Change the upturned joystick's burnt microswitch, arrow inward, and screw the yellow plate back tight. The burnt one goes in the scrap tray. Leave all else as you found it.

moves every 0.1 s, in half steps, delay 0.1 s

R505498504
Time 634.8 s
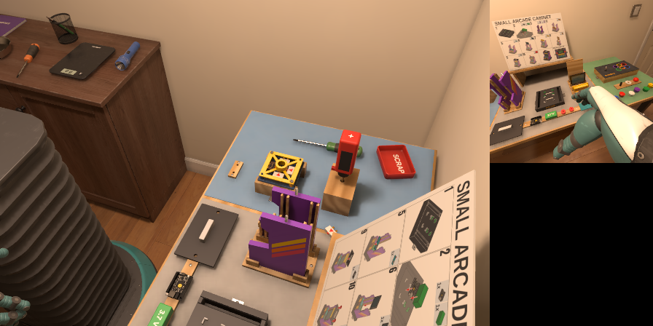C547 R399643323552576540559503419096t515488623i521606624m504606625r487607622l472604602e303568286

R505492504e500494500
R503476505e495488498
R503458505e488484495
R503446505e486476494
R504448503e488474495
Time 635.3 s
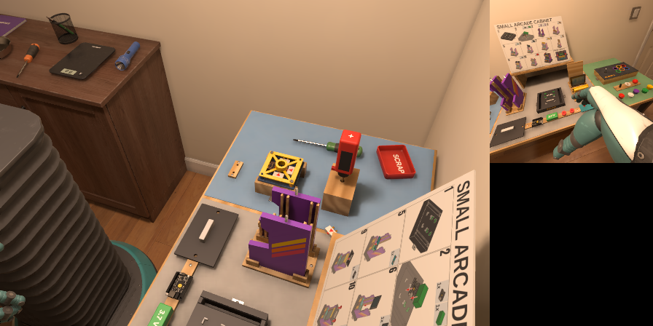C547 R399638323552575540559503419096t515488623i521606624m504606625r487607622l472604602e301566286

R505458504e489488492
R505472504e491500491
Re495506496
hold
hold
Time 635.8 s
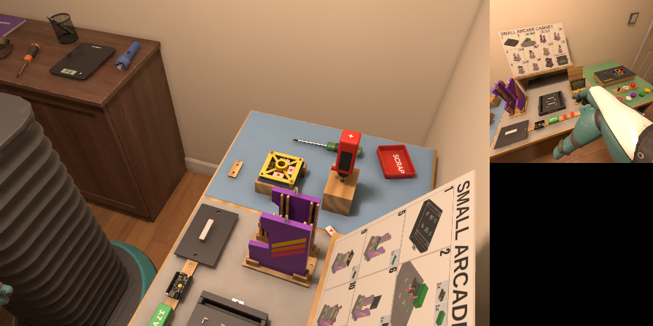C547 R399630323552575540559503419096t515488623i521606624m504606625r487607622l472604602e298564284

hold
hold
hold
B501500504
B503501512
B506503523
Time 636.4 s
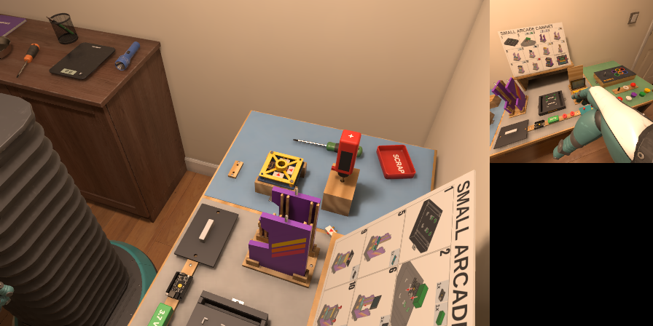C547 R399630323552575540559503419096t515488623i521606624m504606625r487607622l472604602e299564284

B509504533
B512505544
B514506553
B516507561
B518508568
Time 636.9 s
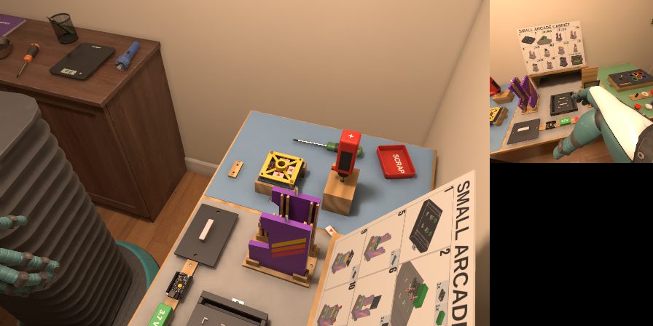C547 R414630333546575547569503427096t515488623i521606624m504606625r487607622l472604602e320564282

B520509574
B521510580
B521510582
B522510584
B522510585
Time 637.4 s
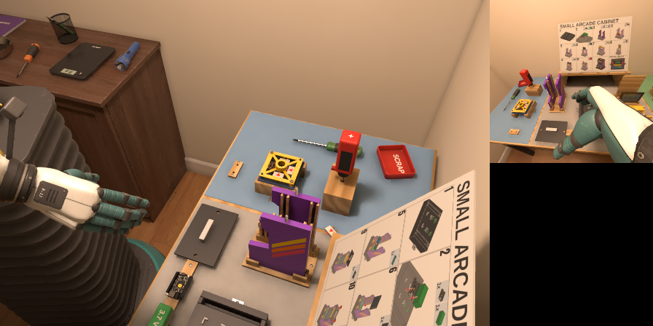C547 R442630359532576557585503448096t515488623i521606624m504606625r487607622l472604602e364564285

B522510584
B521510583
B521509580
B519509573
B518508567
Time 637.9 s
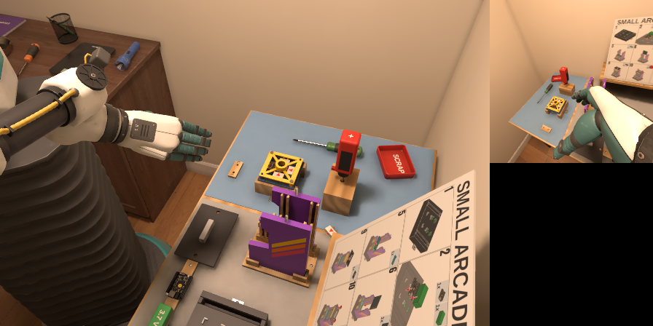C547 R463630396514576564597503476096t515488623i521606624m504606625r487607622l472604602e410564302

B516507561
B514506553
B511505543
B509504532
B506502523
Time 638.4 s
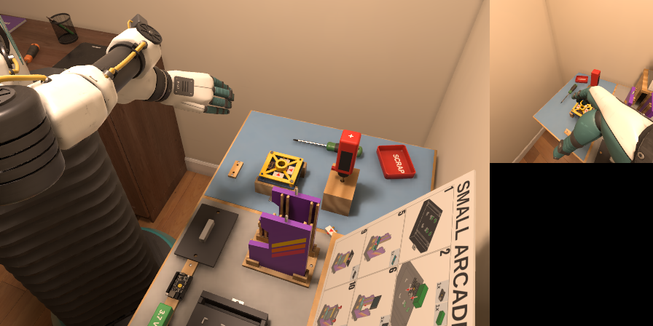C547 R471631425500576565600503496096t515488623i521606624m504606625r487607622l472604602e438564322

B503501512
hold
hold
hold
hold
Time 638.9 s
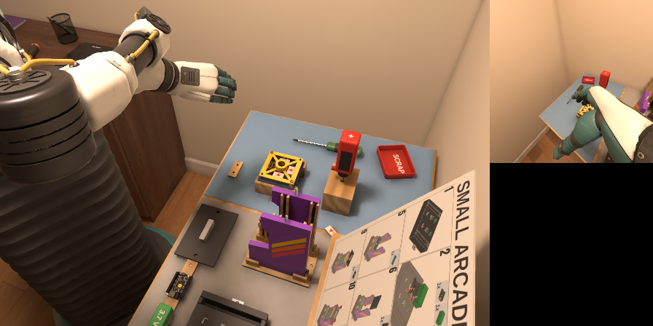C547 R471630431498576566600503500096t515488623i521606624m504606625r487607622l472604602e444564327

hold
hold
hold
R495500507502500504500
R488502511505502509500
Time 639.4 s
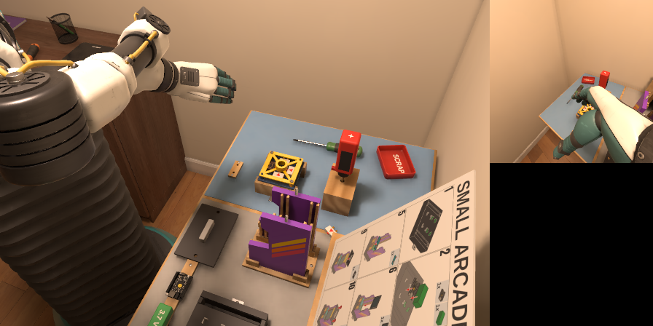C547 R471630431498575566600503500096t515488623i521606624m504606625r487607622l472604602e444564327

R481504515508502516500
R473504521515502524500
R466504522517504529500
R459504526521506536500
R454504528523508544500
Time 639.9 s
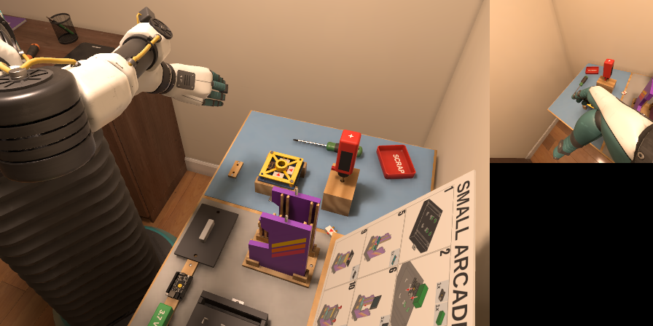C547 R466631434488568573598519499096t515488623i521606624m504606625r487607622l472604602e444563328

R449502531527512551500
R448496534530514559500
R446490535531518565500
R449484536532520571500
R451478537535524576500
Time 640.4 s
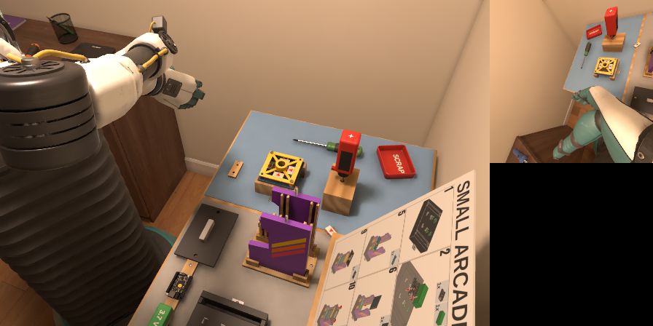C547 R453630441472538588579561499096t515488623i521606624m504606625r487607622l472604602e446563329

R459472535535528581500
R469468536536532587500
R480464535536536592500
R492464531536540594500
R506464529535542597500
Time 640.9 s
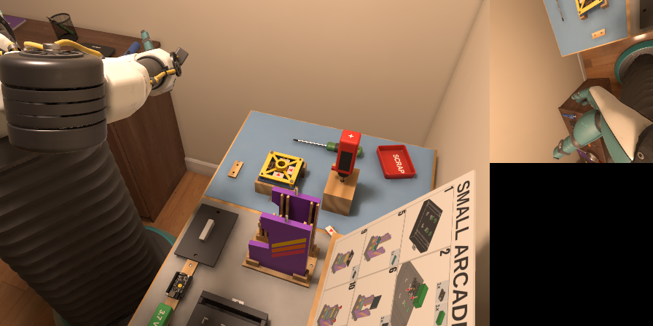C547 R445621449487491599520597511096t515488623i521606624m504606625r487607622l472604602e449561333

R519466524537544598500
R533472519538546600500
R545478513541550600500
R556486504540552599500
R566494497543554595500
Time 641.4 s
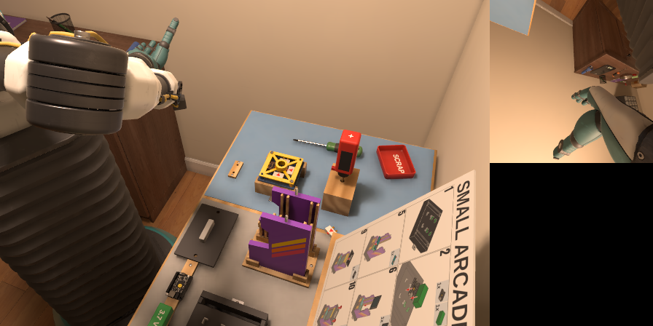C547 R453613452544473586452574548096t515488623i521606624m504606625r487607622l472604602e453560339

R572502487544554590500
R577512478546556584500
R576520469546558580500
R572526460546558571500
R570530452546558562500
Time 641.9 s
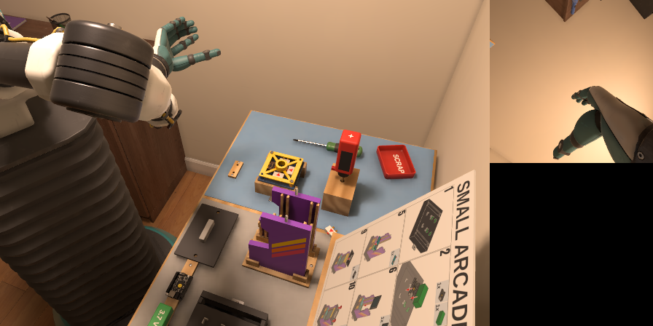C547 R474616446589502546454505589096t515488623i521606624m504606625r487607622l472604602e458561345

R564534446546558553500
R559536440546556546500
R550536436544556538500
R543534435540554529500
R534530435536550522500
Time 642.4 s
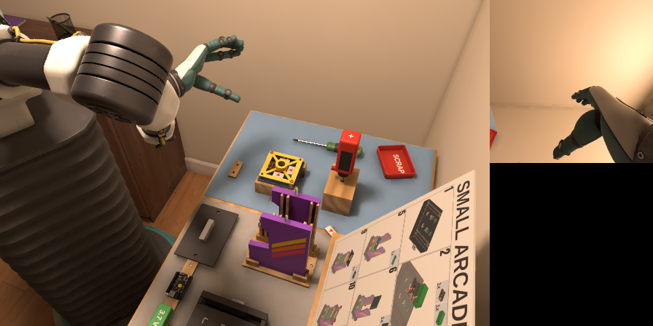C547 R491627430593535507509457590096t515488623i521606624m504606625r487607622l472604602e462566349

R528526436532546515500
R522524439530544509500
R515520442527540504500
R511516447523534501500
R507510453520530499500
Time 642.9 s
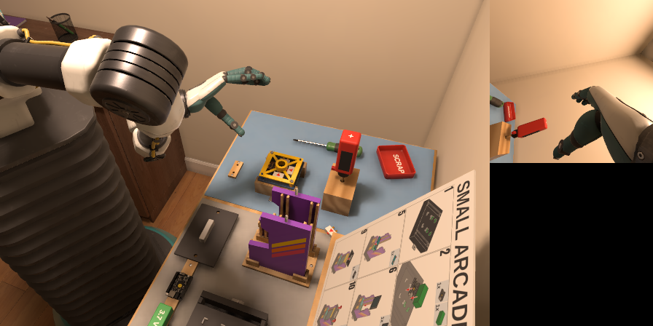C547 R498635413586548484546438563096t515488623i521606624m504606625r487607622l472604602e465569354

R504508460515526499500
R501504468512520496500
R500504475510516497500
R500502482507512496500
R499500489504508498500
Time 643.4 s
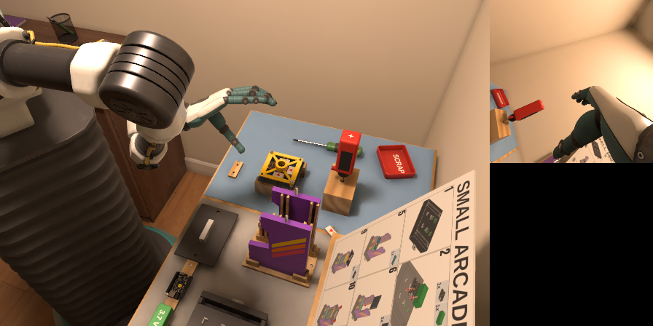C547 R499637402582550473556430544096t515488623i521606624m504606625r487607622l472604602e466572355

R497498495
R497498499500502500500
hold
hold
R497496504
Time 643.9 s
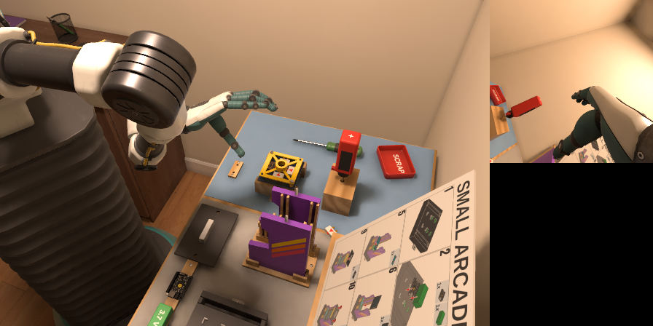C547 R499638400582550471558429540096t515488623i521606624m504606625r487607622l472604602e466572356

R498496501
R503486489
R509476475500502500500
R510470468499502498500
R508470469498502496500
R505470475497500495500
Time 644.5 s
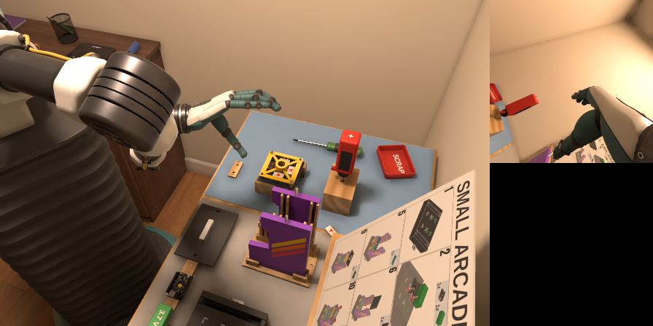C547 R501634396581550470558429540096t515488623i521606624m504606625r487607622l472604602e460574344

R502470478497500495500
R501480488
R499490498
hold
hold
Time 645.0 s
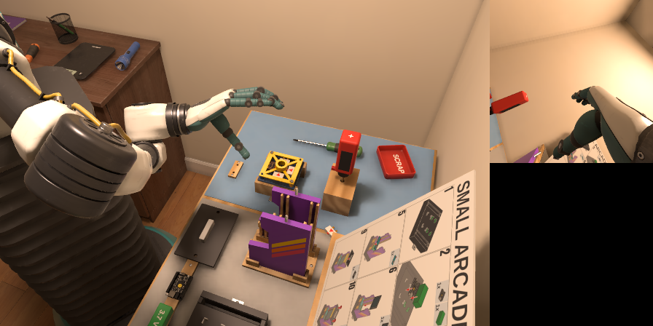C547 R502629391583547469556428541096t515488623i521606624m504606625r487607622l472604602e449581329

hold
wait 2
R497498504
hold
R498496505
hold
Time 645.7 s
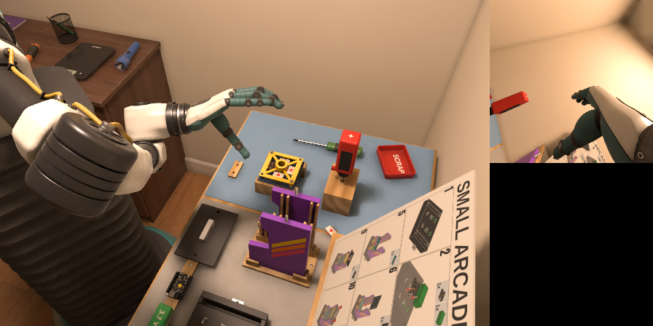C547 R502629391583547469556428541096t515488623i521606624m504606625r487607622l472604602e449581329

hold
hold
R501502502496496505500t500510501i500490501m500489500r500489500l500492504
R503504501491494509500t500512501i500488501m500488500r500488500l500491505
R502504499489492510500t500513501i500487501m500488500r500489500
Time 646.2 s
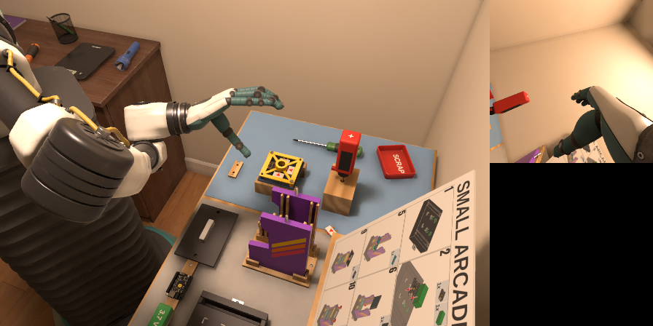C547 R502629392582548469557430543092t515493624i521599626m504600625r488601622l472600605e448582328

R500502504489490508500t500511500i500490500m500489500r500489500l501493503
R500504504488490506500t500508501i500496500m500497500r500493500l501494502
R501502511489490506500t500504500i500498500m500496500r500497500l500498501e408622476
R502502512495492503500t500507500i500498500r500498500l500497501e435592489
R501502515496494500500t501516499i500492500m500495500e472540499
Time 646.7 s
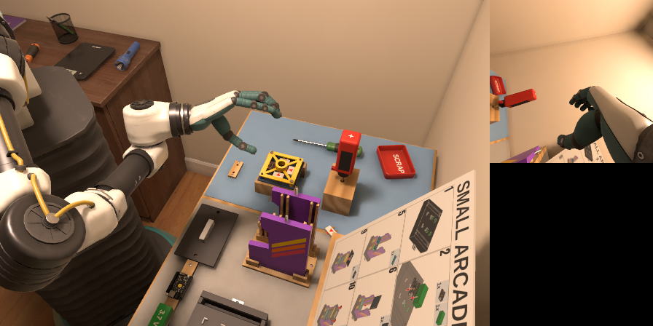C547 R502630391581551470558438553067t515507625i521589626m504589625r488589622l472592608e429604317

R505504513496494500500t500502500i500498500m500499500e483528502
R507506514494494501500t500494500m500499500e470550507
R508506516496494500500e452578516
R509508518496494500500e446600530
R511508521496494502500
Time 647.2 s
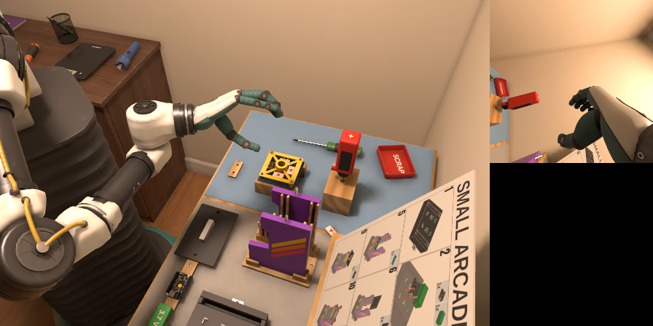C547 R504632394582549473555441559064t515508625i521586626m504587625r488587622l473589609e421618319

R514510522496496502500
R516512521496496502500
R518516522
R521518523499498503500
R522522525498498505500
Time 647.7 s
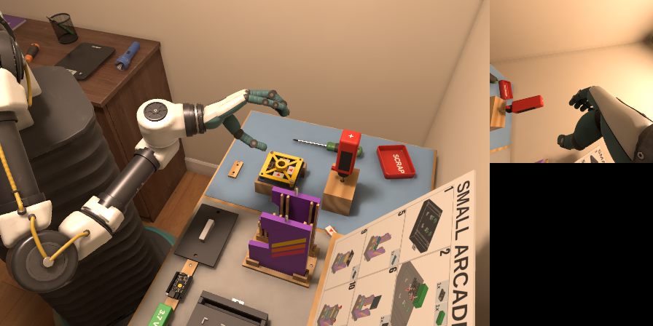C547 R508635398583550474554443562064t515507625i521586626m504587625r488587622l473589609e410640331

R524522528498498505500
R526526529497498508500
R526528529497498508500
R527530531497496511500
R528534533495496512500
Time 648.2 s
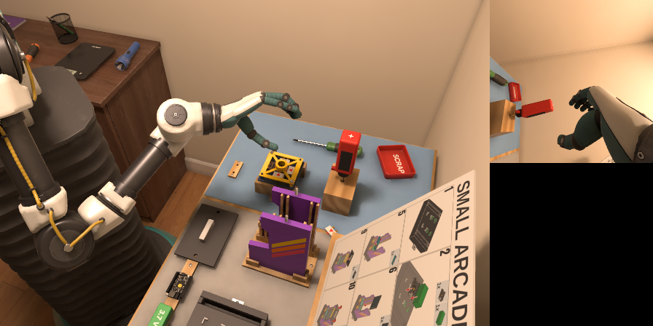C547 R514642404580554474556448564064t515507625i521586626m504587625r488587622l473589609e407655350

R527534531495496512500
R516522523497498508500
hold
hold
hold
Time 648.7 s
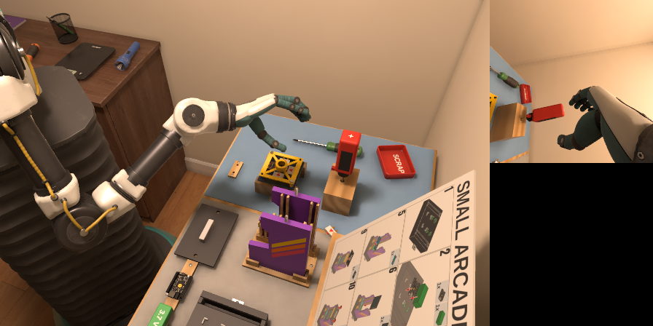C547 R519649409576559474559454566064t515507625i521586626m504587625r488587622l473589609e409660363

hold
hold
hold
R498496501
hold
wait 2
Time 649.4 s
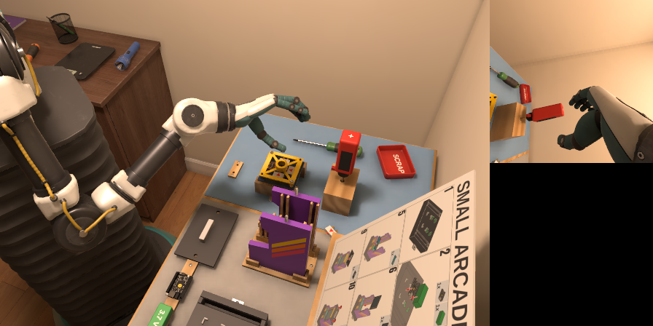C547 R519648409576559474559453566064t515507625i521586626m504587625r488587622l473589609e409660362

R514518518491490509500
R529538534481482516500
R538548543475478522500
R538548543475476522500
R537548541476476524500
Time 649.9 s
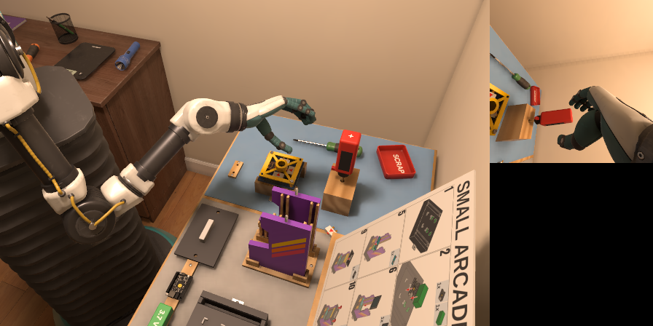C547 R523655414573564475556466576064t515507625i521586626m504587625r488587622l473589609e413661369

R537548541478476523500
R536548542478476523500
R536548540477478521500
R539552527481482516500
R543556514488486511500
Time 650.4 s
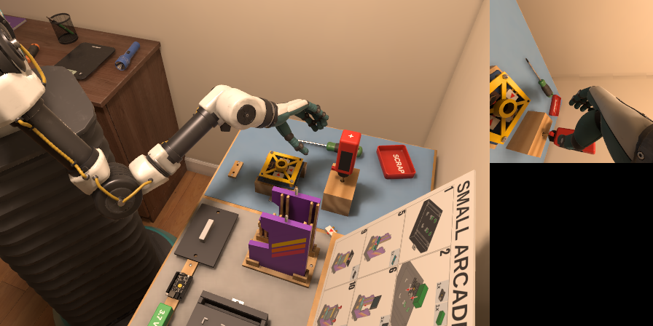C547 R533668424565572475543493590064t515507625i521586626m504587625r488587622l473589609e425659382

R543554496
R543544487499498503500
R538526482
R534508487
R529500487
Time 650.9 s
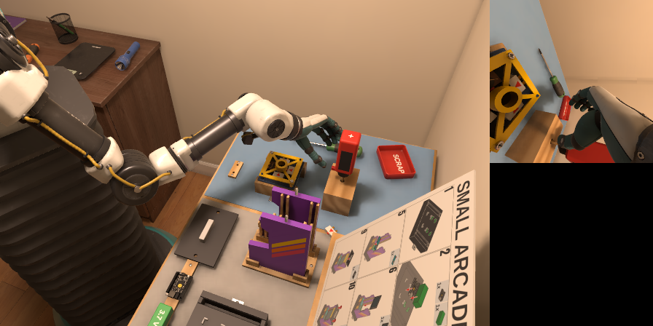C547 R544681423562575475537500593064t515507625i521586626m504587625r488587622l473589609e433654386

R526498489
R518498491
R504498498
R484496504t498501500
R470494502
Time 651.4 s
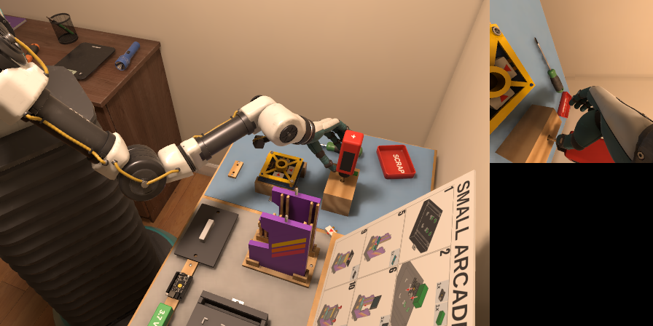C547 R550682421562575475537500593065t517506625i521586626m504587625r488587622l473589609e438652386

R465486480
R473474453500500500500
R493460447502500508500
R515448460507500517500
R525450478511500526500
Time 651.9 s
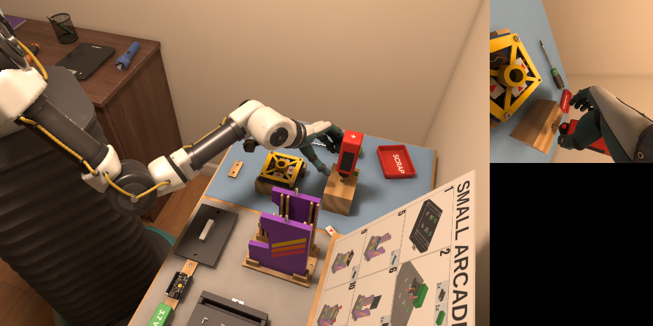C547 R544678414561576475537501593064t515507625i521586626m504587625r488587622l473589609e434653377

R523462488511500530500
R515472494513500534500
R510476497514500536500
R507480496514500536500
R507482496516500535500
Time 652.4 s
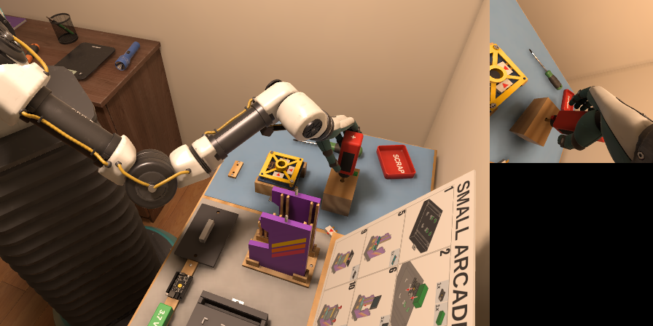C547 R549670411539591484537501593064t515507625i521586626m504587625r488587622l473589609e448642375

R507482496514500536500
R507484496513500534500
R508482498513500534500
R507484496514502531500
R502486499508500520500
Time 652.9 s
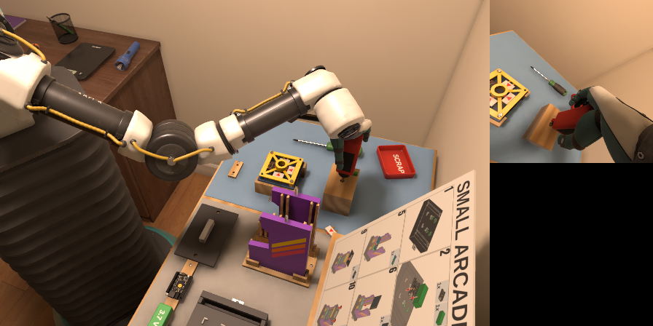C547 R550667410509599496537501593064t515507625i521586626m504587625r488587622l473589609e461627381

hold
R494496501501500502500
hold
hold
R499496498499500498500t500504500i500496500m500495500r500495500l500495500
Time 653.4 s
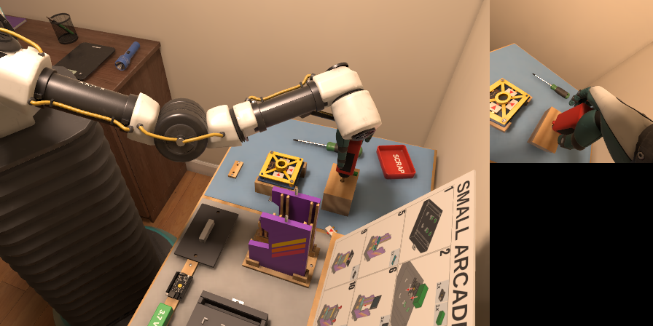C547 R551666410500600500537500593064t515507625i521586626m504587625r488587622l473589609e465620384

R503498496499498498500
Rm500495500r500495500l500496500
Rt500503500i500496500m500495500r500495500l500496500
Rt500503500i500496500m500495500r500495500l500495500
Rt500504500i500495500m500495500r500495500
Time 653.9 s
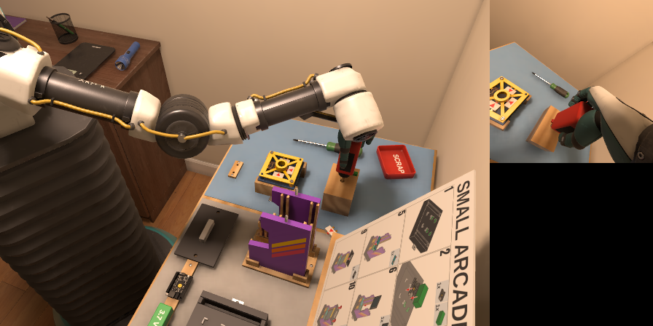C547 R552667410500600500536500593055t515511625i521582626m504581625r488581622l473583609e466619385

Rt500504500i500495500m500495500r500495500l500496500
Rt500504500i500494500m500495500r500495500l500495500
Rt500504500i500494500m500495500r500495500
Rt500505500i500494500m500495500r500495500l500496500
Rt500505500i500494500m500500499r500495500l500495500
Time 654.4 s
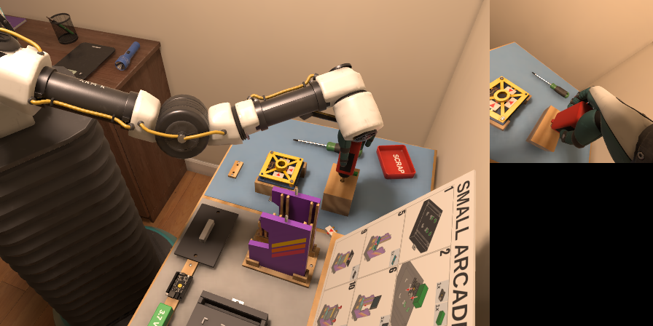C547 R552667410500600500536500593042t515517625i521573626m504573626r488573622l473575609e466619385

Rt500506499i500496499m500499499r500494500l500493500
Rt501518497i500492498m500496499r500498499
Rt502529492i500486496m500492498r500496499
Rt502524494i500488497m500494499
R495494498t501521495i499489497r500497499
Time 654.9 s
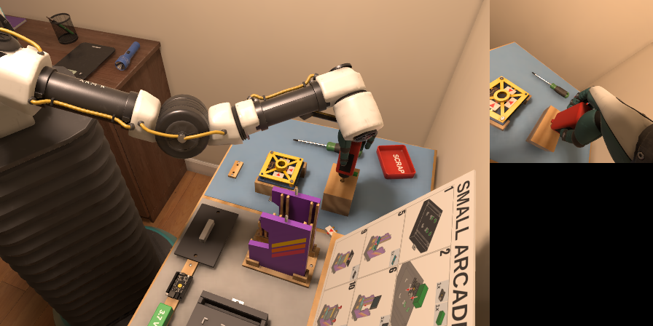C547 R552667410500600500536500593037t515519625i521571626m504571625r487570622l473568609e466619385

Ri499488497r501496499
Rt500521495m500494498
Rt500522495i500487497
Rt500523494
Ri500486497
R494476501t500524493m500493498
R494442501i499486496
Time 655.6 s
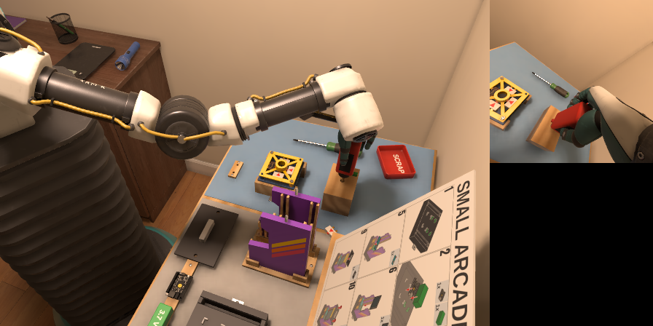C547 R551667410500600500536500593037t516520624i521571626m504571625r488570622l473568609e466619385

R496410500t500526493i499484496
R496398500t501529491i499483495m501492497r500495499
R481412499500498500500t501529492
R460434496502492499500
R432460495503486496500m500492498
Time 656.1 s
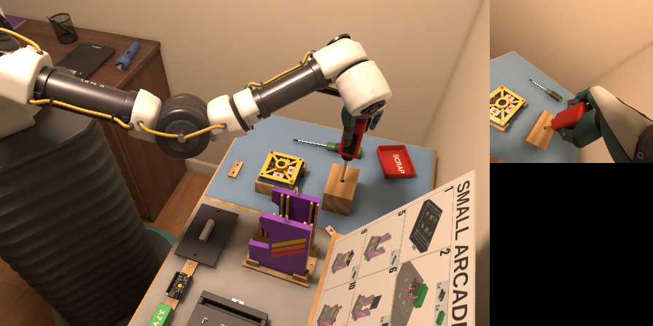C547 R551649409501600500536500593036t515520624i520571625m504571625r487570622l473568609e467617382

R410480497503480496500
R392494504500476500500
R388500511499474503500
R401508513498476505500
R425516512498482505500
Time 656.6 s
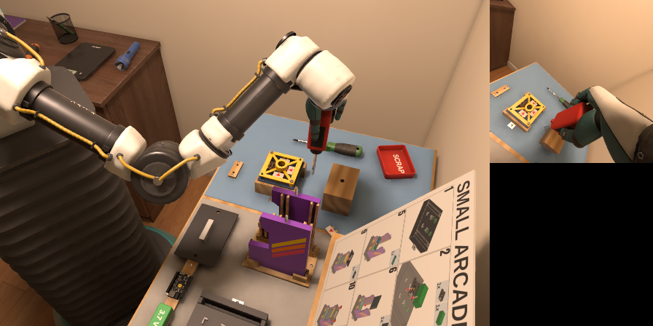C547 R530645410502600501520499598036t515520624i520571625m504571625r487570622l473568609e457627363

R453518509499488503500
hold
hold
R498494501501500502500
Rt500529492i500484496
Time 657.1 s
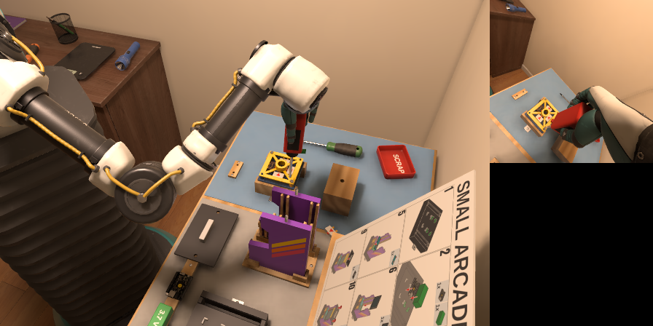C547 R519648411500600500511500599036t515520624i520571625m504571625r487570622l473568609e452629357

hold
hold
hold
hold
R498496501
hold
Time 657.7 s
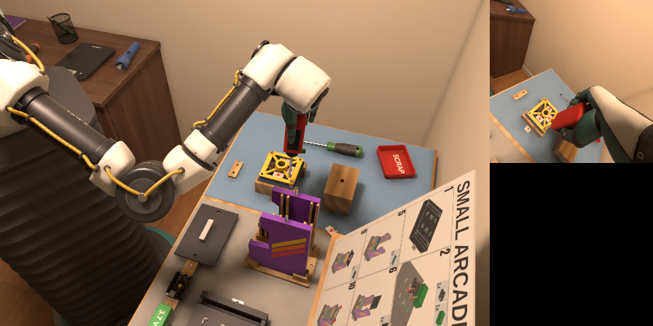C547 R519648411500600500511500599036t515520624i521571625m504571625r487570622l473568609e452629357

hold
hold
R502500499
R508504498
R506506499
R502502499
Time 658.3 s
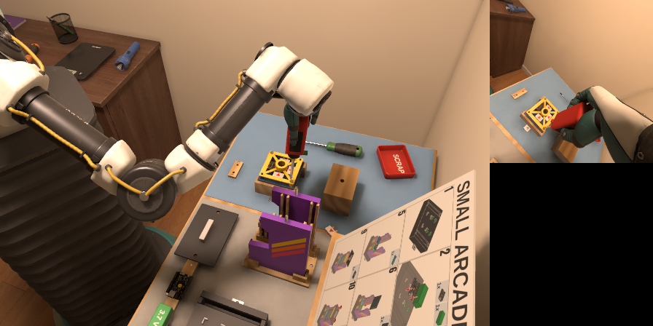C547 R521650411500600500511500599036t515520624i521571625m504571625r487570622l473568609e453630358

R497500499
R497500499
R496502500499500498500
hold
R496498502
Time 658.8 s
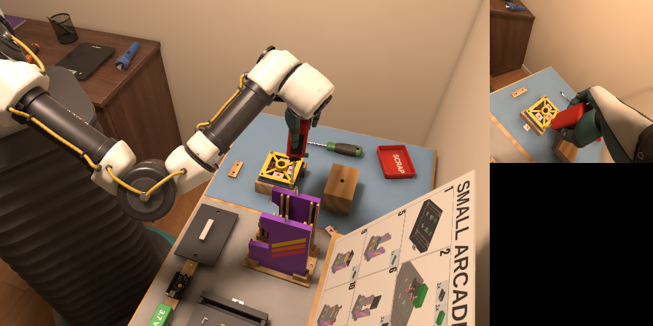C547 R521651411500600500511500599036t515520624i521571625m504571625r487570622l473568609e452630358

hold
hold
Rt499529492r501494498
hold
R497502499
R497508499
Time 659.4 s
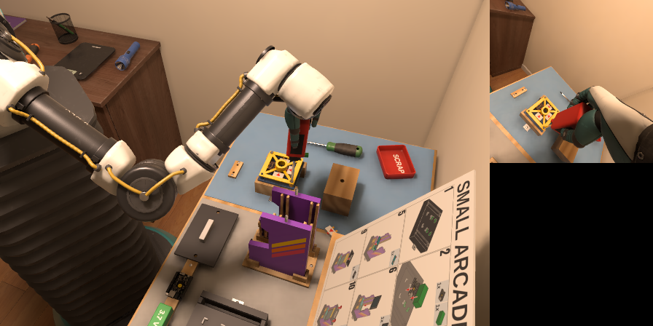C547 R521651411500600500511500599036t514520624i521571625m504571625r487570622l473568609e452630358

R496512500
hold
Rr501495499
hold
hold
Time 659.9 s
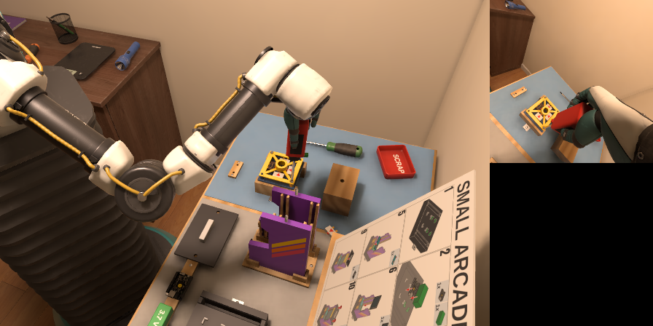C547 R521652411501600500511500599036t514520624i521571625m504571625r487570622l473568609e452631358

hold
hold
hold
hold
hold
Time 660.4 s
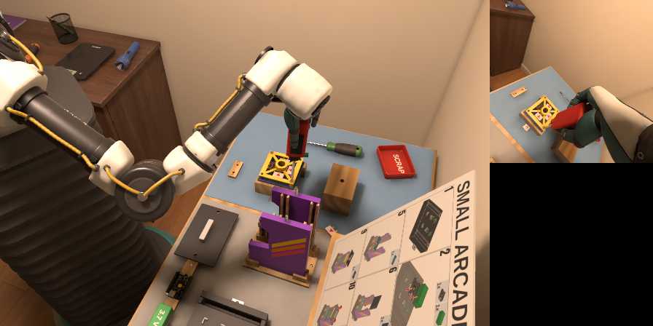C547 R521652411501600500511500599036t514520624i521571625m504571625r488570622l473568609e452631358

hold
hold
hold
hold
hold
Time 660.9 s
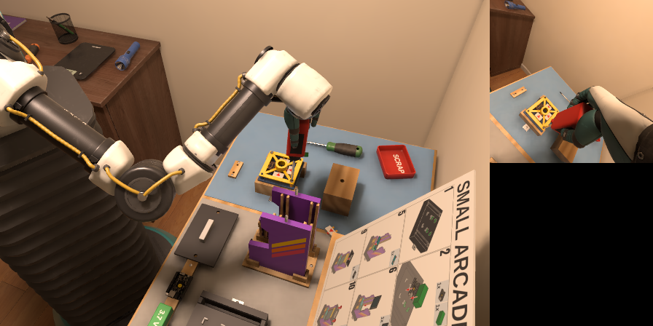C547 R521651411501600500511500599036t514520624i521571625m504571625r488570622l473568609e452630358

Rt501529492i500485496m500492497
hold
hold
hold
hold
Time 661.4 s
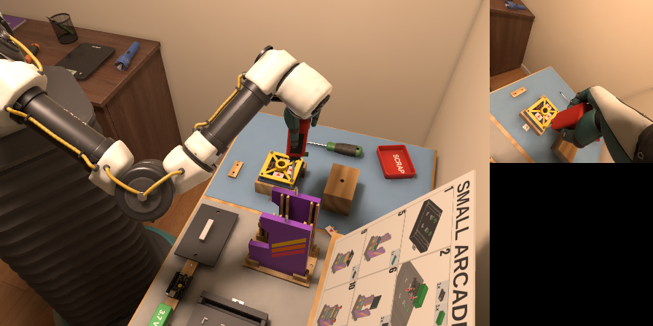C547 R521651411501600500511500599036t514520624i521570625m504571624r488570622l473568609e452630358

hold
hold
Rt503530491m500493498r500496499
hold
hold
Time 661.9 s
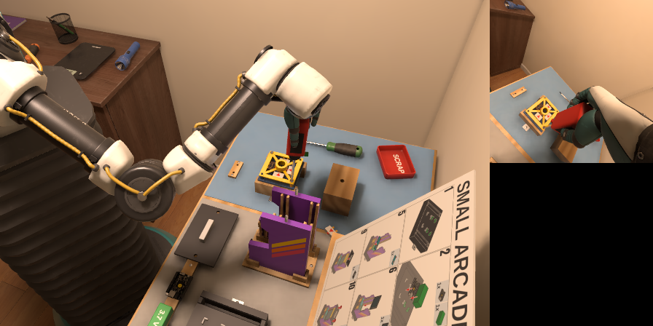C547 R521651411501600500511500599036t515520624i521571625m504571624r487570622l473568609e452630358

hold
hold
hold
hold
hold
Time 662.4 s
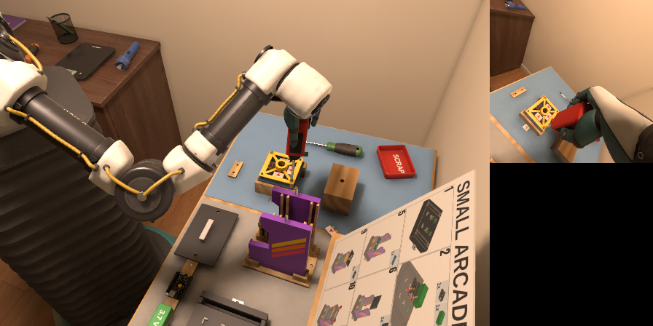C547 R521651411501600500511500599036t516520624i521571625m504571624r487570621l473568609e452630358

hold
hold
hold
hold
R498504501
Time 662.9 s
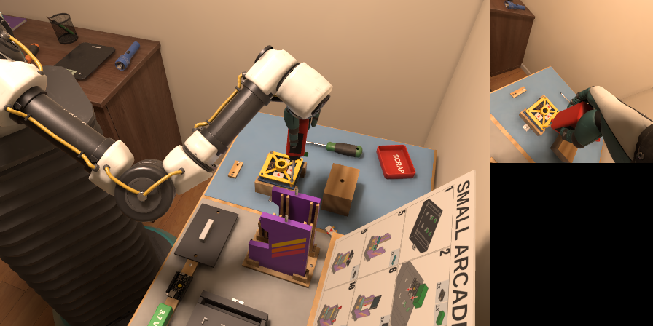C547 R521651411501600500511500599036t516520624i521571625m504571624r487570621l473568609e452630358

R499490503499502503500
R494476514498506501500
R488466529497512499500
R476472553496524497500
R466486569495532498500
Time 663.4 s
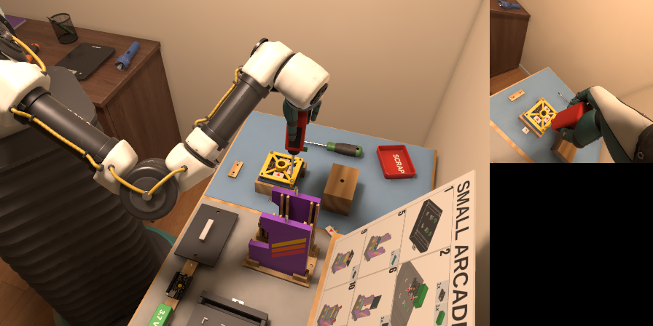C547 R520648414500600499517501599036t516520624i521571625m504571625r487570622l473568609e453631359

R462496578495538498500
R465494577496538497500
R467492571498538496500
R468492564500538496500
R472500551501532497500
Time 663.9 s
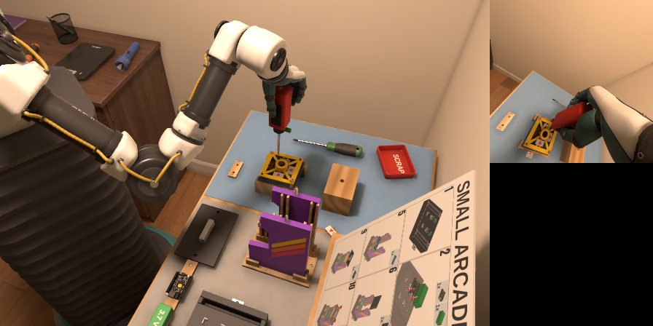C547 R512647432501600496547503588036t516520624i521571625m504571625r487570622l473568609e447643378

R477508534502522499500
R487506518
R494500505499504498500
hold
hold
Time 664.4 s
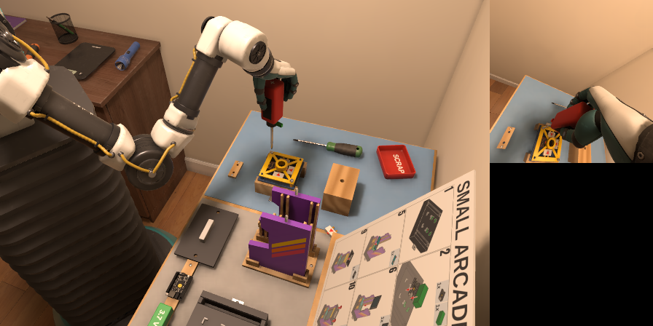C547 R509649438501600496559502581036t516520624i521571625m504571625r487570622l473568609e441649391

hold
R498498501
R498504501
hold
R497502499
R498502501
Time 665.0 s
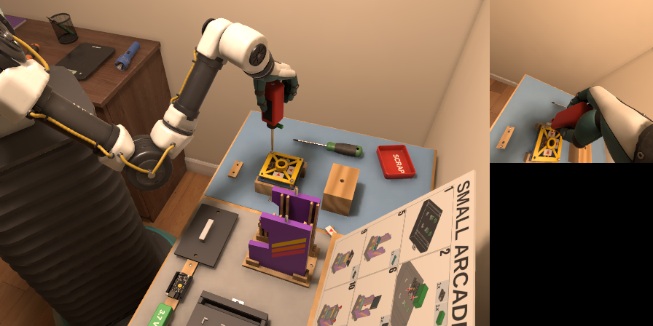C547 R509650438501600496559502581036t516520624i521571625m504571625r487570622l473568609e440650391

R496504502
R496502502
R496500500
hold
hold
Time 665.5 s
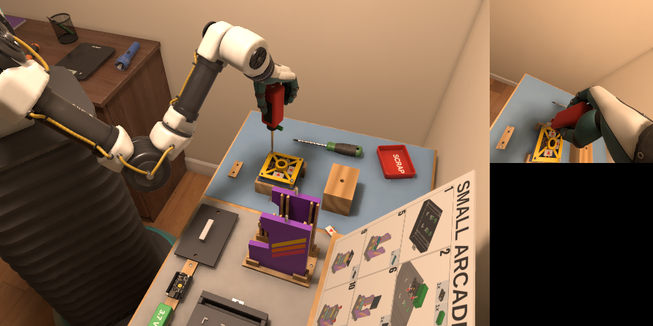C547 R509652438502600496559502581036t516520624i521571625m504571625r487570622l473568609e440650391

R498496501
hold
hold
R496504502
R496510500
R496510500
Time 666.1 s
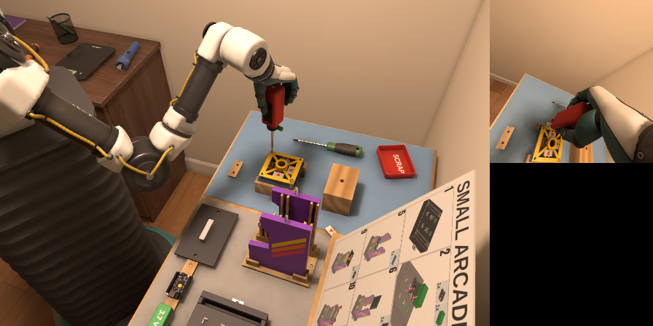C547 R509652438502600496559502581036t516520624i521571625m504571625r487570622l473568609e439650391

hold
hold
hold
hold
hold
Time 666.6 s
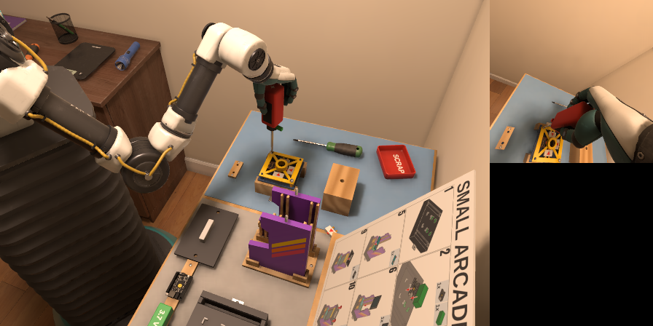C547 R509652438502600496559502581036t516520624i521571625m504571624r487570622l473568609e439651391

hold
hold
hold
hold
hold
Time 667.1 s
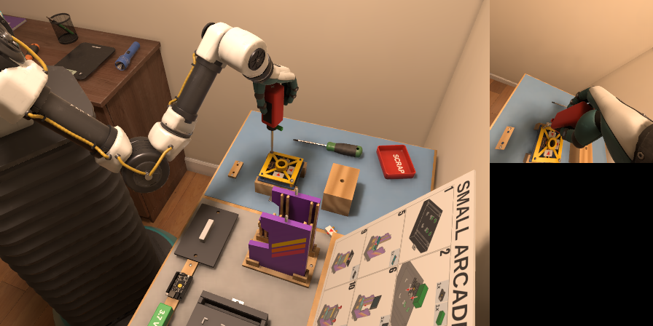C547 R509652438502600496559502581036t516520624i521571625m504571624r487570622l473568609e439651391

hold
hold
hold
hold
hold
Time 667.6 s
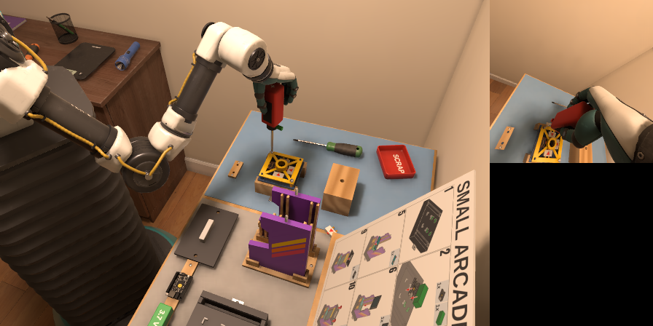C547 R509652438502600496559501581036t516520624i521571625m504571624r487570621l473568609e439650391

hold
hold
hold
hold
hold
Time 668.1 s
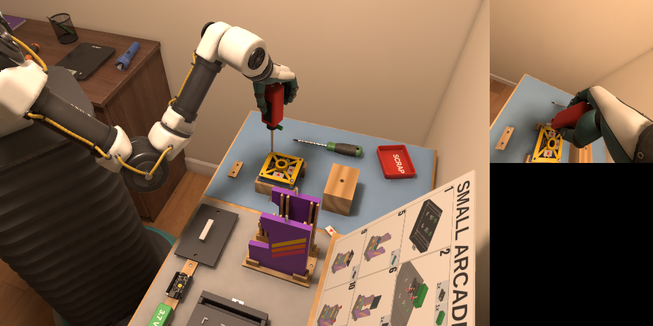C547 R509651438503600496559501581036t516520624i521571625m504571624r487570621l473568609e439650391

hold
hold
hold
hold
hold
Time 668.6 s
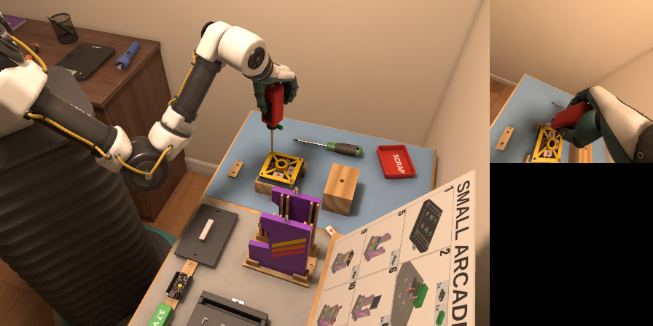C547 R509651438503600496559501581036t516520624i521571625m504571624r487570621l473568609e439650391

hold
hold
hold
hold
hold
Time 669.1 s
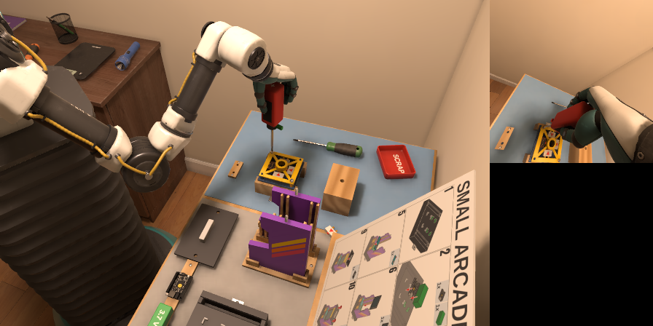C547 R509651438503600496559501581036t516520624i521571625m504571624r487570621l473568609e439650391

R498504501
R500490500
R511474492
R526462484500504500500
R549466468500508500500
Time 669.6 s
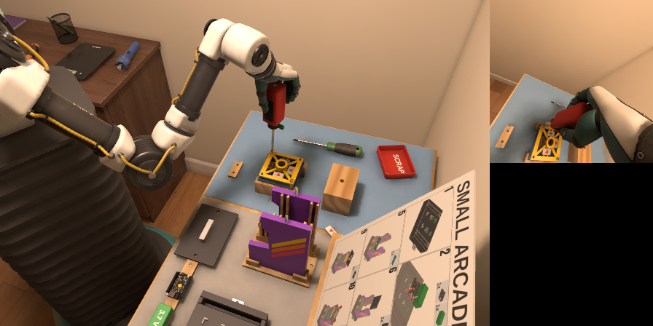C547 R511649437501600496559503580036t516520624i521571625m504572625r487570622l473568609e441649391

R568480453500512500500
R583488443499512498500
R588492443501512497500
R586492444501514497500
R584492445499514498500
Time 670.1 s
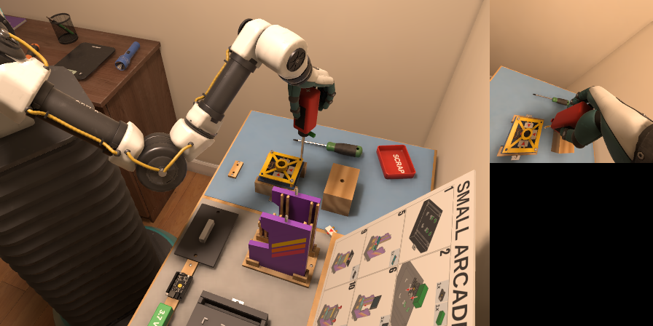C547 R530646425501600496567502574036t516520624i521572625m504572625r487570622l473568609e451640383

R584492445499514498500
R581494449499512498500
R564502458498510496500
R543508471498506496500
R519508485
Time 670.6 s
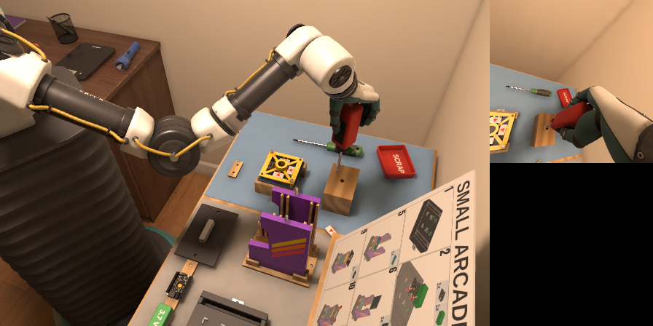C547 R549647412500600495574503567036t516520624i521571625m504572625r487570622l473568609e460629382

R504500495
hold
hold
hold
hold
R498498501
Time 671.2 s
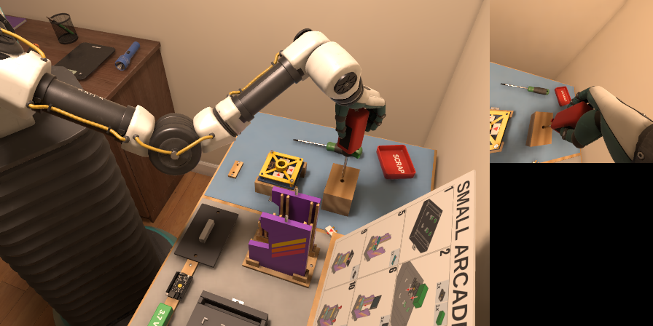C547 R551648411501600495575502567036t516520624i521571625m504572625r487570622l473568609e461627383

R498502501501502497500
R498506501
R496506500502500499500
R496506502
R496504502
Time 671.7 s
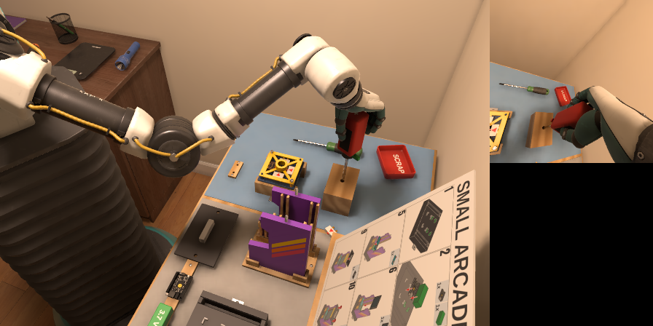C547 R552650411502600496575501566036t516520624i521571625m504572625r487570622l473568609e460628382

R496500502
hold
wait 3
R496518500
R496542500
R496560500
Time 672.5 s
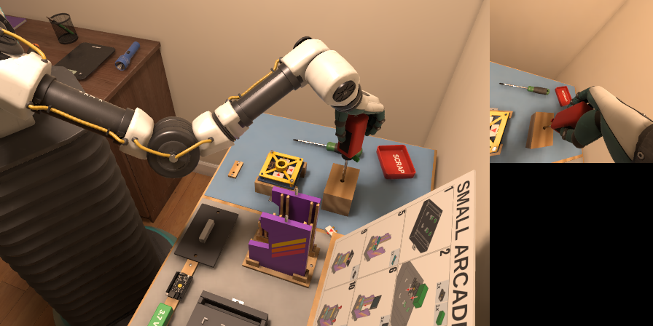C547 R552652411502600496575501566036t516520624i521571625m504572625r487570622l473568609e460629382

R497554499
R496540502
R496526502
R496508502
hold
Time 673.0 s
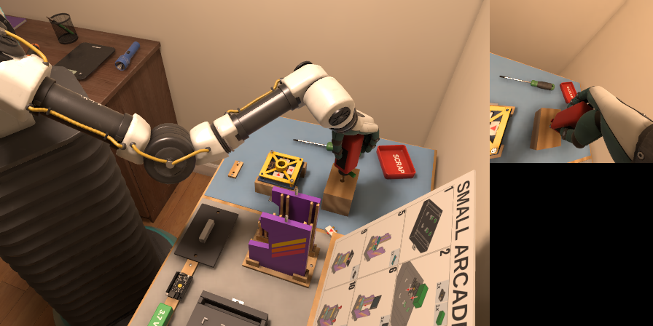C547 R552666411502600496575501566036t516520624i521571625m504572625r487570622l473568609e457633382

hold
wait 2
R497496499t501522495i499487497m501493498r501497499
Rt500507499i500496500m500498500r500499500
Rt500499500i500501500m500501500r500501500l500501500
R496494502t500497500i500503500m500503500r500503500l500504500
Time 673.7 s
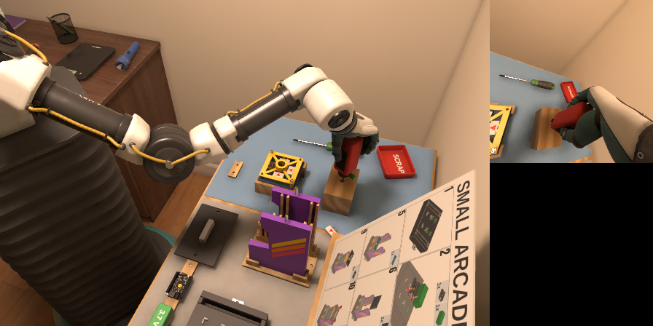C547 R552667411502600496575501566037t516520624i521572626m504572625r487570622l473568609e457633382

Rt500496500i500505500m500505500r500505500l500506500
Rt499491500i500511500m500511500r500512500l500513500
Rt499493500i500508500m500508500r500510500
Rt499496500l500508500
Rl500505500
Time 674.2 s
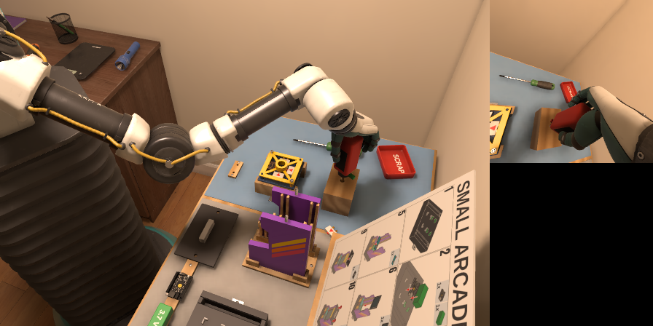C547 R552666411502600496575501566056t515511624i521582626m504582625r487581622l473580609e457633382

Rt500501500
R495494503
R486482512
R474472525
R456466545
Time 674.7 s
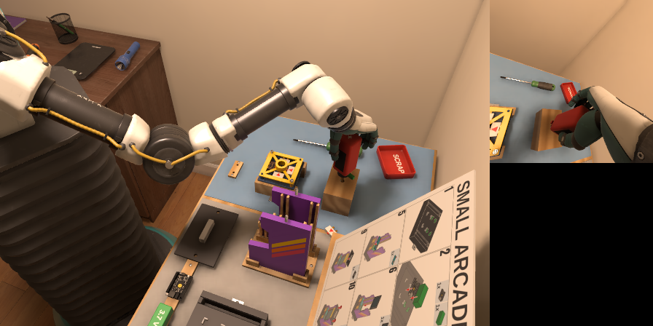C547 R550665413502600496575501566056t515511624i521583626m504583625r487583622l473585609e457633382

R441470560
R432484560500492500500
R431504545500484500500
R434528521500474500500
R434544503502468499500
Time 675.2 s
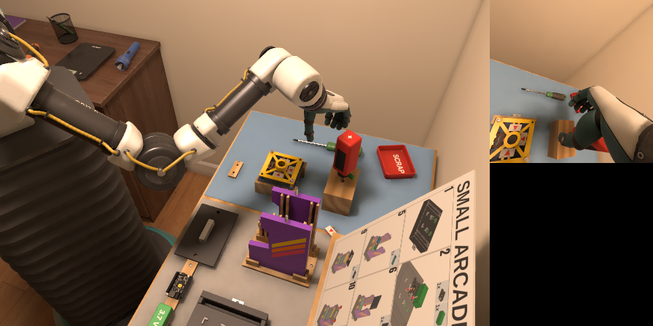C547 R536662425503600496570501571056t515511624i521583626m504583625r487583622l473585609e450641384

R434552494504464498500
R432552495504462498500
R434550498502464499500
R435548500502466499500
R451552501503476501500
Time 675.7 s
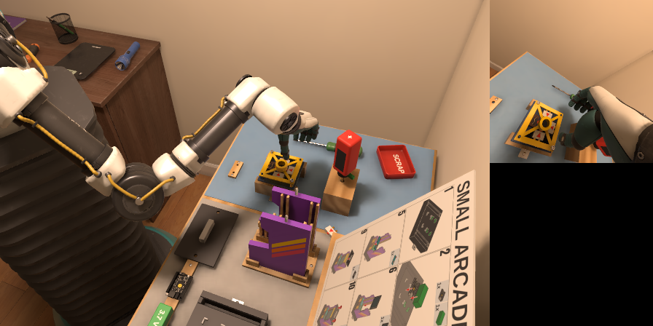C547 R520676424505600499545498589056t515511624i521583626m504583625r487583622l473585609e440648372

R470550500503486501500
R488534499
R496512500500498500500
hold
hold
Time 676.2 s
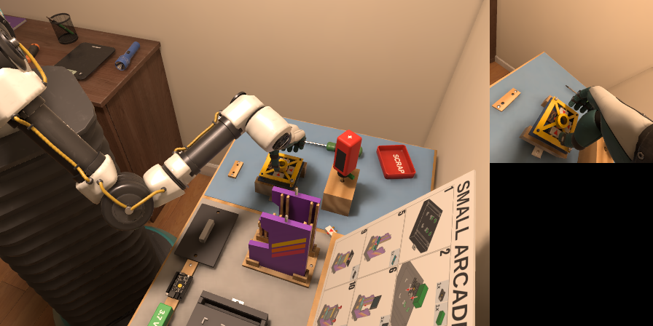C547 R515684424505600501536497593056t515511624i521583626m504583625r487583622l473585609e435651368

R496516502t500505500i500495500m500495500r500495500l500496500
R495536503
R495536503i500495500
R498518501t500505500m500499500r500498500l500498500
R498504501t500499500
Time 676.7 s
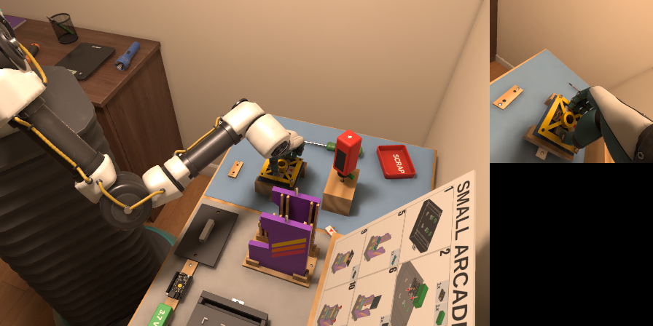C547 R514690424505600501536497593047t515516624i521578626m504578625r487578622l473581609e433652369

Rt500504499i500497499m500498500
Rt500499500i500500499m500499500
Ri500501500
hold
Rt500511500i500489500m500489500r500488500l499490500
R498498501i500488500
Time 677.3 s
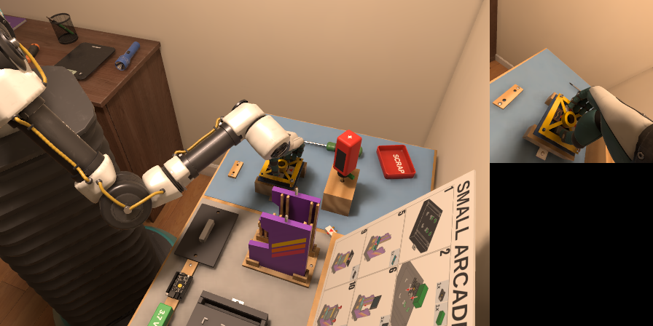C547 R514691424505600501536497593045t515517624i521577625m504576625r487577622l473580610e433652369

Rt500503500i500499500m500499500r500495500l500494500
Rt501512497i500495499m500498499r500497500l500496500
Rt502520494i500491497m500496498r500497500l500495500
Rt502527491i499485496m500491498
hold
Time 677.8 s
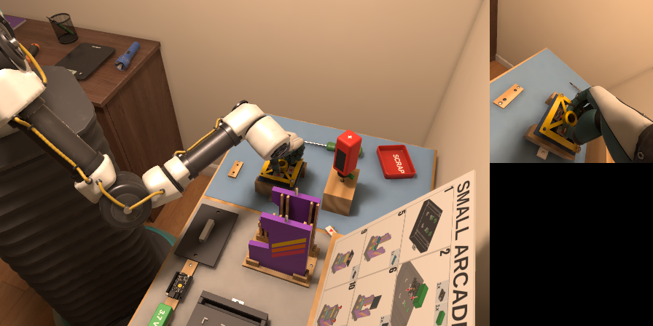C547 R514691424505600501536498593024t516529623i521567625m504569625r487566622l472568610e433652369

Rt502523492r500498500
R501496502t502521493
Rt502519494i500490497
Rt502517495i500491498m501494498
Rt501515495i500492498
Rt501513496i500493498m500495498
Rt500512497i500494499m500496499
Rt500511497
hold
R499494503
R499490503
R499484503t501510498i499495499
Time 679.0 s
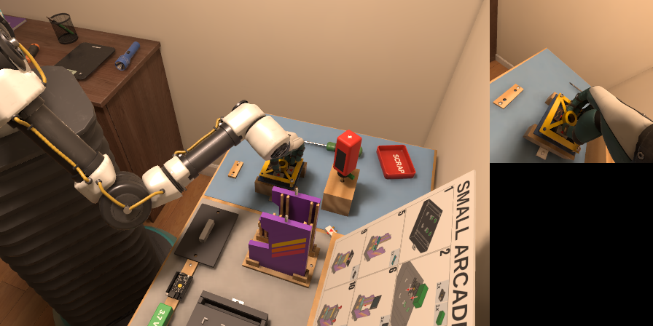C547 R514691424505600501536497593024t516529624i521567625m504568625r487563622l472566610e433652369

R499480503
R498482501t500508498i500496499m500497499
Rt499505499i500497499m500498499
hold
Rt500504499
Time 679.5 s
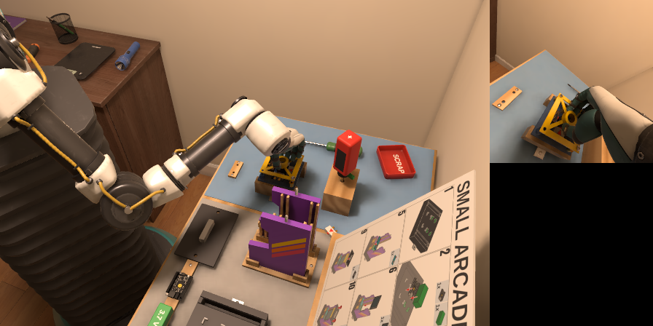C547 R515688424505600501536497593024t516529624i521567625m504568625r487563622l472566610e434652369

Rt501507498i500496499m500496499r500499500l500498500
R498494501
R496480502t501508498
R491466505i500495499
R462470513501500497500
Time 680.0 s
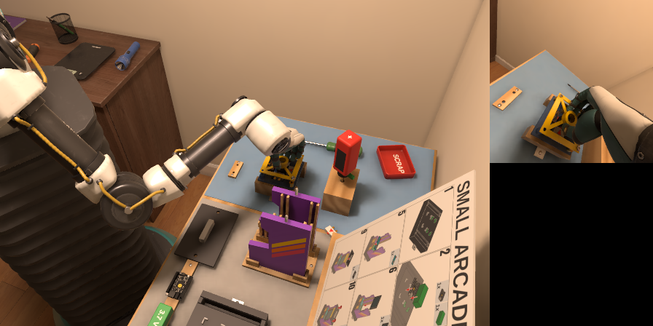C547 R514687424505600501536497593024t515529624i521567625m504568625r487562622l472564610e434651368

R429484524
R407496533499502498500t501509498i499495499m500496499
R404496536t501510498
R406504536t501511498i499494499m500495499
R415514531500502500500t501511497
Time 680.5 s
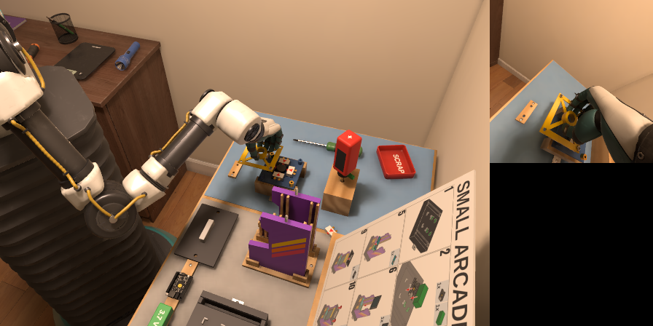C547 R498683430507600501537497593024t516529624i521567625m504568625r487562622l472564610e423657368

R432538524t501510498
R449556520t500506498i500496499m500496499
R469564514t500504499i500497499m500497499
R484558508t500503499i500498499
R493536504m501498499
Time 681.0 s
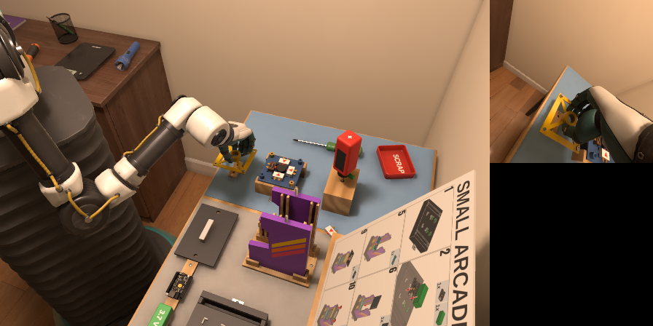C547 R483694435507600501538497592024t516528624i521567625m503568625r487562622l472564610e405664375

hold
Rt500506499
Rt500507498i500497499m500497499
hold
hold
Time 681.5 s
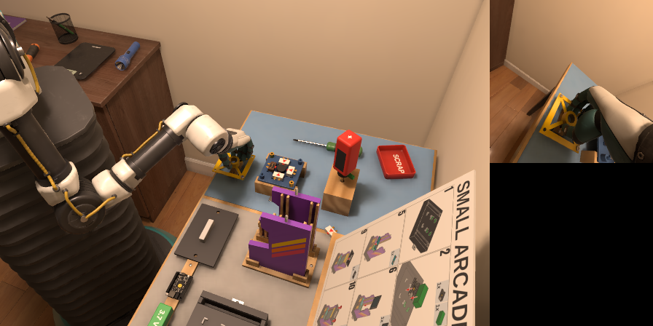C547 R482699436507600501538497592024t515528624i521567625m504568625r487562622l472564610e403664376

Rt500508499i500496500
R501498502m500496499
Rt501509498i500495499
R501496502r500499500l500499500
R501496502t500506498i499496499
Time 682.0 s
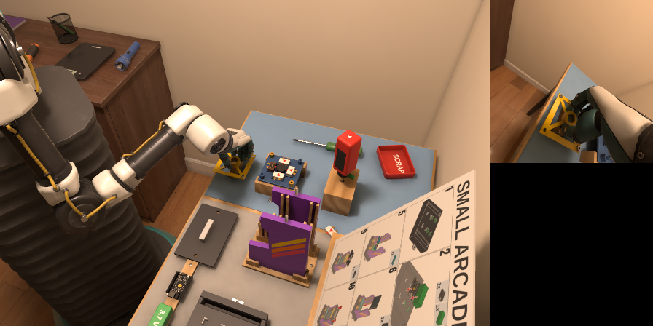C547 R482699436507600501538497592024t515529624i521567625m504568625r487562622l472564610e403664376

Rt500505499i499497500
hold
Rm500497499
R498502501t500505499i500498499
R498512501499500498500t500504499
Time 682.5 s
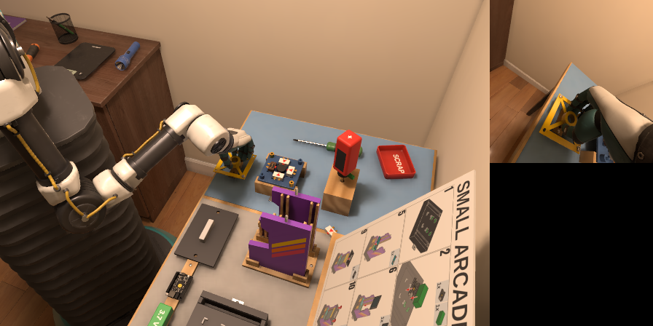C547 R483699436507600501538497592024t515528624i521566626m504567625r487561622l472563610e404664376

R499522503498498496500
R499520503
R499514503t500505499
R498510501t500506499
R498510501
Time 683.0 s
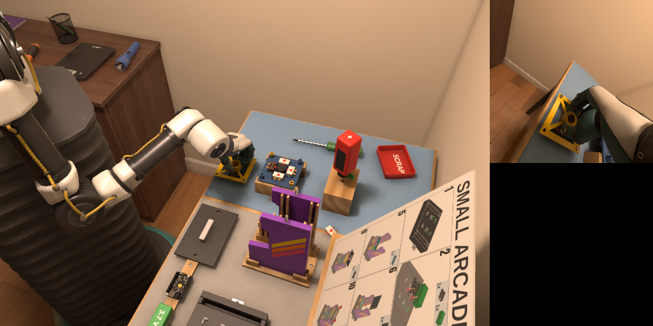C547 R483703436508600500537497593025t515527624i521566625m503567625r487561622l472563610e402665377

hold
Rt500505499
hold
hold
hold
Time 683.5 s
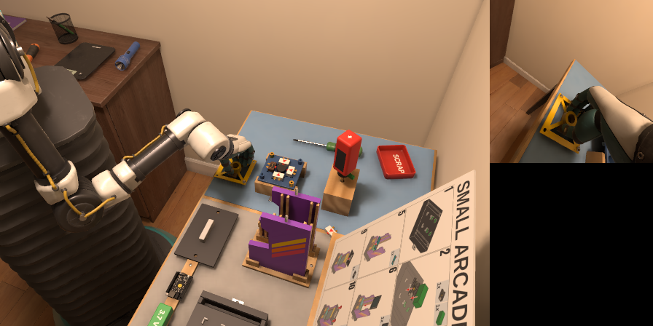C547 R483704436508600500537497593024t515528624i521567625m503567625r487561622l472563610e402665377

hold
R498500501
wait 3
Rt500502500i500499500m500499500
Rt500499500i500501500m500501500
Rt500497500i500503500m500503500r500503500l500503500
Rt500495500i500505500m500505500r500505500l500505500
Rt500488500i500510500m500510500r500512500l500515500
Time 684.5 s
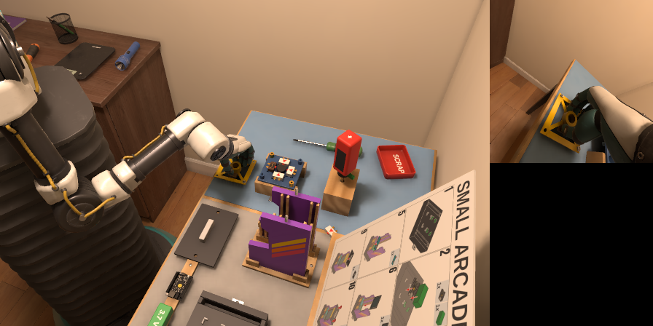C547 R483704436508600500537497593027t515527624i521569625m503570625r487563622l472565610e402665377

Rt500486500i500508500m500507500l500514500
Rt500487500r500510500
Rt500497500i500501500m501500500r500506500
Rt500502500
hold
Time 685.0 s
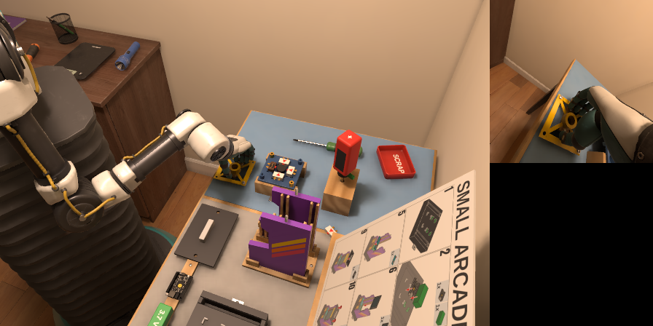C547 R483705436508600500537497593048t515514624i521577625m504577625r487577622l472579610e402665377

R499488503
R499476503
R499466503
R498466501
R498474501
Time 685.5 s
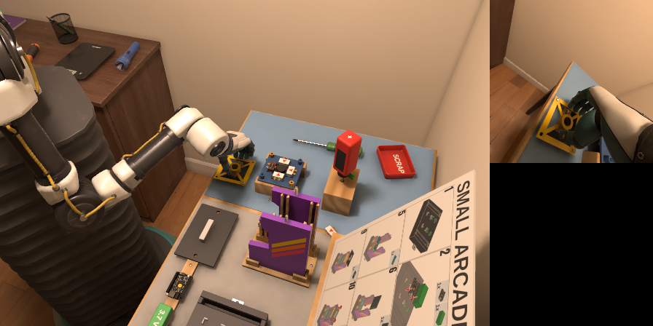C547 R483700436508600500537497593046t515516624i521577625m504577625r487577622l472580610e402665377

hold
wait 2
Ri500501500
Rt500496501i499506501m500494497r500498499
Rt500487501i497515501m500478485r501483491l502490499
Rt500478500i496522500m501469465r502465471l505469487
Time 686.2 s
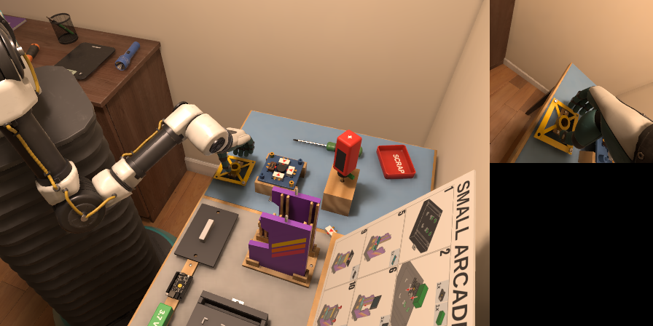C547 R482698436508600500537497593048t515514625i520581626m504573623r487576621l472579610e403665376

Rt500477498i495520498m502476457r502467453l507460465
Rt500484498i497513497m502489466r502482459l504473457
Rt500492498m501497487r501496477l502490467
Rm500499494
Rr500500498l501500496
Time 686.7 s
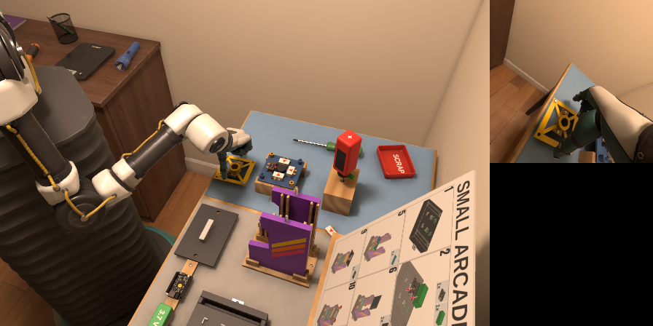C547 R482698436508600500537497593070t515488623i515603625m506543577r490540571l479538565e403665376

Rr500500498l500500498
Rr500500498l500500498
Rr500500498
Rr500500498l500500498
hold
Rr500501499l500501499
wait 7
R527476491495500487500t500516502i499489501
R552456479489500474500t500517502i499488501
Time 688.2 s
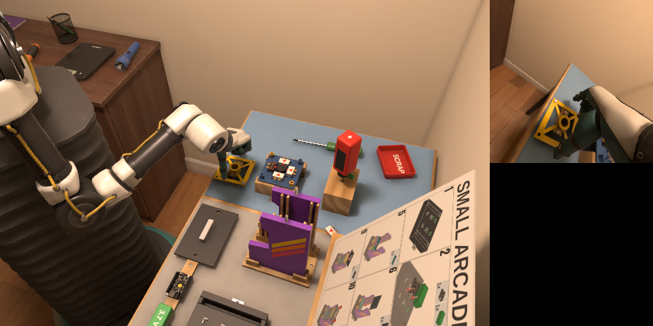C547 R482698436508600500537497593071t515488623i515603624m506543574r490540566l479539560e403665376

R565446477487500466500t500515501i500488500
R561454479485500467500t500510500i500490500
R557462484485500467500t500510500i500489500
R553472486483500468500t500512500i500488500
R545484488483500468500t500499500i500498500
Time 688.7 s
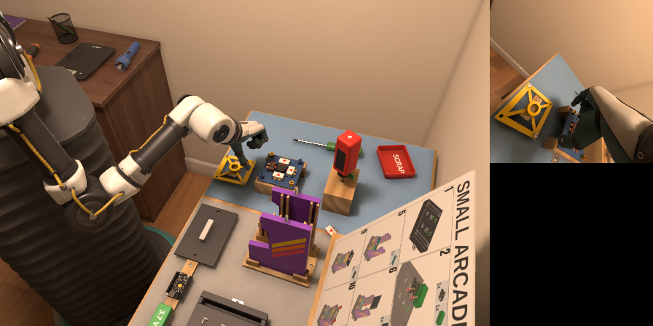C547 R498688430533594490537497593040t515509625i515585626m506543574r490540566l479539560e408664377

R541496488484500470500t501507499i501493499m500500499r500500499l500500499
R529514491487500475500t500501500i500496500m500501500
R518526495492500484500
R505522497t500502500i500497500
R500508500498500496500t501514498i501487498m500500498r500500498l501500499
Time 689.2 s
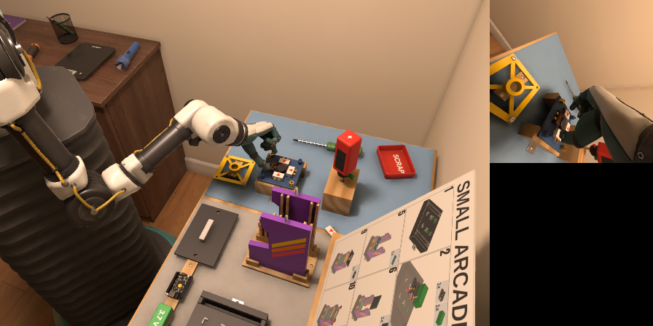C547 R508689427552583479536500593029t515516625i515576625m506544574r490540566l478539559e407664380

Rt500503500i500499500m500499500r500500501l501500501
Ri500503500r500500501
Rl500500501
R498504501
R499516503
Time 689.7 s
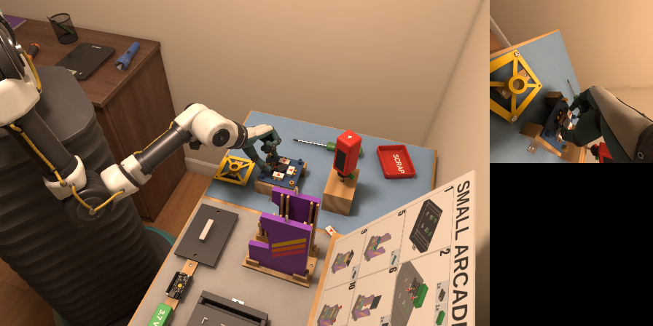C547 R508690427554582479536500593024t515520625i515574625m506543574r490540566l479539560e406665381

R499524503503500501500
R499518503
R498510501
hold
hold
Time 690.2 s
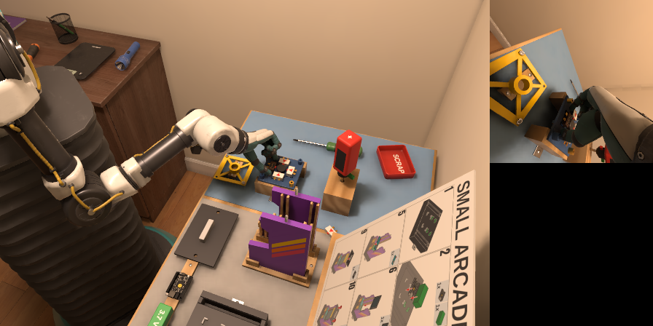C547 R508694427553582480536499593025t515519625i515575625m506543574r490540566l479539560e405665381

hold
Rt501507500i500491501
R497502499
Rt501507500i500495500
Rt501507499i501493499
Rt502516496i502484495m500501498r500500497l500500498
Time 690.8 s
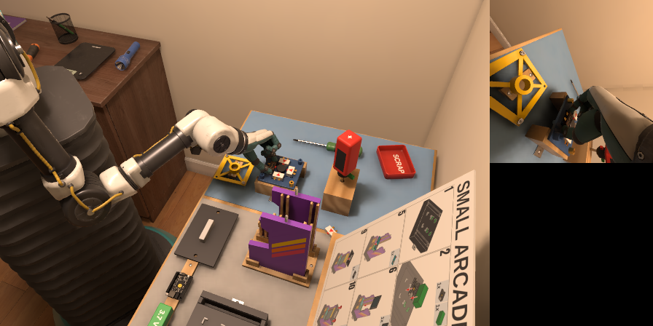C547 R508694427553582480536499593016t514525625i515568626m506543574r490540566l479539560e405665380

Rt503520494i503479494m500500497
Rt502511497i502489497m500500497r500500497l501500497
Rt502506499i501493499m500500497r500500497l501501497
Rt501506499i500494499m500500497r500500497
Rt501506499m500500497r500500497l500500498
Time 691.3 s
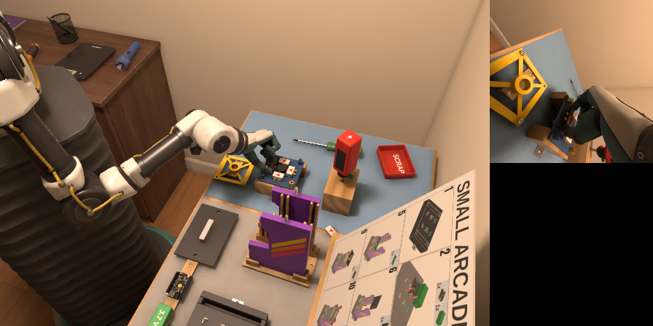C547 R508694427554582480536499593012t514527624i515566625m506543570r490540562l479540556e405665380

R498498501t501505499i501495499m500500497r500501497l500500498
R498494501t501504499i501497499m500501498r500501499
R501478502t501503499m500501500l500501500
R502454504t500502499i500498499m500500502r500500502l500500502
R522442516496504500500t500503499i500496499m500500503
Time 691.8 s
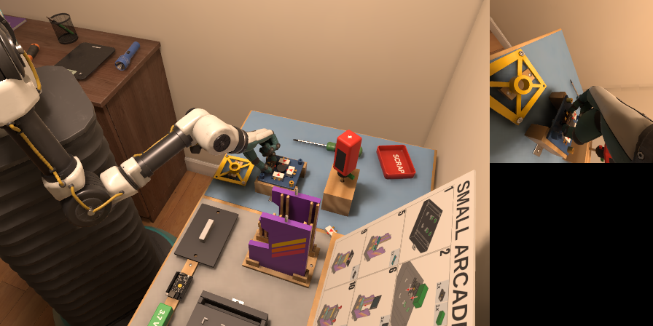C547 R508692427553582480536499593014t514527624i515567625m506544567r490541560l479540554e405665380

R552452536490512503500t500505499m500500502
R579466556487518505500i501495499m500500501
R589476567487520500500t501506499i501494499m500500499r499501499l500500499
R591480570490520494500t501507499i501493499m500500497r499501498l500501498
R587482572491518487500t501508499i501491498r500501497
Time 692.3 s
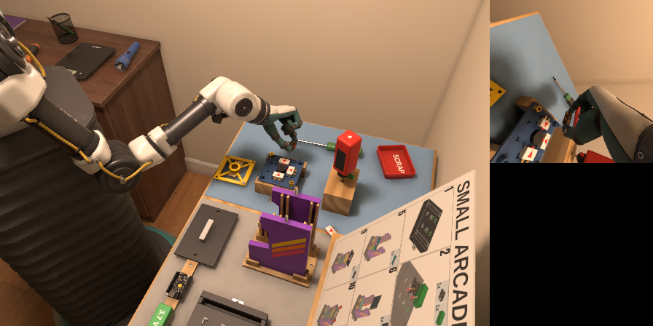C547 R524683437549581467547508588013t514527624i515566625m506544569r490541561l478540555e419660399

R566484558493512486500m500500497l501501498
R533490533t501508498m500500497r500501497l500501498
Rt501507498i501493498
R496496500501500497500t500504499i500496499m500501500r500500499l500500499
Rm500500502r500500502l501499501
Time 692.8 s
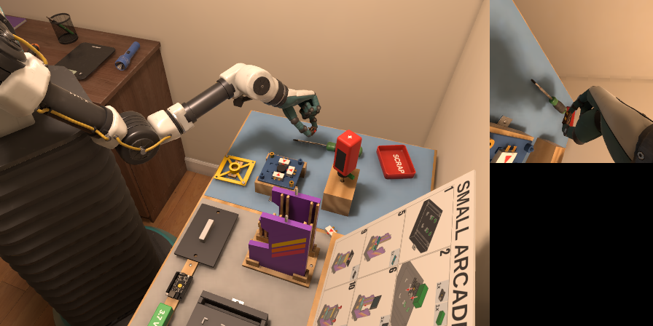C547 R536681446551576460554508584013t514527624i516566625m506544564r490542557l478542552e429653413

Rm500500503r500499503l501499502
R498498501
hold
R496496497
R497496495 B500500502
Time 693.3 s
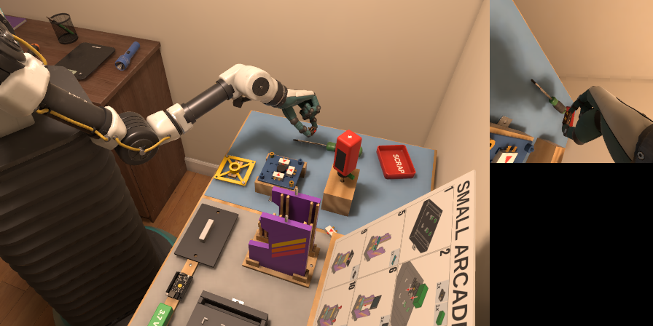C547 R536681446552576460554507584013t514527624i515566625m506544567r490541560l479541554e428653413

R495496491500502500500 B501499503
R496496488 B502498505
R493498483500504500500 B502498507
R495498478500504500500 B503498509
R492496475500504500500 B503497511
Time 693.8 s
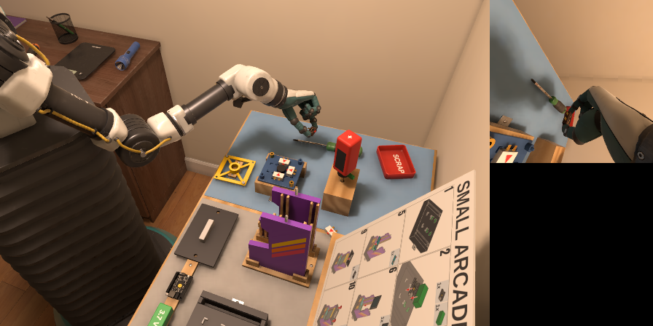C547 R536681446551576460554507584013t514527624i515566625m506544567r490541560l479541554e429654412

R491496473499504498500 B504497512
R490496467500506500500 B504496514
R490496463500508500500 B505496515
R491494462500508500500 B505495517
R489498456498508501500 B505495518
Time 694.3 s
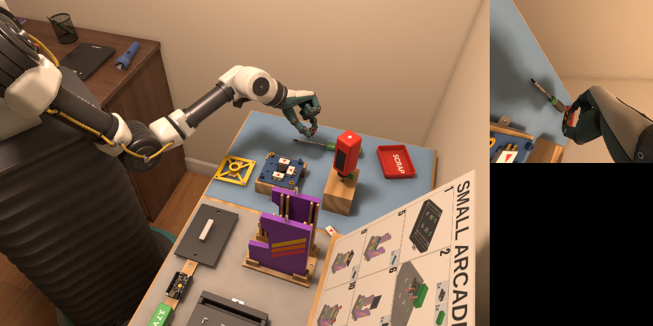C547 R536681446552576460554507584013t514527624i515566625m506544567r490541560l479541554e430656409

R488498455500508500500 B505495520
R486496451499508498500 B506495521
R485496449499510498500 B507495522
R487496448500510500500 B507494522
R487498446500510500500 B507494523
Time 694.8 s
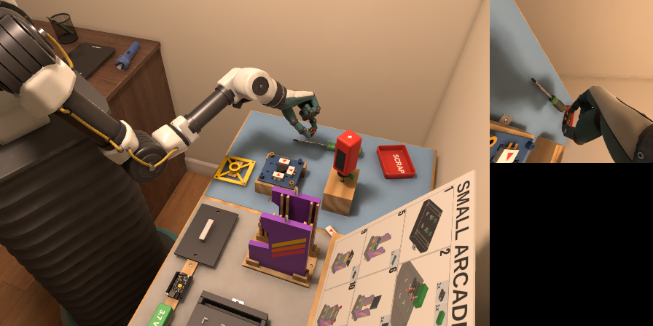C547 R535681445552575460554507584013t514527624i515566625m506544567r490541560l479541554e433659405

R487496444500510500500 B507493524
R485498440498510501500 B508494525
R485496440500510500500 B508493526
R483498441500512500500 B508493526
R483496441500512500500 B507493526
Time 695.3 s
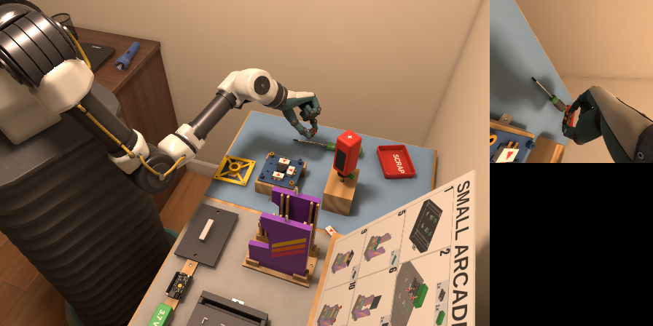C547 R536681445552576460554507584013t514527624i515566625m506544567r490541560l479541554e438661398

R485496440498512501500 B507494525
R485496440500510500500 B508494526
R483496441500510500500 B508493526
R486498442500510500500 B508493525
R487498444497512499500 B507494524
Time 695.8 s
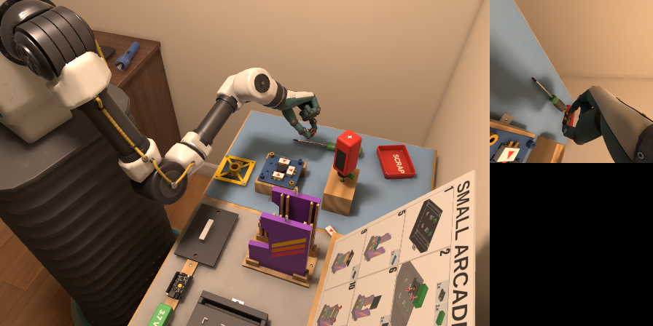C547 R535681445551576460554507584013t514527624i515566625m506544567r490541560l479541554e446661389

R487496444497512499500 B507494524
R486496447500510500500 B507494524
R487496448500508500500 B507494523
R487498448500510500500 B507494522
R487498453500510500500 B506494521
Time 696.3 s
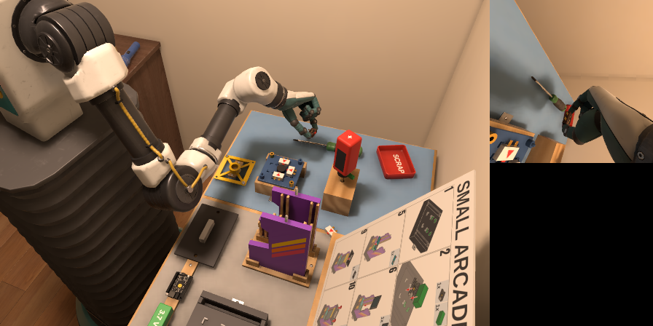C547 R536681444552576460554507584013t514527624i515566625m506544567r490541560l479541554e455657380

R488498455500508500500 B506495520
R489498458500508500500 B505496518
R490496463498508501500 B505496517
R490496467500506500500 B505496515
R491498471500506500500 B504496514
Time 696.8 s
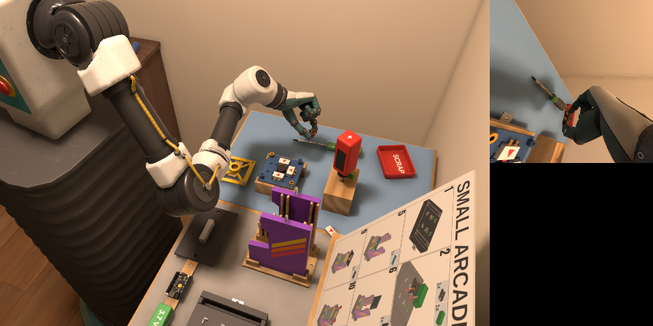C547 R535681444551576460555507583013t514527624i515566625m506544567r490541560l479541554e465650372

R493498474 B504496512
R492496477498504501500 B503497511
R494498480498504501500 B503498509
R494498485500504500500 B502498507
R494496489 B501499505
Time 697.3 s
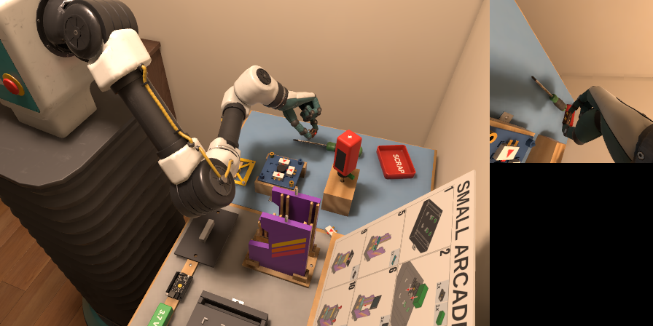C547 R536681444551576459555508583013t514527624i515566625m506544567r490541560l479541554e473644368

B501499503
R496498497
R498498501
hold
hold
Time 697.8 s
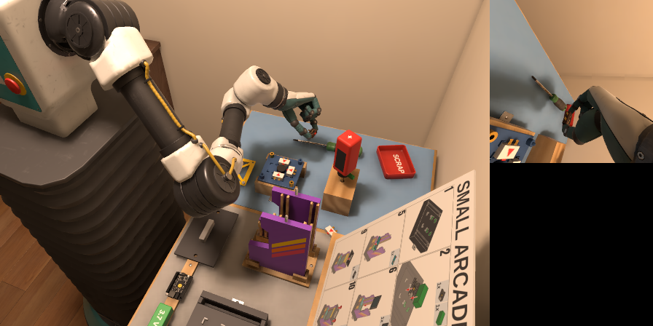C547 R536681444551576460555507583013t514527624i515566625m506544567r490541560l479541554e475641367

hold
R538510500502500504500
R579524500505500509500
R606528496506502512500
R605526497506502512500
R603522494508502511500
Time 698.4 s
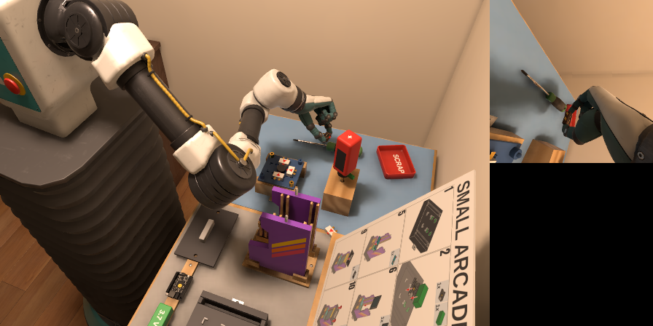C547 R548685443547579461555508583013t514527624i515566625m506544567r490541560l479541554e485633368

R602520492512502510500t499505499i501495499m500500501
R603516489514504509500i501494499
R604514487514504509500t500506499m500500499
R604510484513506507500r500500499
R602510483514506506500
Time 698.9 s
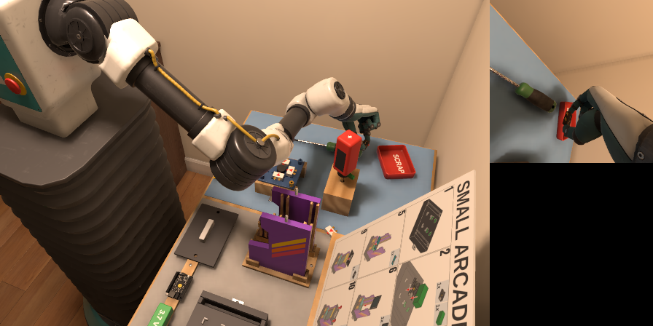C547 R575691441538587468557506582013t513527624i515566625m507544567r490541560l479541554e493631376

R591518484513506504500t501505499i501495499
R571524485513504502500t501504499m500500501
R537518494507502501500i500496499r500500501
R511506499t501503499m500500502l500499501
Rr500500502
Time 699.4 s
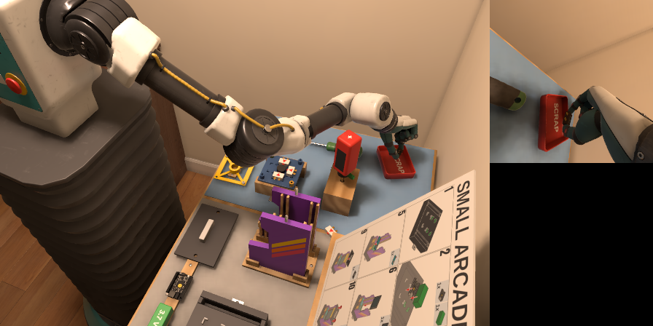C547 R595696437532591475560500580013t514527624i516566625m507544567r490541559l479541554e497634391

Rt501505499
R496496500500500500500
hold
Rr500500499
R498504501
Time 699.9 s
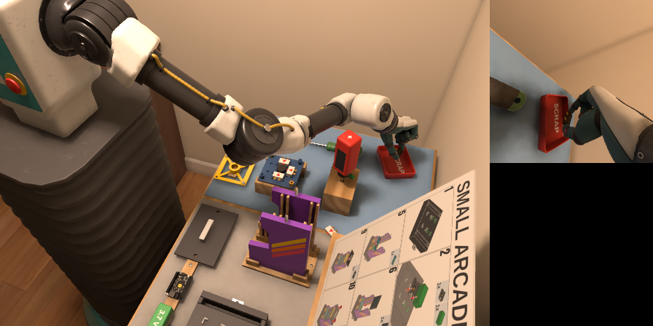C547 R595696437533591476560500580013t514527624i515566625m507544568r490541561l478540555e497634392

R501518502
R503530501
R505532502500498500500
R504528500
R501520502
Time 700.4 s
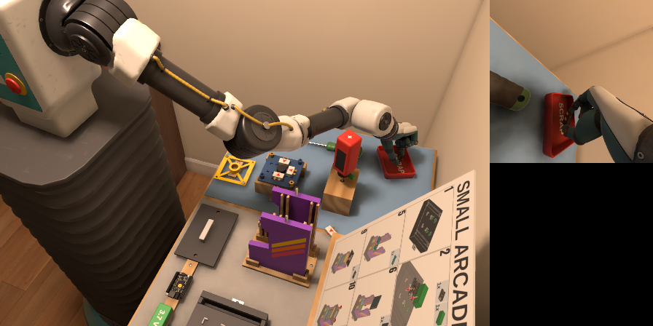C547 R597703437532591476560500580013t514527624i515566625m507544568r490541560l478540555e496636398

R496510502
hold
R495496498
hold
hold
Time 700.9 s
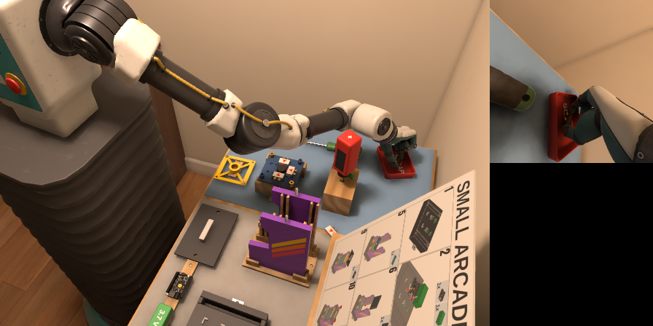C547 R597705438533591476560500580013t514527624i515566625m507544568r490541560l478540555e496637401

hold
hold
R496494500
R496492500
hold
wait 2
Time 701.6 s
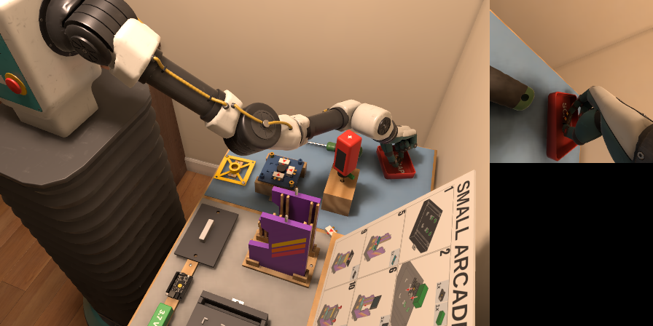C547 R597705437533591476560500580013t514527624i515566625m507544568r490541560l478540555e496637401

Rt500503499
Rt500501500i500499500
Rt500499500i500501500
Rt500497500i500503500
Rt500495500i500505500
Rt501495500i500506500m500500502r500500502l500500502
Ri500504500m500499503r500498503
Rm500500505r500498503
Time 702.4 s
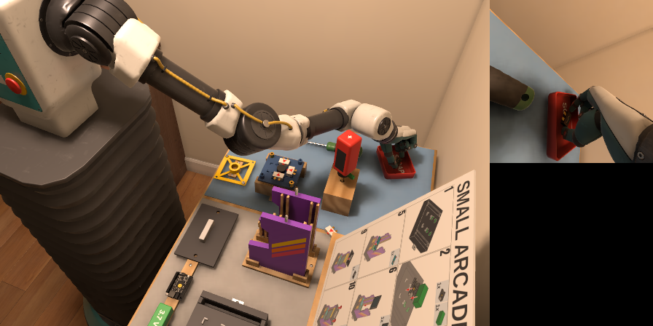C547 R597705437533591476560500580022t514522624i515572626m507544569r490541561l478540556e496637401

R496494500r500499503l500500502
R496488500
R496476500m500500501
R489454510499502503500r500501501l501500501
R483432524501504506500
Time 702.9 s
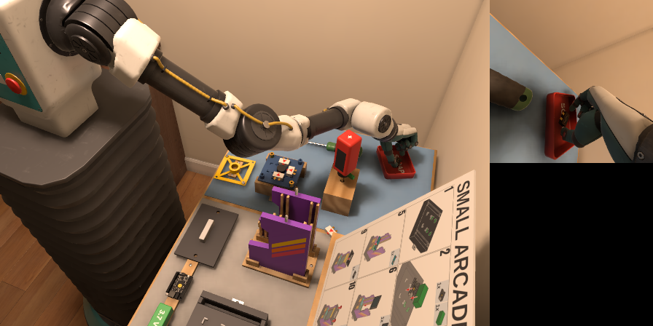C547 R597703438532591476560500580023t515521624i515573626m507544573r490540565l478540558e496637399

R480426549502512512500r500500501
R480434569503518519500l500499501
R478438584501522524500
R475436583498522526500
R470434581495520525500
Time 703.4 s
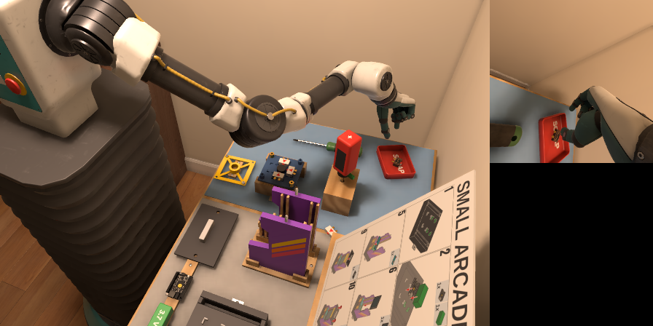C547 R592687452516595474569508572023t515520624i515573626m507543574r490540566l479539560e499634403

R468438573491518523500
R477458546491512514500
hold
hold
R497496495
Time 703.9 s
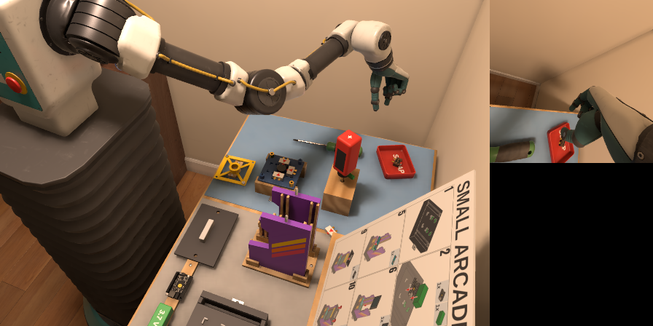C547 R586677464500595468574521563023t515520624i515573626m507543574r490540566l479539560e500631423

hold
hold
B499501497
B497504486
B494508471
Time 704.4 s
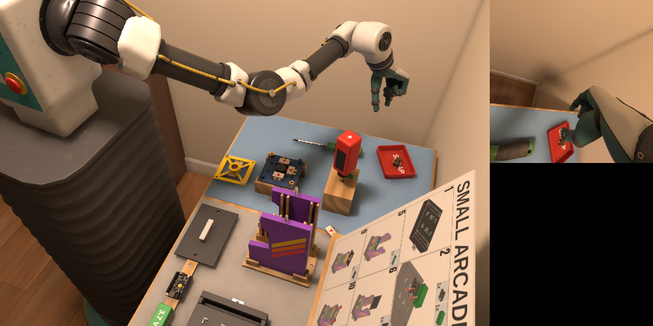C547 R587677463500595468575521563023t515520624i515573626m507543574r490540566l479539560e500631422

B491512455
B488516443
B486520433
B485521427
B485522424
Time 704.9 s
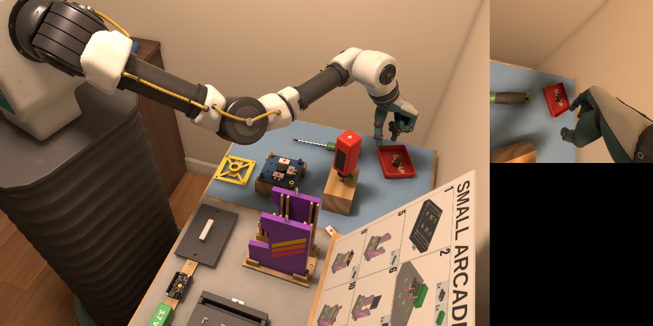C547 R580677425495595469585521548023t515520624i515573626m507543574r490540566l479539560e489632403

B485522424
B485521428
B487518436
B489515447
B492511460
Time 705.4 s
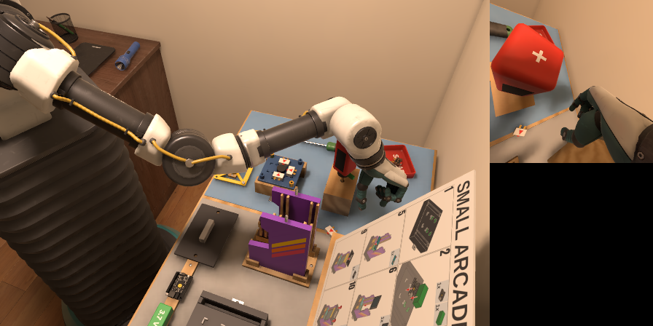C547 R561677377487595471594521525023t515520624i515573626m507543574r490540566l479539560e467631378

B495507475
R502498504500500500500
hold
hold
hold
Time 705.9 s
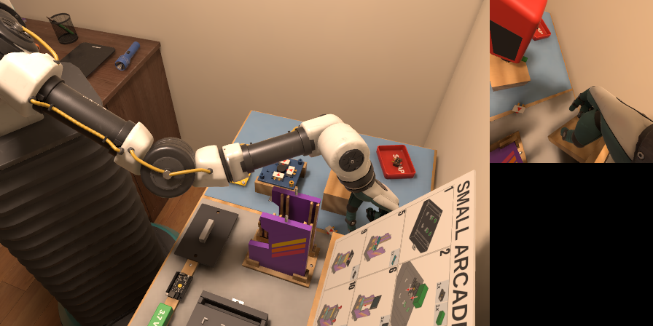C547 R555677366485595472596521520023t515520624i515573626m507543574r490540566l479539560e459631372

R494494501
hold
hold
hold
hold
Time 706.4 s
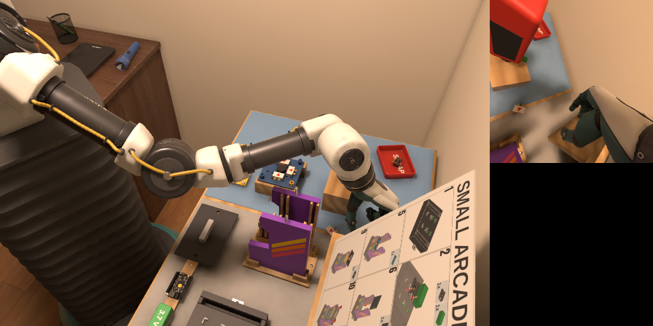C547 R555677366485595472596521520023t515520624i515573626m507543574r490540566l479539560e459631372

R478524518495502503500
R458552536490502507500
R444572545488502511500
R448568543487504509500
R455568535489504508500
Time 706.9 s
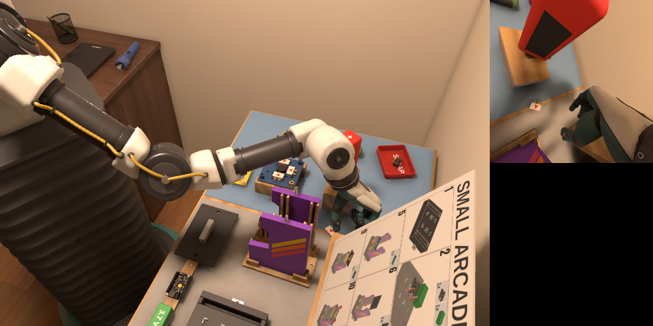C547 R547688373480592466595527517023t515520624i515573626m507543574r490540566l479539560e455637375

R468558526492502506500
R481536512
hold
hold
hold
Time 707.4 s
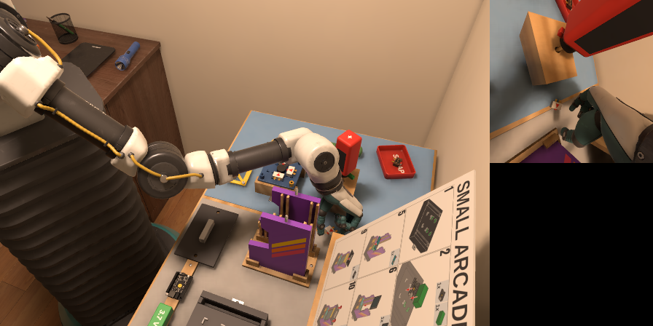C547 R542698377476590462594531514023t515520624i515573626m507543574r490540566l479539560e452643380

R496496502
R499502503
R500510504
R503516505497500499500
R503520505
R502518504
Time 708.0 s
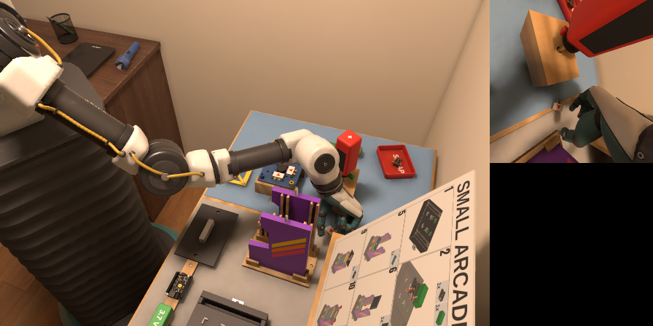C547 R543700377476589462594531514023t515520624i515573626m507543574r490540566l479539560e452643382

R501514502
R492508506504504500500
R482502514509512500500
R473498518512518501500
R473494521513520500500
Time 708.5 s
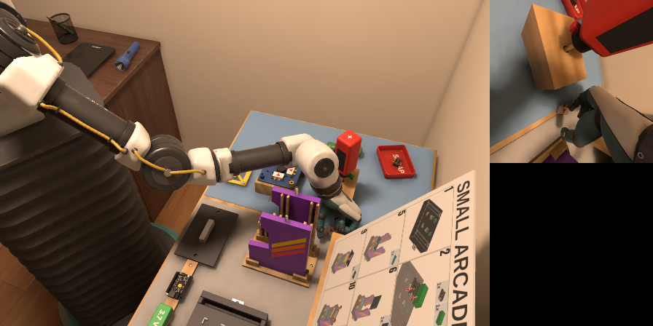C547 R542705379475590465594531511023t515520624i515573626m507543574r490540566l479539560e452643384

R470496520515520499500
R473494521515520499500
R473496521514520502500
R473494521514520502500
R473496521513518500500
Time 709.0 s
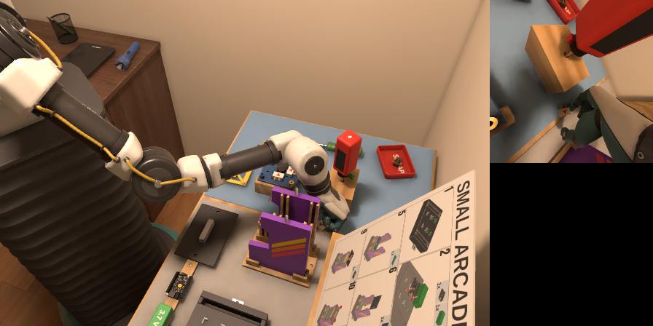C547 R535704385470594481595530499023t515520624i515573626m507543574r490540566l479539560e447646380

R473496521513518500500
R479496516512516501500
hold
R496488502
R502476499
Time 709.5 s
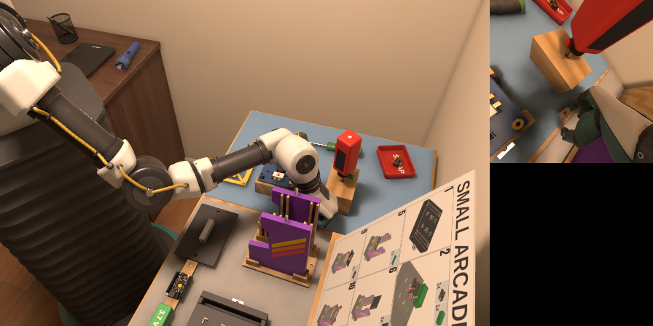C547 R530704389468595494594531488023t515520624i515573626m507543574r490540566l479539560e444649376

R503464496
R504462495
R503468496
hold
hold
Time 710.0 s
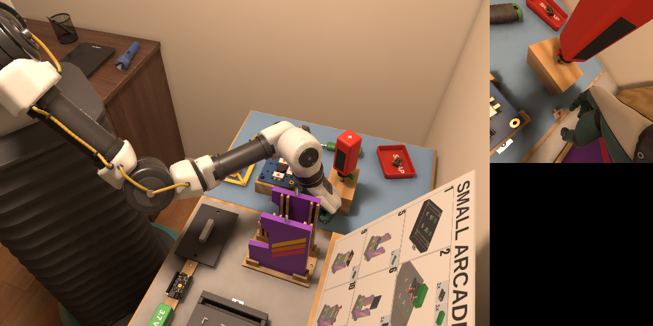C547 R531698389468595494594531489023t515520624i515573626m507543574r490540566l479539560e445647374

hold
hold
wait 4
R496500502500512491500t500499500i500501500
R496502505498526483500
R495502507499532480500
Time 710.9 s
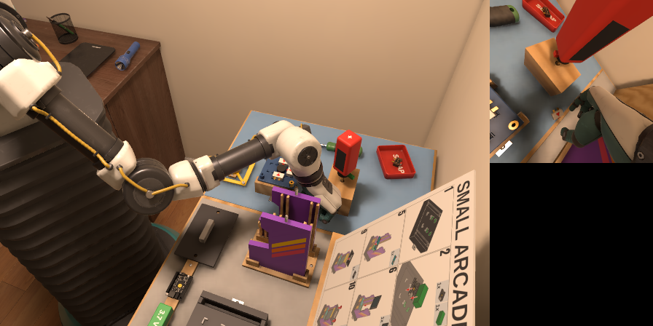C547 R531698389471596496595528484024t515520624i515574626m507543574r490540566l479539560e444647374

R497500506499532480500
R497502506499532480500
R497504506498534479500
R496504509498534479500
R496504509497532481500
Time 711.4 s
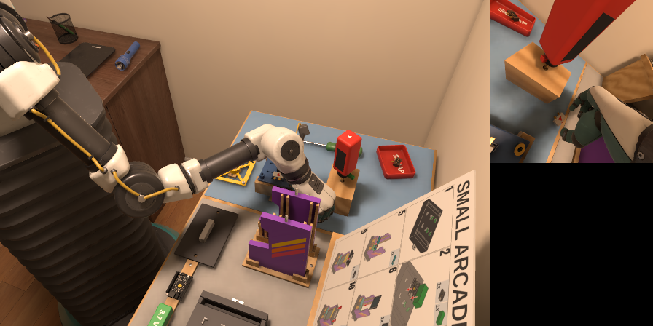C547 R532699390488599500589511456024t515520624i515574626m507543574r490540566l479539560e438652376

R497508508498528483500
R498512505499524485500
R497510504499516489500
hold
hold
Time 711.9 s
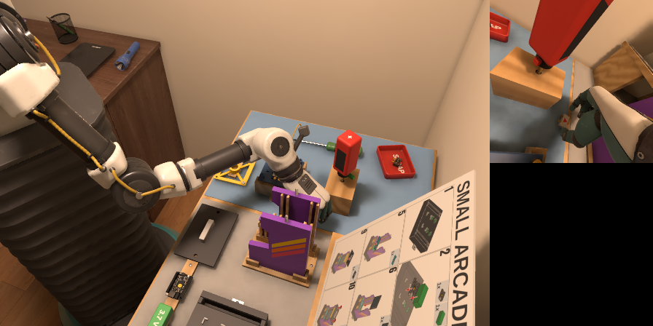C547 R532702392501600500579500439024t515520624i515574626m507543574r490540566l479539560e435655381

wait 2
R497510499498502501500
R497522499499506503500
R496524502
R499514503
hold
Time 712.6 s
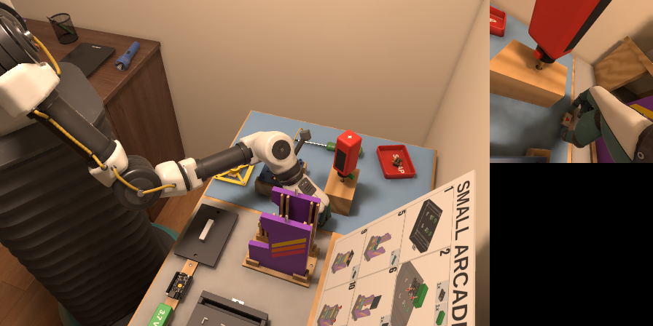C547 R532706391499600500578501437024t515520624i515574626m507543574r490540566l479539560e435656383

hold
hold
Rt501505500i500495500
R496500502
Rt500504500i500495500
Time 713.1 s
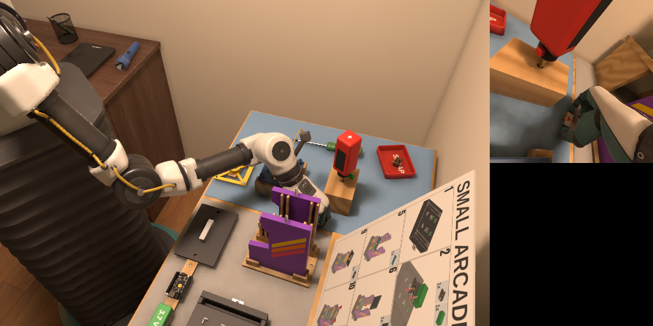C547 R532707391500600500578500437022t515522624i515573626m507543574r490540566l479539560e435656384

R496500502500500500500t500503501i500494500
Rt500503500i500493499
Rt500499500i500497499
Rt500506498i501491498r500500499l500501499
Rt501512497i502488497m500500497r500500497l501500498
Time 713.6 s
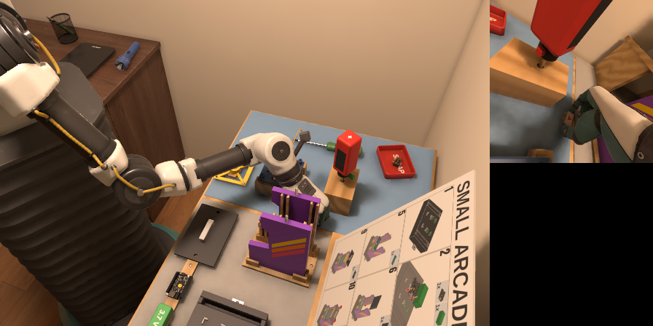C547 R532707392500600500578500437015t515526624i515568625m507543574r490540566l479539560e435656384

Rt501518495i503481495l501500497
Rt501519495i503480494m500500497r500500497l501501497
Rt502517495m500500497r500500497l501500497
Rt502516496i503483495m500500497r500500497l500500498
Rt501514496i502485496m500500497r500500497l500500498
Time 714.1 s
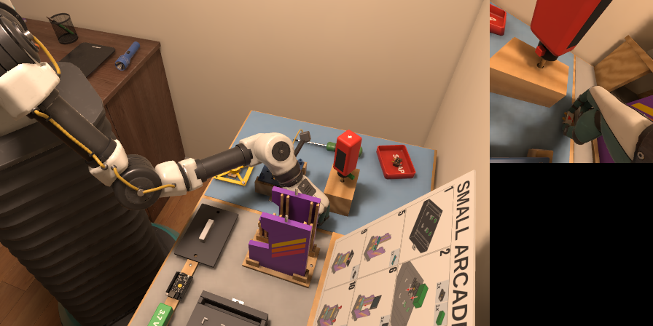C547 R532707391500600500578500437011t515528624i515566625m507544569r491540562l479539555e435656384

Rt501512497i502487497m500500497r500500497l500500498
Rt501511497i501488497m500500497l500501498
R496496502t501510497i501489497m500500497r499501498l500501498
R496486502t501508498i501490497m500500497
R496458502500498500500i501491498m500501498l500501499
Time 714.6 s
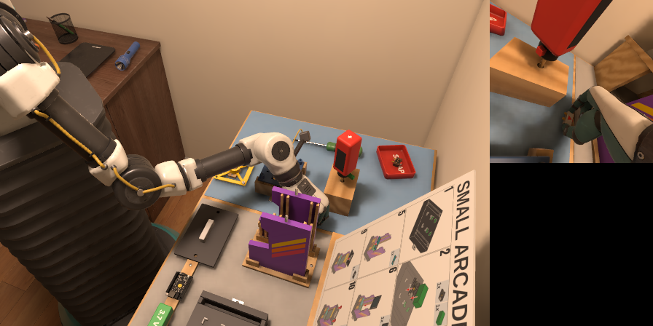C547 R532707392500600500578500437012t515528624i515566625m507544565r490540558l479540552e435656384

R497430504500494500500t501507498i502492498r500501499l500501499
R493426513499482503500i501492498
R491440521498470505500r500501499l500501499
R487456527499462507500t500509498i501491498r500502499
R488462529501460506500t501511498i502490498
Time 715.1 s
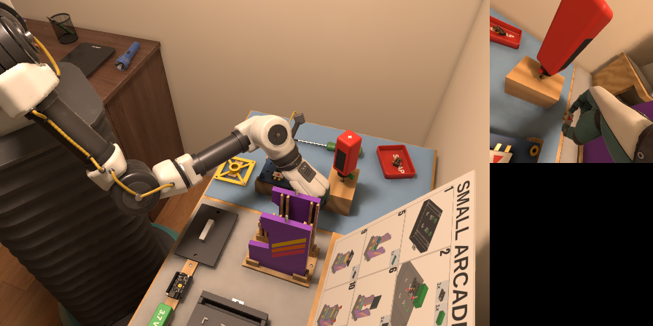C547 R530693394498600499586502449013t516527624i515566625m507545563r490541557l478542551e435655380

R485468528503460505500
R483472529502458504500i502489497
R480476531500458504500t500509498i501490497
R481476533499460503500t500507499i501492498
R481480533502460504500t500506498i500493498
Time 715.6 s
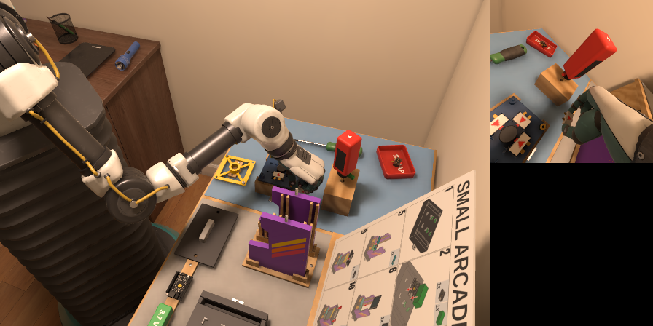C547 R527686402494600498598506483013t515528624i515566625m507545563r490543556l478542551e434654374

R481484533502460504500i501494499
R480488531503458501500t501506499i501495499m500500501r500500501l501499501
R480490531503460501500
R479492529503460501500t501508499i501492498
R480492531501460502500
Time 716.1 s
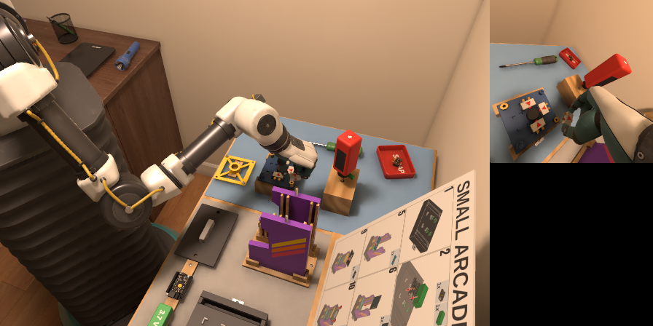C547 R522684409493600497598507518013t516527624i516566625m507545564r490543557l479541552e432654370

R478496532501458502500t500507498i500493498
R477498530503460501500t500506499i500494499
R478500527503460501500t500505499m500500501r500500501l500500501
R479500524503460501500i501495499m500500502r500499502
R479500524504460498500t500504499i501495499m500500503l500499502
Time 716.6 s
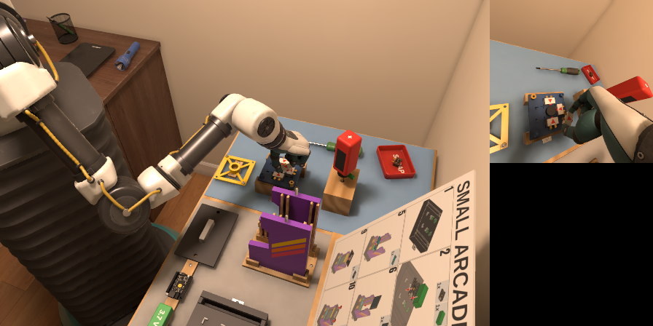C547 R517684416494600496586508551013t515527624i515566626m507544564r490543558l478541552e432653368

R479502524504460498500t500503499i501496499r500499502
R478502523504458498500t500502499i500497499m499499503r500499502l501499502
R480502522504458498500m499499503r500499503l501500502
R479504520505460497500t500505499i500496499
R481504519505460497500t501509498i501492498m500501500r499500500
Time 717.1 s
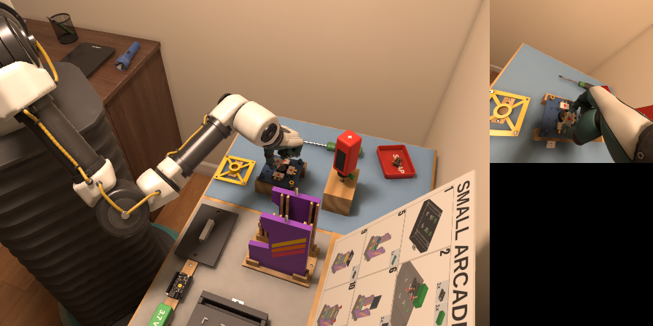C547 R512685422497600497562505578014t515526624i515566625m506543569r490541561l479540555e432652365

R481504519505462497500t501511498i502490498m500500497r500501497l500500498
R484506517504464495500
R488518511504476498500m500500497
R494528505502488499500t501509498m500500497r500501497l500501498
R496522505502496499500t500507499i500492498m500501498
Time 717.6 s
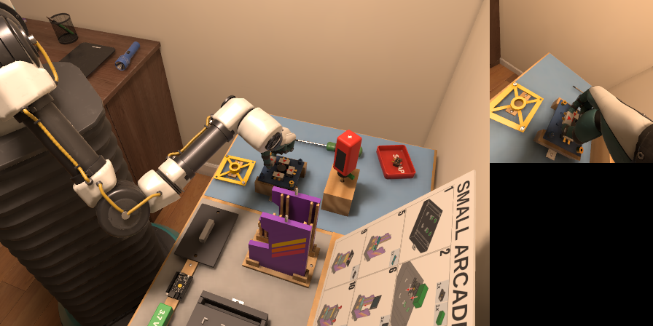C547 R509689425500600500538500592012t516528624i516566625m506544565r490542559l479540553e433651364

R496508502t500505499i500494498
Rt500505499i500495499m500501501r499500501
Rt500504499i500496499m500500502l500500501
Ri500497499m500500503r500499503l501499502
R499498503t500503499m500499503r500499503l501499503
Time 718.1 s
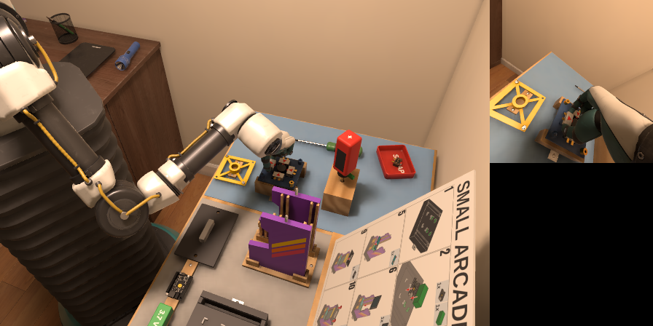C547 R508691426500600500537499593013t515527624i515566625m506544565r490542558l478541553e432652364

R503502505502498499500m500500503
R503504505t501506499i501493499
R502504504t501509498i502490498m500501500r500501499l500500499
R499502503t501511498i502489498m500500497r500501497l500501498
R499504503t500509498
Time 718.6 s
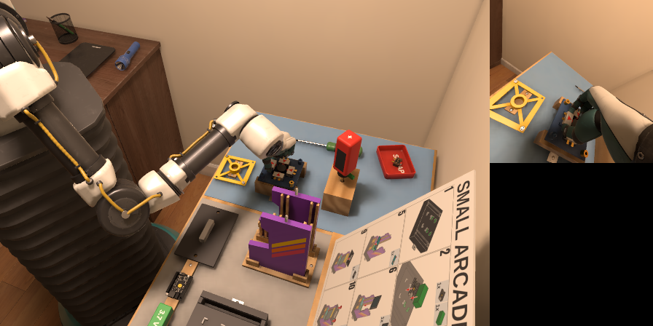C547 R509692426501600501536499593013t516527624i515566625m506544568r490542560l479540554e432652365

R498504501i501491498m500500497r500501497l500501498
R498504501t500506498i500493498m500501498
R498504501t500505499i500495499m500501500r500500499
R498504501t500504499i500496499m500500502r500499502l501499501
R498502501t501504499i501497499m500499503r500499503l501499502
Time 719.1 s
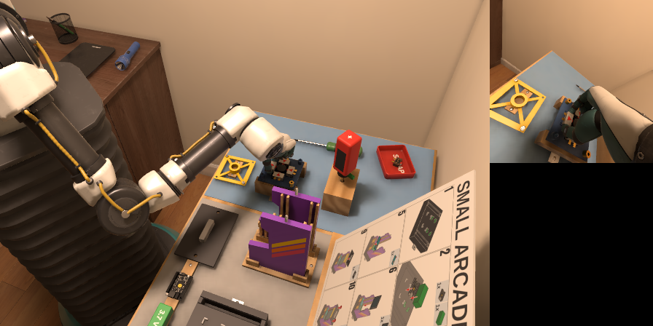C547 R509694426501600501536499593013t515527624i515566625m506545564r490542557l478541552e432653366

Rm500499503l501499503
Rm500500503r500500502
Rt501507499i501493499m500500501l500500501
Rt501510498i501489498m500501499r500500498l500501499
Rt501508498i501491498m500500498r500500498l500500498
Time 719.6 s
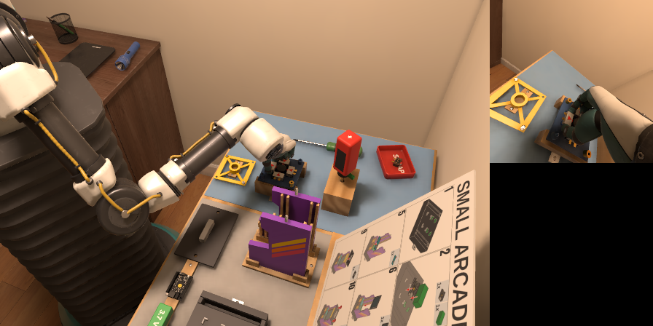C547 R509694426501600501536499593013t515527624i515566625m506544568r490542561l479540555e432653366

Rt500502499i500497499m500500499r500500499l501500500
Rt500498500i500502500m500500501r500500501l500499501
Rt500496500i500504500
Rt500495500i500506500r500500501l500500501
Rt500493500i500507500m500500502r500500502l500500502
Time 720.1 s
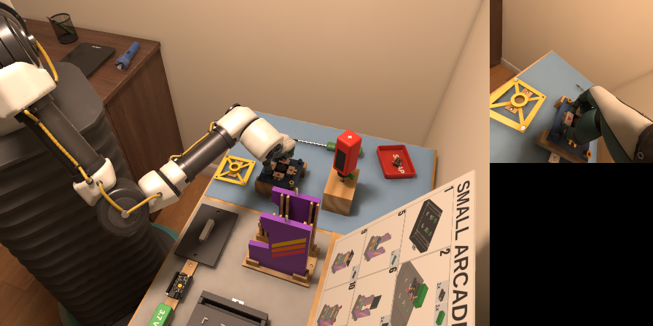C547 R509694426501600501536499593016t515525624i515568625m507544567r490542560l478540555e432653366

Rt500493501i500507500m500499505r500499504
Rt500494501i500505500m500500505r500499505
R498494501t500495501m500500504r500499503l500500502
R498474501i500499500m500500502r500500502
R498452501i500498500m500500502
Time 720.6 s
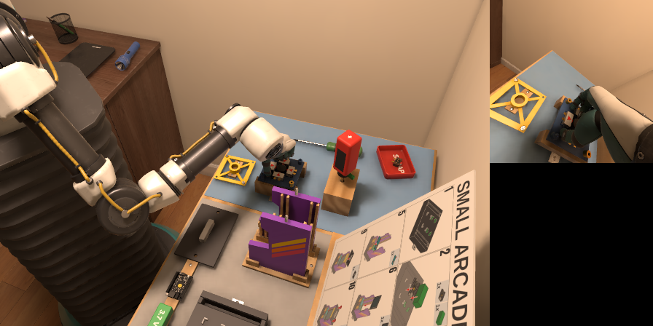C547 R509694426501600501536499593028t515517625i515576625m506544573r490540565l478540557e432653366

R499456503t500502500l501500501
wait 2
Rl500499501
hold
Ri500501501
Rt499493501i501509502m499501512r499500503l500500501
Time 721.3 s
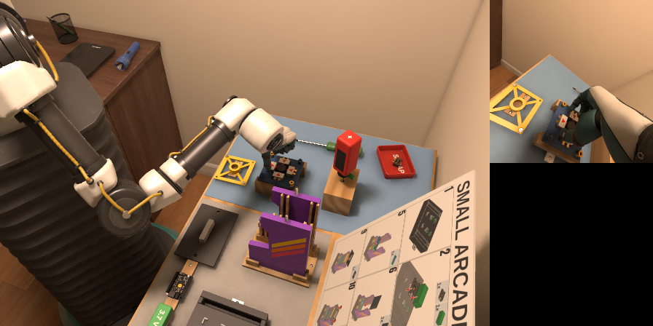C547 R509688426501600501536499593025t515519625i515575625m506544574r490541566l479539559e434651364

Rt499482501i503520501m498510532r499501525l501498514
Rt500476499i505523499m498539546r496527551l499510538
Rt501476497i505520497m498559537r496552551l494540547
Ri503512498m499552518r498563529l491561530
Rt500492498i501507498m500525502l494552507
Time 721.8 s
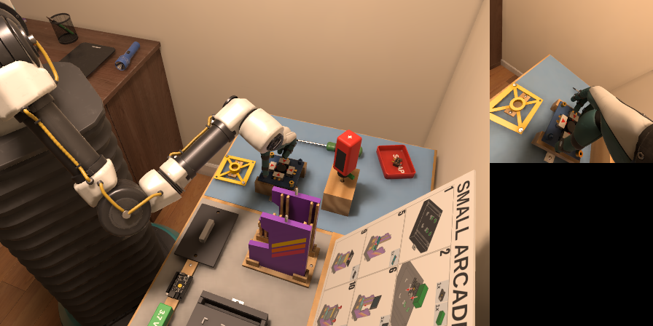C547 R509688426501600501536499593088t515492624i520601625m504589625r486575621l476561606e434651364

Rm500509499r502517498l499526495
Ri500501500r501507498l501511495
R496496500t500506501i500496501m500495500r500499499l501498501
R471502509499498498500t500517502i500483502m500487501r500489500l500490504
R439508521501498497500t500517501m500487500
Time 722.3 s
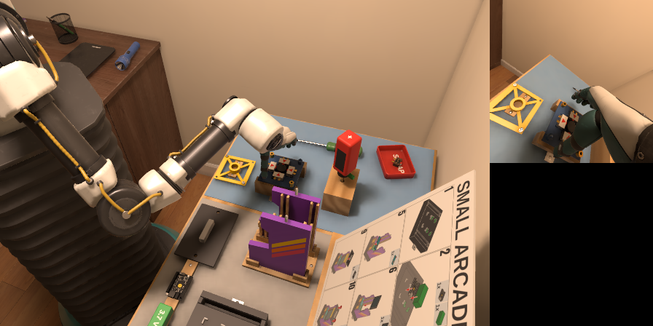C547 R509688426501600501536499593096t515491624i521603625m504602625r488604621l472599605e433651364

R415512528500496496500t500513500i500489500m500488500r500488500l500491503
R412512530t500511500i500491500m500488500r500488500l500492501
R414514529500498496500i500491500m500489500r500488500
R420518528500498496500t500506500i500497500m500495500r500495500l500496500
R440526520i500496500m500497500r500496500
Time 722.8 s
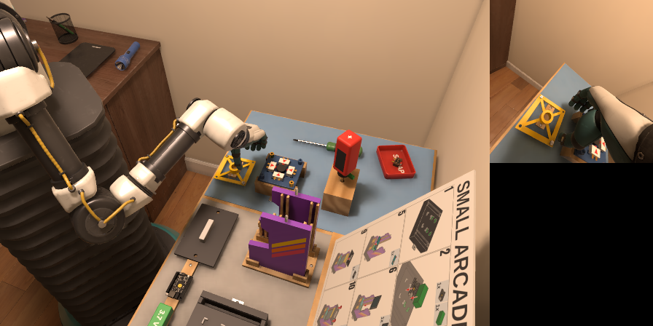C547 R489691433505600501534497594056t515512625i521583626m504582625r488583622l472584609e418658365

R466536513t500503500i500499500m500499500
R488530506500498500500t499500500
Ri500499500
Rt500499500
hold
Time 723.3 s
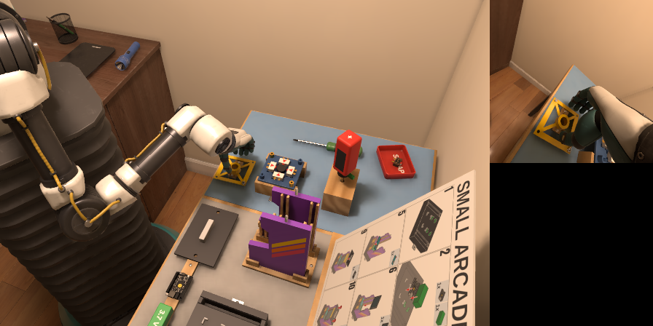C547 R483698435506600501533497594052t515514624i521581626m504581625r488581622l472583609e408662370

hold
hold
hold
R501498502
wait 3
R498518501t500502500i500499500r500497500l500497500
R498536501t501509499i500496499m500498499
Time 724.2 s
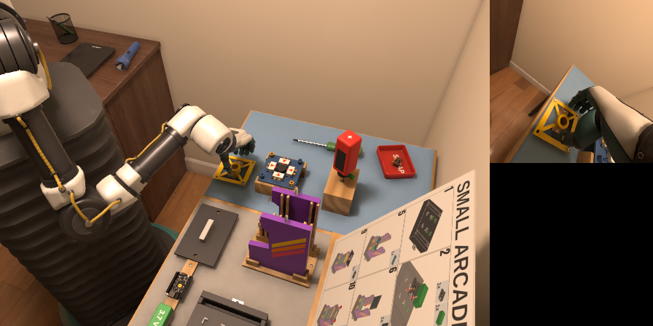C547 R483698435506600501533497594052t515513624i521580626m504581625r488581622l472583609e408662370

R498536501t500504500i500498500m500499500
R499520503t500510499i500494499m500496500
Rt499498500i500499500m500498500
R498502501t500497500m500498500
R498498501
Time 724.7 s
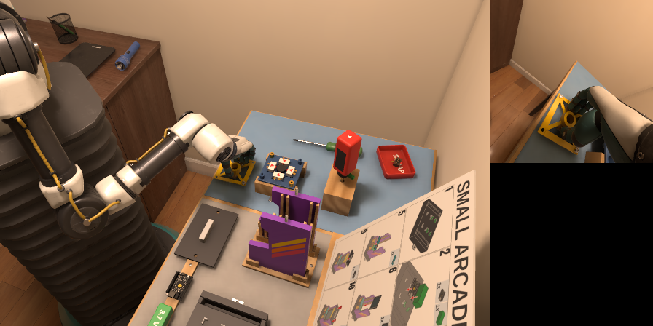C547 R483704435505600501533497594041t515520624i521576625m504577625r488578622l472580609e406663371

hold
hold
Rt500511500i500489500m500489500r500488500l500488500
Rt500504500i500498500m500499500r500494500l500493500
Rt501513498i500493499m500497499r500494500l500494500
Rt500503500i500495500m500495500r500495500l500496500
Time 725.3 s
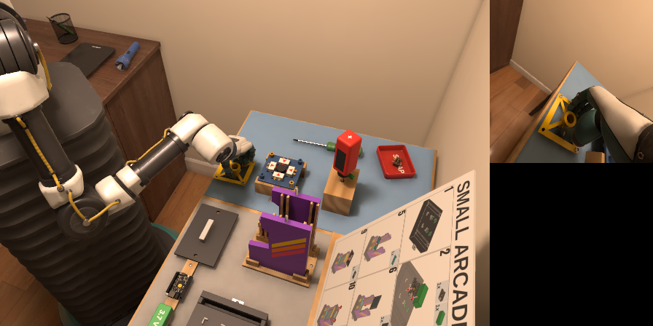C547 R483704435506600501533497594033t515523624i521570625m504571625r488570622l472572609e406663371

Ri500496500m500496500
Rt499495501i500502500m500496500
Rt500503500i500498500m501500500r500497500l501496500
Rt501511498i500493499m500498500r499500500l501499500
Rt501517496i500489498m500496499r500501500
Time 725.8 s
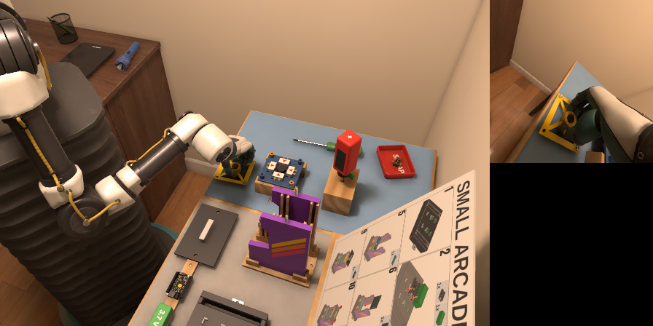C547 R483704435506600501533497594029t515525624i521569625m504568625r488565622l472568609e406663371

Rt501516496r500498500l500498500
Rt501514496i500490497m500494498r500496500l500496500
Rt501511497i499491498m500495499
Rt501510498i499492498
Rt501509498m500496499
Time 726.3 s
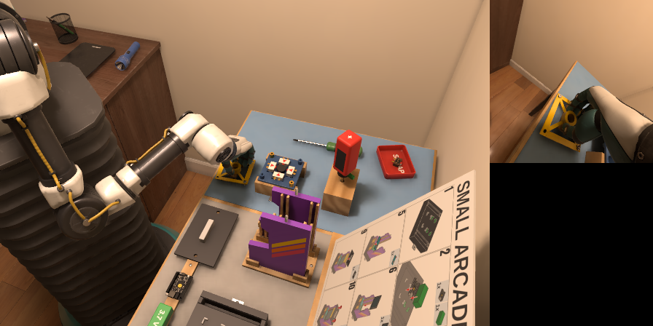C547 R483704435506600501533497594023t515529624i521566625m504567625r487562622l473564609e406663371

Rt501508498i500494499
Rt501507498i500495499m501497499
Rt501506498m501498499
Rt500505499i500496499
R498494501
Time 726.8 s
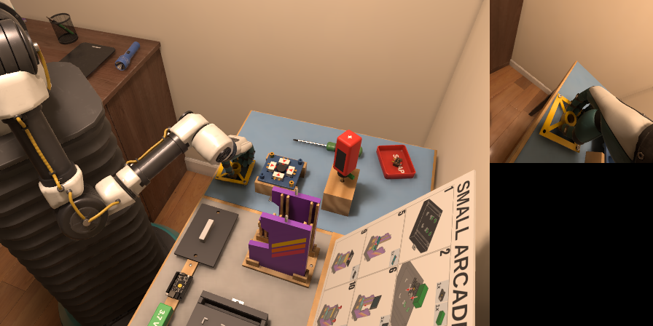C547 R483704435506600501533497594024t515527624i521566626m504567625r487561622l473563609e406663371

R498488501t500506499
R503472501t501507499
R510452497
R521436496500502500500
R529434491
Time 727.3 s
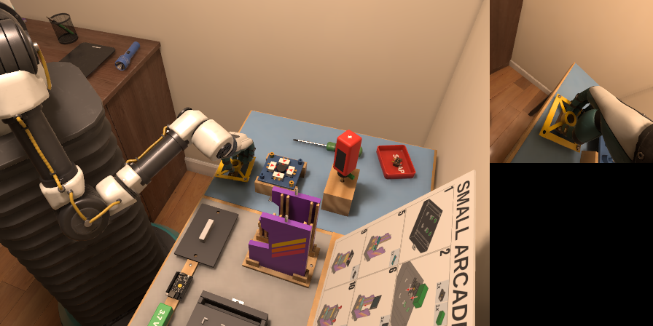C547 R484699435506600501533497594024t515527624i521566625m504567625r487561622l473563609e408662369

R543436491500502500500
R558442486500504500500t501505499
R572454483i499497499
R580470476500504500500m500499500
R583486473
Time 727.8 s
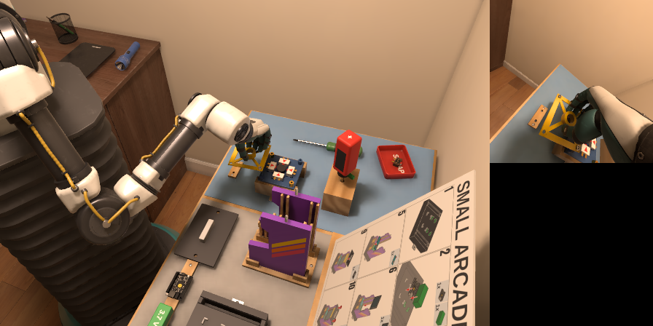C547 R496685431505600501535497594025t515527624i521566625m504567625r487561622l473563609e423655363

R584496470
R568506474
R544516484
R519518493
hold
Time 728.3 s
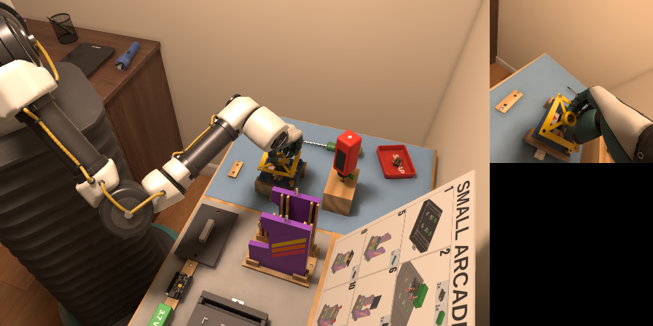C547 R514685424505600501536497593025t516527624i521566625m504568625r487561622l473563609e436649363

R498500501
hold
hold
R498496501
R498498501499502498500
R496500502499506498500
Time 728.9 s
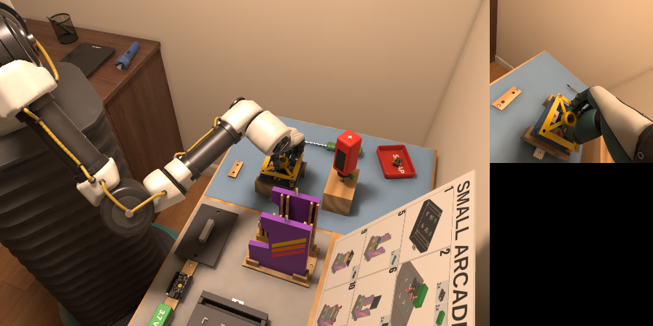C547 R515687424505600501536497593025t516527624i521566625m504568625r487561622l473563609e436650364

R495502503497508499500
R495500503497506499500
hold
hold
hold
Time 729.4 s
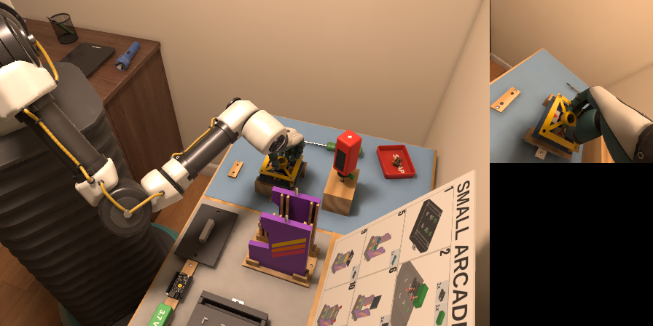C547 R514688424506600500540498592025t516527624i521566625m504568625r487561622l473563609e434651365

R499498498
R499500498
R498500501
R496500502
R498498501
R500498500
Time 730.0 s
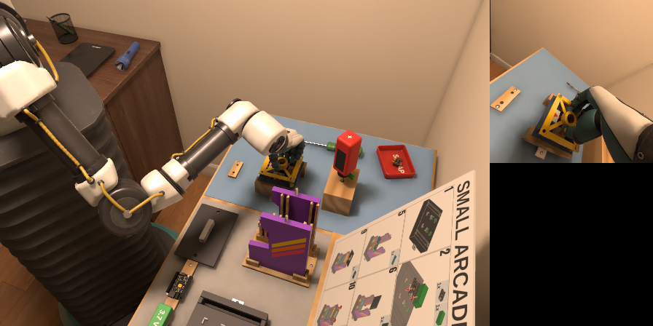C547 R514688424506600500540498592025t516527624i521566625m504568625r487561622l473563609e434651365

R501498502t499505498m500498499
R498498505
R496496505
R494496501t501508498i500495499m500497499
R495496496t501512497i500493498m500496499
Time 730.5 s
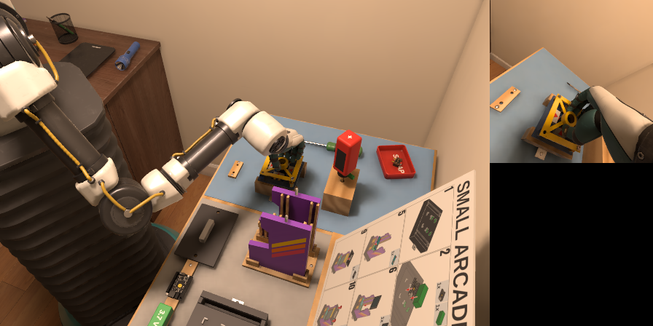C547 R514689425506600500540498592025t514527624i521566625m504567625r487561622l473563609e434651365

Rt502513497
R502496499
R504498503
R500498504t501511498
Rt501510498
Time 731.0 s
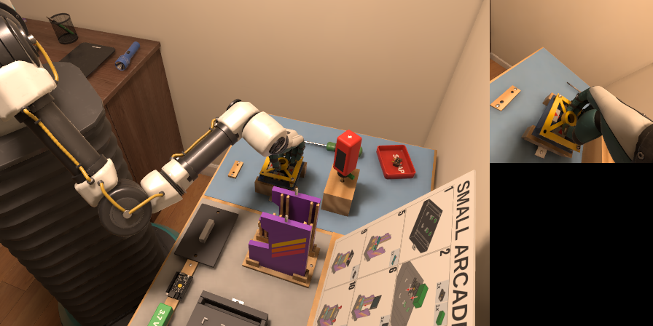C547 R515689424506600500540498592023t515528624i521566625m504567625r487561622l473563609e434651365

hold
Rt501509498i500494499
R496500502t501508498i500495499m500497499
R498502501
R498502501t501507498
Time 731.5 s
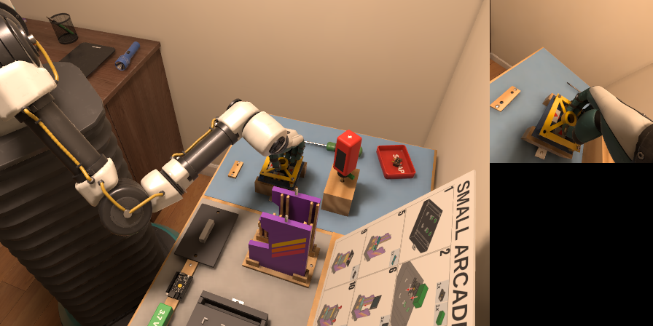C547 R514689424506600500540498592024t515528624i521566625m504567625r487561622l473563609e434651365

R498502501t500506499
R499504498i499496499
R499506498
R500504500m500499500
hold
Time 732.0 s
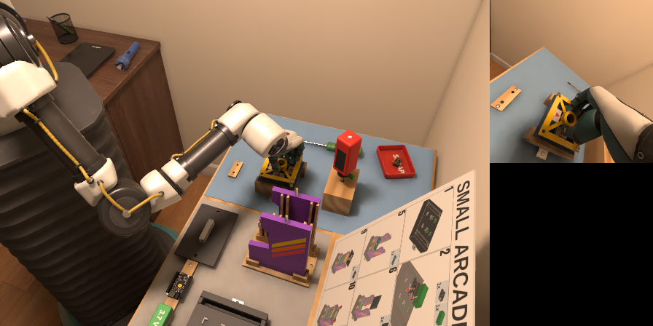C547 R514690424506600500540497592024t516527624i521566625m504566625r487561622l473563609e434651365

R500504500
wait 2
R500500500498502501500
R502496499
R502496499503502501500t499507498
R501494497506502503500
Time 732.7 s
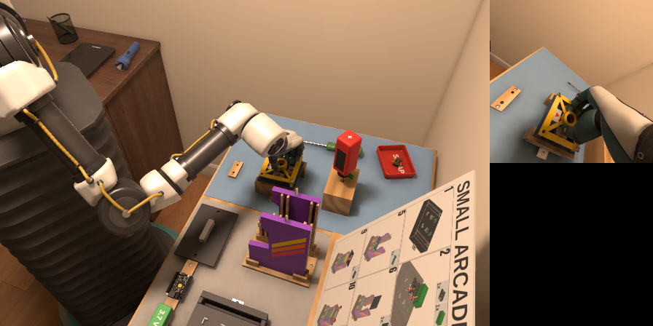C547 R514690424506600500541498591024t516527624i521566625m504567625r487561622l473563609e433652365

R501492497506502503500
R503492496506500503500
R504490498505500502500
R502490499504500500500
hold
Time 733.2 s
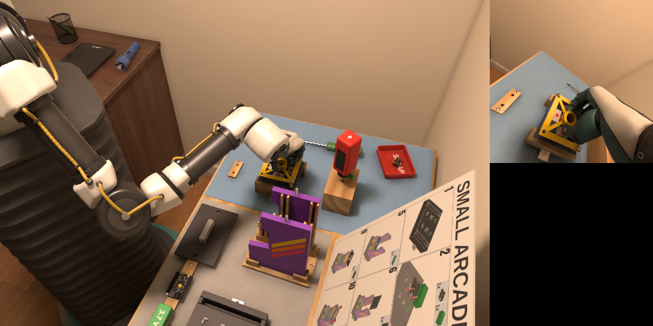C547 R514690424503600505541494591024t516528624i521567626m504568625r487561622l473563609e434650362

hold
R503494501496500497500
R501496502491500496500
R502496504489500497500
R502496504490500498500i500494499m500497499
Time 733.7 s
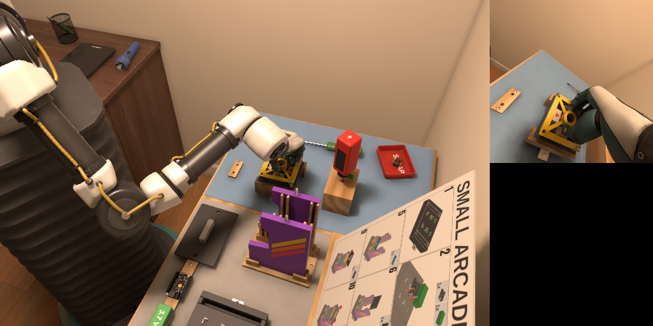C547 R514690424505600503541496591024t516528624i521567626m504568625r487561622l473563609e434650363

R501496502494500501500
R503496501
R503494501496500502500
hold
hold
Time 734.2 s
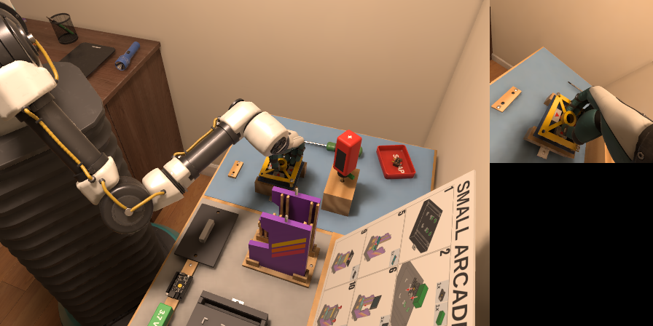C547 R514690424503600499541500591024t516527624i522566626m504567625r487561622l473563609e435651366

hold
R502496499501502497500
R501496497502504495500
R501496497502504495500
R501498497500504496500
hold
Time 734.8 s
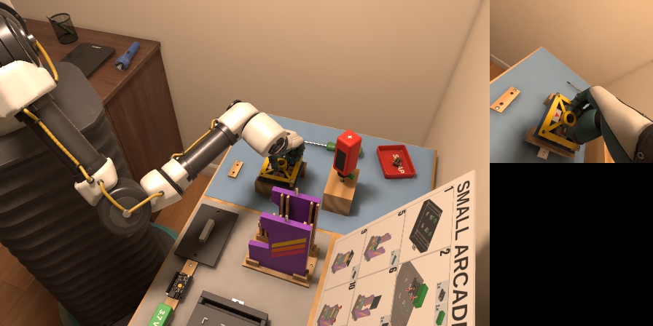C547 R514690424505600500543498590024t516527624i522566626m504567625r487561622l473563609e434651365

Rt498506499
R503498496500502500500
hold
R502498499499498498500
R502498499497496499500t498505499i499495499
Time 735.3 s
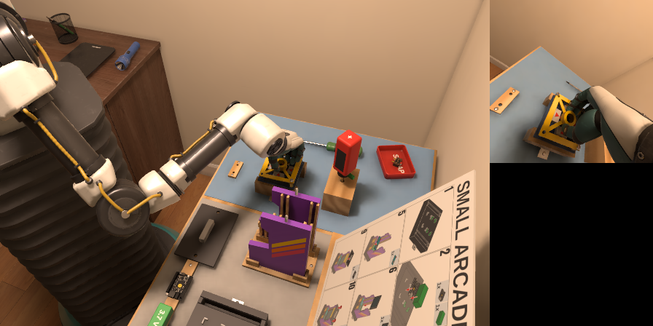C547 R514690424506600500544497590024t515528624i522566626m504567625r487561622l473563609e433651364

Rt498504499i499496499m501498500
R502498499
hold
Rt498504499m500499500
hold
R500498500t499502500i499498500
R500498500499498498500t500501500i500499500m501500500
Rt500498500i500502500m500502500r500502500l500502500
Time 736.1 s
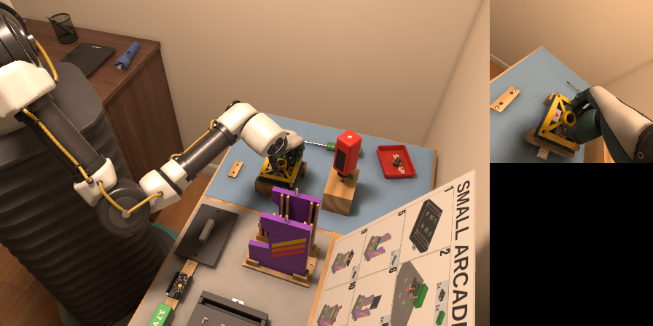C547 R514690424506600500542498591025t515527625i521567626m504567625r487561622l473563609e433651365

R501498502500498500500t500496500i500504500m500505500r500505500l500505500
R499490503t499489500i500511500m500509500r500512500l500514500
R499478503t499487500i500514499m500512500r500517500l500513500
R498468501t500490500i500509499m499511500l500513500
R498464501t500496500m499505500l500508499
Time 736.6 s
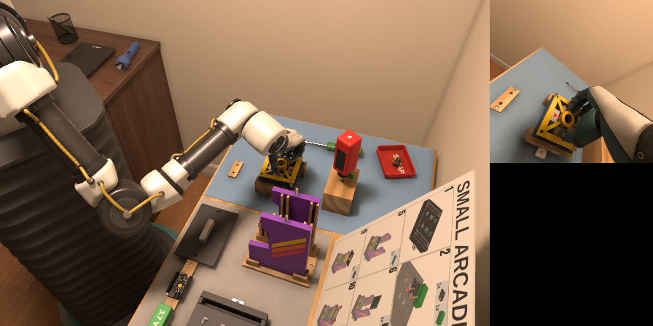C547 R515688424506600500541498591048t515516625i522580626m505578625r487576622l473577610e434651364

R496470502i499500500
Rm500499500r500501500
Rl500501500
Ri500499500
hold
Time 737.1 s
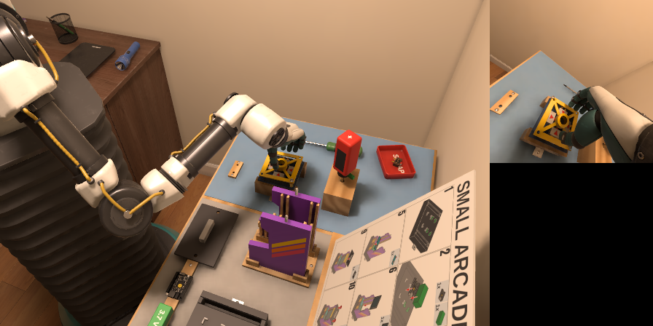C547 R514683424506600500541498591052t515513625i521581625m504581625r487581622l472583609e435650363

hold
hold
hold
hold
hold
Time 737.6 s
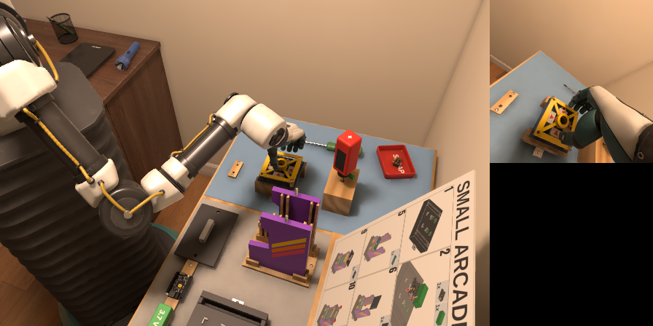C547 R514683424506600500541498591052t515513625i521580625m504581625r487581622l472583609e435650363

hold
hold
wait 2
Rt500499500i500501501m500499500
Rt500494500i499507501m500489496r500496498l500499500
Rt500486501i497516501m501474482r501480489l502485499
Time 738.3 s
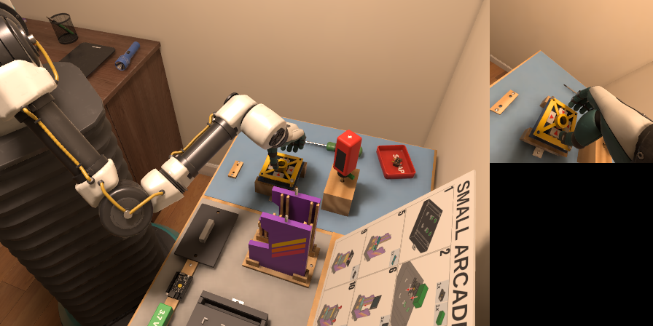C547 R514683424506600500541498591052t515513625i521581626m504580625r487580622l472583609e435650363

Rt500480500i495520499m502467463r502462468l506463486
Rt500481498i495517497m502475459r502466452l507458464
Rt500488497m501489469r502481461l504474455
Rr501496480l501492469
Rl500501485
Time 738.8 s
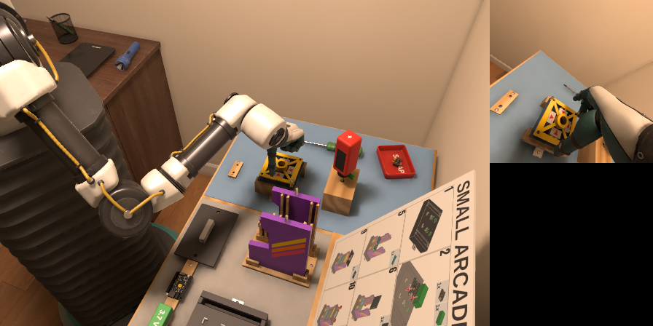C547 R514683424506600500541498591069t515490623i515604624m506543578r490539572l479538569e435650363

Ri500501500m500500498r500500498
Rt500499500r500501496l500500497
R499496503t500506502i500494502r500501496
R498504514495508494500t500518502i500488502
R496512527488518486500t500517501i500489501
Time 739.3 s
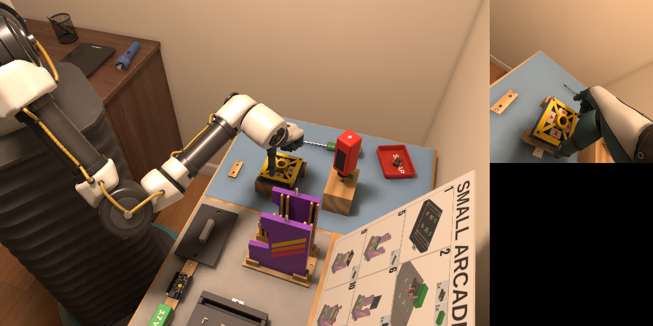C547 R515683424507600499542498591067t515491624i515602625m506543575r490540567l479539560e435650363

R491516539485526481500t500512500i500489500
R487512540484528479500t500510500i500490500
R485508540484528479500t500514500i500488500
R481502537483528480500t500513500i500489500
R478496536484530481500t500510500i500489500
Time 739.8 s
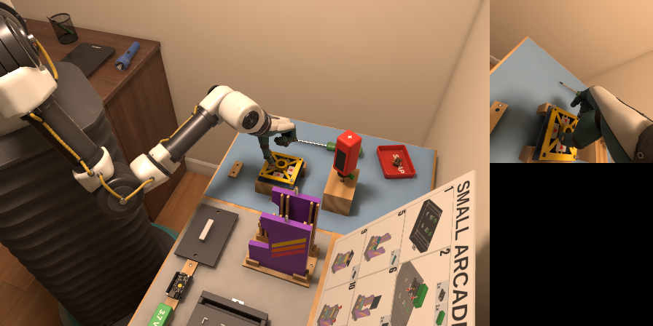C547 R513687432520597484561500580034t515514625i515583626m506543575r490540566l479539560e424660383

R476492535484528481500t500508500i500488500
R477498530485524485500t500508500i500487500
R482508521489518488500t500509500i500489500
R488510511t501505499i501492499m500500499r500500499l500500499
R494506505496504497500t500501500i500496500m500501500
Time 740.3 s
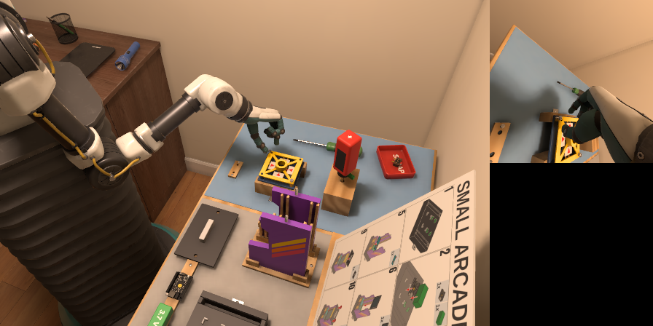C547 R508688439527591469575500566012t515528625i515566626m506543574r490540566l478539560e410664404

Rt500505499i500493499
Rt501513497i502486496m500500497r500500498l501501498
Rt500502500i500501500m500500501r500500501l501500501
R498496501504498500500m500500501r500500501
R497498499513498504500
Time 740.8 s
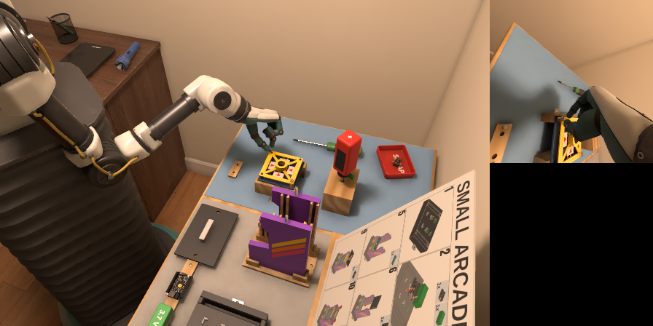C547 R508688439527591468576500565000t515535623i516557624m506544573r490540565l479539559e409664406

R499502498521496509500
R499506498526496511500
R499506498523496510500
R499504498514498506500
R498502501
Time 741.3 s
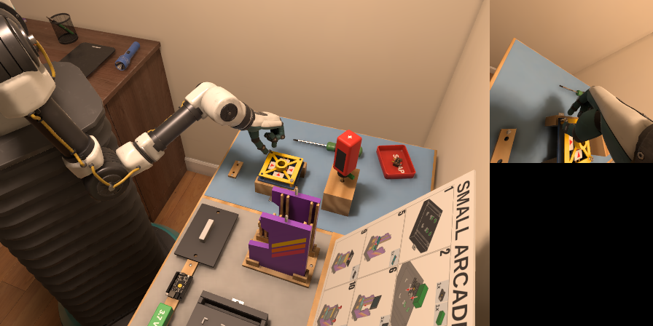C547 R508690439521597485574494567007t515531624i516563625m506544575r490540566l479539560e412665397

R498504501
R496504502
R498502501
hold
hold
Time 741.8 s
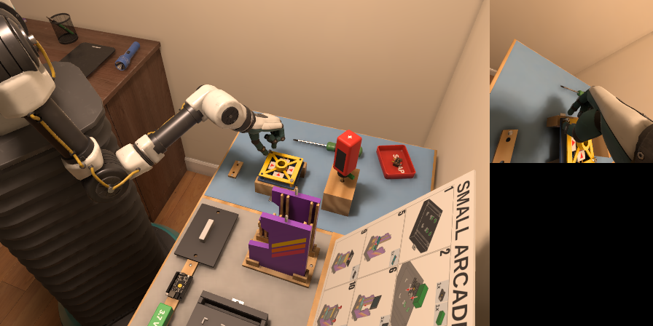C547 R508691439521597486574493567007t515531624i516563625m506544575r490540566l479539560e412665396

hold
hold
R497498499
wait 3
Rt500505500i500495500
hold
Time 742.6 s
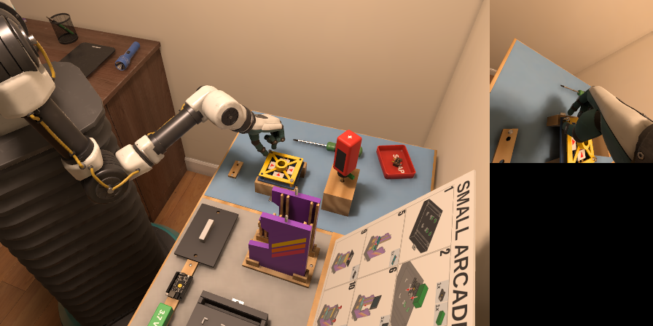C547 R508691439521597486574493567007t515531624i516563625m506544575r490540566l479539560e412665395

Rt500505500i500495500
Rt500505500i501495500
Ri501495500
Rt500505500i500499500
Rt500504498i501495498m500500499l500500499
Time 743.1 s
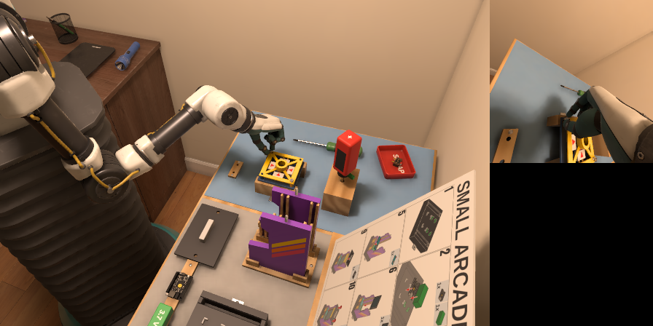C547 R508691439521597486574493567000t515536625i516557626m506544575r490540566l479539560e412665395

Rt500506497i501492497m500500497r500500497l500500498
Rl500500497
Rt500506498i501494498m500500497r500500497
Rt500505499i501495499m500500497r500500497l501501498
Rm500500497l500501498
Rr500501498
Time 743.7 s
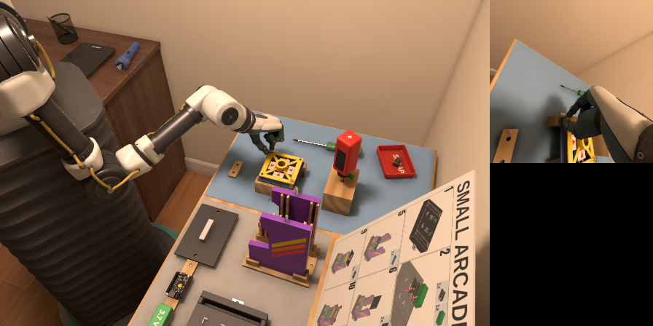C547 R508691439521597486574493567000t516537624i516556626m506544570r490540562l479539556e412665395

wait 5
R497496499
R497494499
R498492501
R498490501
R498486501
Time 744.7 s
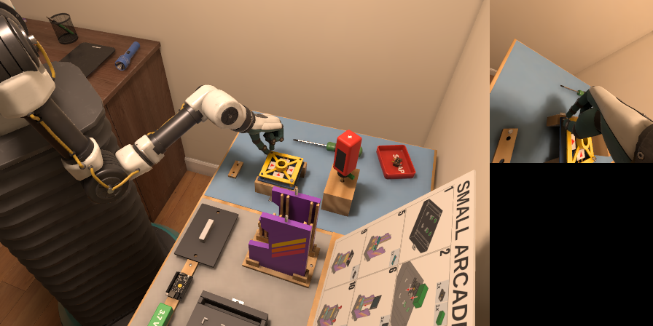C547 R508691439521597486574493567000t516537624i516556626m506544569r490541561l478540555e412665395

R498482501
R498480501
R498480501
R498486501i500497499
hold
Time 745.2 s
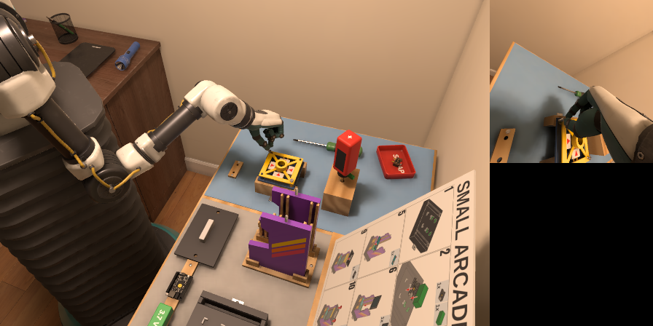C547 R508687438521597486574493567000t516540624i517552625m506544569r490541561l478540555e412664395

hold
Rt500503499
Ri501497499m500500499r500501499l500500499
Rt500504499i501496499
Rt500502499i500498499m500500498r500501499l500501499
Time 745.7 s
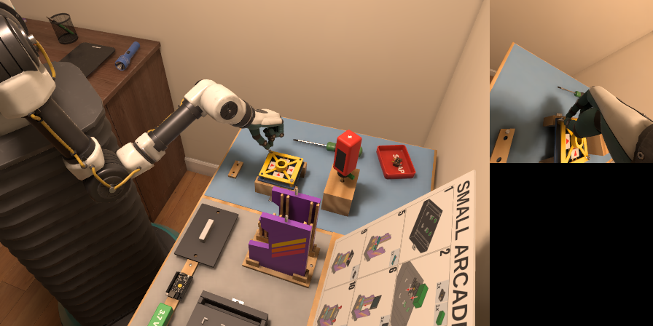C547 R508687438521597486574493567000t516540624i517552625m506544568r490541560l478540555e413664396

Rm500500499
Ri500498499l501500500
Rm500500501
Rr500499500
Rt500499501i500500501m500499507r500498506l500499505
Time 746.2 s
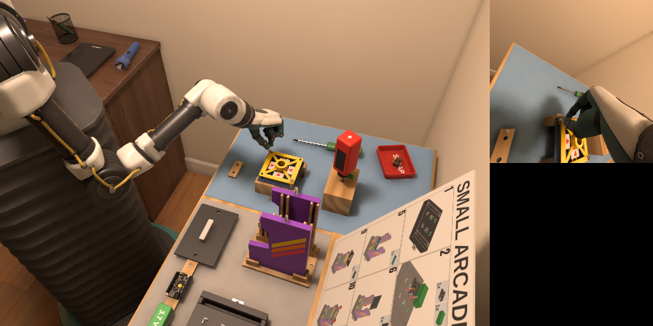C547 R508687439521597486574493567000t515540623i517552625m506544567r490542560l479540554e413664396

Rt499501501i500498500
Rt499502501i500498500m500500505
Rt500492500i499508500
R497498504t500491500i499511500
hold
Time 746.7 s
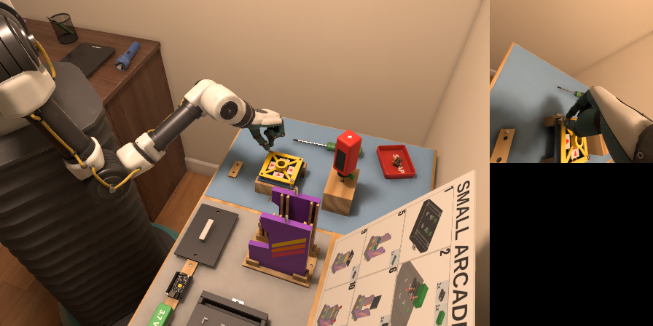C547 R508687439521597486574493567000t515536625i516555626m506543574r490540566l479539559e413664396

R497496504
R497500504
R498510501
R498518501
R498516501
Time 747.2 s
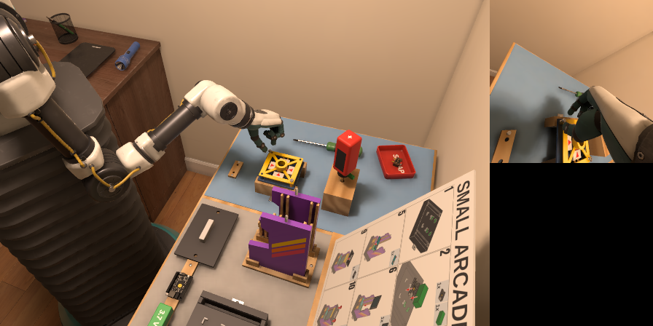C547 R507688439521597486574493567008t515530625i516563626m506544574r490540566l479539559e412664396

R498512501
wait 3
R498498501
hold
R496500502
hold
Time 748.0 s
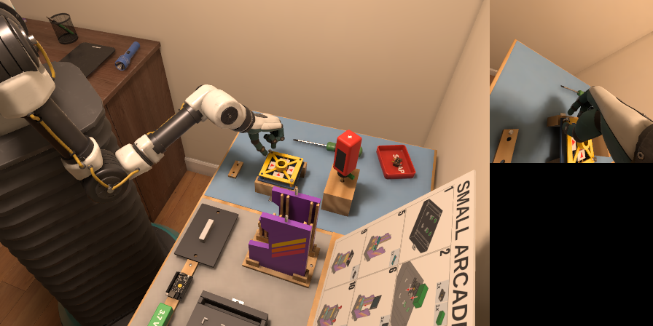C547 R508691439521597486574493567008t515530625i516563626m506544574r490540566l479539559e411665396

hold
hold
Rt500506500i500495500
hold
Rt500506500i500494500
Rt500505500i501494500
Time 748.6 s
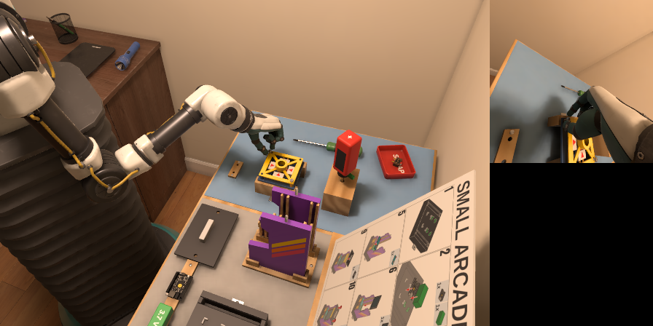C547 R507691439521597486574493567001t515535625i516559626m506544574r490540566l479539559e411665396

Rt500505500i501494500
Rt500501499i500497499
Rt500505498i501493497m500500499
Rt501510496i502489495m500500497r500500497l500500498
Rt501512496i502487495l501500497
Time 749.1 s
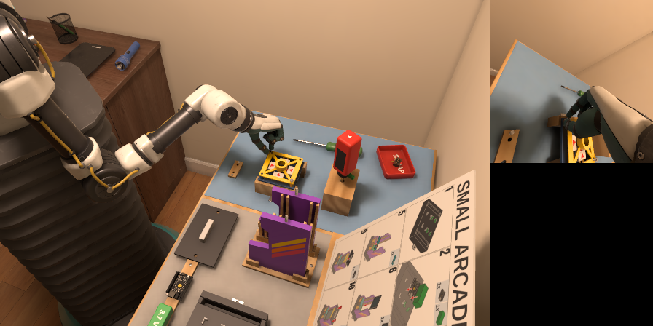C547 R507691439521597486574493567000t515537624i516556626m506544574r490540566l479539559e411665396

Ri502489496m500500497r500500497
Rm500500497r500500497l501501498
R501498497t499506498i501495498m500500497r500500497l500500498
Rm500500497r500500497l500500498
Rt499503499i500497499m500500497r500501498l500500498
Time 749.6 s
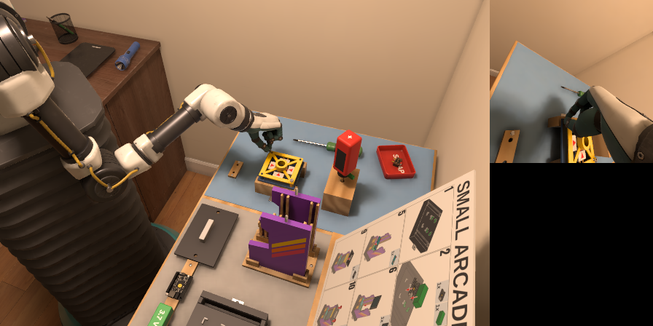C547 R507691440521597487574493567000t516541623i517551624m506544569r491540561l479540555e411665396

hold
Rr499502499l500501499
Rl500501500
R499500498
Rm500500501r500500501
hold
R497498499
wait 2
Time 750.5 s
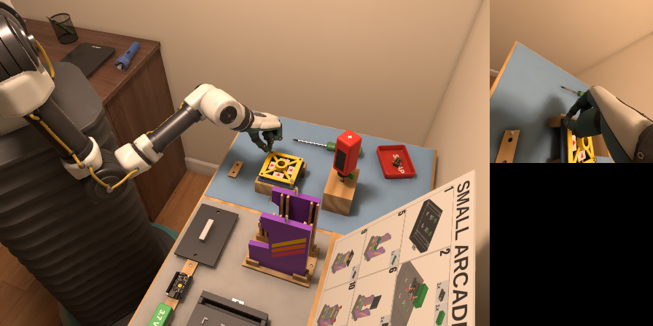C547 R507691440521597487574493567000t516540624i517552624m506544567r490542560l478541554e411665396

R498498501
hold
hold
R497492499
R497484499t500501499i500499499m500500502r500500501l500500501
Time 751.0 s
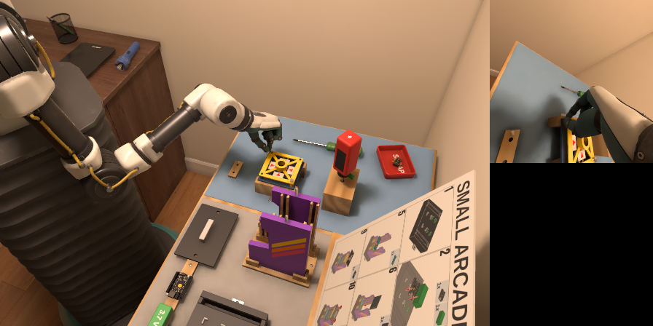C547 R507691440521597486574493567000t516540624i517552625m506544567r490542560l478541554e411665396

R498468501t499495500i499506500m500501503r500500503
R499454503t500491501i499510501m500501504r500500504l501498504
R499464503t500491501i499510501m500501503
R498482501t500494501m500500502r500500502l500499504
Rm500500502r500500502l500500502
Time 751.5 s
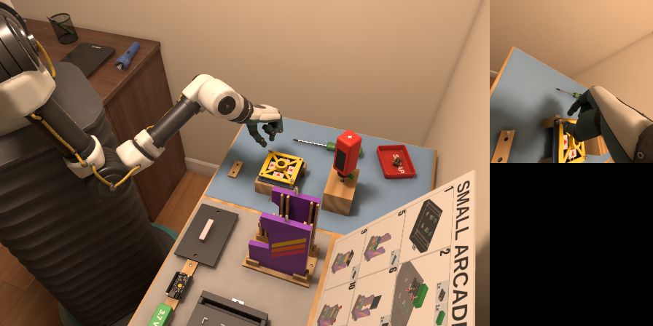C547 R507684439521597486574493567006t515532624i516562625m506545572r490541564l479539558e413664397

hold
Rm500499501r500499501
Rt500499500i499502501
Rt500490502i499513503
Rt499475502i499525502
Rt500464499i499535498m500500501r500500501
Rt501469497i501530496
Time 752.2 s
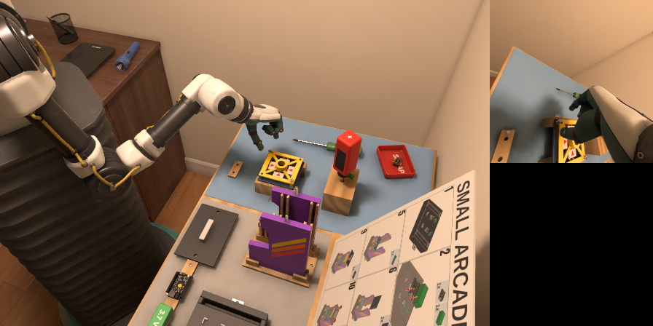C547 R507684439521597486574493567033t515515627i514582628m506544574r490540565l479539559e413664397

Rt501480496i501518496
hold
hold
hold
R502504499504488507500t500503501i500498501
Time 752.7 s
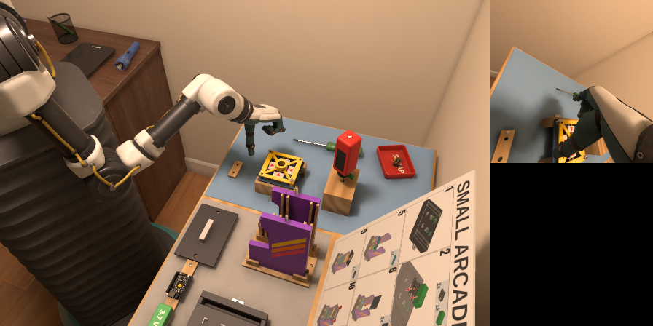C547 R507684439521597486574493567070t515488623i515604624m506544574r490540566l479539559e413664397

R504510498506476512500t500516501i500488501
R507514496510468515500t500518497
R507514496511466517500t500514495i500488496
R507514496511468517500t500511488i500490488
R505514497511468517500t500510486i500488483
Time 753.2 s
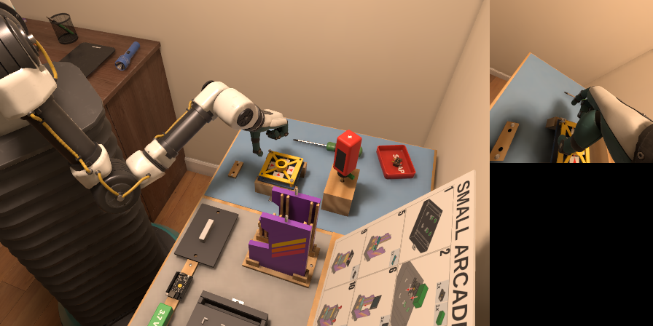C547 R508687439512599496558496581044t516507620i515588623m506544574r490540566l479539559e421662386

R504518498510472515500t501512488i501490486
R504520498508478511500t501512493i501490493
R500514500505488506500t501509497i502490498
Rt501507499i501494500
Rt500502499i500498499m500500499r500500499
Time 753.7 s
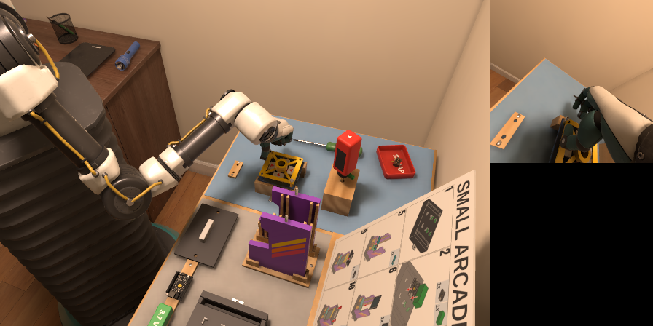C547 R509692439502600504543495590018t517524606i517571608m506544574r490540566l479539559e429658379

Rt500498500i500496500m500499500r500499500
R498498501t500501500i500495500r500499500
Rr500500501
Rt500503500
Rt500503500r500501500
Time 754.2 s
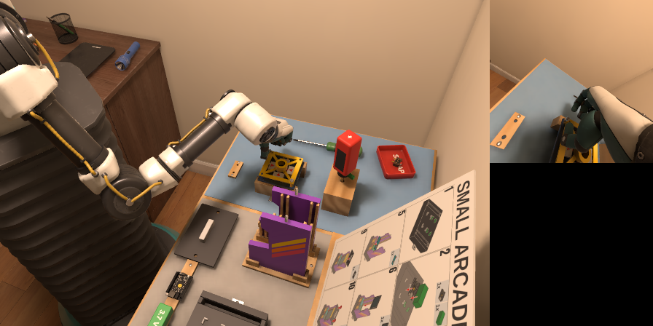C547 R509692439502600504543495590013t517526606i517565607m506543574r490540566l479539559e429658378

R498498501t500505499i501494498m500500498r500500498l500500499
R499506498t500501500i500499500m500501500r500500499l500500501
R499514498t501503499i501496499m500501499r500500499l500500499
R499514498t500499501i499503501m500500501r500500501l500500501
R497508499
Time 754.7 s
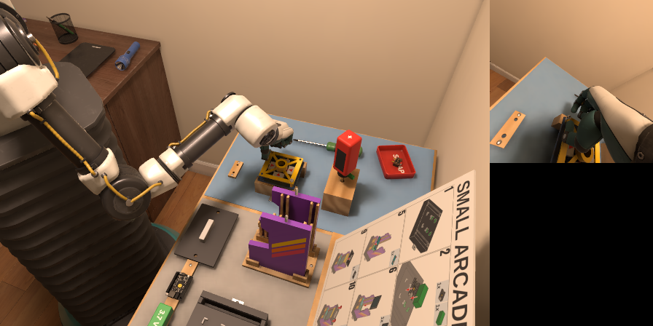C547 R509694438502600504543495590007t517530605i518562607m507544573r490540565l478539559e429658378

Rt500499501
R498500501
hold
hold
hold
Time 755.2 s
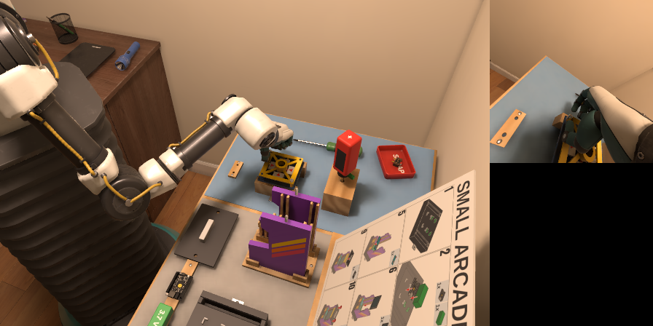C547 R509695438502600504543495590009t517530606i518565608m507543574r490540566l478539560e429658379

Rt500499500
hold
hold
hold
hold
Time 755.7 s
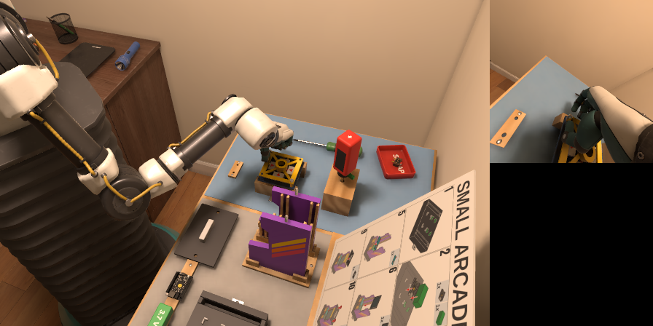C547 R509695438502600504543495590010t518529606i518565608m507543574r490540566l478539560e429658379

Rt500500501
hold
hold
hold
hold
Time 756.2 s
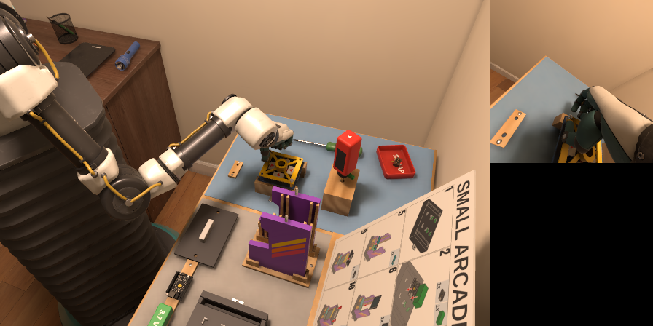C547 R509695438502600504543495590009t517530606i518565608m507543574r490540566l478539560e429658379

Rt500499501
hold
hold
R498498501
hold
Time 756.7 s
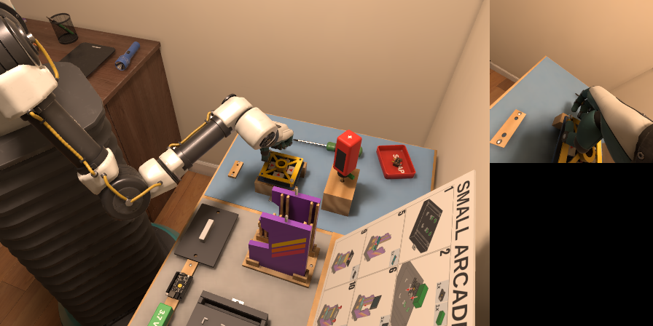C547 R509695438502600504543495590009t517530607i518565608m507543574r490540566l478539560e429658379

hold
hold
Rt500499500
hold
hold
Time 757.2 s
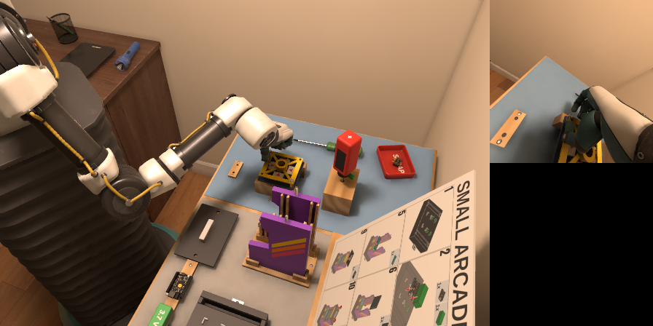C547 R509695438502600504543495590010t517529606i518565608m507543574r490540566l478539560e429658379

hold
hold
hold
hold
R497500504
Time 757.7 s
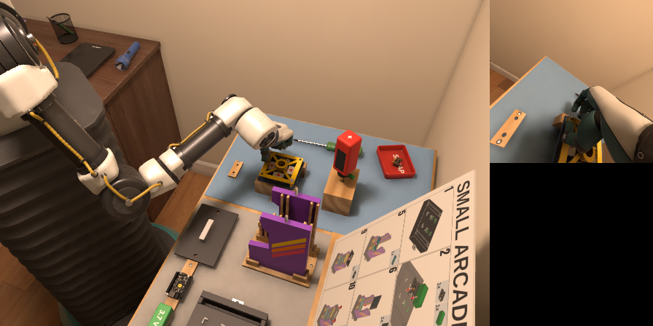C547 R509695438502600504543495590010t517529606i518565608m507543574r490540566l478539560e429658379

hold
hold
R498500501
Rt501500501
hold
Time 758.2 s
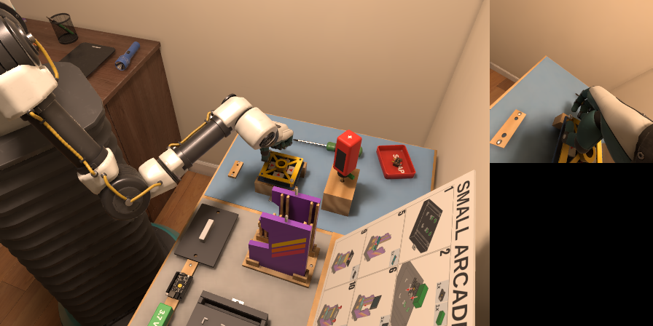C547 R509695438502600504543495590010t517529606i518565608m507543574r490540566l478539560e429658379

Rt500504501i500496500
Rt500505500
Ri501495500
Ri500495500
Ri500495500
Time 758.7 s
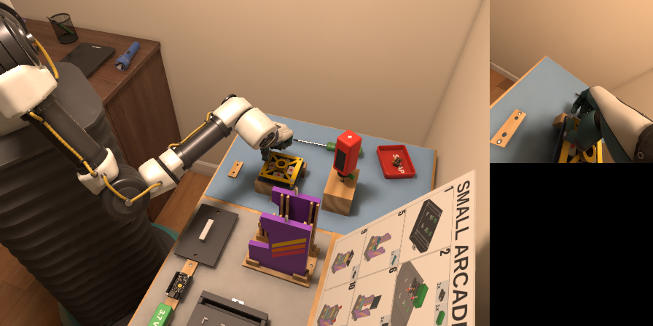C547 R509695438502600504543495590003t517534606i518560608m507543574r490540566l478539560e429658379

Rt500501501i500495500
Rt500502501i500500499
Rt500503501i500501500
Rt500503500
Rt500503500
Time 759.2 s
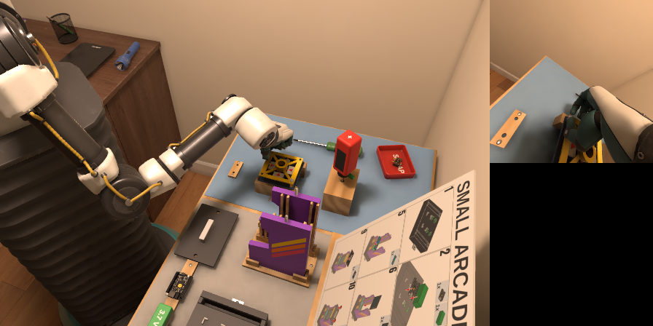C547 R509695438502600504543495590000t517537606i518558608m507543574r490540566l478539560e429658379

Rt500498500
Rt500500499i500497498m500500499r500500499l501500499
Rt501501499i501495498m500500497r500500497l501500497
Ri501496498
Rt501502499m500500497r500500497
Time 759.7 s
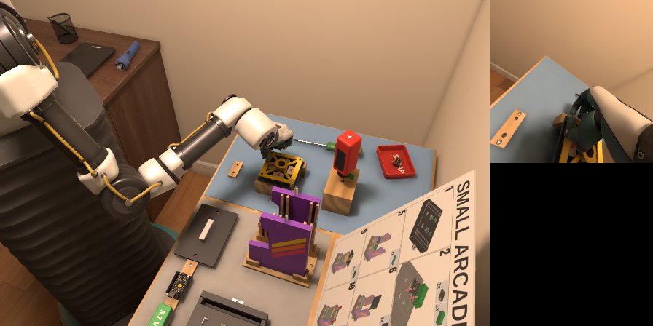C547 R509695438502600504543495590000t517537605i519557607m507543572r490540564l479539558e429658379

Rm500500497r500500497l500500498
Rm500500497r500500497l500500498
Rm500500497r500500497l500500498
Rm500500497r500501498l500501498
R496496502
hold
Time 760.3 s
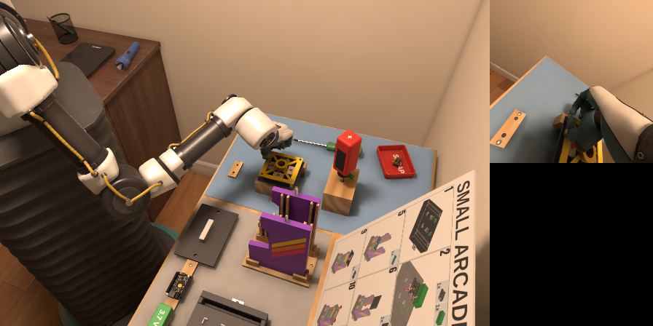C547 R509695438502600504543495590000t518537605i519557607m507543567r490540560l479540554e429658379

Rm500501499r499501499l500501499
R496496502t500503499
hold
Ri500497499
R496494502i500496499m500500499r500501499l500500499
Rt501504499m500501498r500501498
Rl500501498
R496496500t501505498i501496498r500501498
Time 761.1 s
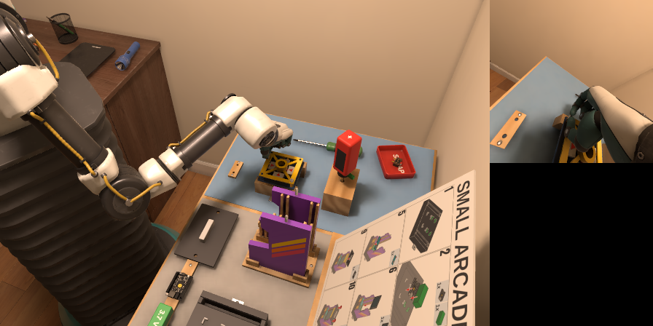C547 R509695438502600504543495590000t517537606i518556608m507545564r490542557l478541552e429658379

R496494500i501495498m500500499
hold
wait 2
R496494502
hold
hold
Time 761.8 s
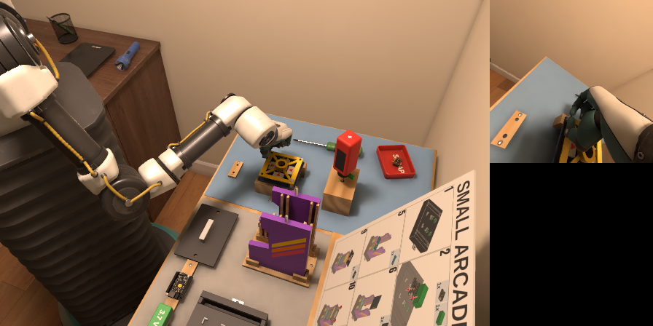C547 R508695438502600504543495590000t517538606i519557609m507545563r490543556l478542551e429658379

R496494502
hold
R496492502
hold
R496492502
hold
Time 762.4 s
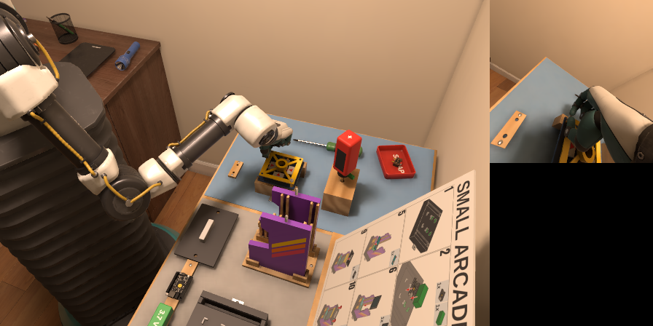C547 R508694438502600504543495590000t517538606i519556609m507545563r490543556l478542551e429658379

R496494502500500500500
hold
hold
Ri501495497r500499502
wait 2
Rr500500502
hold
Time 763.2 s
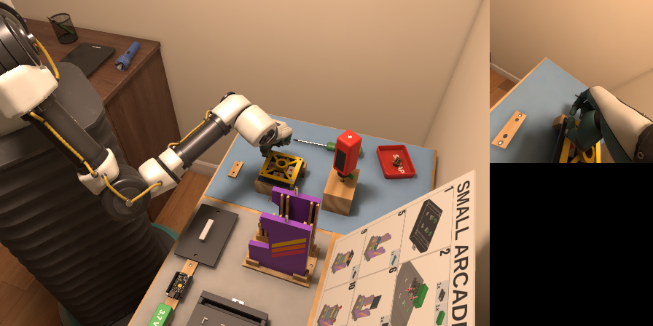C547 R508694438502600504543495590000t517538606i519557609m507545563r490542558l478542551e429658378

Rr500500502
Rr500500502
hold
hold
Rr499500502
hold
Rr500500502
Rr500500502
Rr500500502
Rr500500502
Rr500500502
Rr500500502
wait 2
Rr500500504
hold
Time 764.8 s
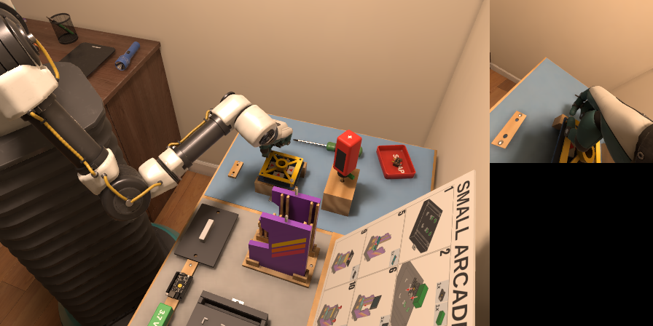C547 R508694438502600504543495590000t517538606i519557609m507545563r490542565l478542551e429658378

Rr500500504
Rr500501504
Rr500501504
Rr500501504
hold
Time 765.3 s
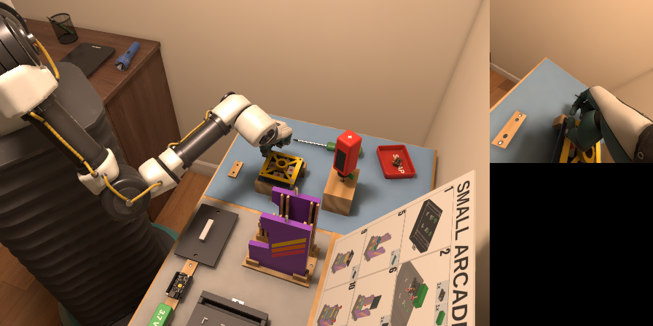C547 R508694438502600504543495590000t517538606i519557609m507545563r490542572l478542551e429658378

hold
hold
hold
hold
hold
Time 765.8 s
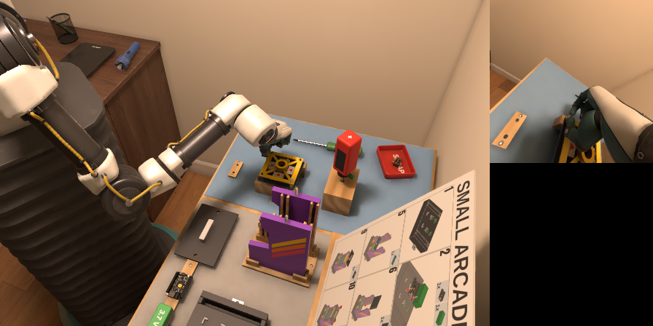C547 R508693439502600504543495590000t517538606i519556609m507545563r490543574l478542551e429658379

R500496500
hold
hold
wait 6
R498494501
R498490501
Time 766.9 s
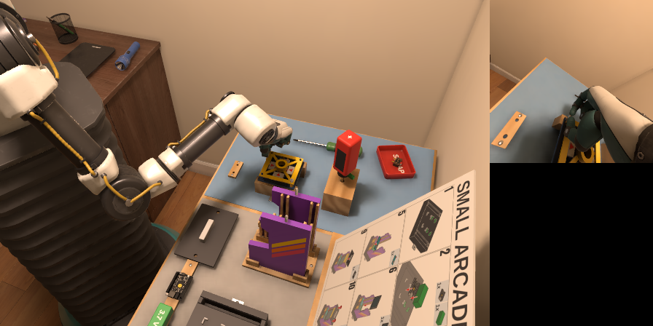C547 R508693438502600504543495590000t517538606i519556609m507545563r490543574l478542551e429658378

R498488501
R500488500
R503490496
R506492495
R505494493
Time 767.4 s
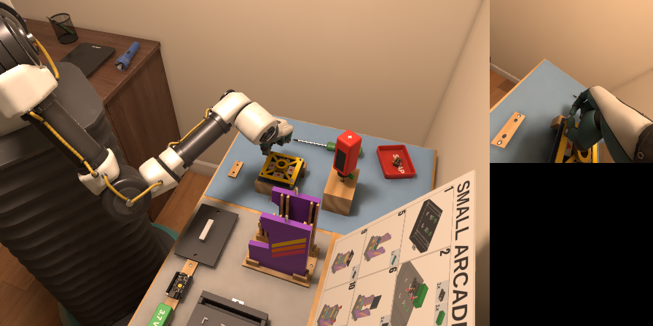C547 R509691438502600504543495590000t517538606i519556609m507545563r490543574l478542551e430657378

R506496495
R503496496
hold
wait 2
R498498501
R498500501
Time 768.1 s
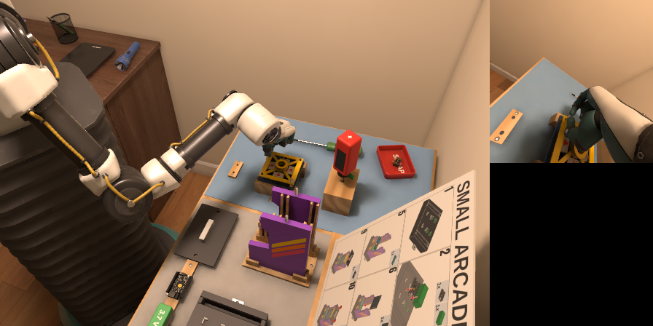C547 R510691437502600504543495590000t517538606i519556609m507545563r490543574l478542551e431656377

hold
R499500503
R499500503
R498500501
hold
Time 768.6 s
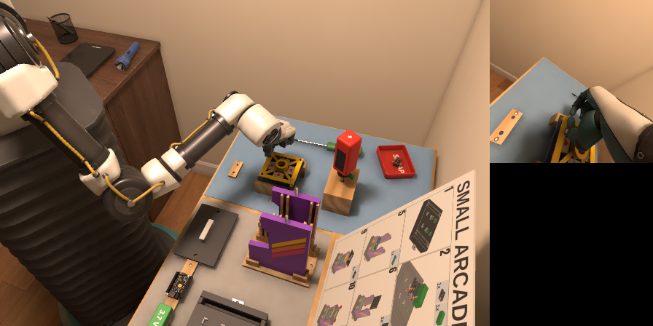C547 R510692437502600504543495590000t517538606i519556608m507545563r490543574l478542551e431657377

R498500501
R498500501
hold
hold
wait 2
R499498503
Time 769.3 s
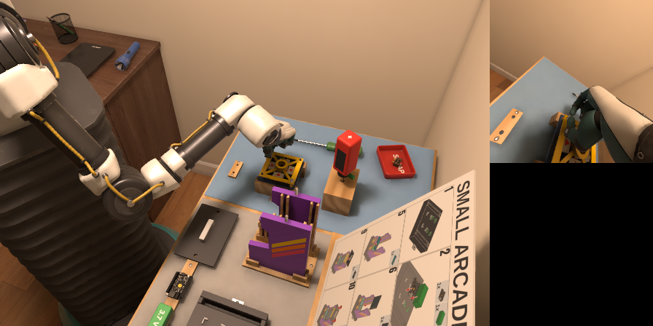C547 R510692437502600504543495590000t517538606i519556608m507545563r490543574l478542551e431657377

hold
hold
R496498502
R496500502
hold
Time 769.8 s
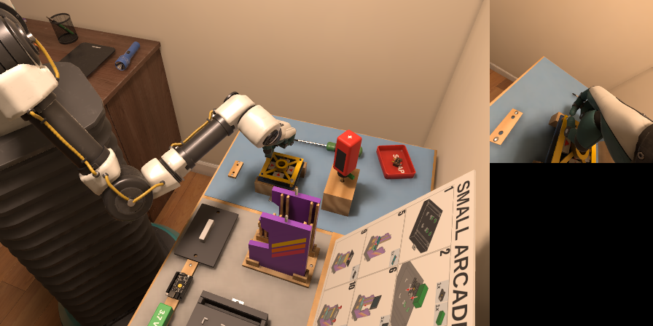C547 R510693437502600504543495590000t517538606i519556608m507545563r490543574l478542551e431657377

R498500501
hold
hold
R498496501
hold
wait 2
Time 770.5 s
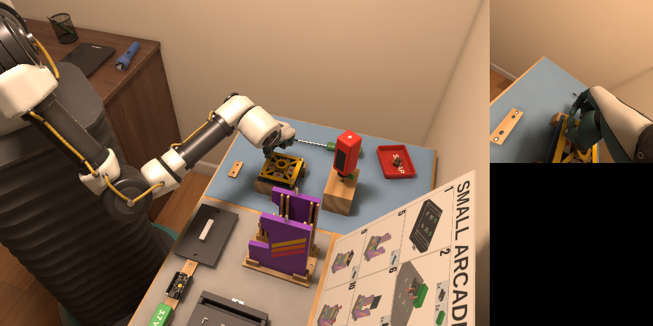C547 R510693437502600504543495590000t517537606i519556608m507545563r490543574l478542551e430657377

R498498501
R498500501
hold
R498500501
hold
R498500501
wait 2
Rt500503499i500498499r500500501
R498498501t500500501i500499500r500499500
Rt500498500i500502500r500500499
Rt500495500i500505500r500500499
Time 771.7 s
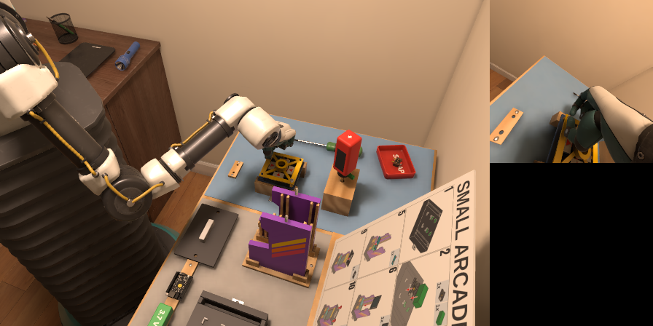C547 R510694437502600504543495590000t517537607i519556608m507545563r490542575l478542551e430657377

Rt500492499i499509500m500499503r500500498l500499502
Rt500494502m500499507r500498496l500499503
Rt500497500i499504500m500498507r500499496l501497504
Rt500499500m500499507l501498505
Rm500500505r500500498l500500503
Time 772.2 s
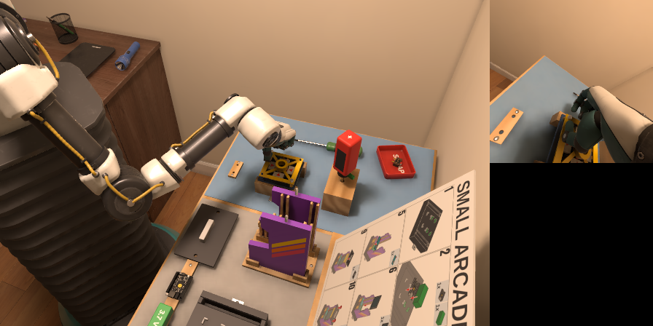C547 R510694437502600504543495590009t517530607i518565608m507543570r490541570l479540554e430657377

Rr500500498l500500503
Rr500500498
Rl500500502
Rr500499499l500500502
R498488501t499489501i499511500r500499499
R498472501t498488501i499513499r500499499
R499458498503506501500i499511499r500499499
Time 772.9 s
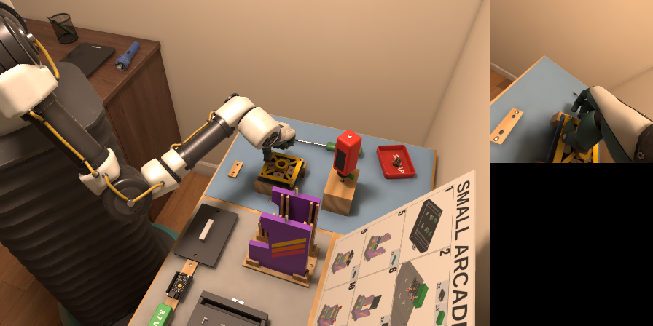C547 R510693437502600504543495590013t517527607i517567608m507543574r490541568l478539559e430657377

R502452495508518503500t498495500
R503450492513528502500t499497500r500500499
R504448491514532502500
R503458492512526501500t501499499
R501478497507514501500
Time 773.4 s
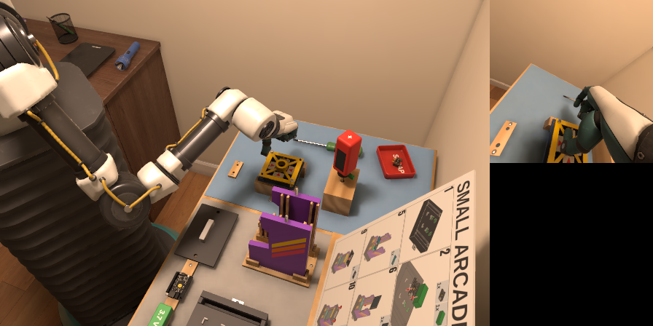C547 R511682436502599511557490582030t515516607i516578607m507544574r490540566l478539560e431655371

Rt501500500
R499498503
hold
hold
Rt501499504i499503506m499500505r500500501
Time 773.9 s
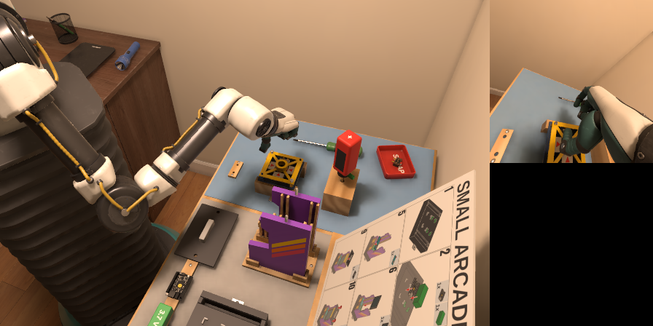C547 R512680435502599514562487578030t516516607i516578607m507544574r490540566l478539560e430655369

Rt502491512i500512514m498504522r500498512l501498505
Rt500482516i502523516m498527544r499508537l501500525
Rt496476511i503524509m499552544r497541553l497524546
Rt499482504i504511503m500552527r498565541l492559539
Rt500489500m499534508r499550519l492563516
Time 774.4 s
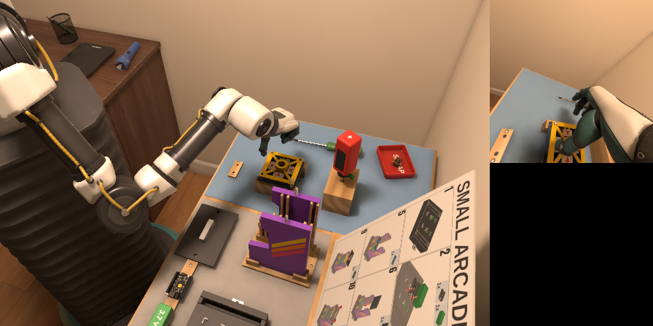C547 R512680435502599514562488578082t515495624i518605624m505579623r488561615l478548599e430655369

Rt500496500i503501500m499517500r500526501l497538497
Rt499498500m499509500r500512498l500514494
Ri501502500l500506497
R502496499501506502500t500510501i500486501m500489500r500493499l500495502
R507494492505520502500t500511501i500488501m500488500l500490504
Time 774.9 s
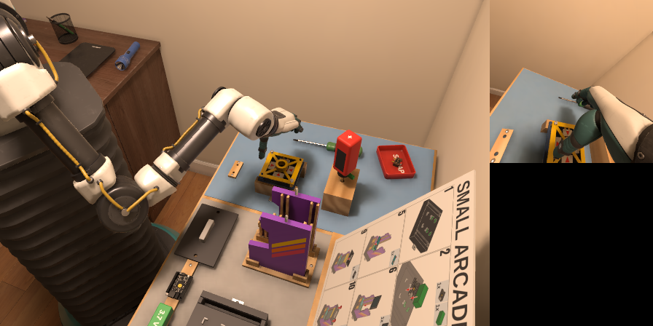C547 R512680435502599514562487577096t515488623i521606624m504605625r487606622l472602604e430655369

R511494487511532503500t500515501i500487500m500489500r500489499l500492504
R512494485512536505500t500503501i500501500m501500500r500494500
R512492485512536505500t500512501i500494501m500496500r500494500l500497501
R512490485513536504500t500504500i500495500m500495500
R511490483513538504500t500501499i500497500m500495500
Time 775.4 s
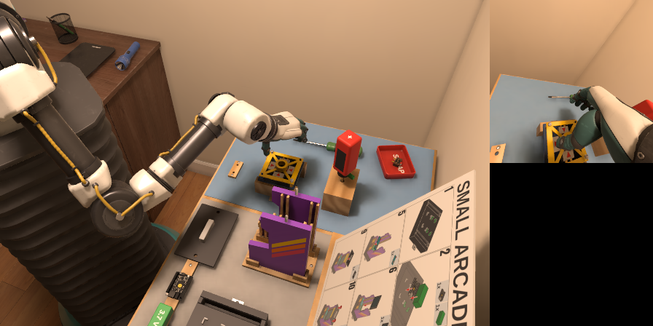C547 R515679432503597523581484556071t515505625i521591626m504592625r488590622l472591609e428655366

R510490484513538504500t500499499i500499500m500497500
R510488484513536504500t500508500i500496500m500497500
R507490483513536504500t500501500i500499500m500499500
R509488482513536504500
R507488483513536504500
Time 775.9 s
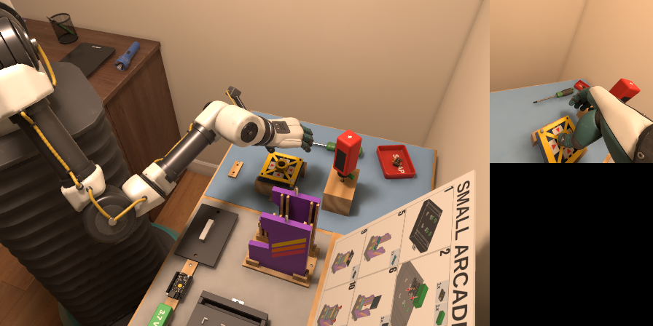C547 R518677428508594533595483526063t515509625i521586626m504587626r488589622l472590609e425655364

R509488482513536504500
R508490480513538504500
R509488479515538503500
R511488478515538503500
R515488476514536502500
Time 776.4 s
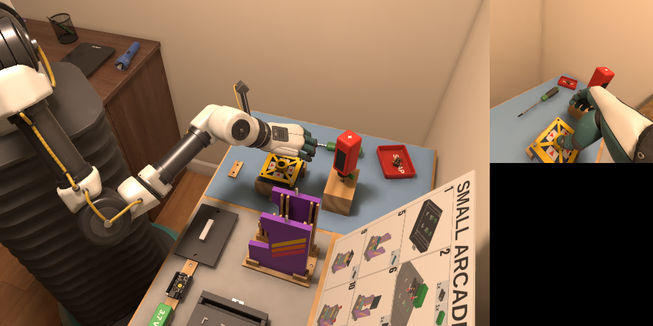C547 R521674423517590541599485492067t515506625i521588626m504588625r488589622l472590609e422656363

R516490474514536502500
R517488473514536502500
R521488471514536502500
R524488472513536500500
R526488468513538500500
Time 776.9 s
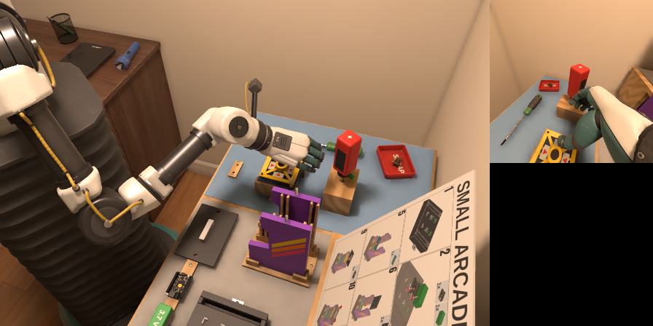C547 R526672415529585545591490460067t515506625i521588626m504588625r488589622l472590609e423656363

R530486466515538499500
R536486461517536498500
R539488457516536496500
R540488452516536496500
R536500456514530497500
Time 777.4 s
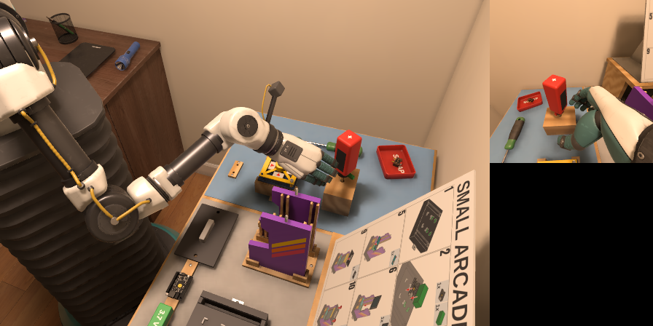C547 R536669406545578544574496432067t515506625i521588626m504588625r488589622l472590609e427654363

R525528469510520497500
R512544485505512497500
R502532495
hold
hold
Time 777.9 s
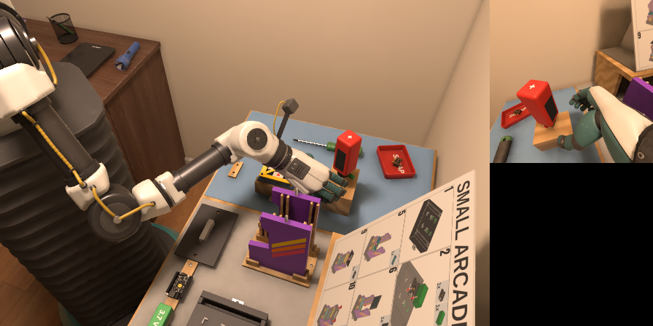C547 R541675399552574543564500423067t515506625i521588626m504588625r488589622l472590609e428654364

hold
hold
R521520518
R543538534
R548540545500502500500
R539526541
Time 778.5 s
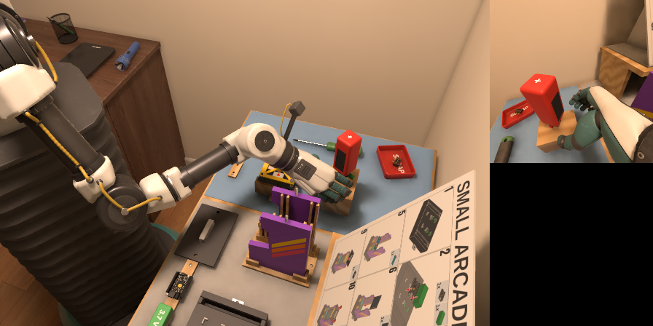C547 R546680403552574543564500423067t515506625i521588626m504588625r488589622l472590609e430656371

R515512533
R492502524
R479496520
R479496520
Ri500495500
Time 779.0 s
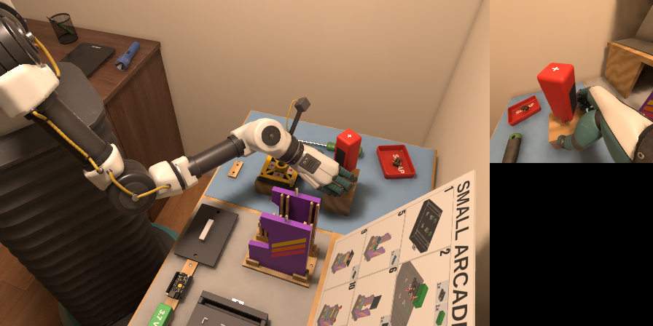C547 R548683410552574543563500423068t515506625i521591625m504588625r488589622l472590609e432657381

hold
R508494489i500494500
R518486477
R519458481497500504500i499495500
R513430495495500507500i499500500
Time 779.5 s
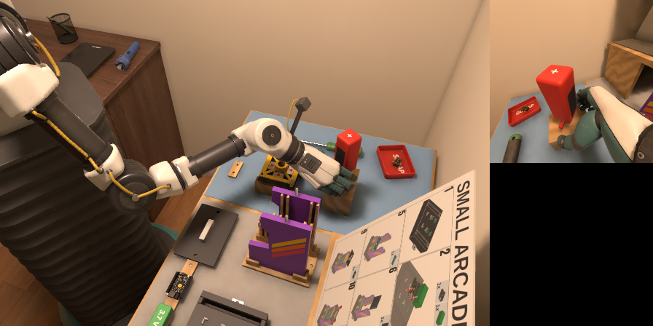C547 R549682409552574543563500423066t515506625i521586625m504588625r488589622l472590609e432657381

R512414505491500509500i500501500
R508422507490500512500i500502500
R508446507484500517500
R505470506481500524500i500501500
R505490506478500527500
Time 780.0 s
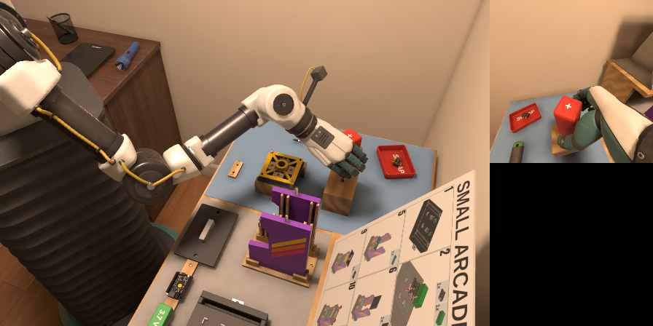C547 R552666409543583535563500423067t515506625i521587625m504588625r488589622l472590609e441652384

R505494506476500528500
R505496506476500528500
R504496507476500528500
R504498507475500529500
R504498507475500529500
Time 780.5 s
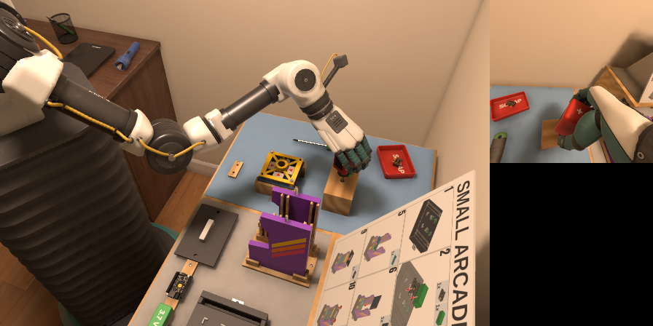C547 R553666410520596517563500423067t515506625i521588625m504588625r488589622l472590609e451644398

R504496507476500528500
R504498507478500527500
R502496504486500516500
R499496503
hold
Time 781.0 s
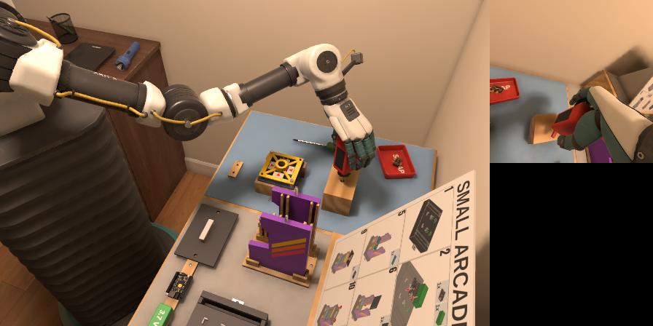C547 R554667411500600500563500423067t515506625i521588625m504588625r488589622l472590609e460632410

R496496500500500500500
hold
hold
R498494505500508500500t500504500i500495500m500495500r500495500l500493500
R499494507500516500500
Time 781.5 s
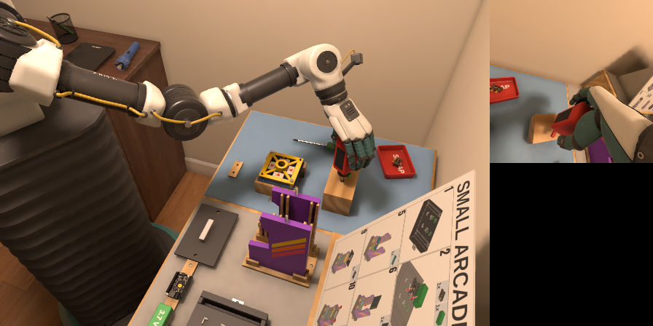C547 R554667411500600500563500422067t515506625i521587625m504588625r488588622l472589609e460632410

Rt500504500i500495500m500495500r500495500l500494500
R498496501499506498500t500504500i500495500m500495500r500495500l500494500
Rt500504500i500495500m500495500r500495500l500494500
Rt500504500i500495500m500495500r500495500l500494500
Rt500504500i500495500m500495500r500495500l500494500
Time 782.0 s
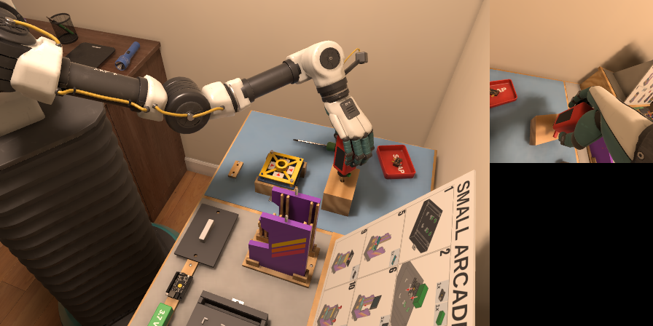C547 R554667411500600500557500418052t515512625i521579625m504579626r488580622l472577609e461629413

Rt500504500i500495500m500495500r500495500l500494500
Rt500504500i500495500m500495500r500495500l500494500
Rt500505500i500495500m500495500r500495500l500495500
Rt500505500i501500500m500499500r500495500l500495500
Rt500505500i500501500r500495500l500495500
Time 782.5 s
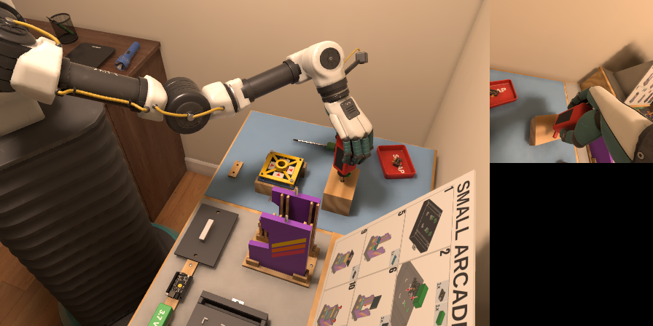C547 R554667411500600500557500418040t515518625i521573626m504573626r488573622l472569609e461629412

Rt500510498i500494499m500496499r500498500l500501500
Rt501521495i500487498m500492498r500497499
Rt502530491i500483496m500489497r500495498
R494494501m500490497
Rt502530491i499482496m500489497l500498500
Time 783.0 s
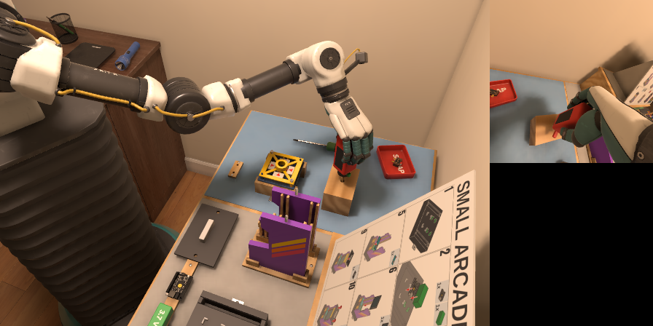C547 R554667411500600500557500418036t516521624i521572625m504572626r487571621l472569609e461629413

Rt501530491
hold
hold
R496460502
R496424502
R496392502t499529491i500481495m501488496r501496499
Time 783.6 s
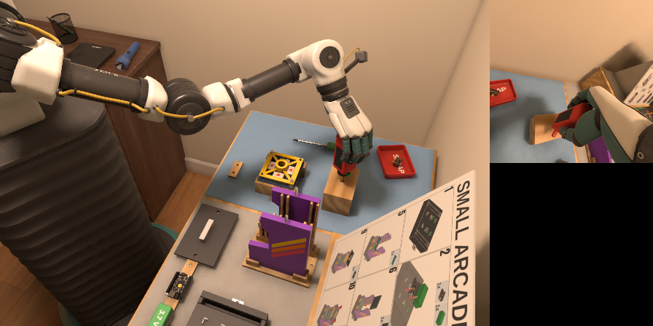C547 R554664411500600500557500418036t517521625i521573626m503572626r487571621l472567609e461630412

R491398500500498500500
R486422498501490502500
R479452495501480502500
R472480494503472501500
R465494493503466501500
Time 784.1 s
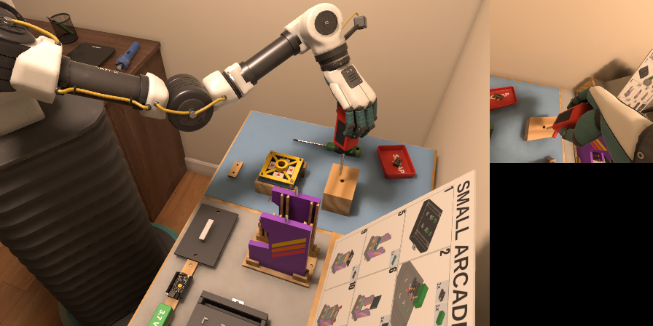C547 R551646411500600500564500423036t516521625i521572626m504572626r488571621l472567609e463627412

R461498495502462499500
R461496498502460499500
R460496501502462499500
R460494501502462499500
R459496503500462500500
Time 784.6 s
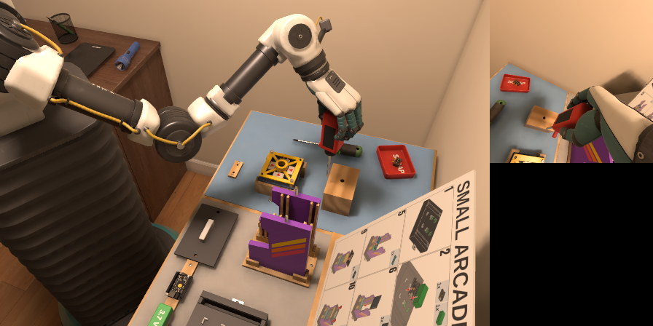C547 R542646411500600502586501448036t516521625i521572626m504572626r488571621l472567609e457638401

R459494503500462500500
R457494504500462500500
R457494504500462500500
R455494508499462498500
R455494508497462499500
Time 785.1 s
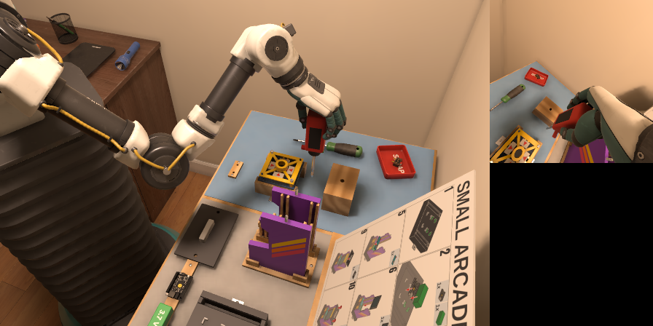C547 R532646411500600502598501480036t516521625i521572626m504572626r488571621l472567609e451645388

R453492509497462499500
R453494509498464501500
R457500509498468501500
R465504507498472501500
R478502505
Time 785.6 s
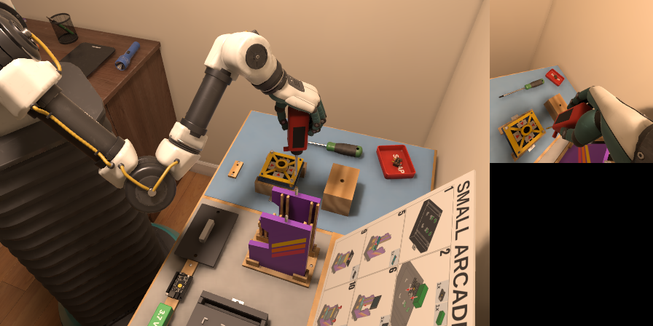C547 R522647413500600500599500510036t516521625i521572626m504572626r488571621l472567609e446647375

R490498503500494500500
hold
hold
Rt499530490m500489496
hold
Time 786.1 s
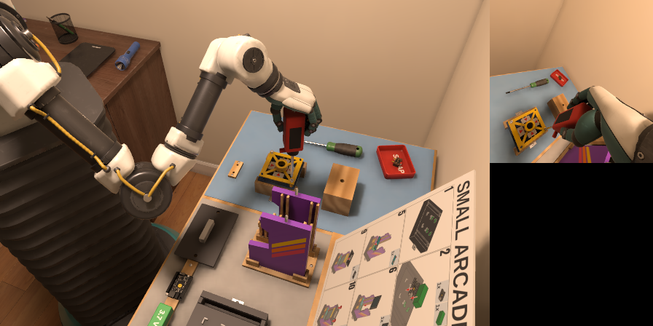C547 R520647413500600500599500515036t516521625i521572626m504572626r488571621l472567609e444646371

hold
R498494501
hold
hold
R498494501
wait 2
R496498500
R497504499
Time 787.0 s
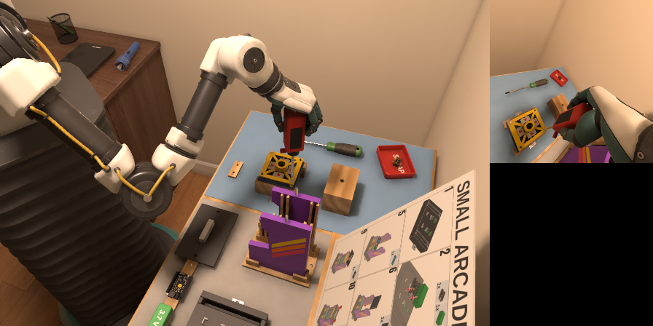C547 R520647413500600500599500515036t515520624i521572626m504572626r488571621l472567609e444646371

R497504499
R497502499
R496500502
R496502502
R496502502
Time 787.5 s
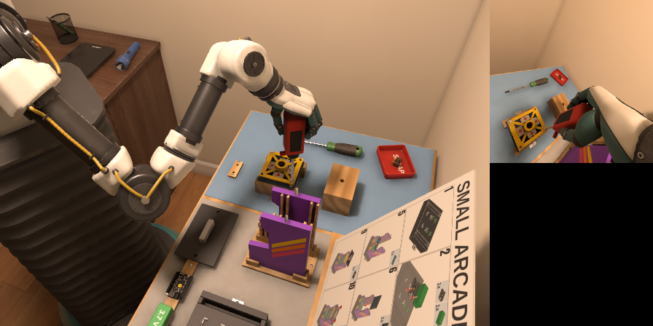C547 R520649413500600500599500515036t515520624i521572626m504572626r488571621l472567609e443647370

R496502502
hold
hold
R498496501
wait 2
R498502501
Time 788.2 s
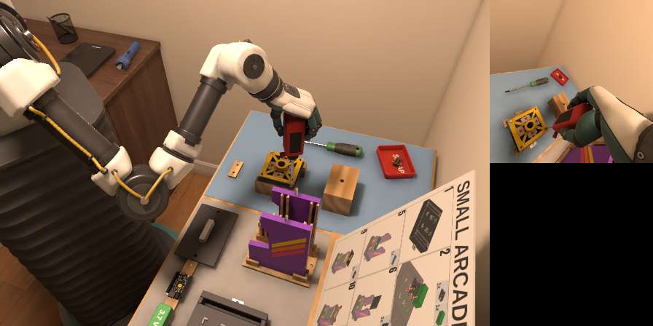C547 R520650413500600500599500515036t515520624i521571626m504571626r488571621l472567609e443647370

R498508501
R496512502t502530491r500497500
R496516500
hold
R500516500
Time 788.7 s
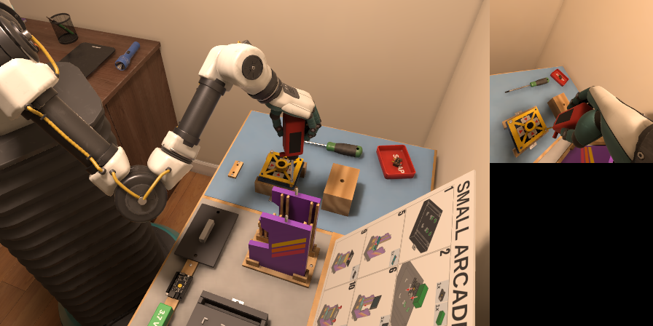C547 R520651413501600500599499515036t515520624i521571625m504571625r488571622l472567609e442647369

hold
hold
Rm501490497r500496499
hold
hold
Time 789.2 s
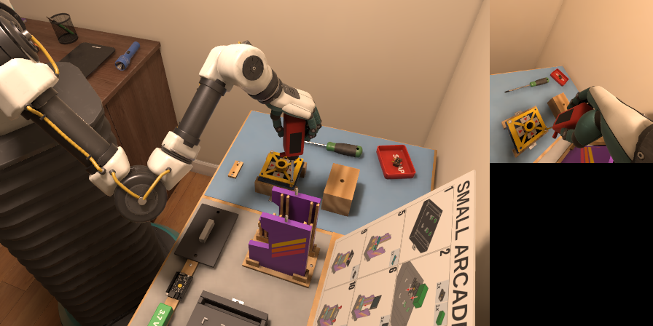C547 R520651413501600500599499515036t515520624i521571625m504571625r487571622l472567609e442647369

hold
R496514502
hold
hold
hold
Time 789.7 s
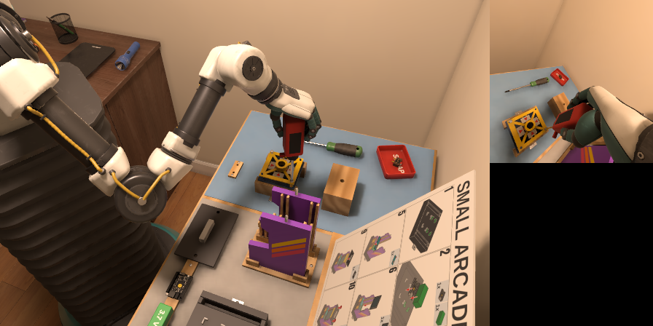C547 R520651413501600500599499515036t515520624i521571625m505571625r487571621l472567609e442647369

hold
hold
hold
R498512501
hold
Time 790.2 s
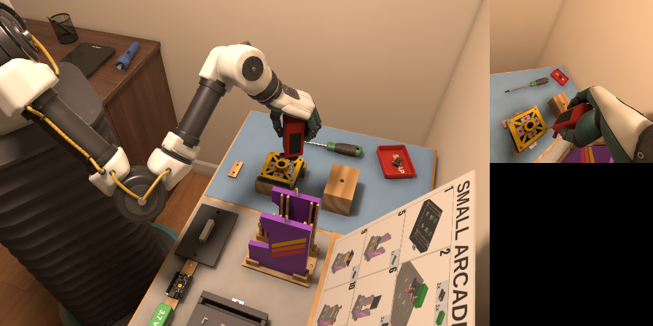C547 R520651413501600500599499515036t515520624i521571625m505571625r487571621l472567609e442648369

hold
hold
hold
hold
hold
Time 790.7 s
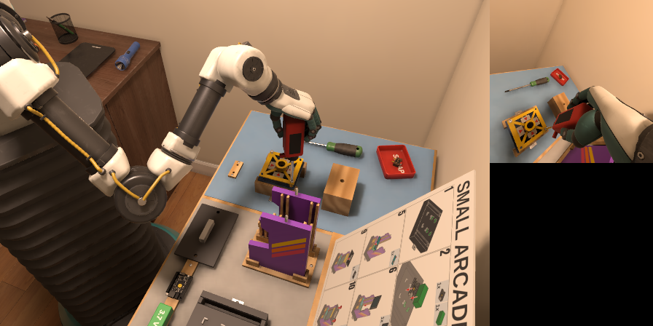C547 R520651413501600500599499515036t515520624i521571625m505571625r487571621l472567609e442647369

hold
hold
hold
hold
hold
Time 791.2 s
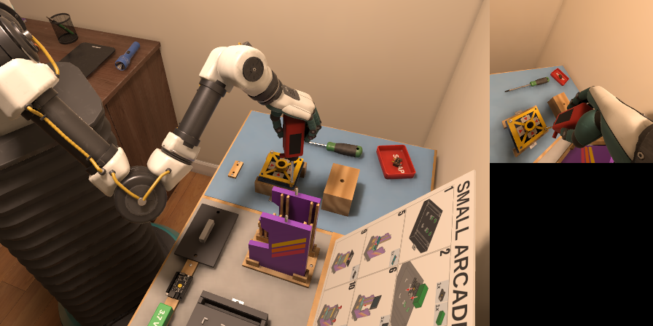C547 R520651413501600500599499515036t515520624i521571625m505571625r487571621l472567609e442648369

hold
hold
hold
hold
hold
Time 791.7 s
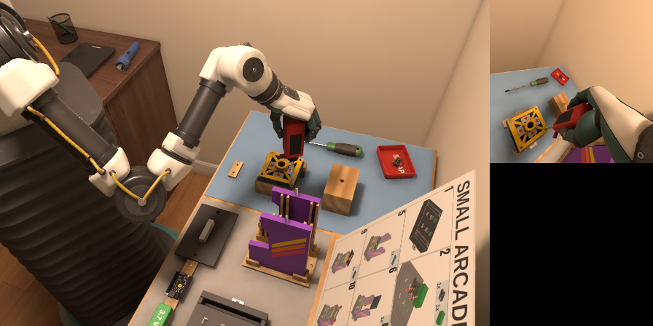C547 R520652413501600500599499516036t514520624i522571625m505571625r487572622l472567609e442648369

hold
Rt506532491i498485496r501495499
hold
Rt513533491i498488497m499491498r500494499
hold
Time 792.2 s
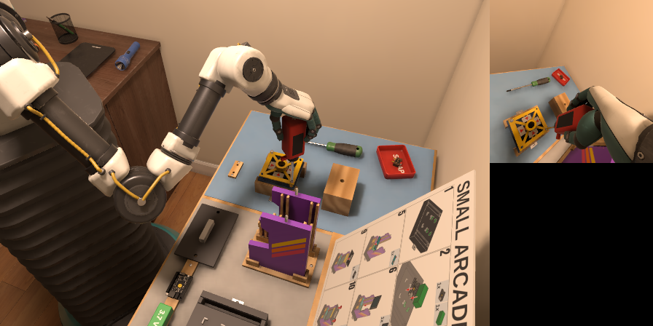C547 R520652413501600500599499517036t505518624i521567625m505571625r489575622l472567609e442648369

Rt520534491i499491498r499494499
hold
Rt522535490i499491497
R500504500
R499502498500498500500t523535490
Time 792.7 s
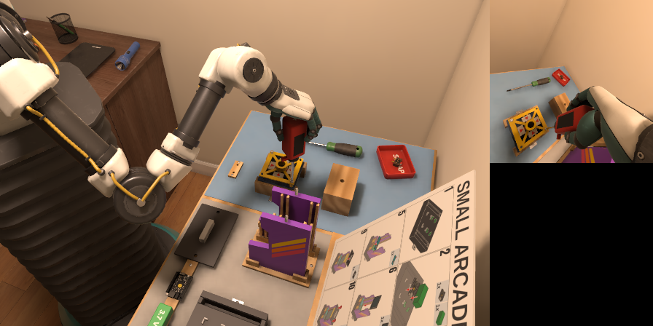C547 R520652413501600500598499518036t505518624i521567625m505572626r488576622l472567609e442647368

R497496499500486500500t524535489m499490497
R496492497500476500500
R496488500501474502500
R496486500500474500500t519534489i498487496r499494499
R495484503500472500500
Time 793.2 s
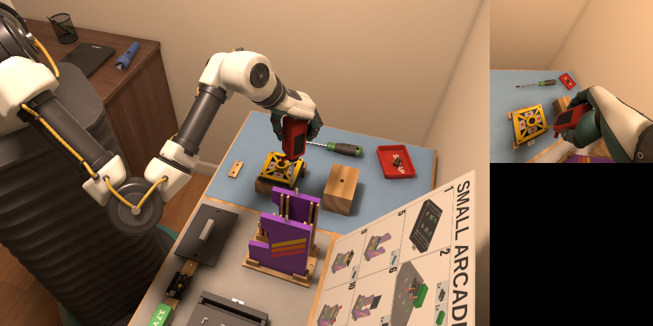C547 R520651412500600500593500536037t514519624i521570625m505572626r488574622l472567609e443642359

R495482503499472498500
R495480503502472499500
R495476503502476499500t510531490i500483496r501496499
R494472501500482500500t498530491i501482496
R495466503499488498500
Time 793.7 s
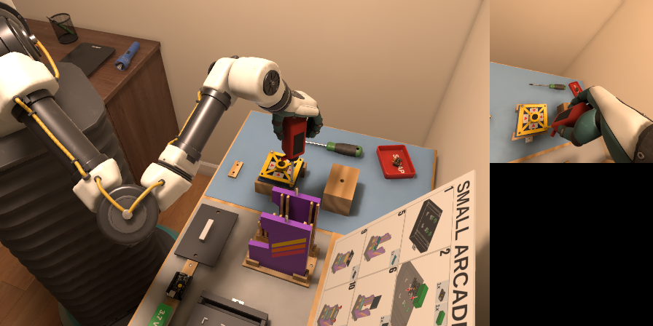C547 R520651412499600500581500559035t523522625i520573626m504571626r487569621l472567609e445632347

R494466501
R497484499
hold
hold
Rt500530490
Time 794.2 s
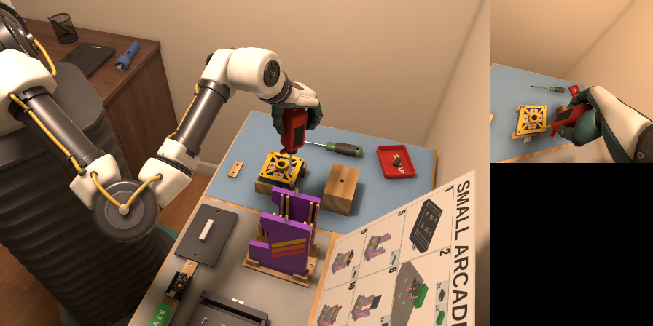C547 R519646412500600500579500562036t520521625i521573626m504571626r488570621l472567609e446628345

hold
hold
hold
R497494504
hold
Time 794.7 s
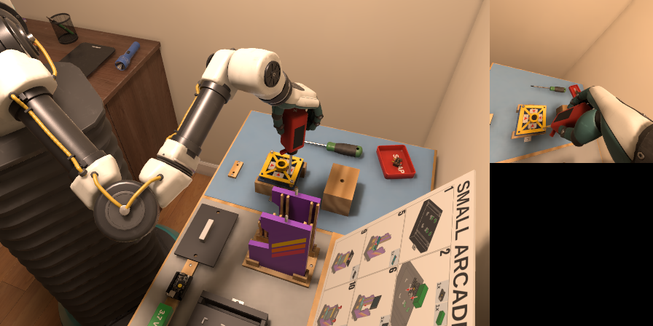C547 R519646412500600500579500561036t521522625i521573626m504571626r488570621l472567609e446628345

R497494504t501530490
hold
hold
R498496505
R498498522498502496500
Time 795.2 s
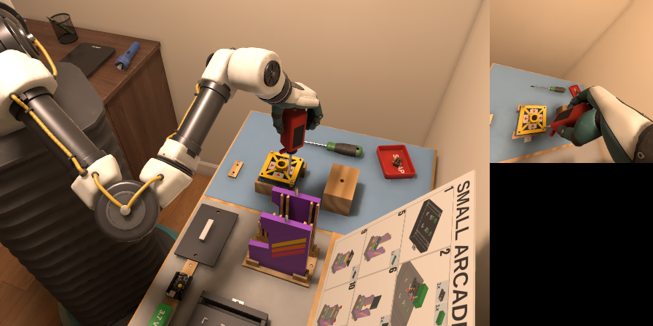C547 R519646412500600500579500561035t521522625i521573626m504571626r488569621l472567609e447628346

R495498543496504493500
R486500568495506491500t501530490i499481495
R475500583495506494500
R464498586495506498500
R457492581495506503500
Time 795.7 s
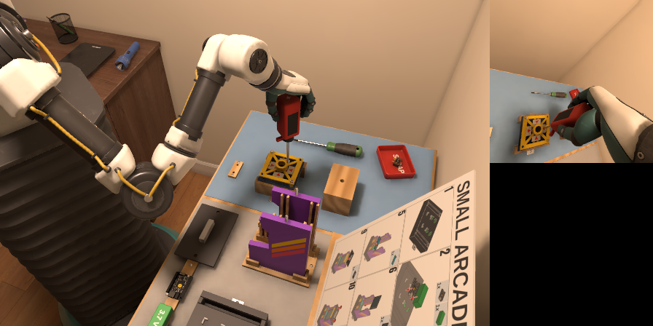C547 R516647426505600497581498558035t522522624i520573626m504571626r488569621l472567609e445646371

R456492568496504505500
R462494553497504504500
R477496530499502503500
R489496513
hold
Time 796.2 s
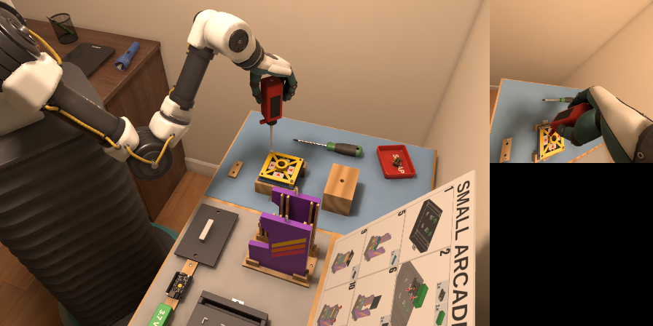C547 R509647439502600495583501555035t523522624i520573626m504571626r488569621l472567609e439653401

hold
hold
R498500501
R500506500
R500506500
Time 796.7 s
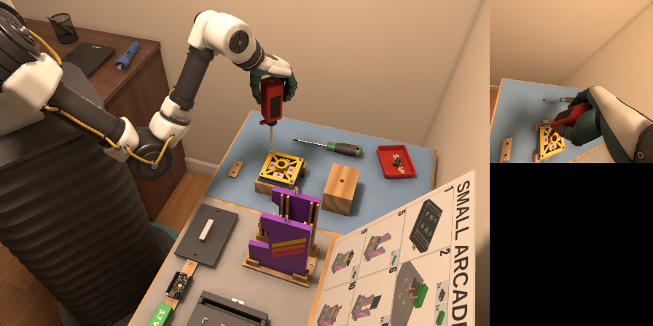C547 R509648439502600495583502556035t523522624i520573626m504571626r488569621l472567609e438654402

R498502501
R496500502
R496502500
R496502500
R496502500
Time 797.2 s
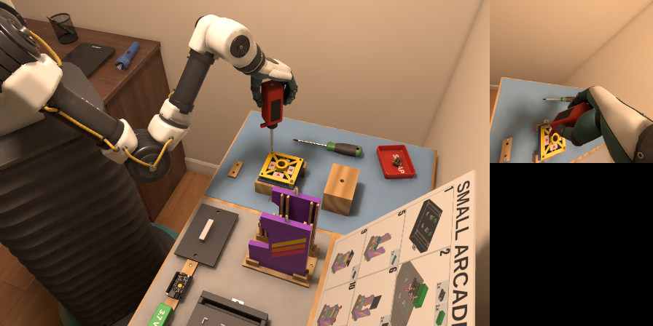C547 R509650439502600495583502556035t523522624i520573626m504571626r488569621l472567609e437654401

hold
hold
R498498501
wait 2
R498504501
R496510502
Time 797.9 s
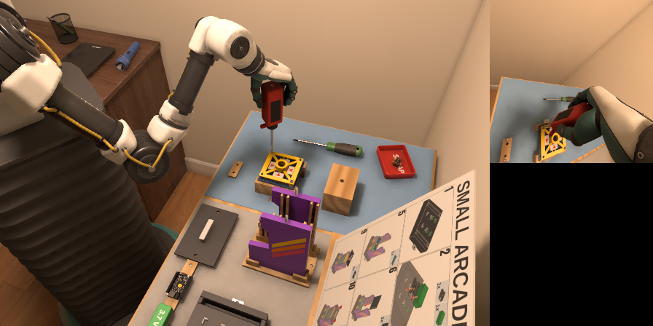C547 R509650439502600495583501556035t523522624i520573626m504571626r488569621l472567609e437655400

R496514500
R496518500
hold
hold
hold
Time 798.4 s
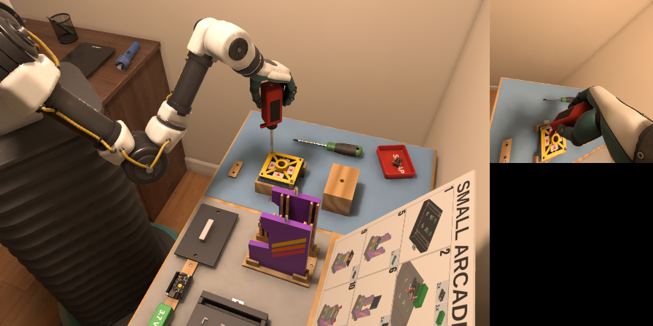C547 R509651439503600496583500556035t524523624i519574626m504571626r488568621l472567609e436655400

hold
hold
hold
hold
hold
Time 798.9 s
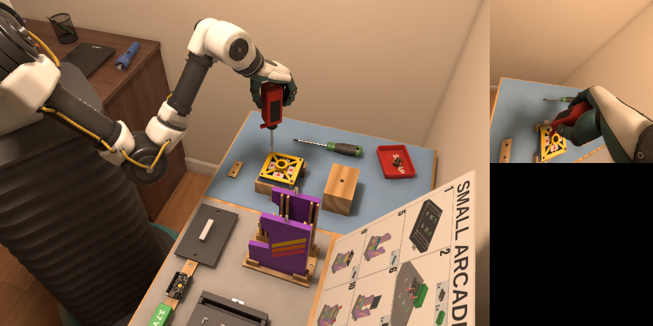C547 R509651439503600496583500556035t524523624i519574626m504571626r488568621l472567609e436655400

hold
Rt498528491
hold
hold
hold
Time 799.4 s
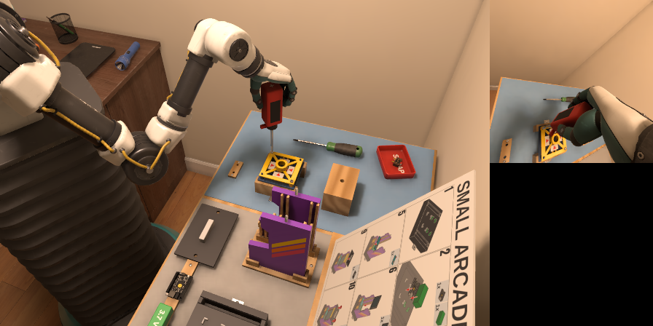C547 R509651439503600495583500556035t523522624i519574626m504571626r488568621l472567609e436655400

hold
hold
hold
hold
hold
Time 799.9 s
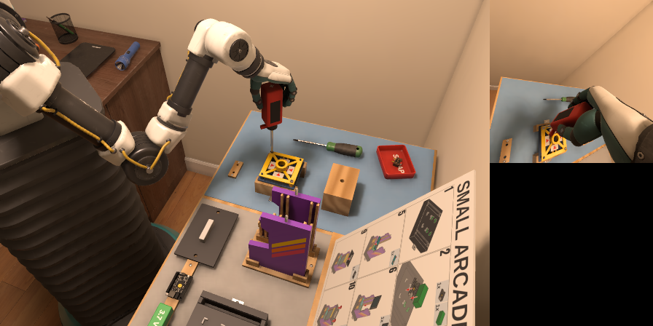C547 R509651439503600495583500556035t523522624i519574626m504571626r488568621l472567609e436655400

hold
hold
hold
hold
hold
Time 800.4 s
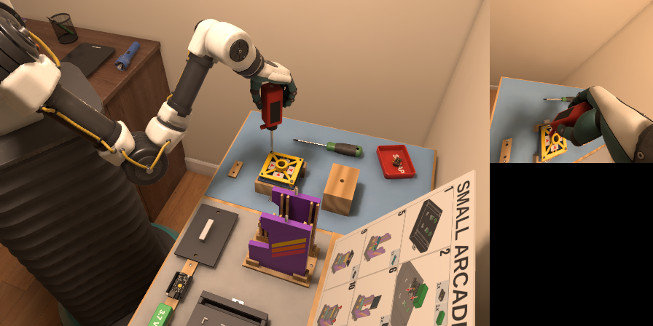C547 R509651439503600495583501556035t523522624i519574626m504571626r488568621l472567609e436655400

hold
R498510501
hold
hold
hold
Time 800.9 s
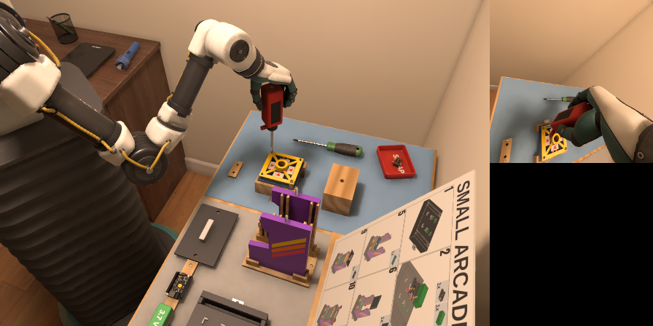C547 R509652439502600495583501556035t522522624i520573625m504571626r488569621l472567609e436655400

hold
hold
Rt505530491i500484496r499497500
Rt509532490
Rt512533490i500488497m500491497r499495499
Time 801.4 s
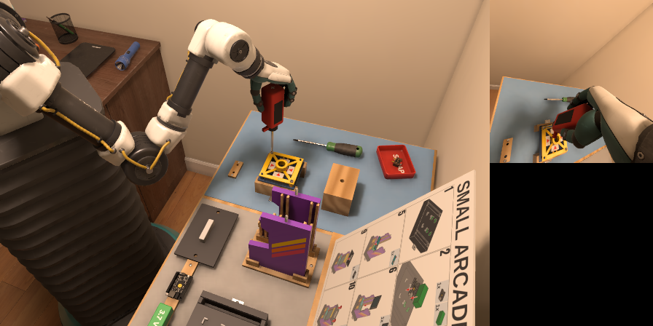C547 R508652439502600495582501557036t513519624i521570625m504571626r488573621l472567609e436655399

R501506497t516534490
R502504499498502501500t518534489
R499500498498492501500
R497496499498480501500
R497492499500474500500
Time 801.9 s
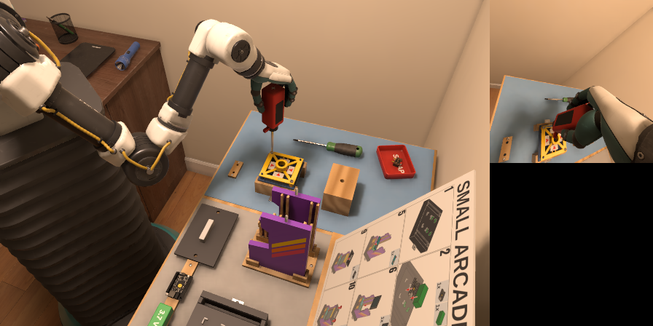C547 R509652439502600495580501560037t513519624i522569625m505572626r487574622l472567609e437655398

R496488500500472500500
R494486501500472500500t513533489i498485496
R495484503502472499500
R494482501502472499500
R494478501501472497500t507530490i499482496r500497500
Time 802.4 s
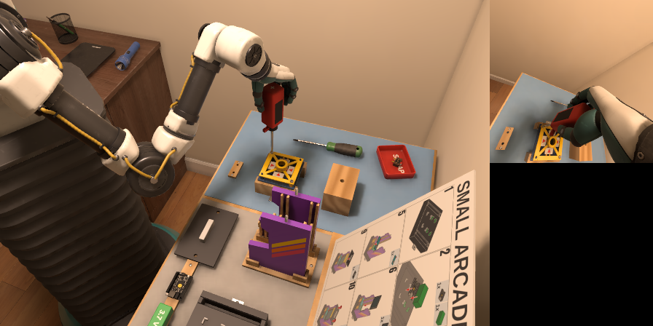C547 R509651438503600495561502579035t524522624i521573625m504571626r487570621l472567609e441652388

R494474501499478498500
R494470501500484500500t492528491i500480495m500491497r501498500
R494466501
R496480500t487526491r501498500
Rt493527491i501480495
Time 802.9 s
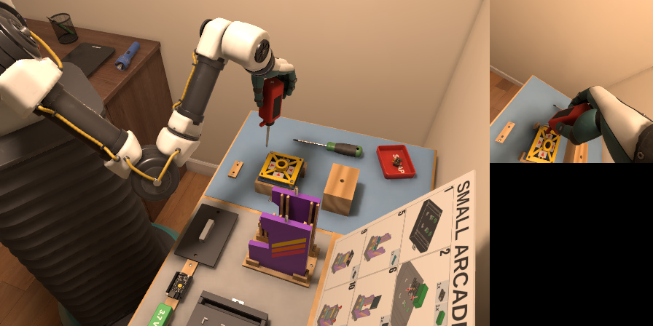C547 R508647438505600496546502589034t526524624i519574626m503571626r487567621l472567609e446648383

R500494500500500500500
Rt499529491i501482496
hold
hold
Rt499529491r500496499
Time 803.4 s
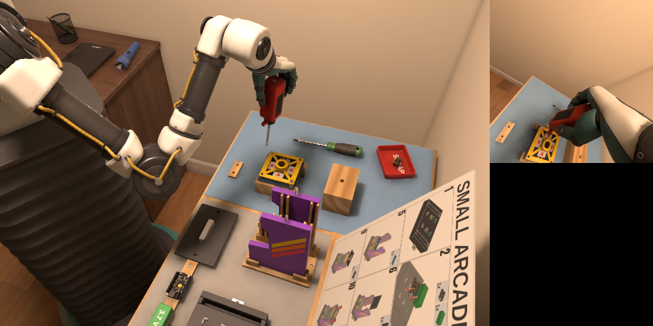C547 R508646438504600496546502589035t523522624i521574626m503571626r487568622l472567609e447648383

R500494500500502500500
R511490492499512498500t500529491
R524484485499522498500
R536486479497532499500
R543490475496538497500t500529490
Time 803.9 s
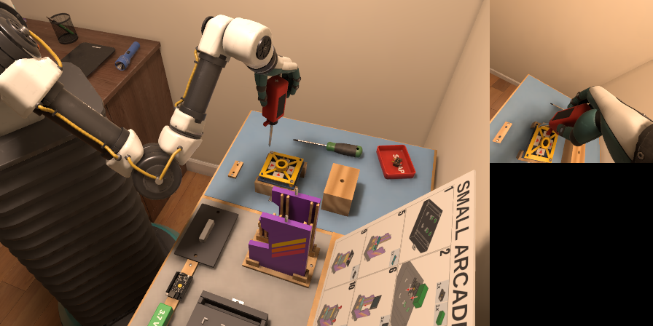C547 R511645437504600495553502585035t525522624i521574626m504571626r487567621l472567609e447647383

R544496472496540497500
R544494472496540497500
R544494472496540497500
R545494474496540497500t499528491i499481495
R545494474498540496500
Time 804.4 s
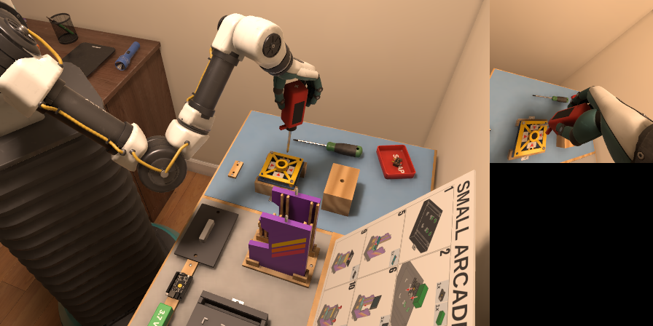C547 R523645430503600492578503563034t527523624i521574626m504570626r487567621l472567609e450646388

R544494472498540496500
R544494472496540497500
R544494472496540497500
R545494474496540497500
R545494474495540496500
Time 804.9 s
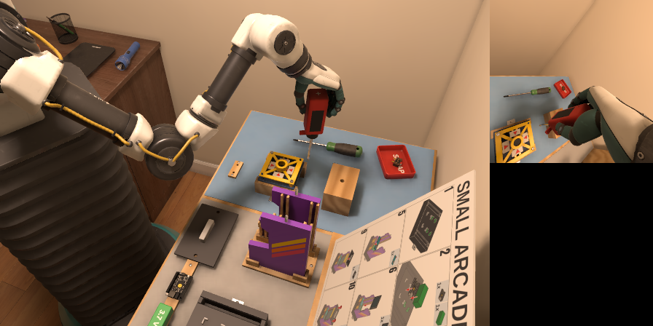C547 R535645422501599489595503532034t528523624i519574626m503570625r487566621l472567609e453643393

R544494472496540497500
R544494472496540497500
R546494472496540497500
R543496475496538497500
R534504478496532497500
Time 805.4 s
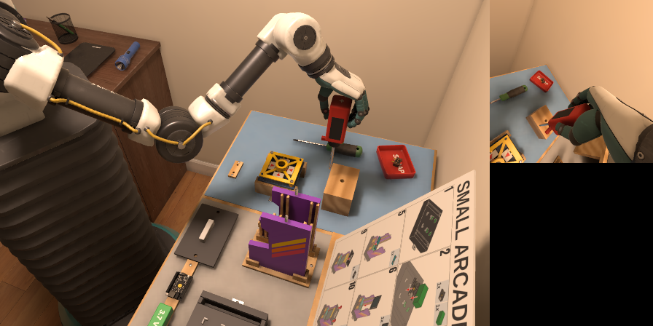C547 R547645415498599486600502497033t528523624i519574626m503570625r487565621l472567609e458637400

R522512486498522496500
R510508493499512498500
hold
hold
hold
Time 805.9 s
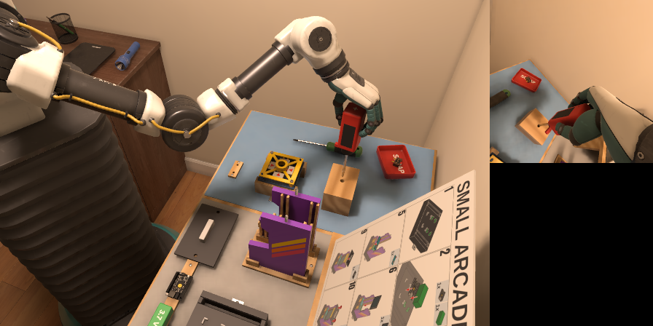C547 R553647412496599486598501480033t528523624i519574626m503570625r487565621l472567609e461633403

hold
hold
hold
R496494497
hold
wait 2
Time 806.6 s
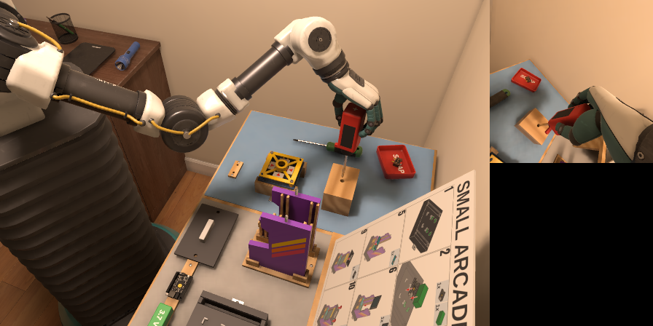C547 R553647411497599486598501480033t528523624i519574626m503570625r487565621l472567609e461633403

R499500498
R500506496501500502500
R500508496
R499506498
R498506501
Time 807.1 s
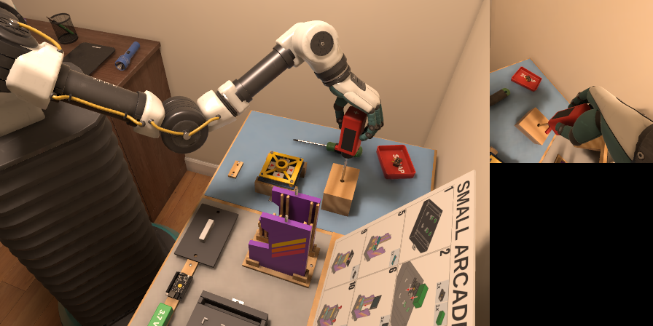C547 R553649411496599486598502480033t528523624i519574626m503570625r487565621l472567609e461633402

R496504502
hold
hold
hold
R496518500
R497542499
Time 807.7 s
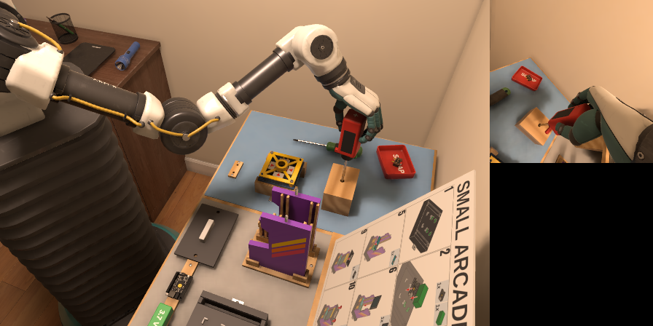C547 R553651411496599486598501480033t528523624i519574626m503570625r487565621l472567609e460634402

R496560500
R498554501
R496542502
R496526502
R496508502
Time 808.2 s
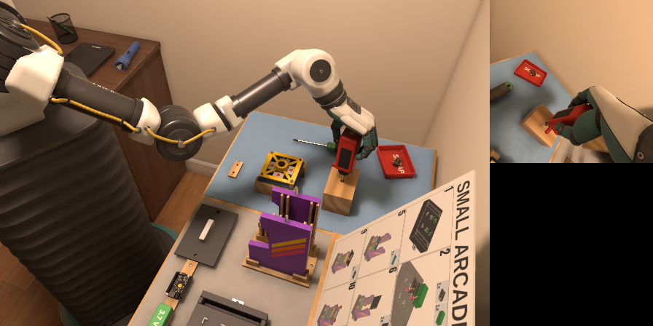C547 R553665411495599486598502480033t528523624i519574626m503570625r487565621l472567609e457638401

Rt496528491r500498500
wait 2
R497496499t498514497i501490499m501496499r500499499
Rt501500500i500499500m500499500r500500499
Rt500498500i500502500m500502500r500503500l500502500
Rt500496500i499504500m500504500r500505500l500505500
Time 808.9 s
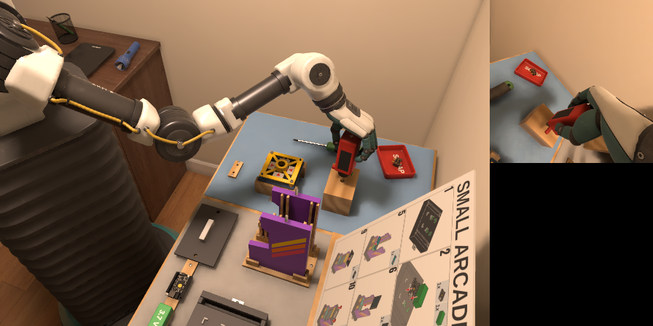C547 R553666411496599486598501480036t529521624i519575626m504570626r487565621l472567609e456638401

Rt496490500i500510499m500512499r500512501l500516500
Rt491484500i501515499m500515499r500518501l500517501
Rt489488501i502508500m500512500r500516500l501513500
Rt491494500r500510500
Ri501498500l501503500
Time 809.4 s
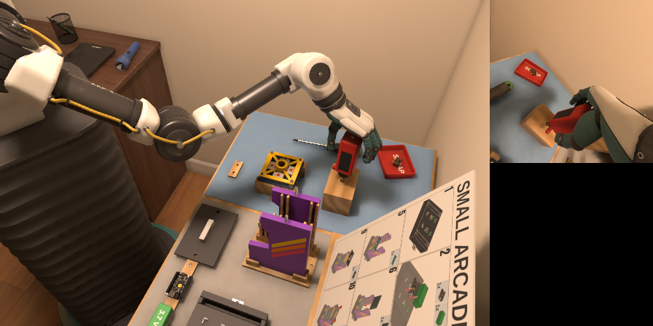C547 R553666411496599486598501480066t520506625i520588625m504586625r487585622l472586610e457638401

Rt497501500l500503500
R498488510
R500474527
R507464553
R511464578
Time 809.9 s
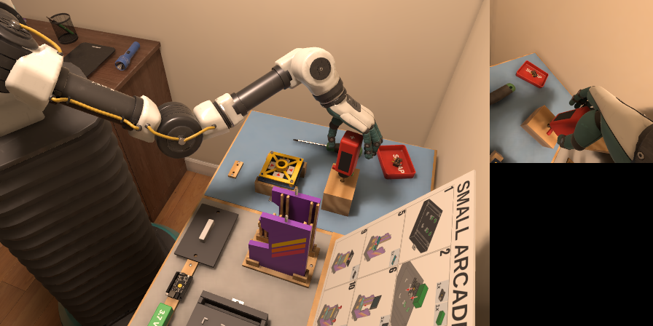C547 R554663414496599486598501480064t516507625i521586625m504587626r487587622l472589609e457637403

R504470581500494496500
R488476563499488489500
R468486530498480483500
R454490503497474477500
R444492493496470475500
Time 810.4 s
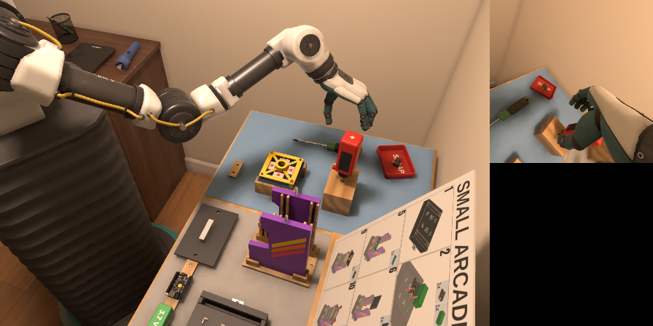C547 R552658428505599485599493490064t516507625i521586625m504587626r487587622l472589609e455636413

R439492491496470475500
R436490495497468477500
R436488495497468477500
R435484496497470477500
R431482498496470475500
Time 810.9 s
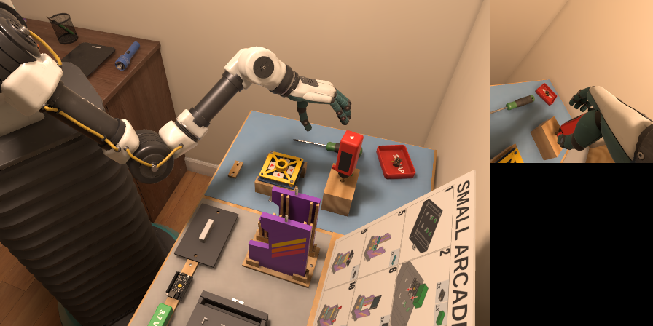C547 R539656426530594487595472517064t516507625i521586625m504587626r487587622l472589609e439653399

R428480497496468475500
R427480498497468477500
R427478498495470478500
R425476499497470477500
R439480500498474483500
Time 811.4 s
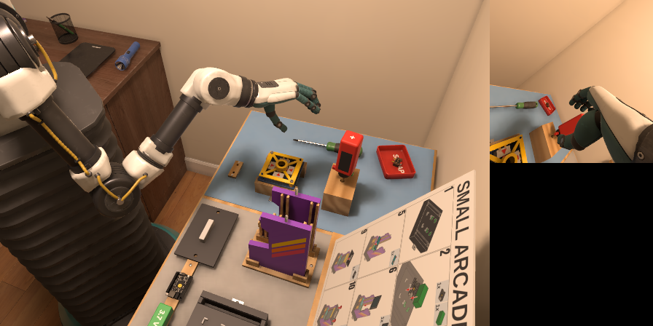C547 R522651426552585494579454542064t516507625i521586625m504587626r487587622l472589609e422661383

R467490501500486491500
hold
hold
hold
hold
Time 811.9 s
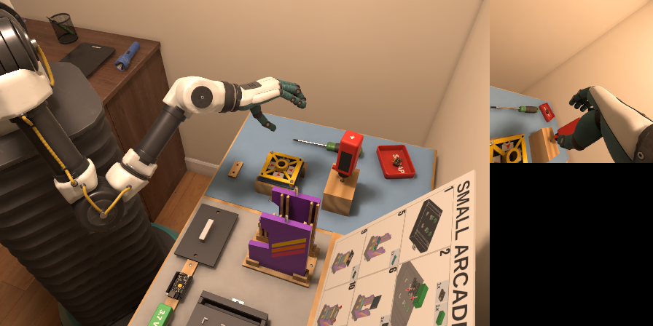C547 R516650426558582499572450548064t516507625i521586625m504587626r487587622l472589609e415662375

hold
R501498502
hold
hold
hold
hold
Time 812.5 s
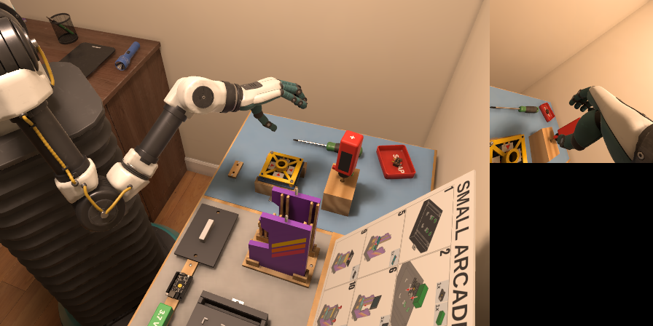C547 R516650426558582499572450548064t516507625i521586625m504587626r487587622l472589609e415662375

hold
hold
hold
hold
hold
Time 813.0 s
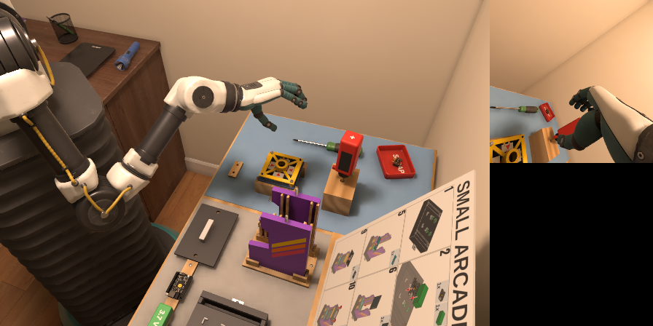C547 R516650426558582499572450548064t516507625i521586625m504587626r487587622l472589609e415662375

done
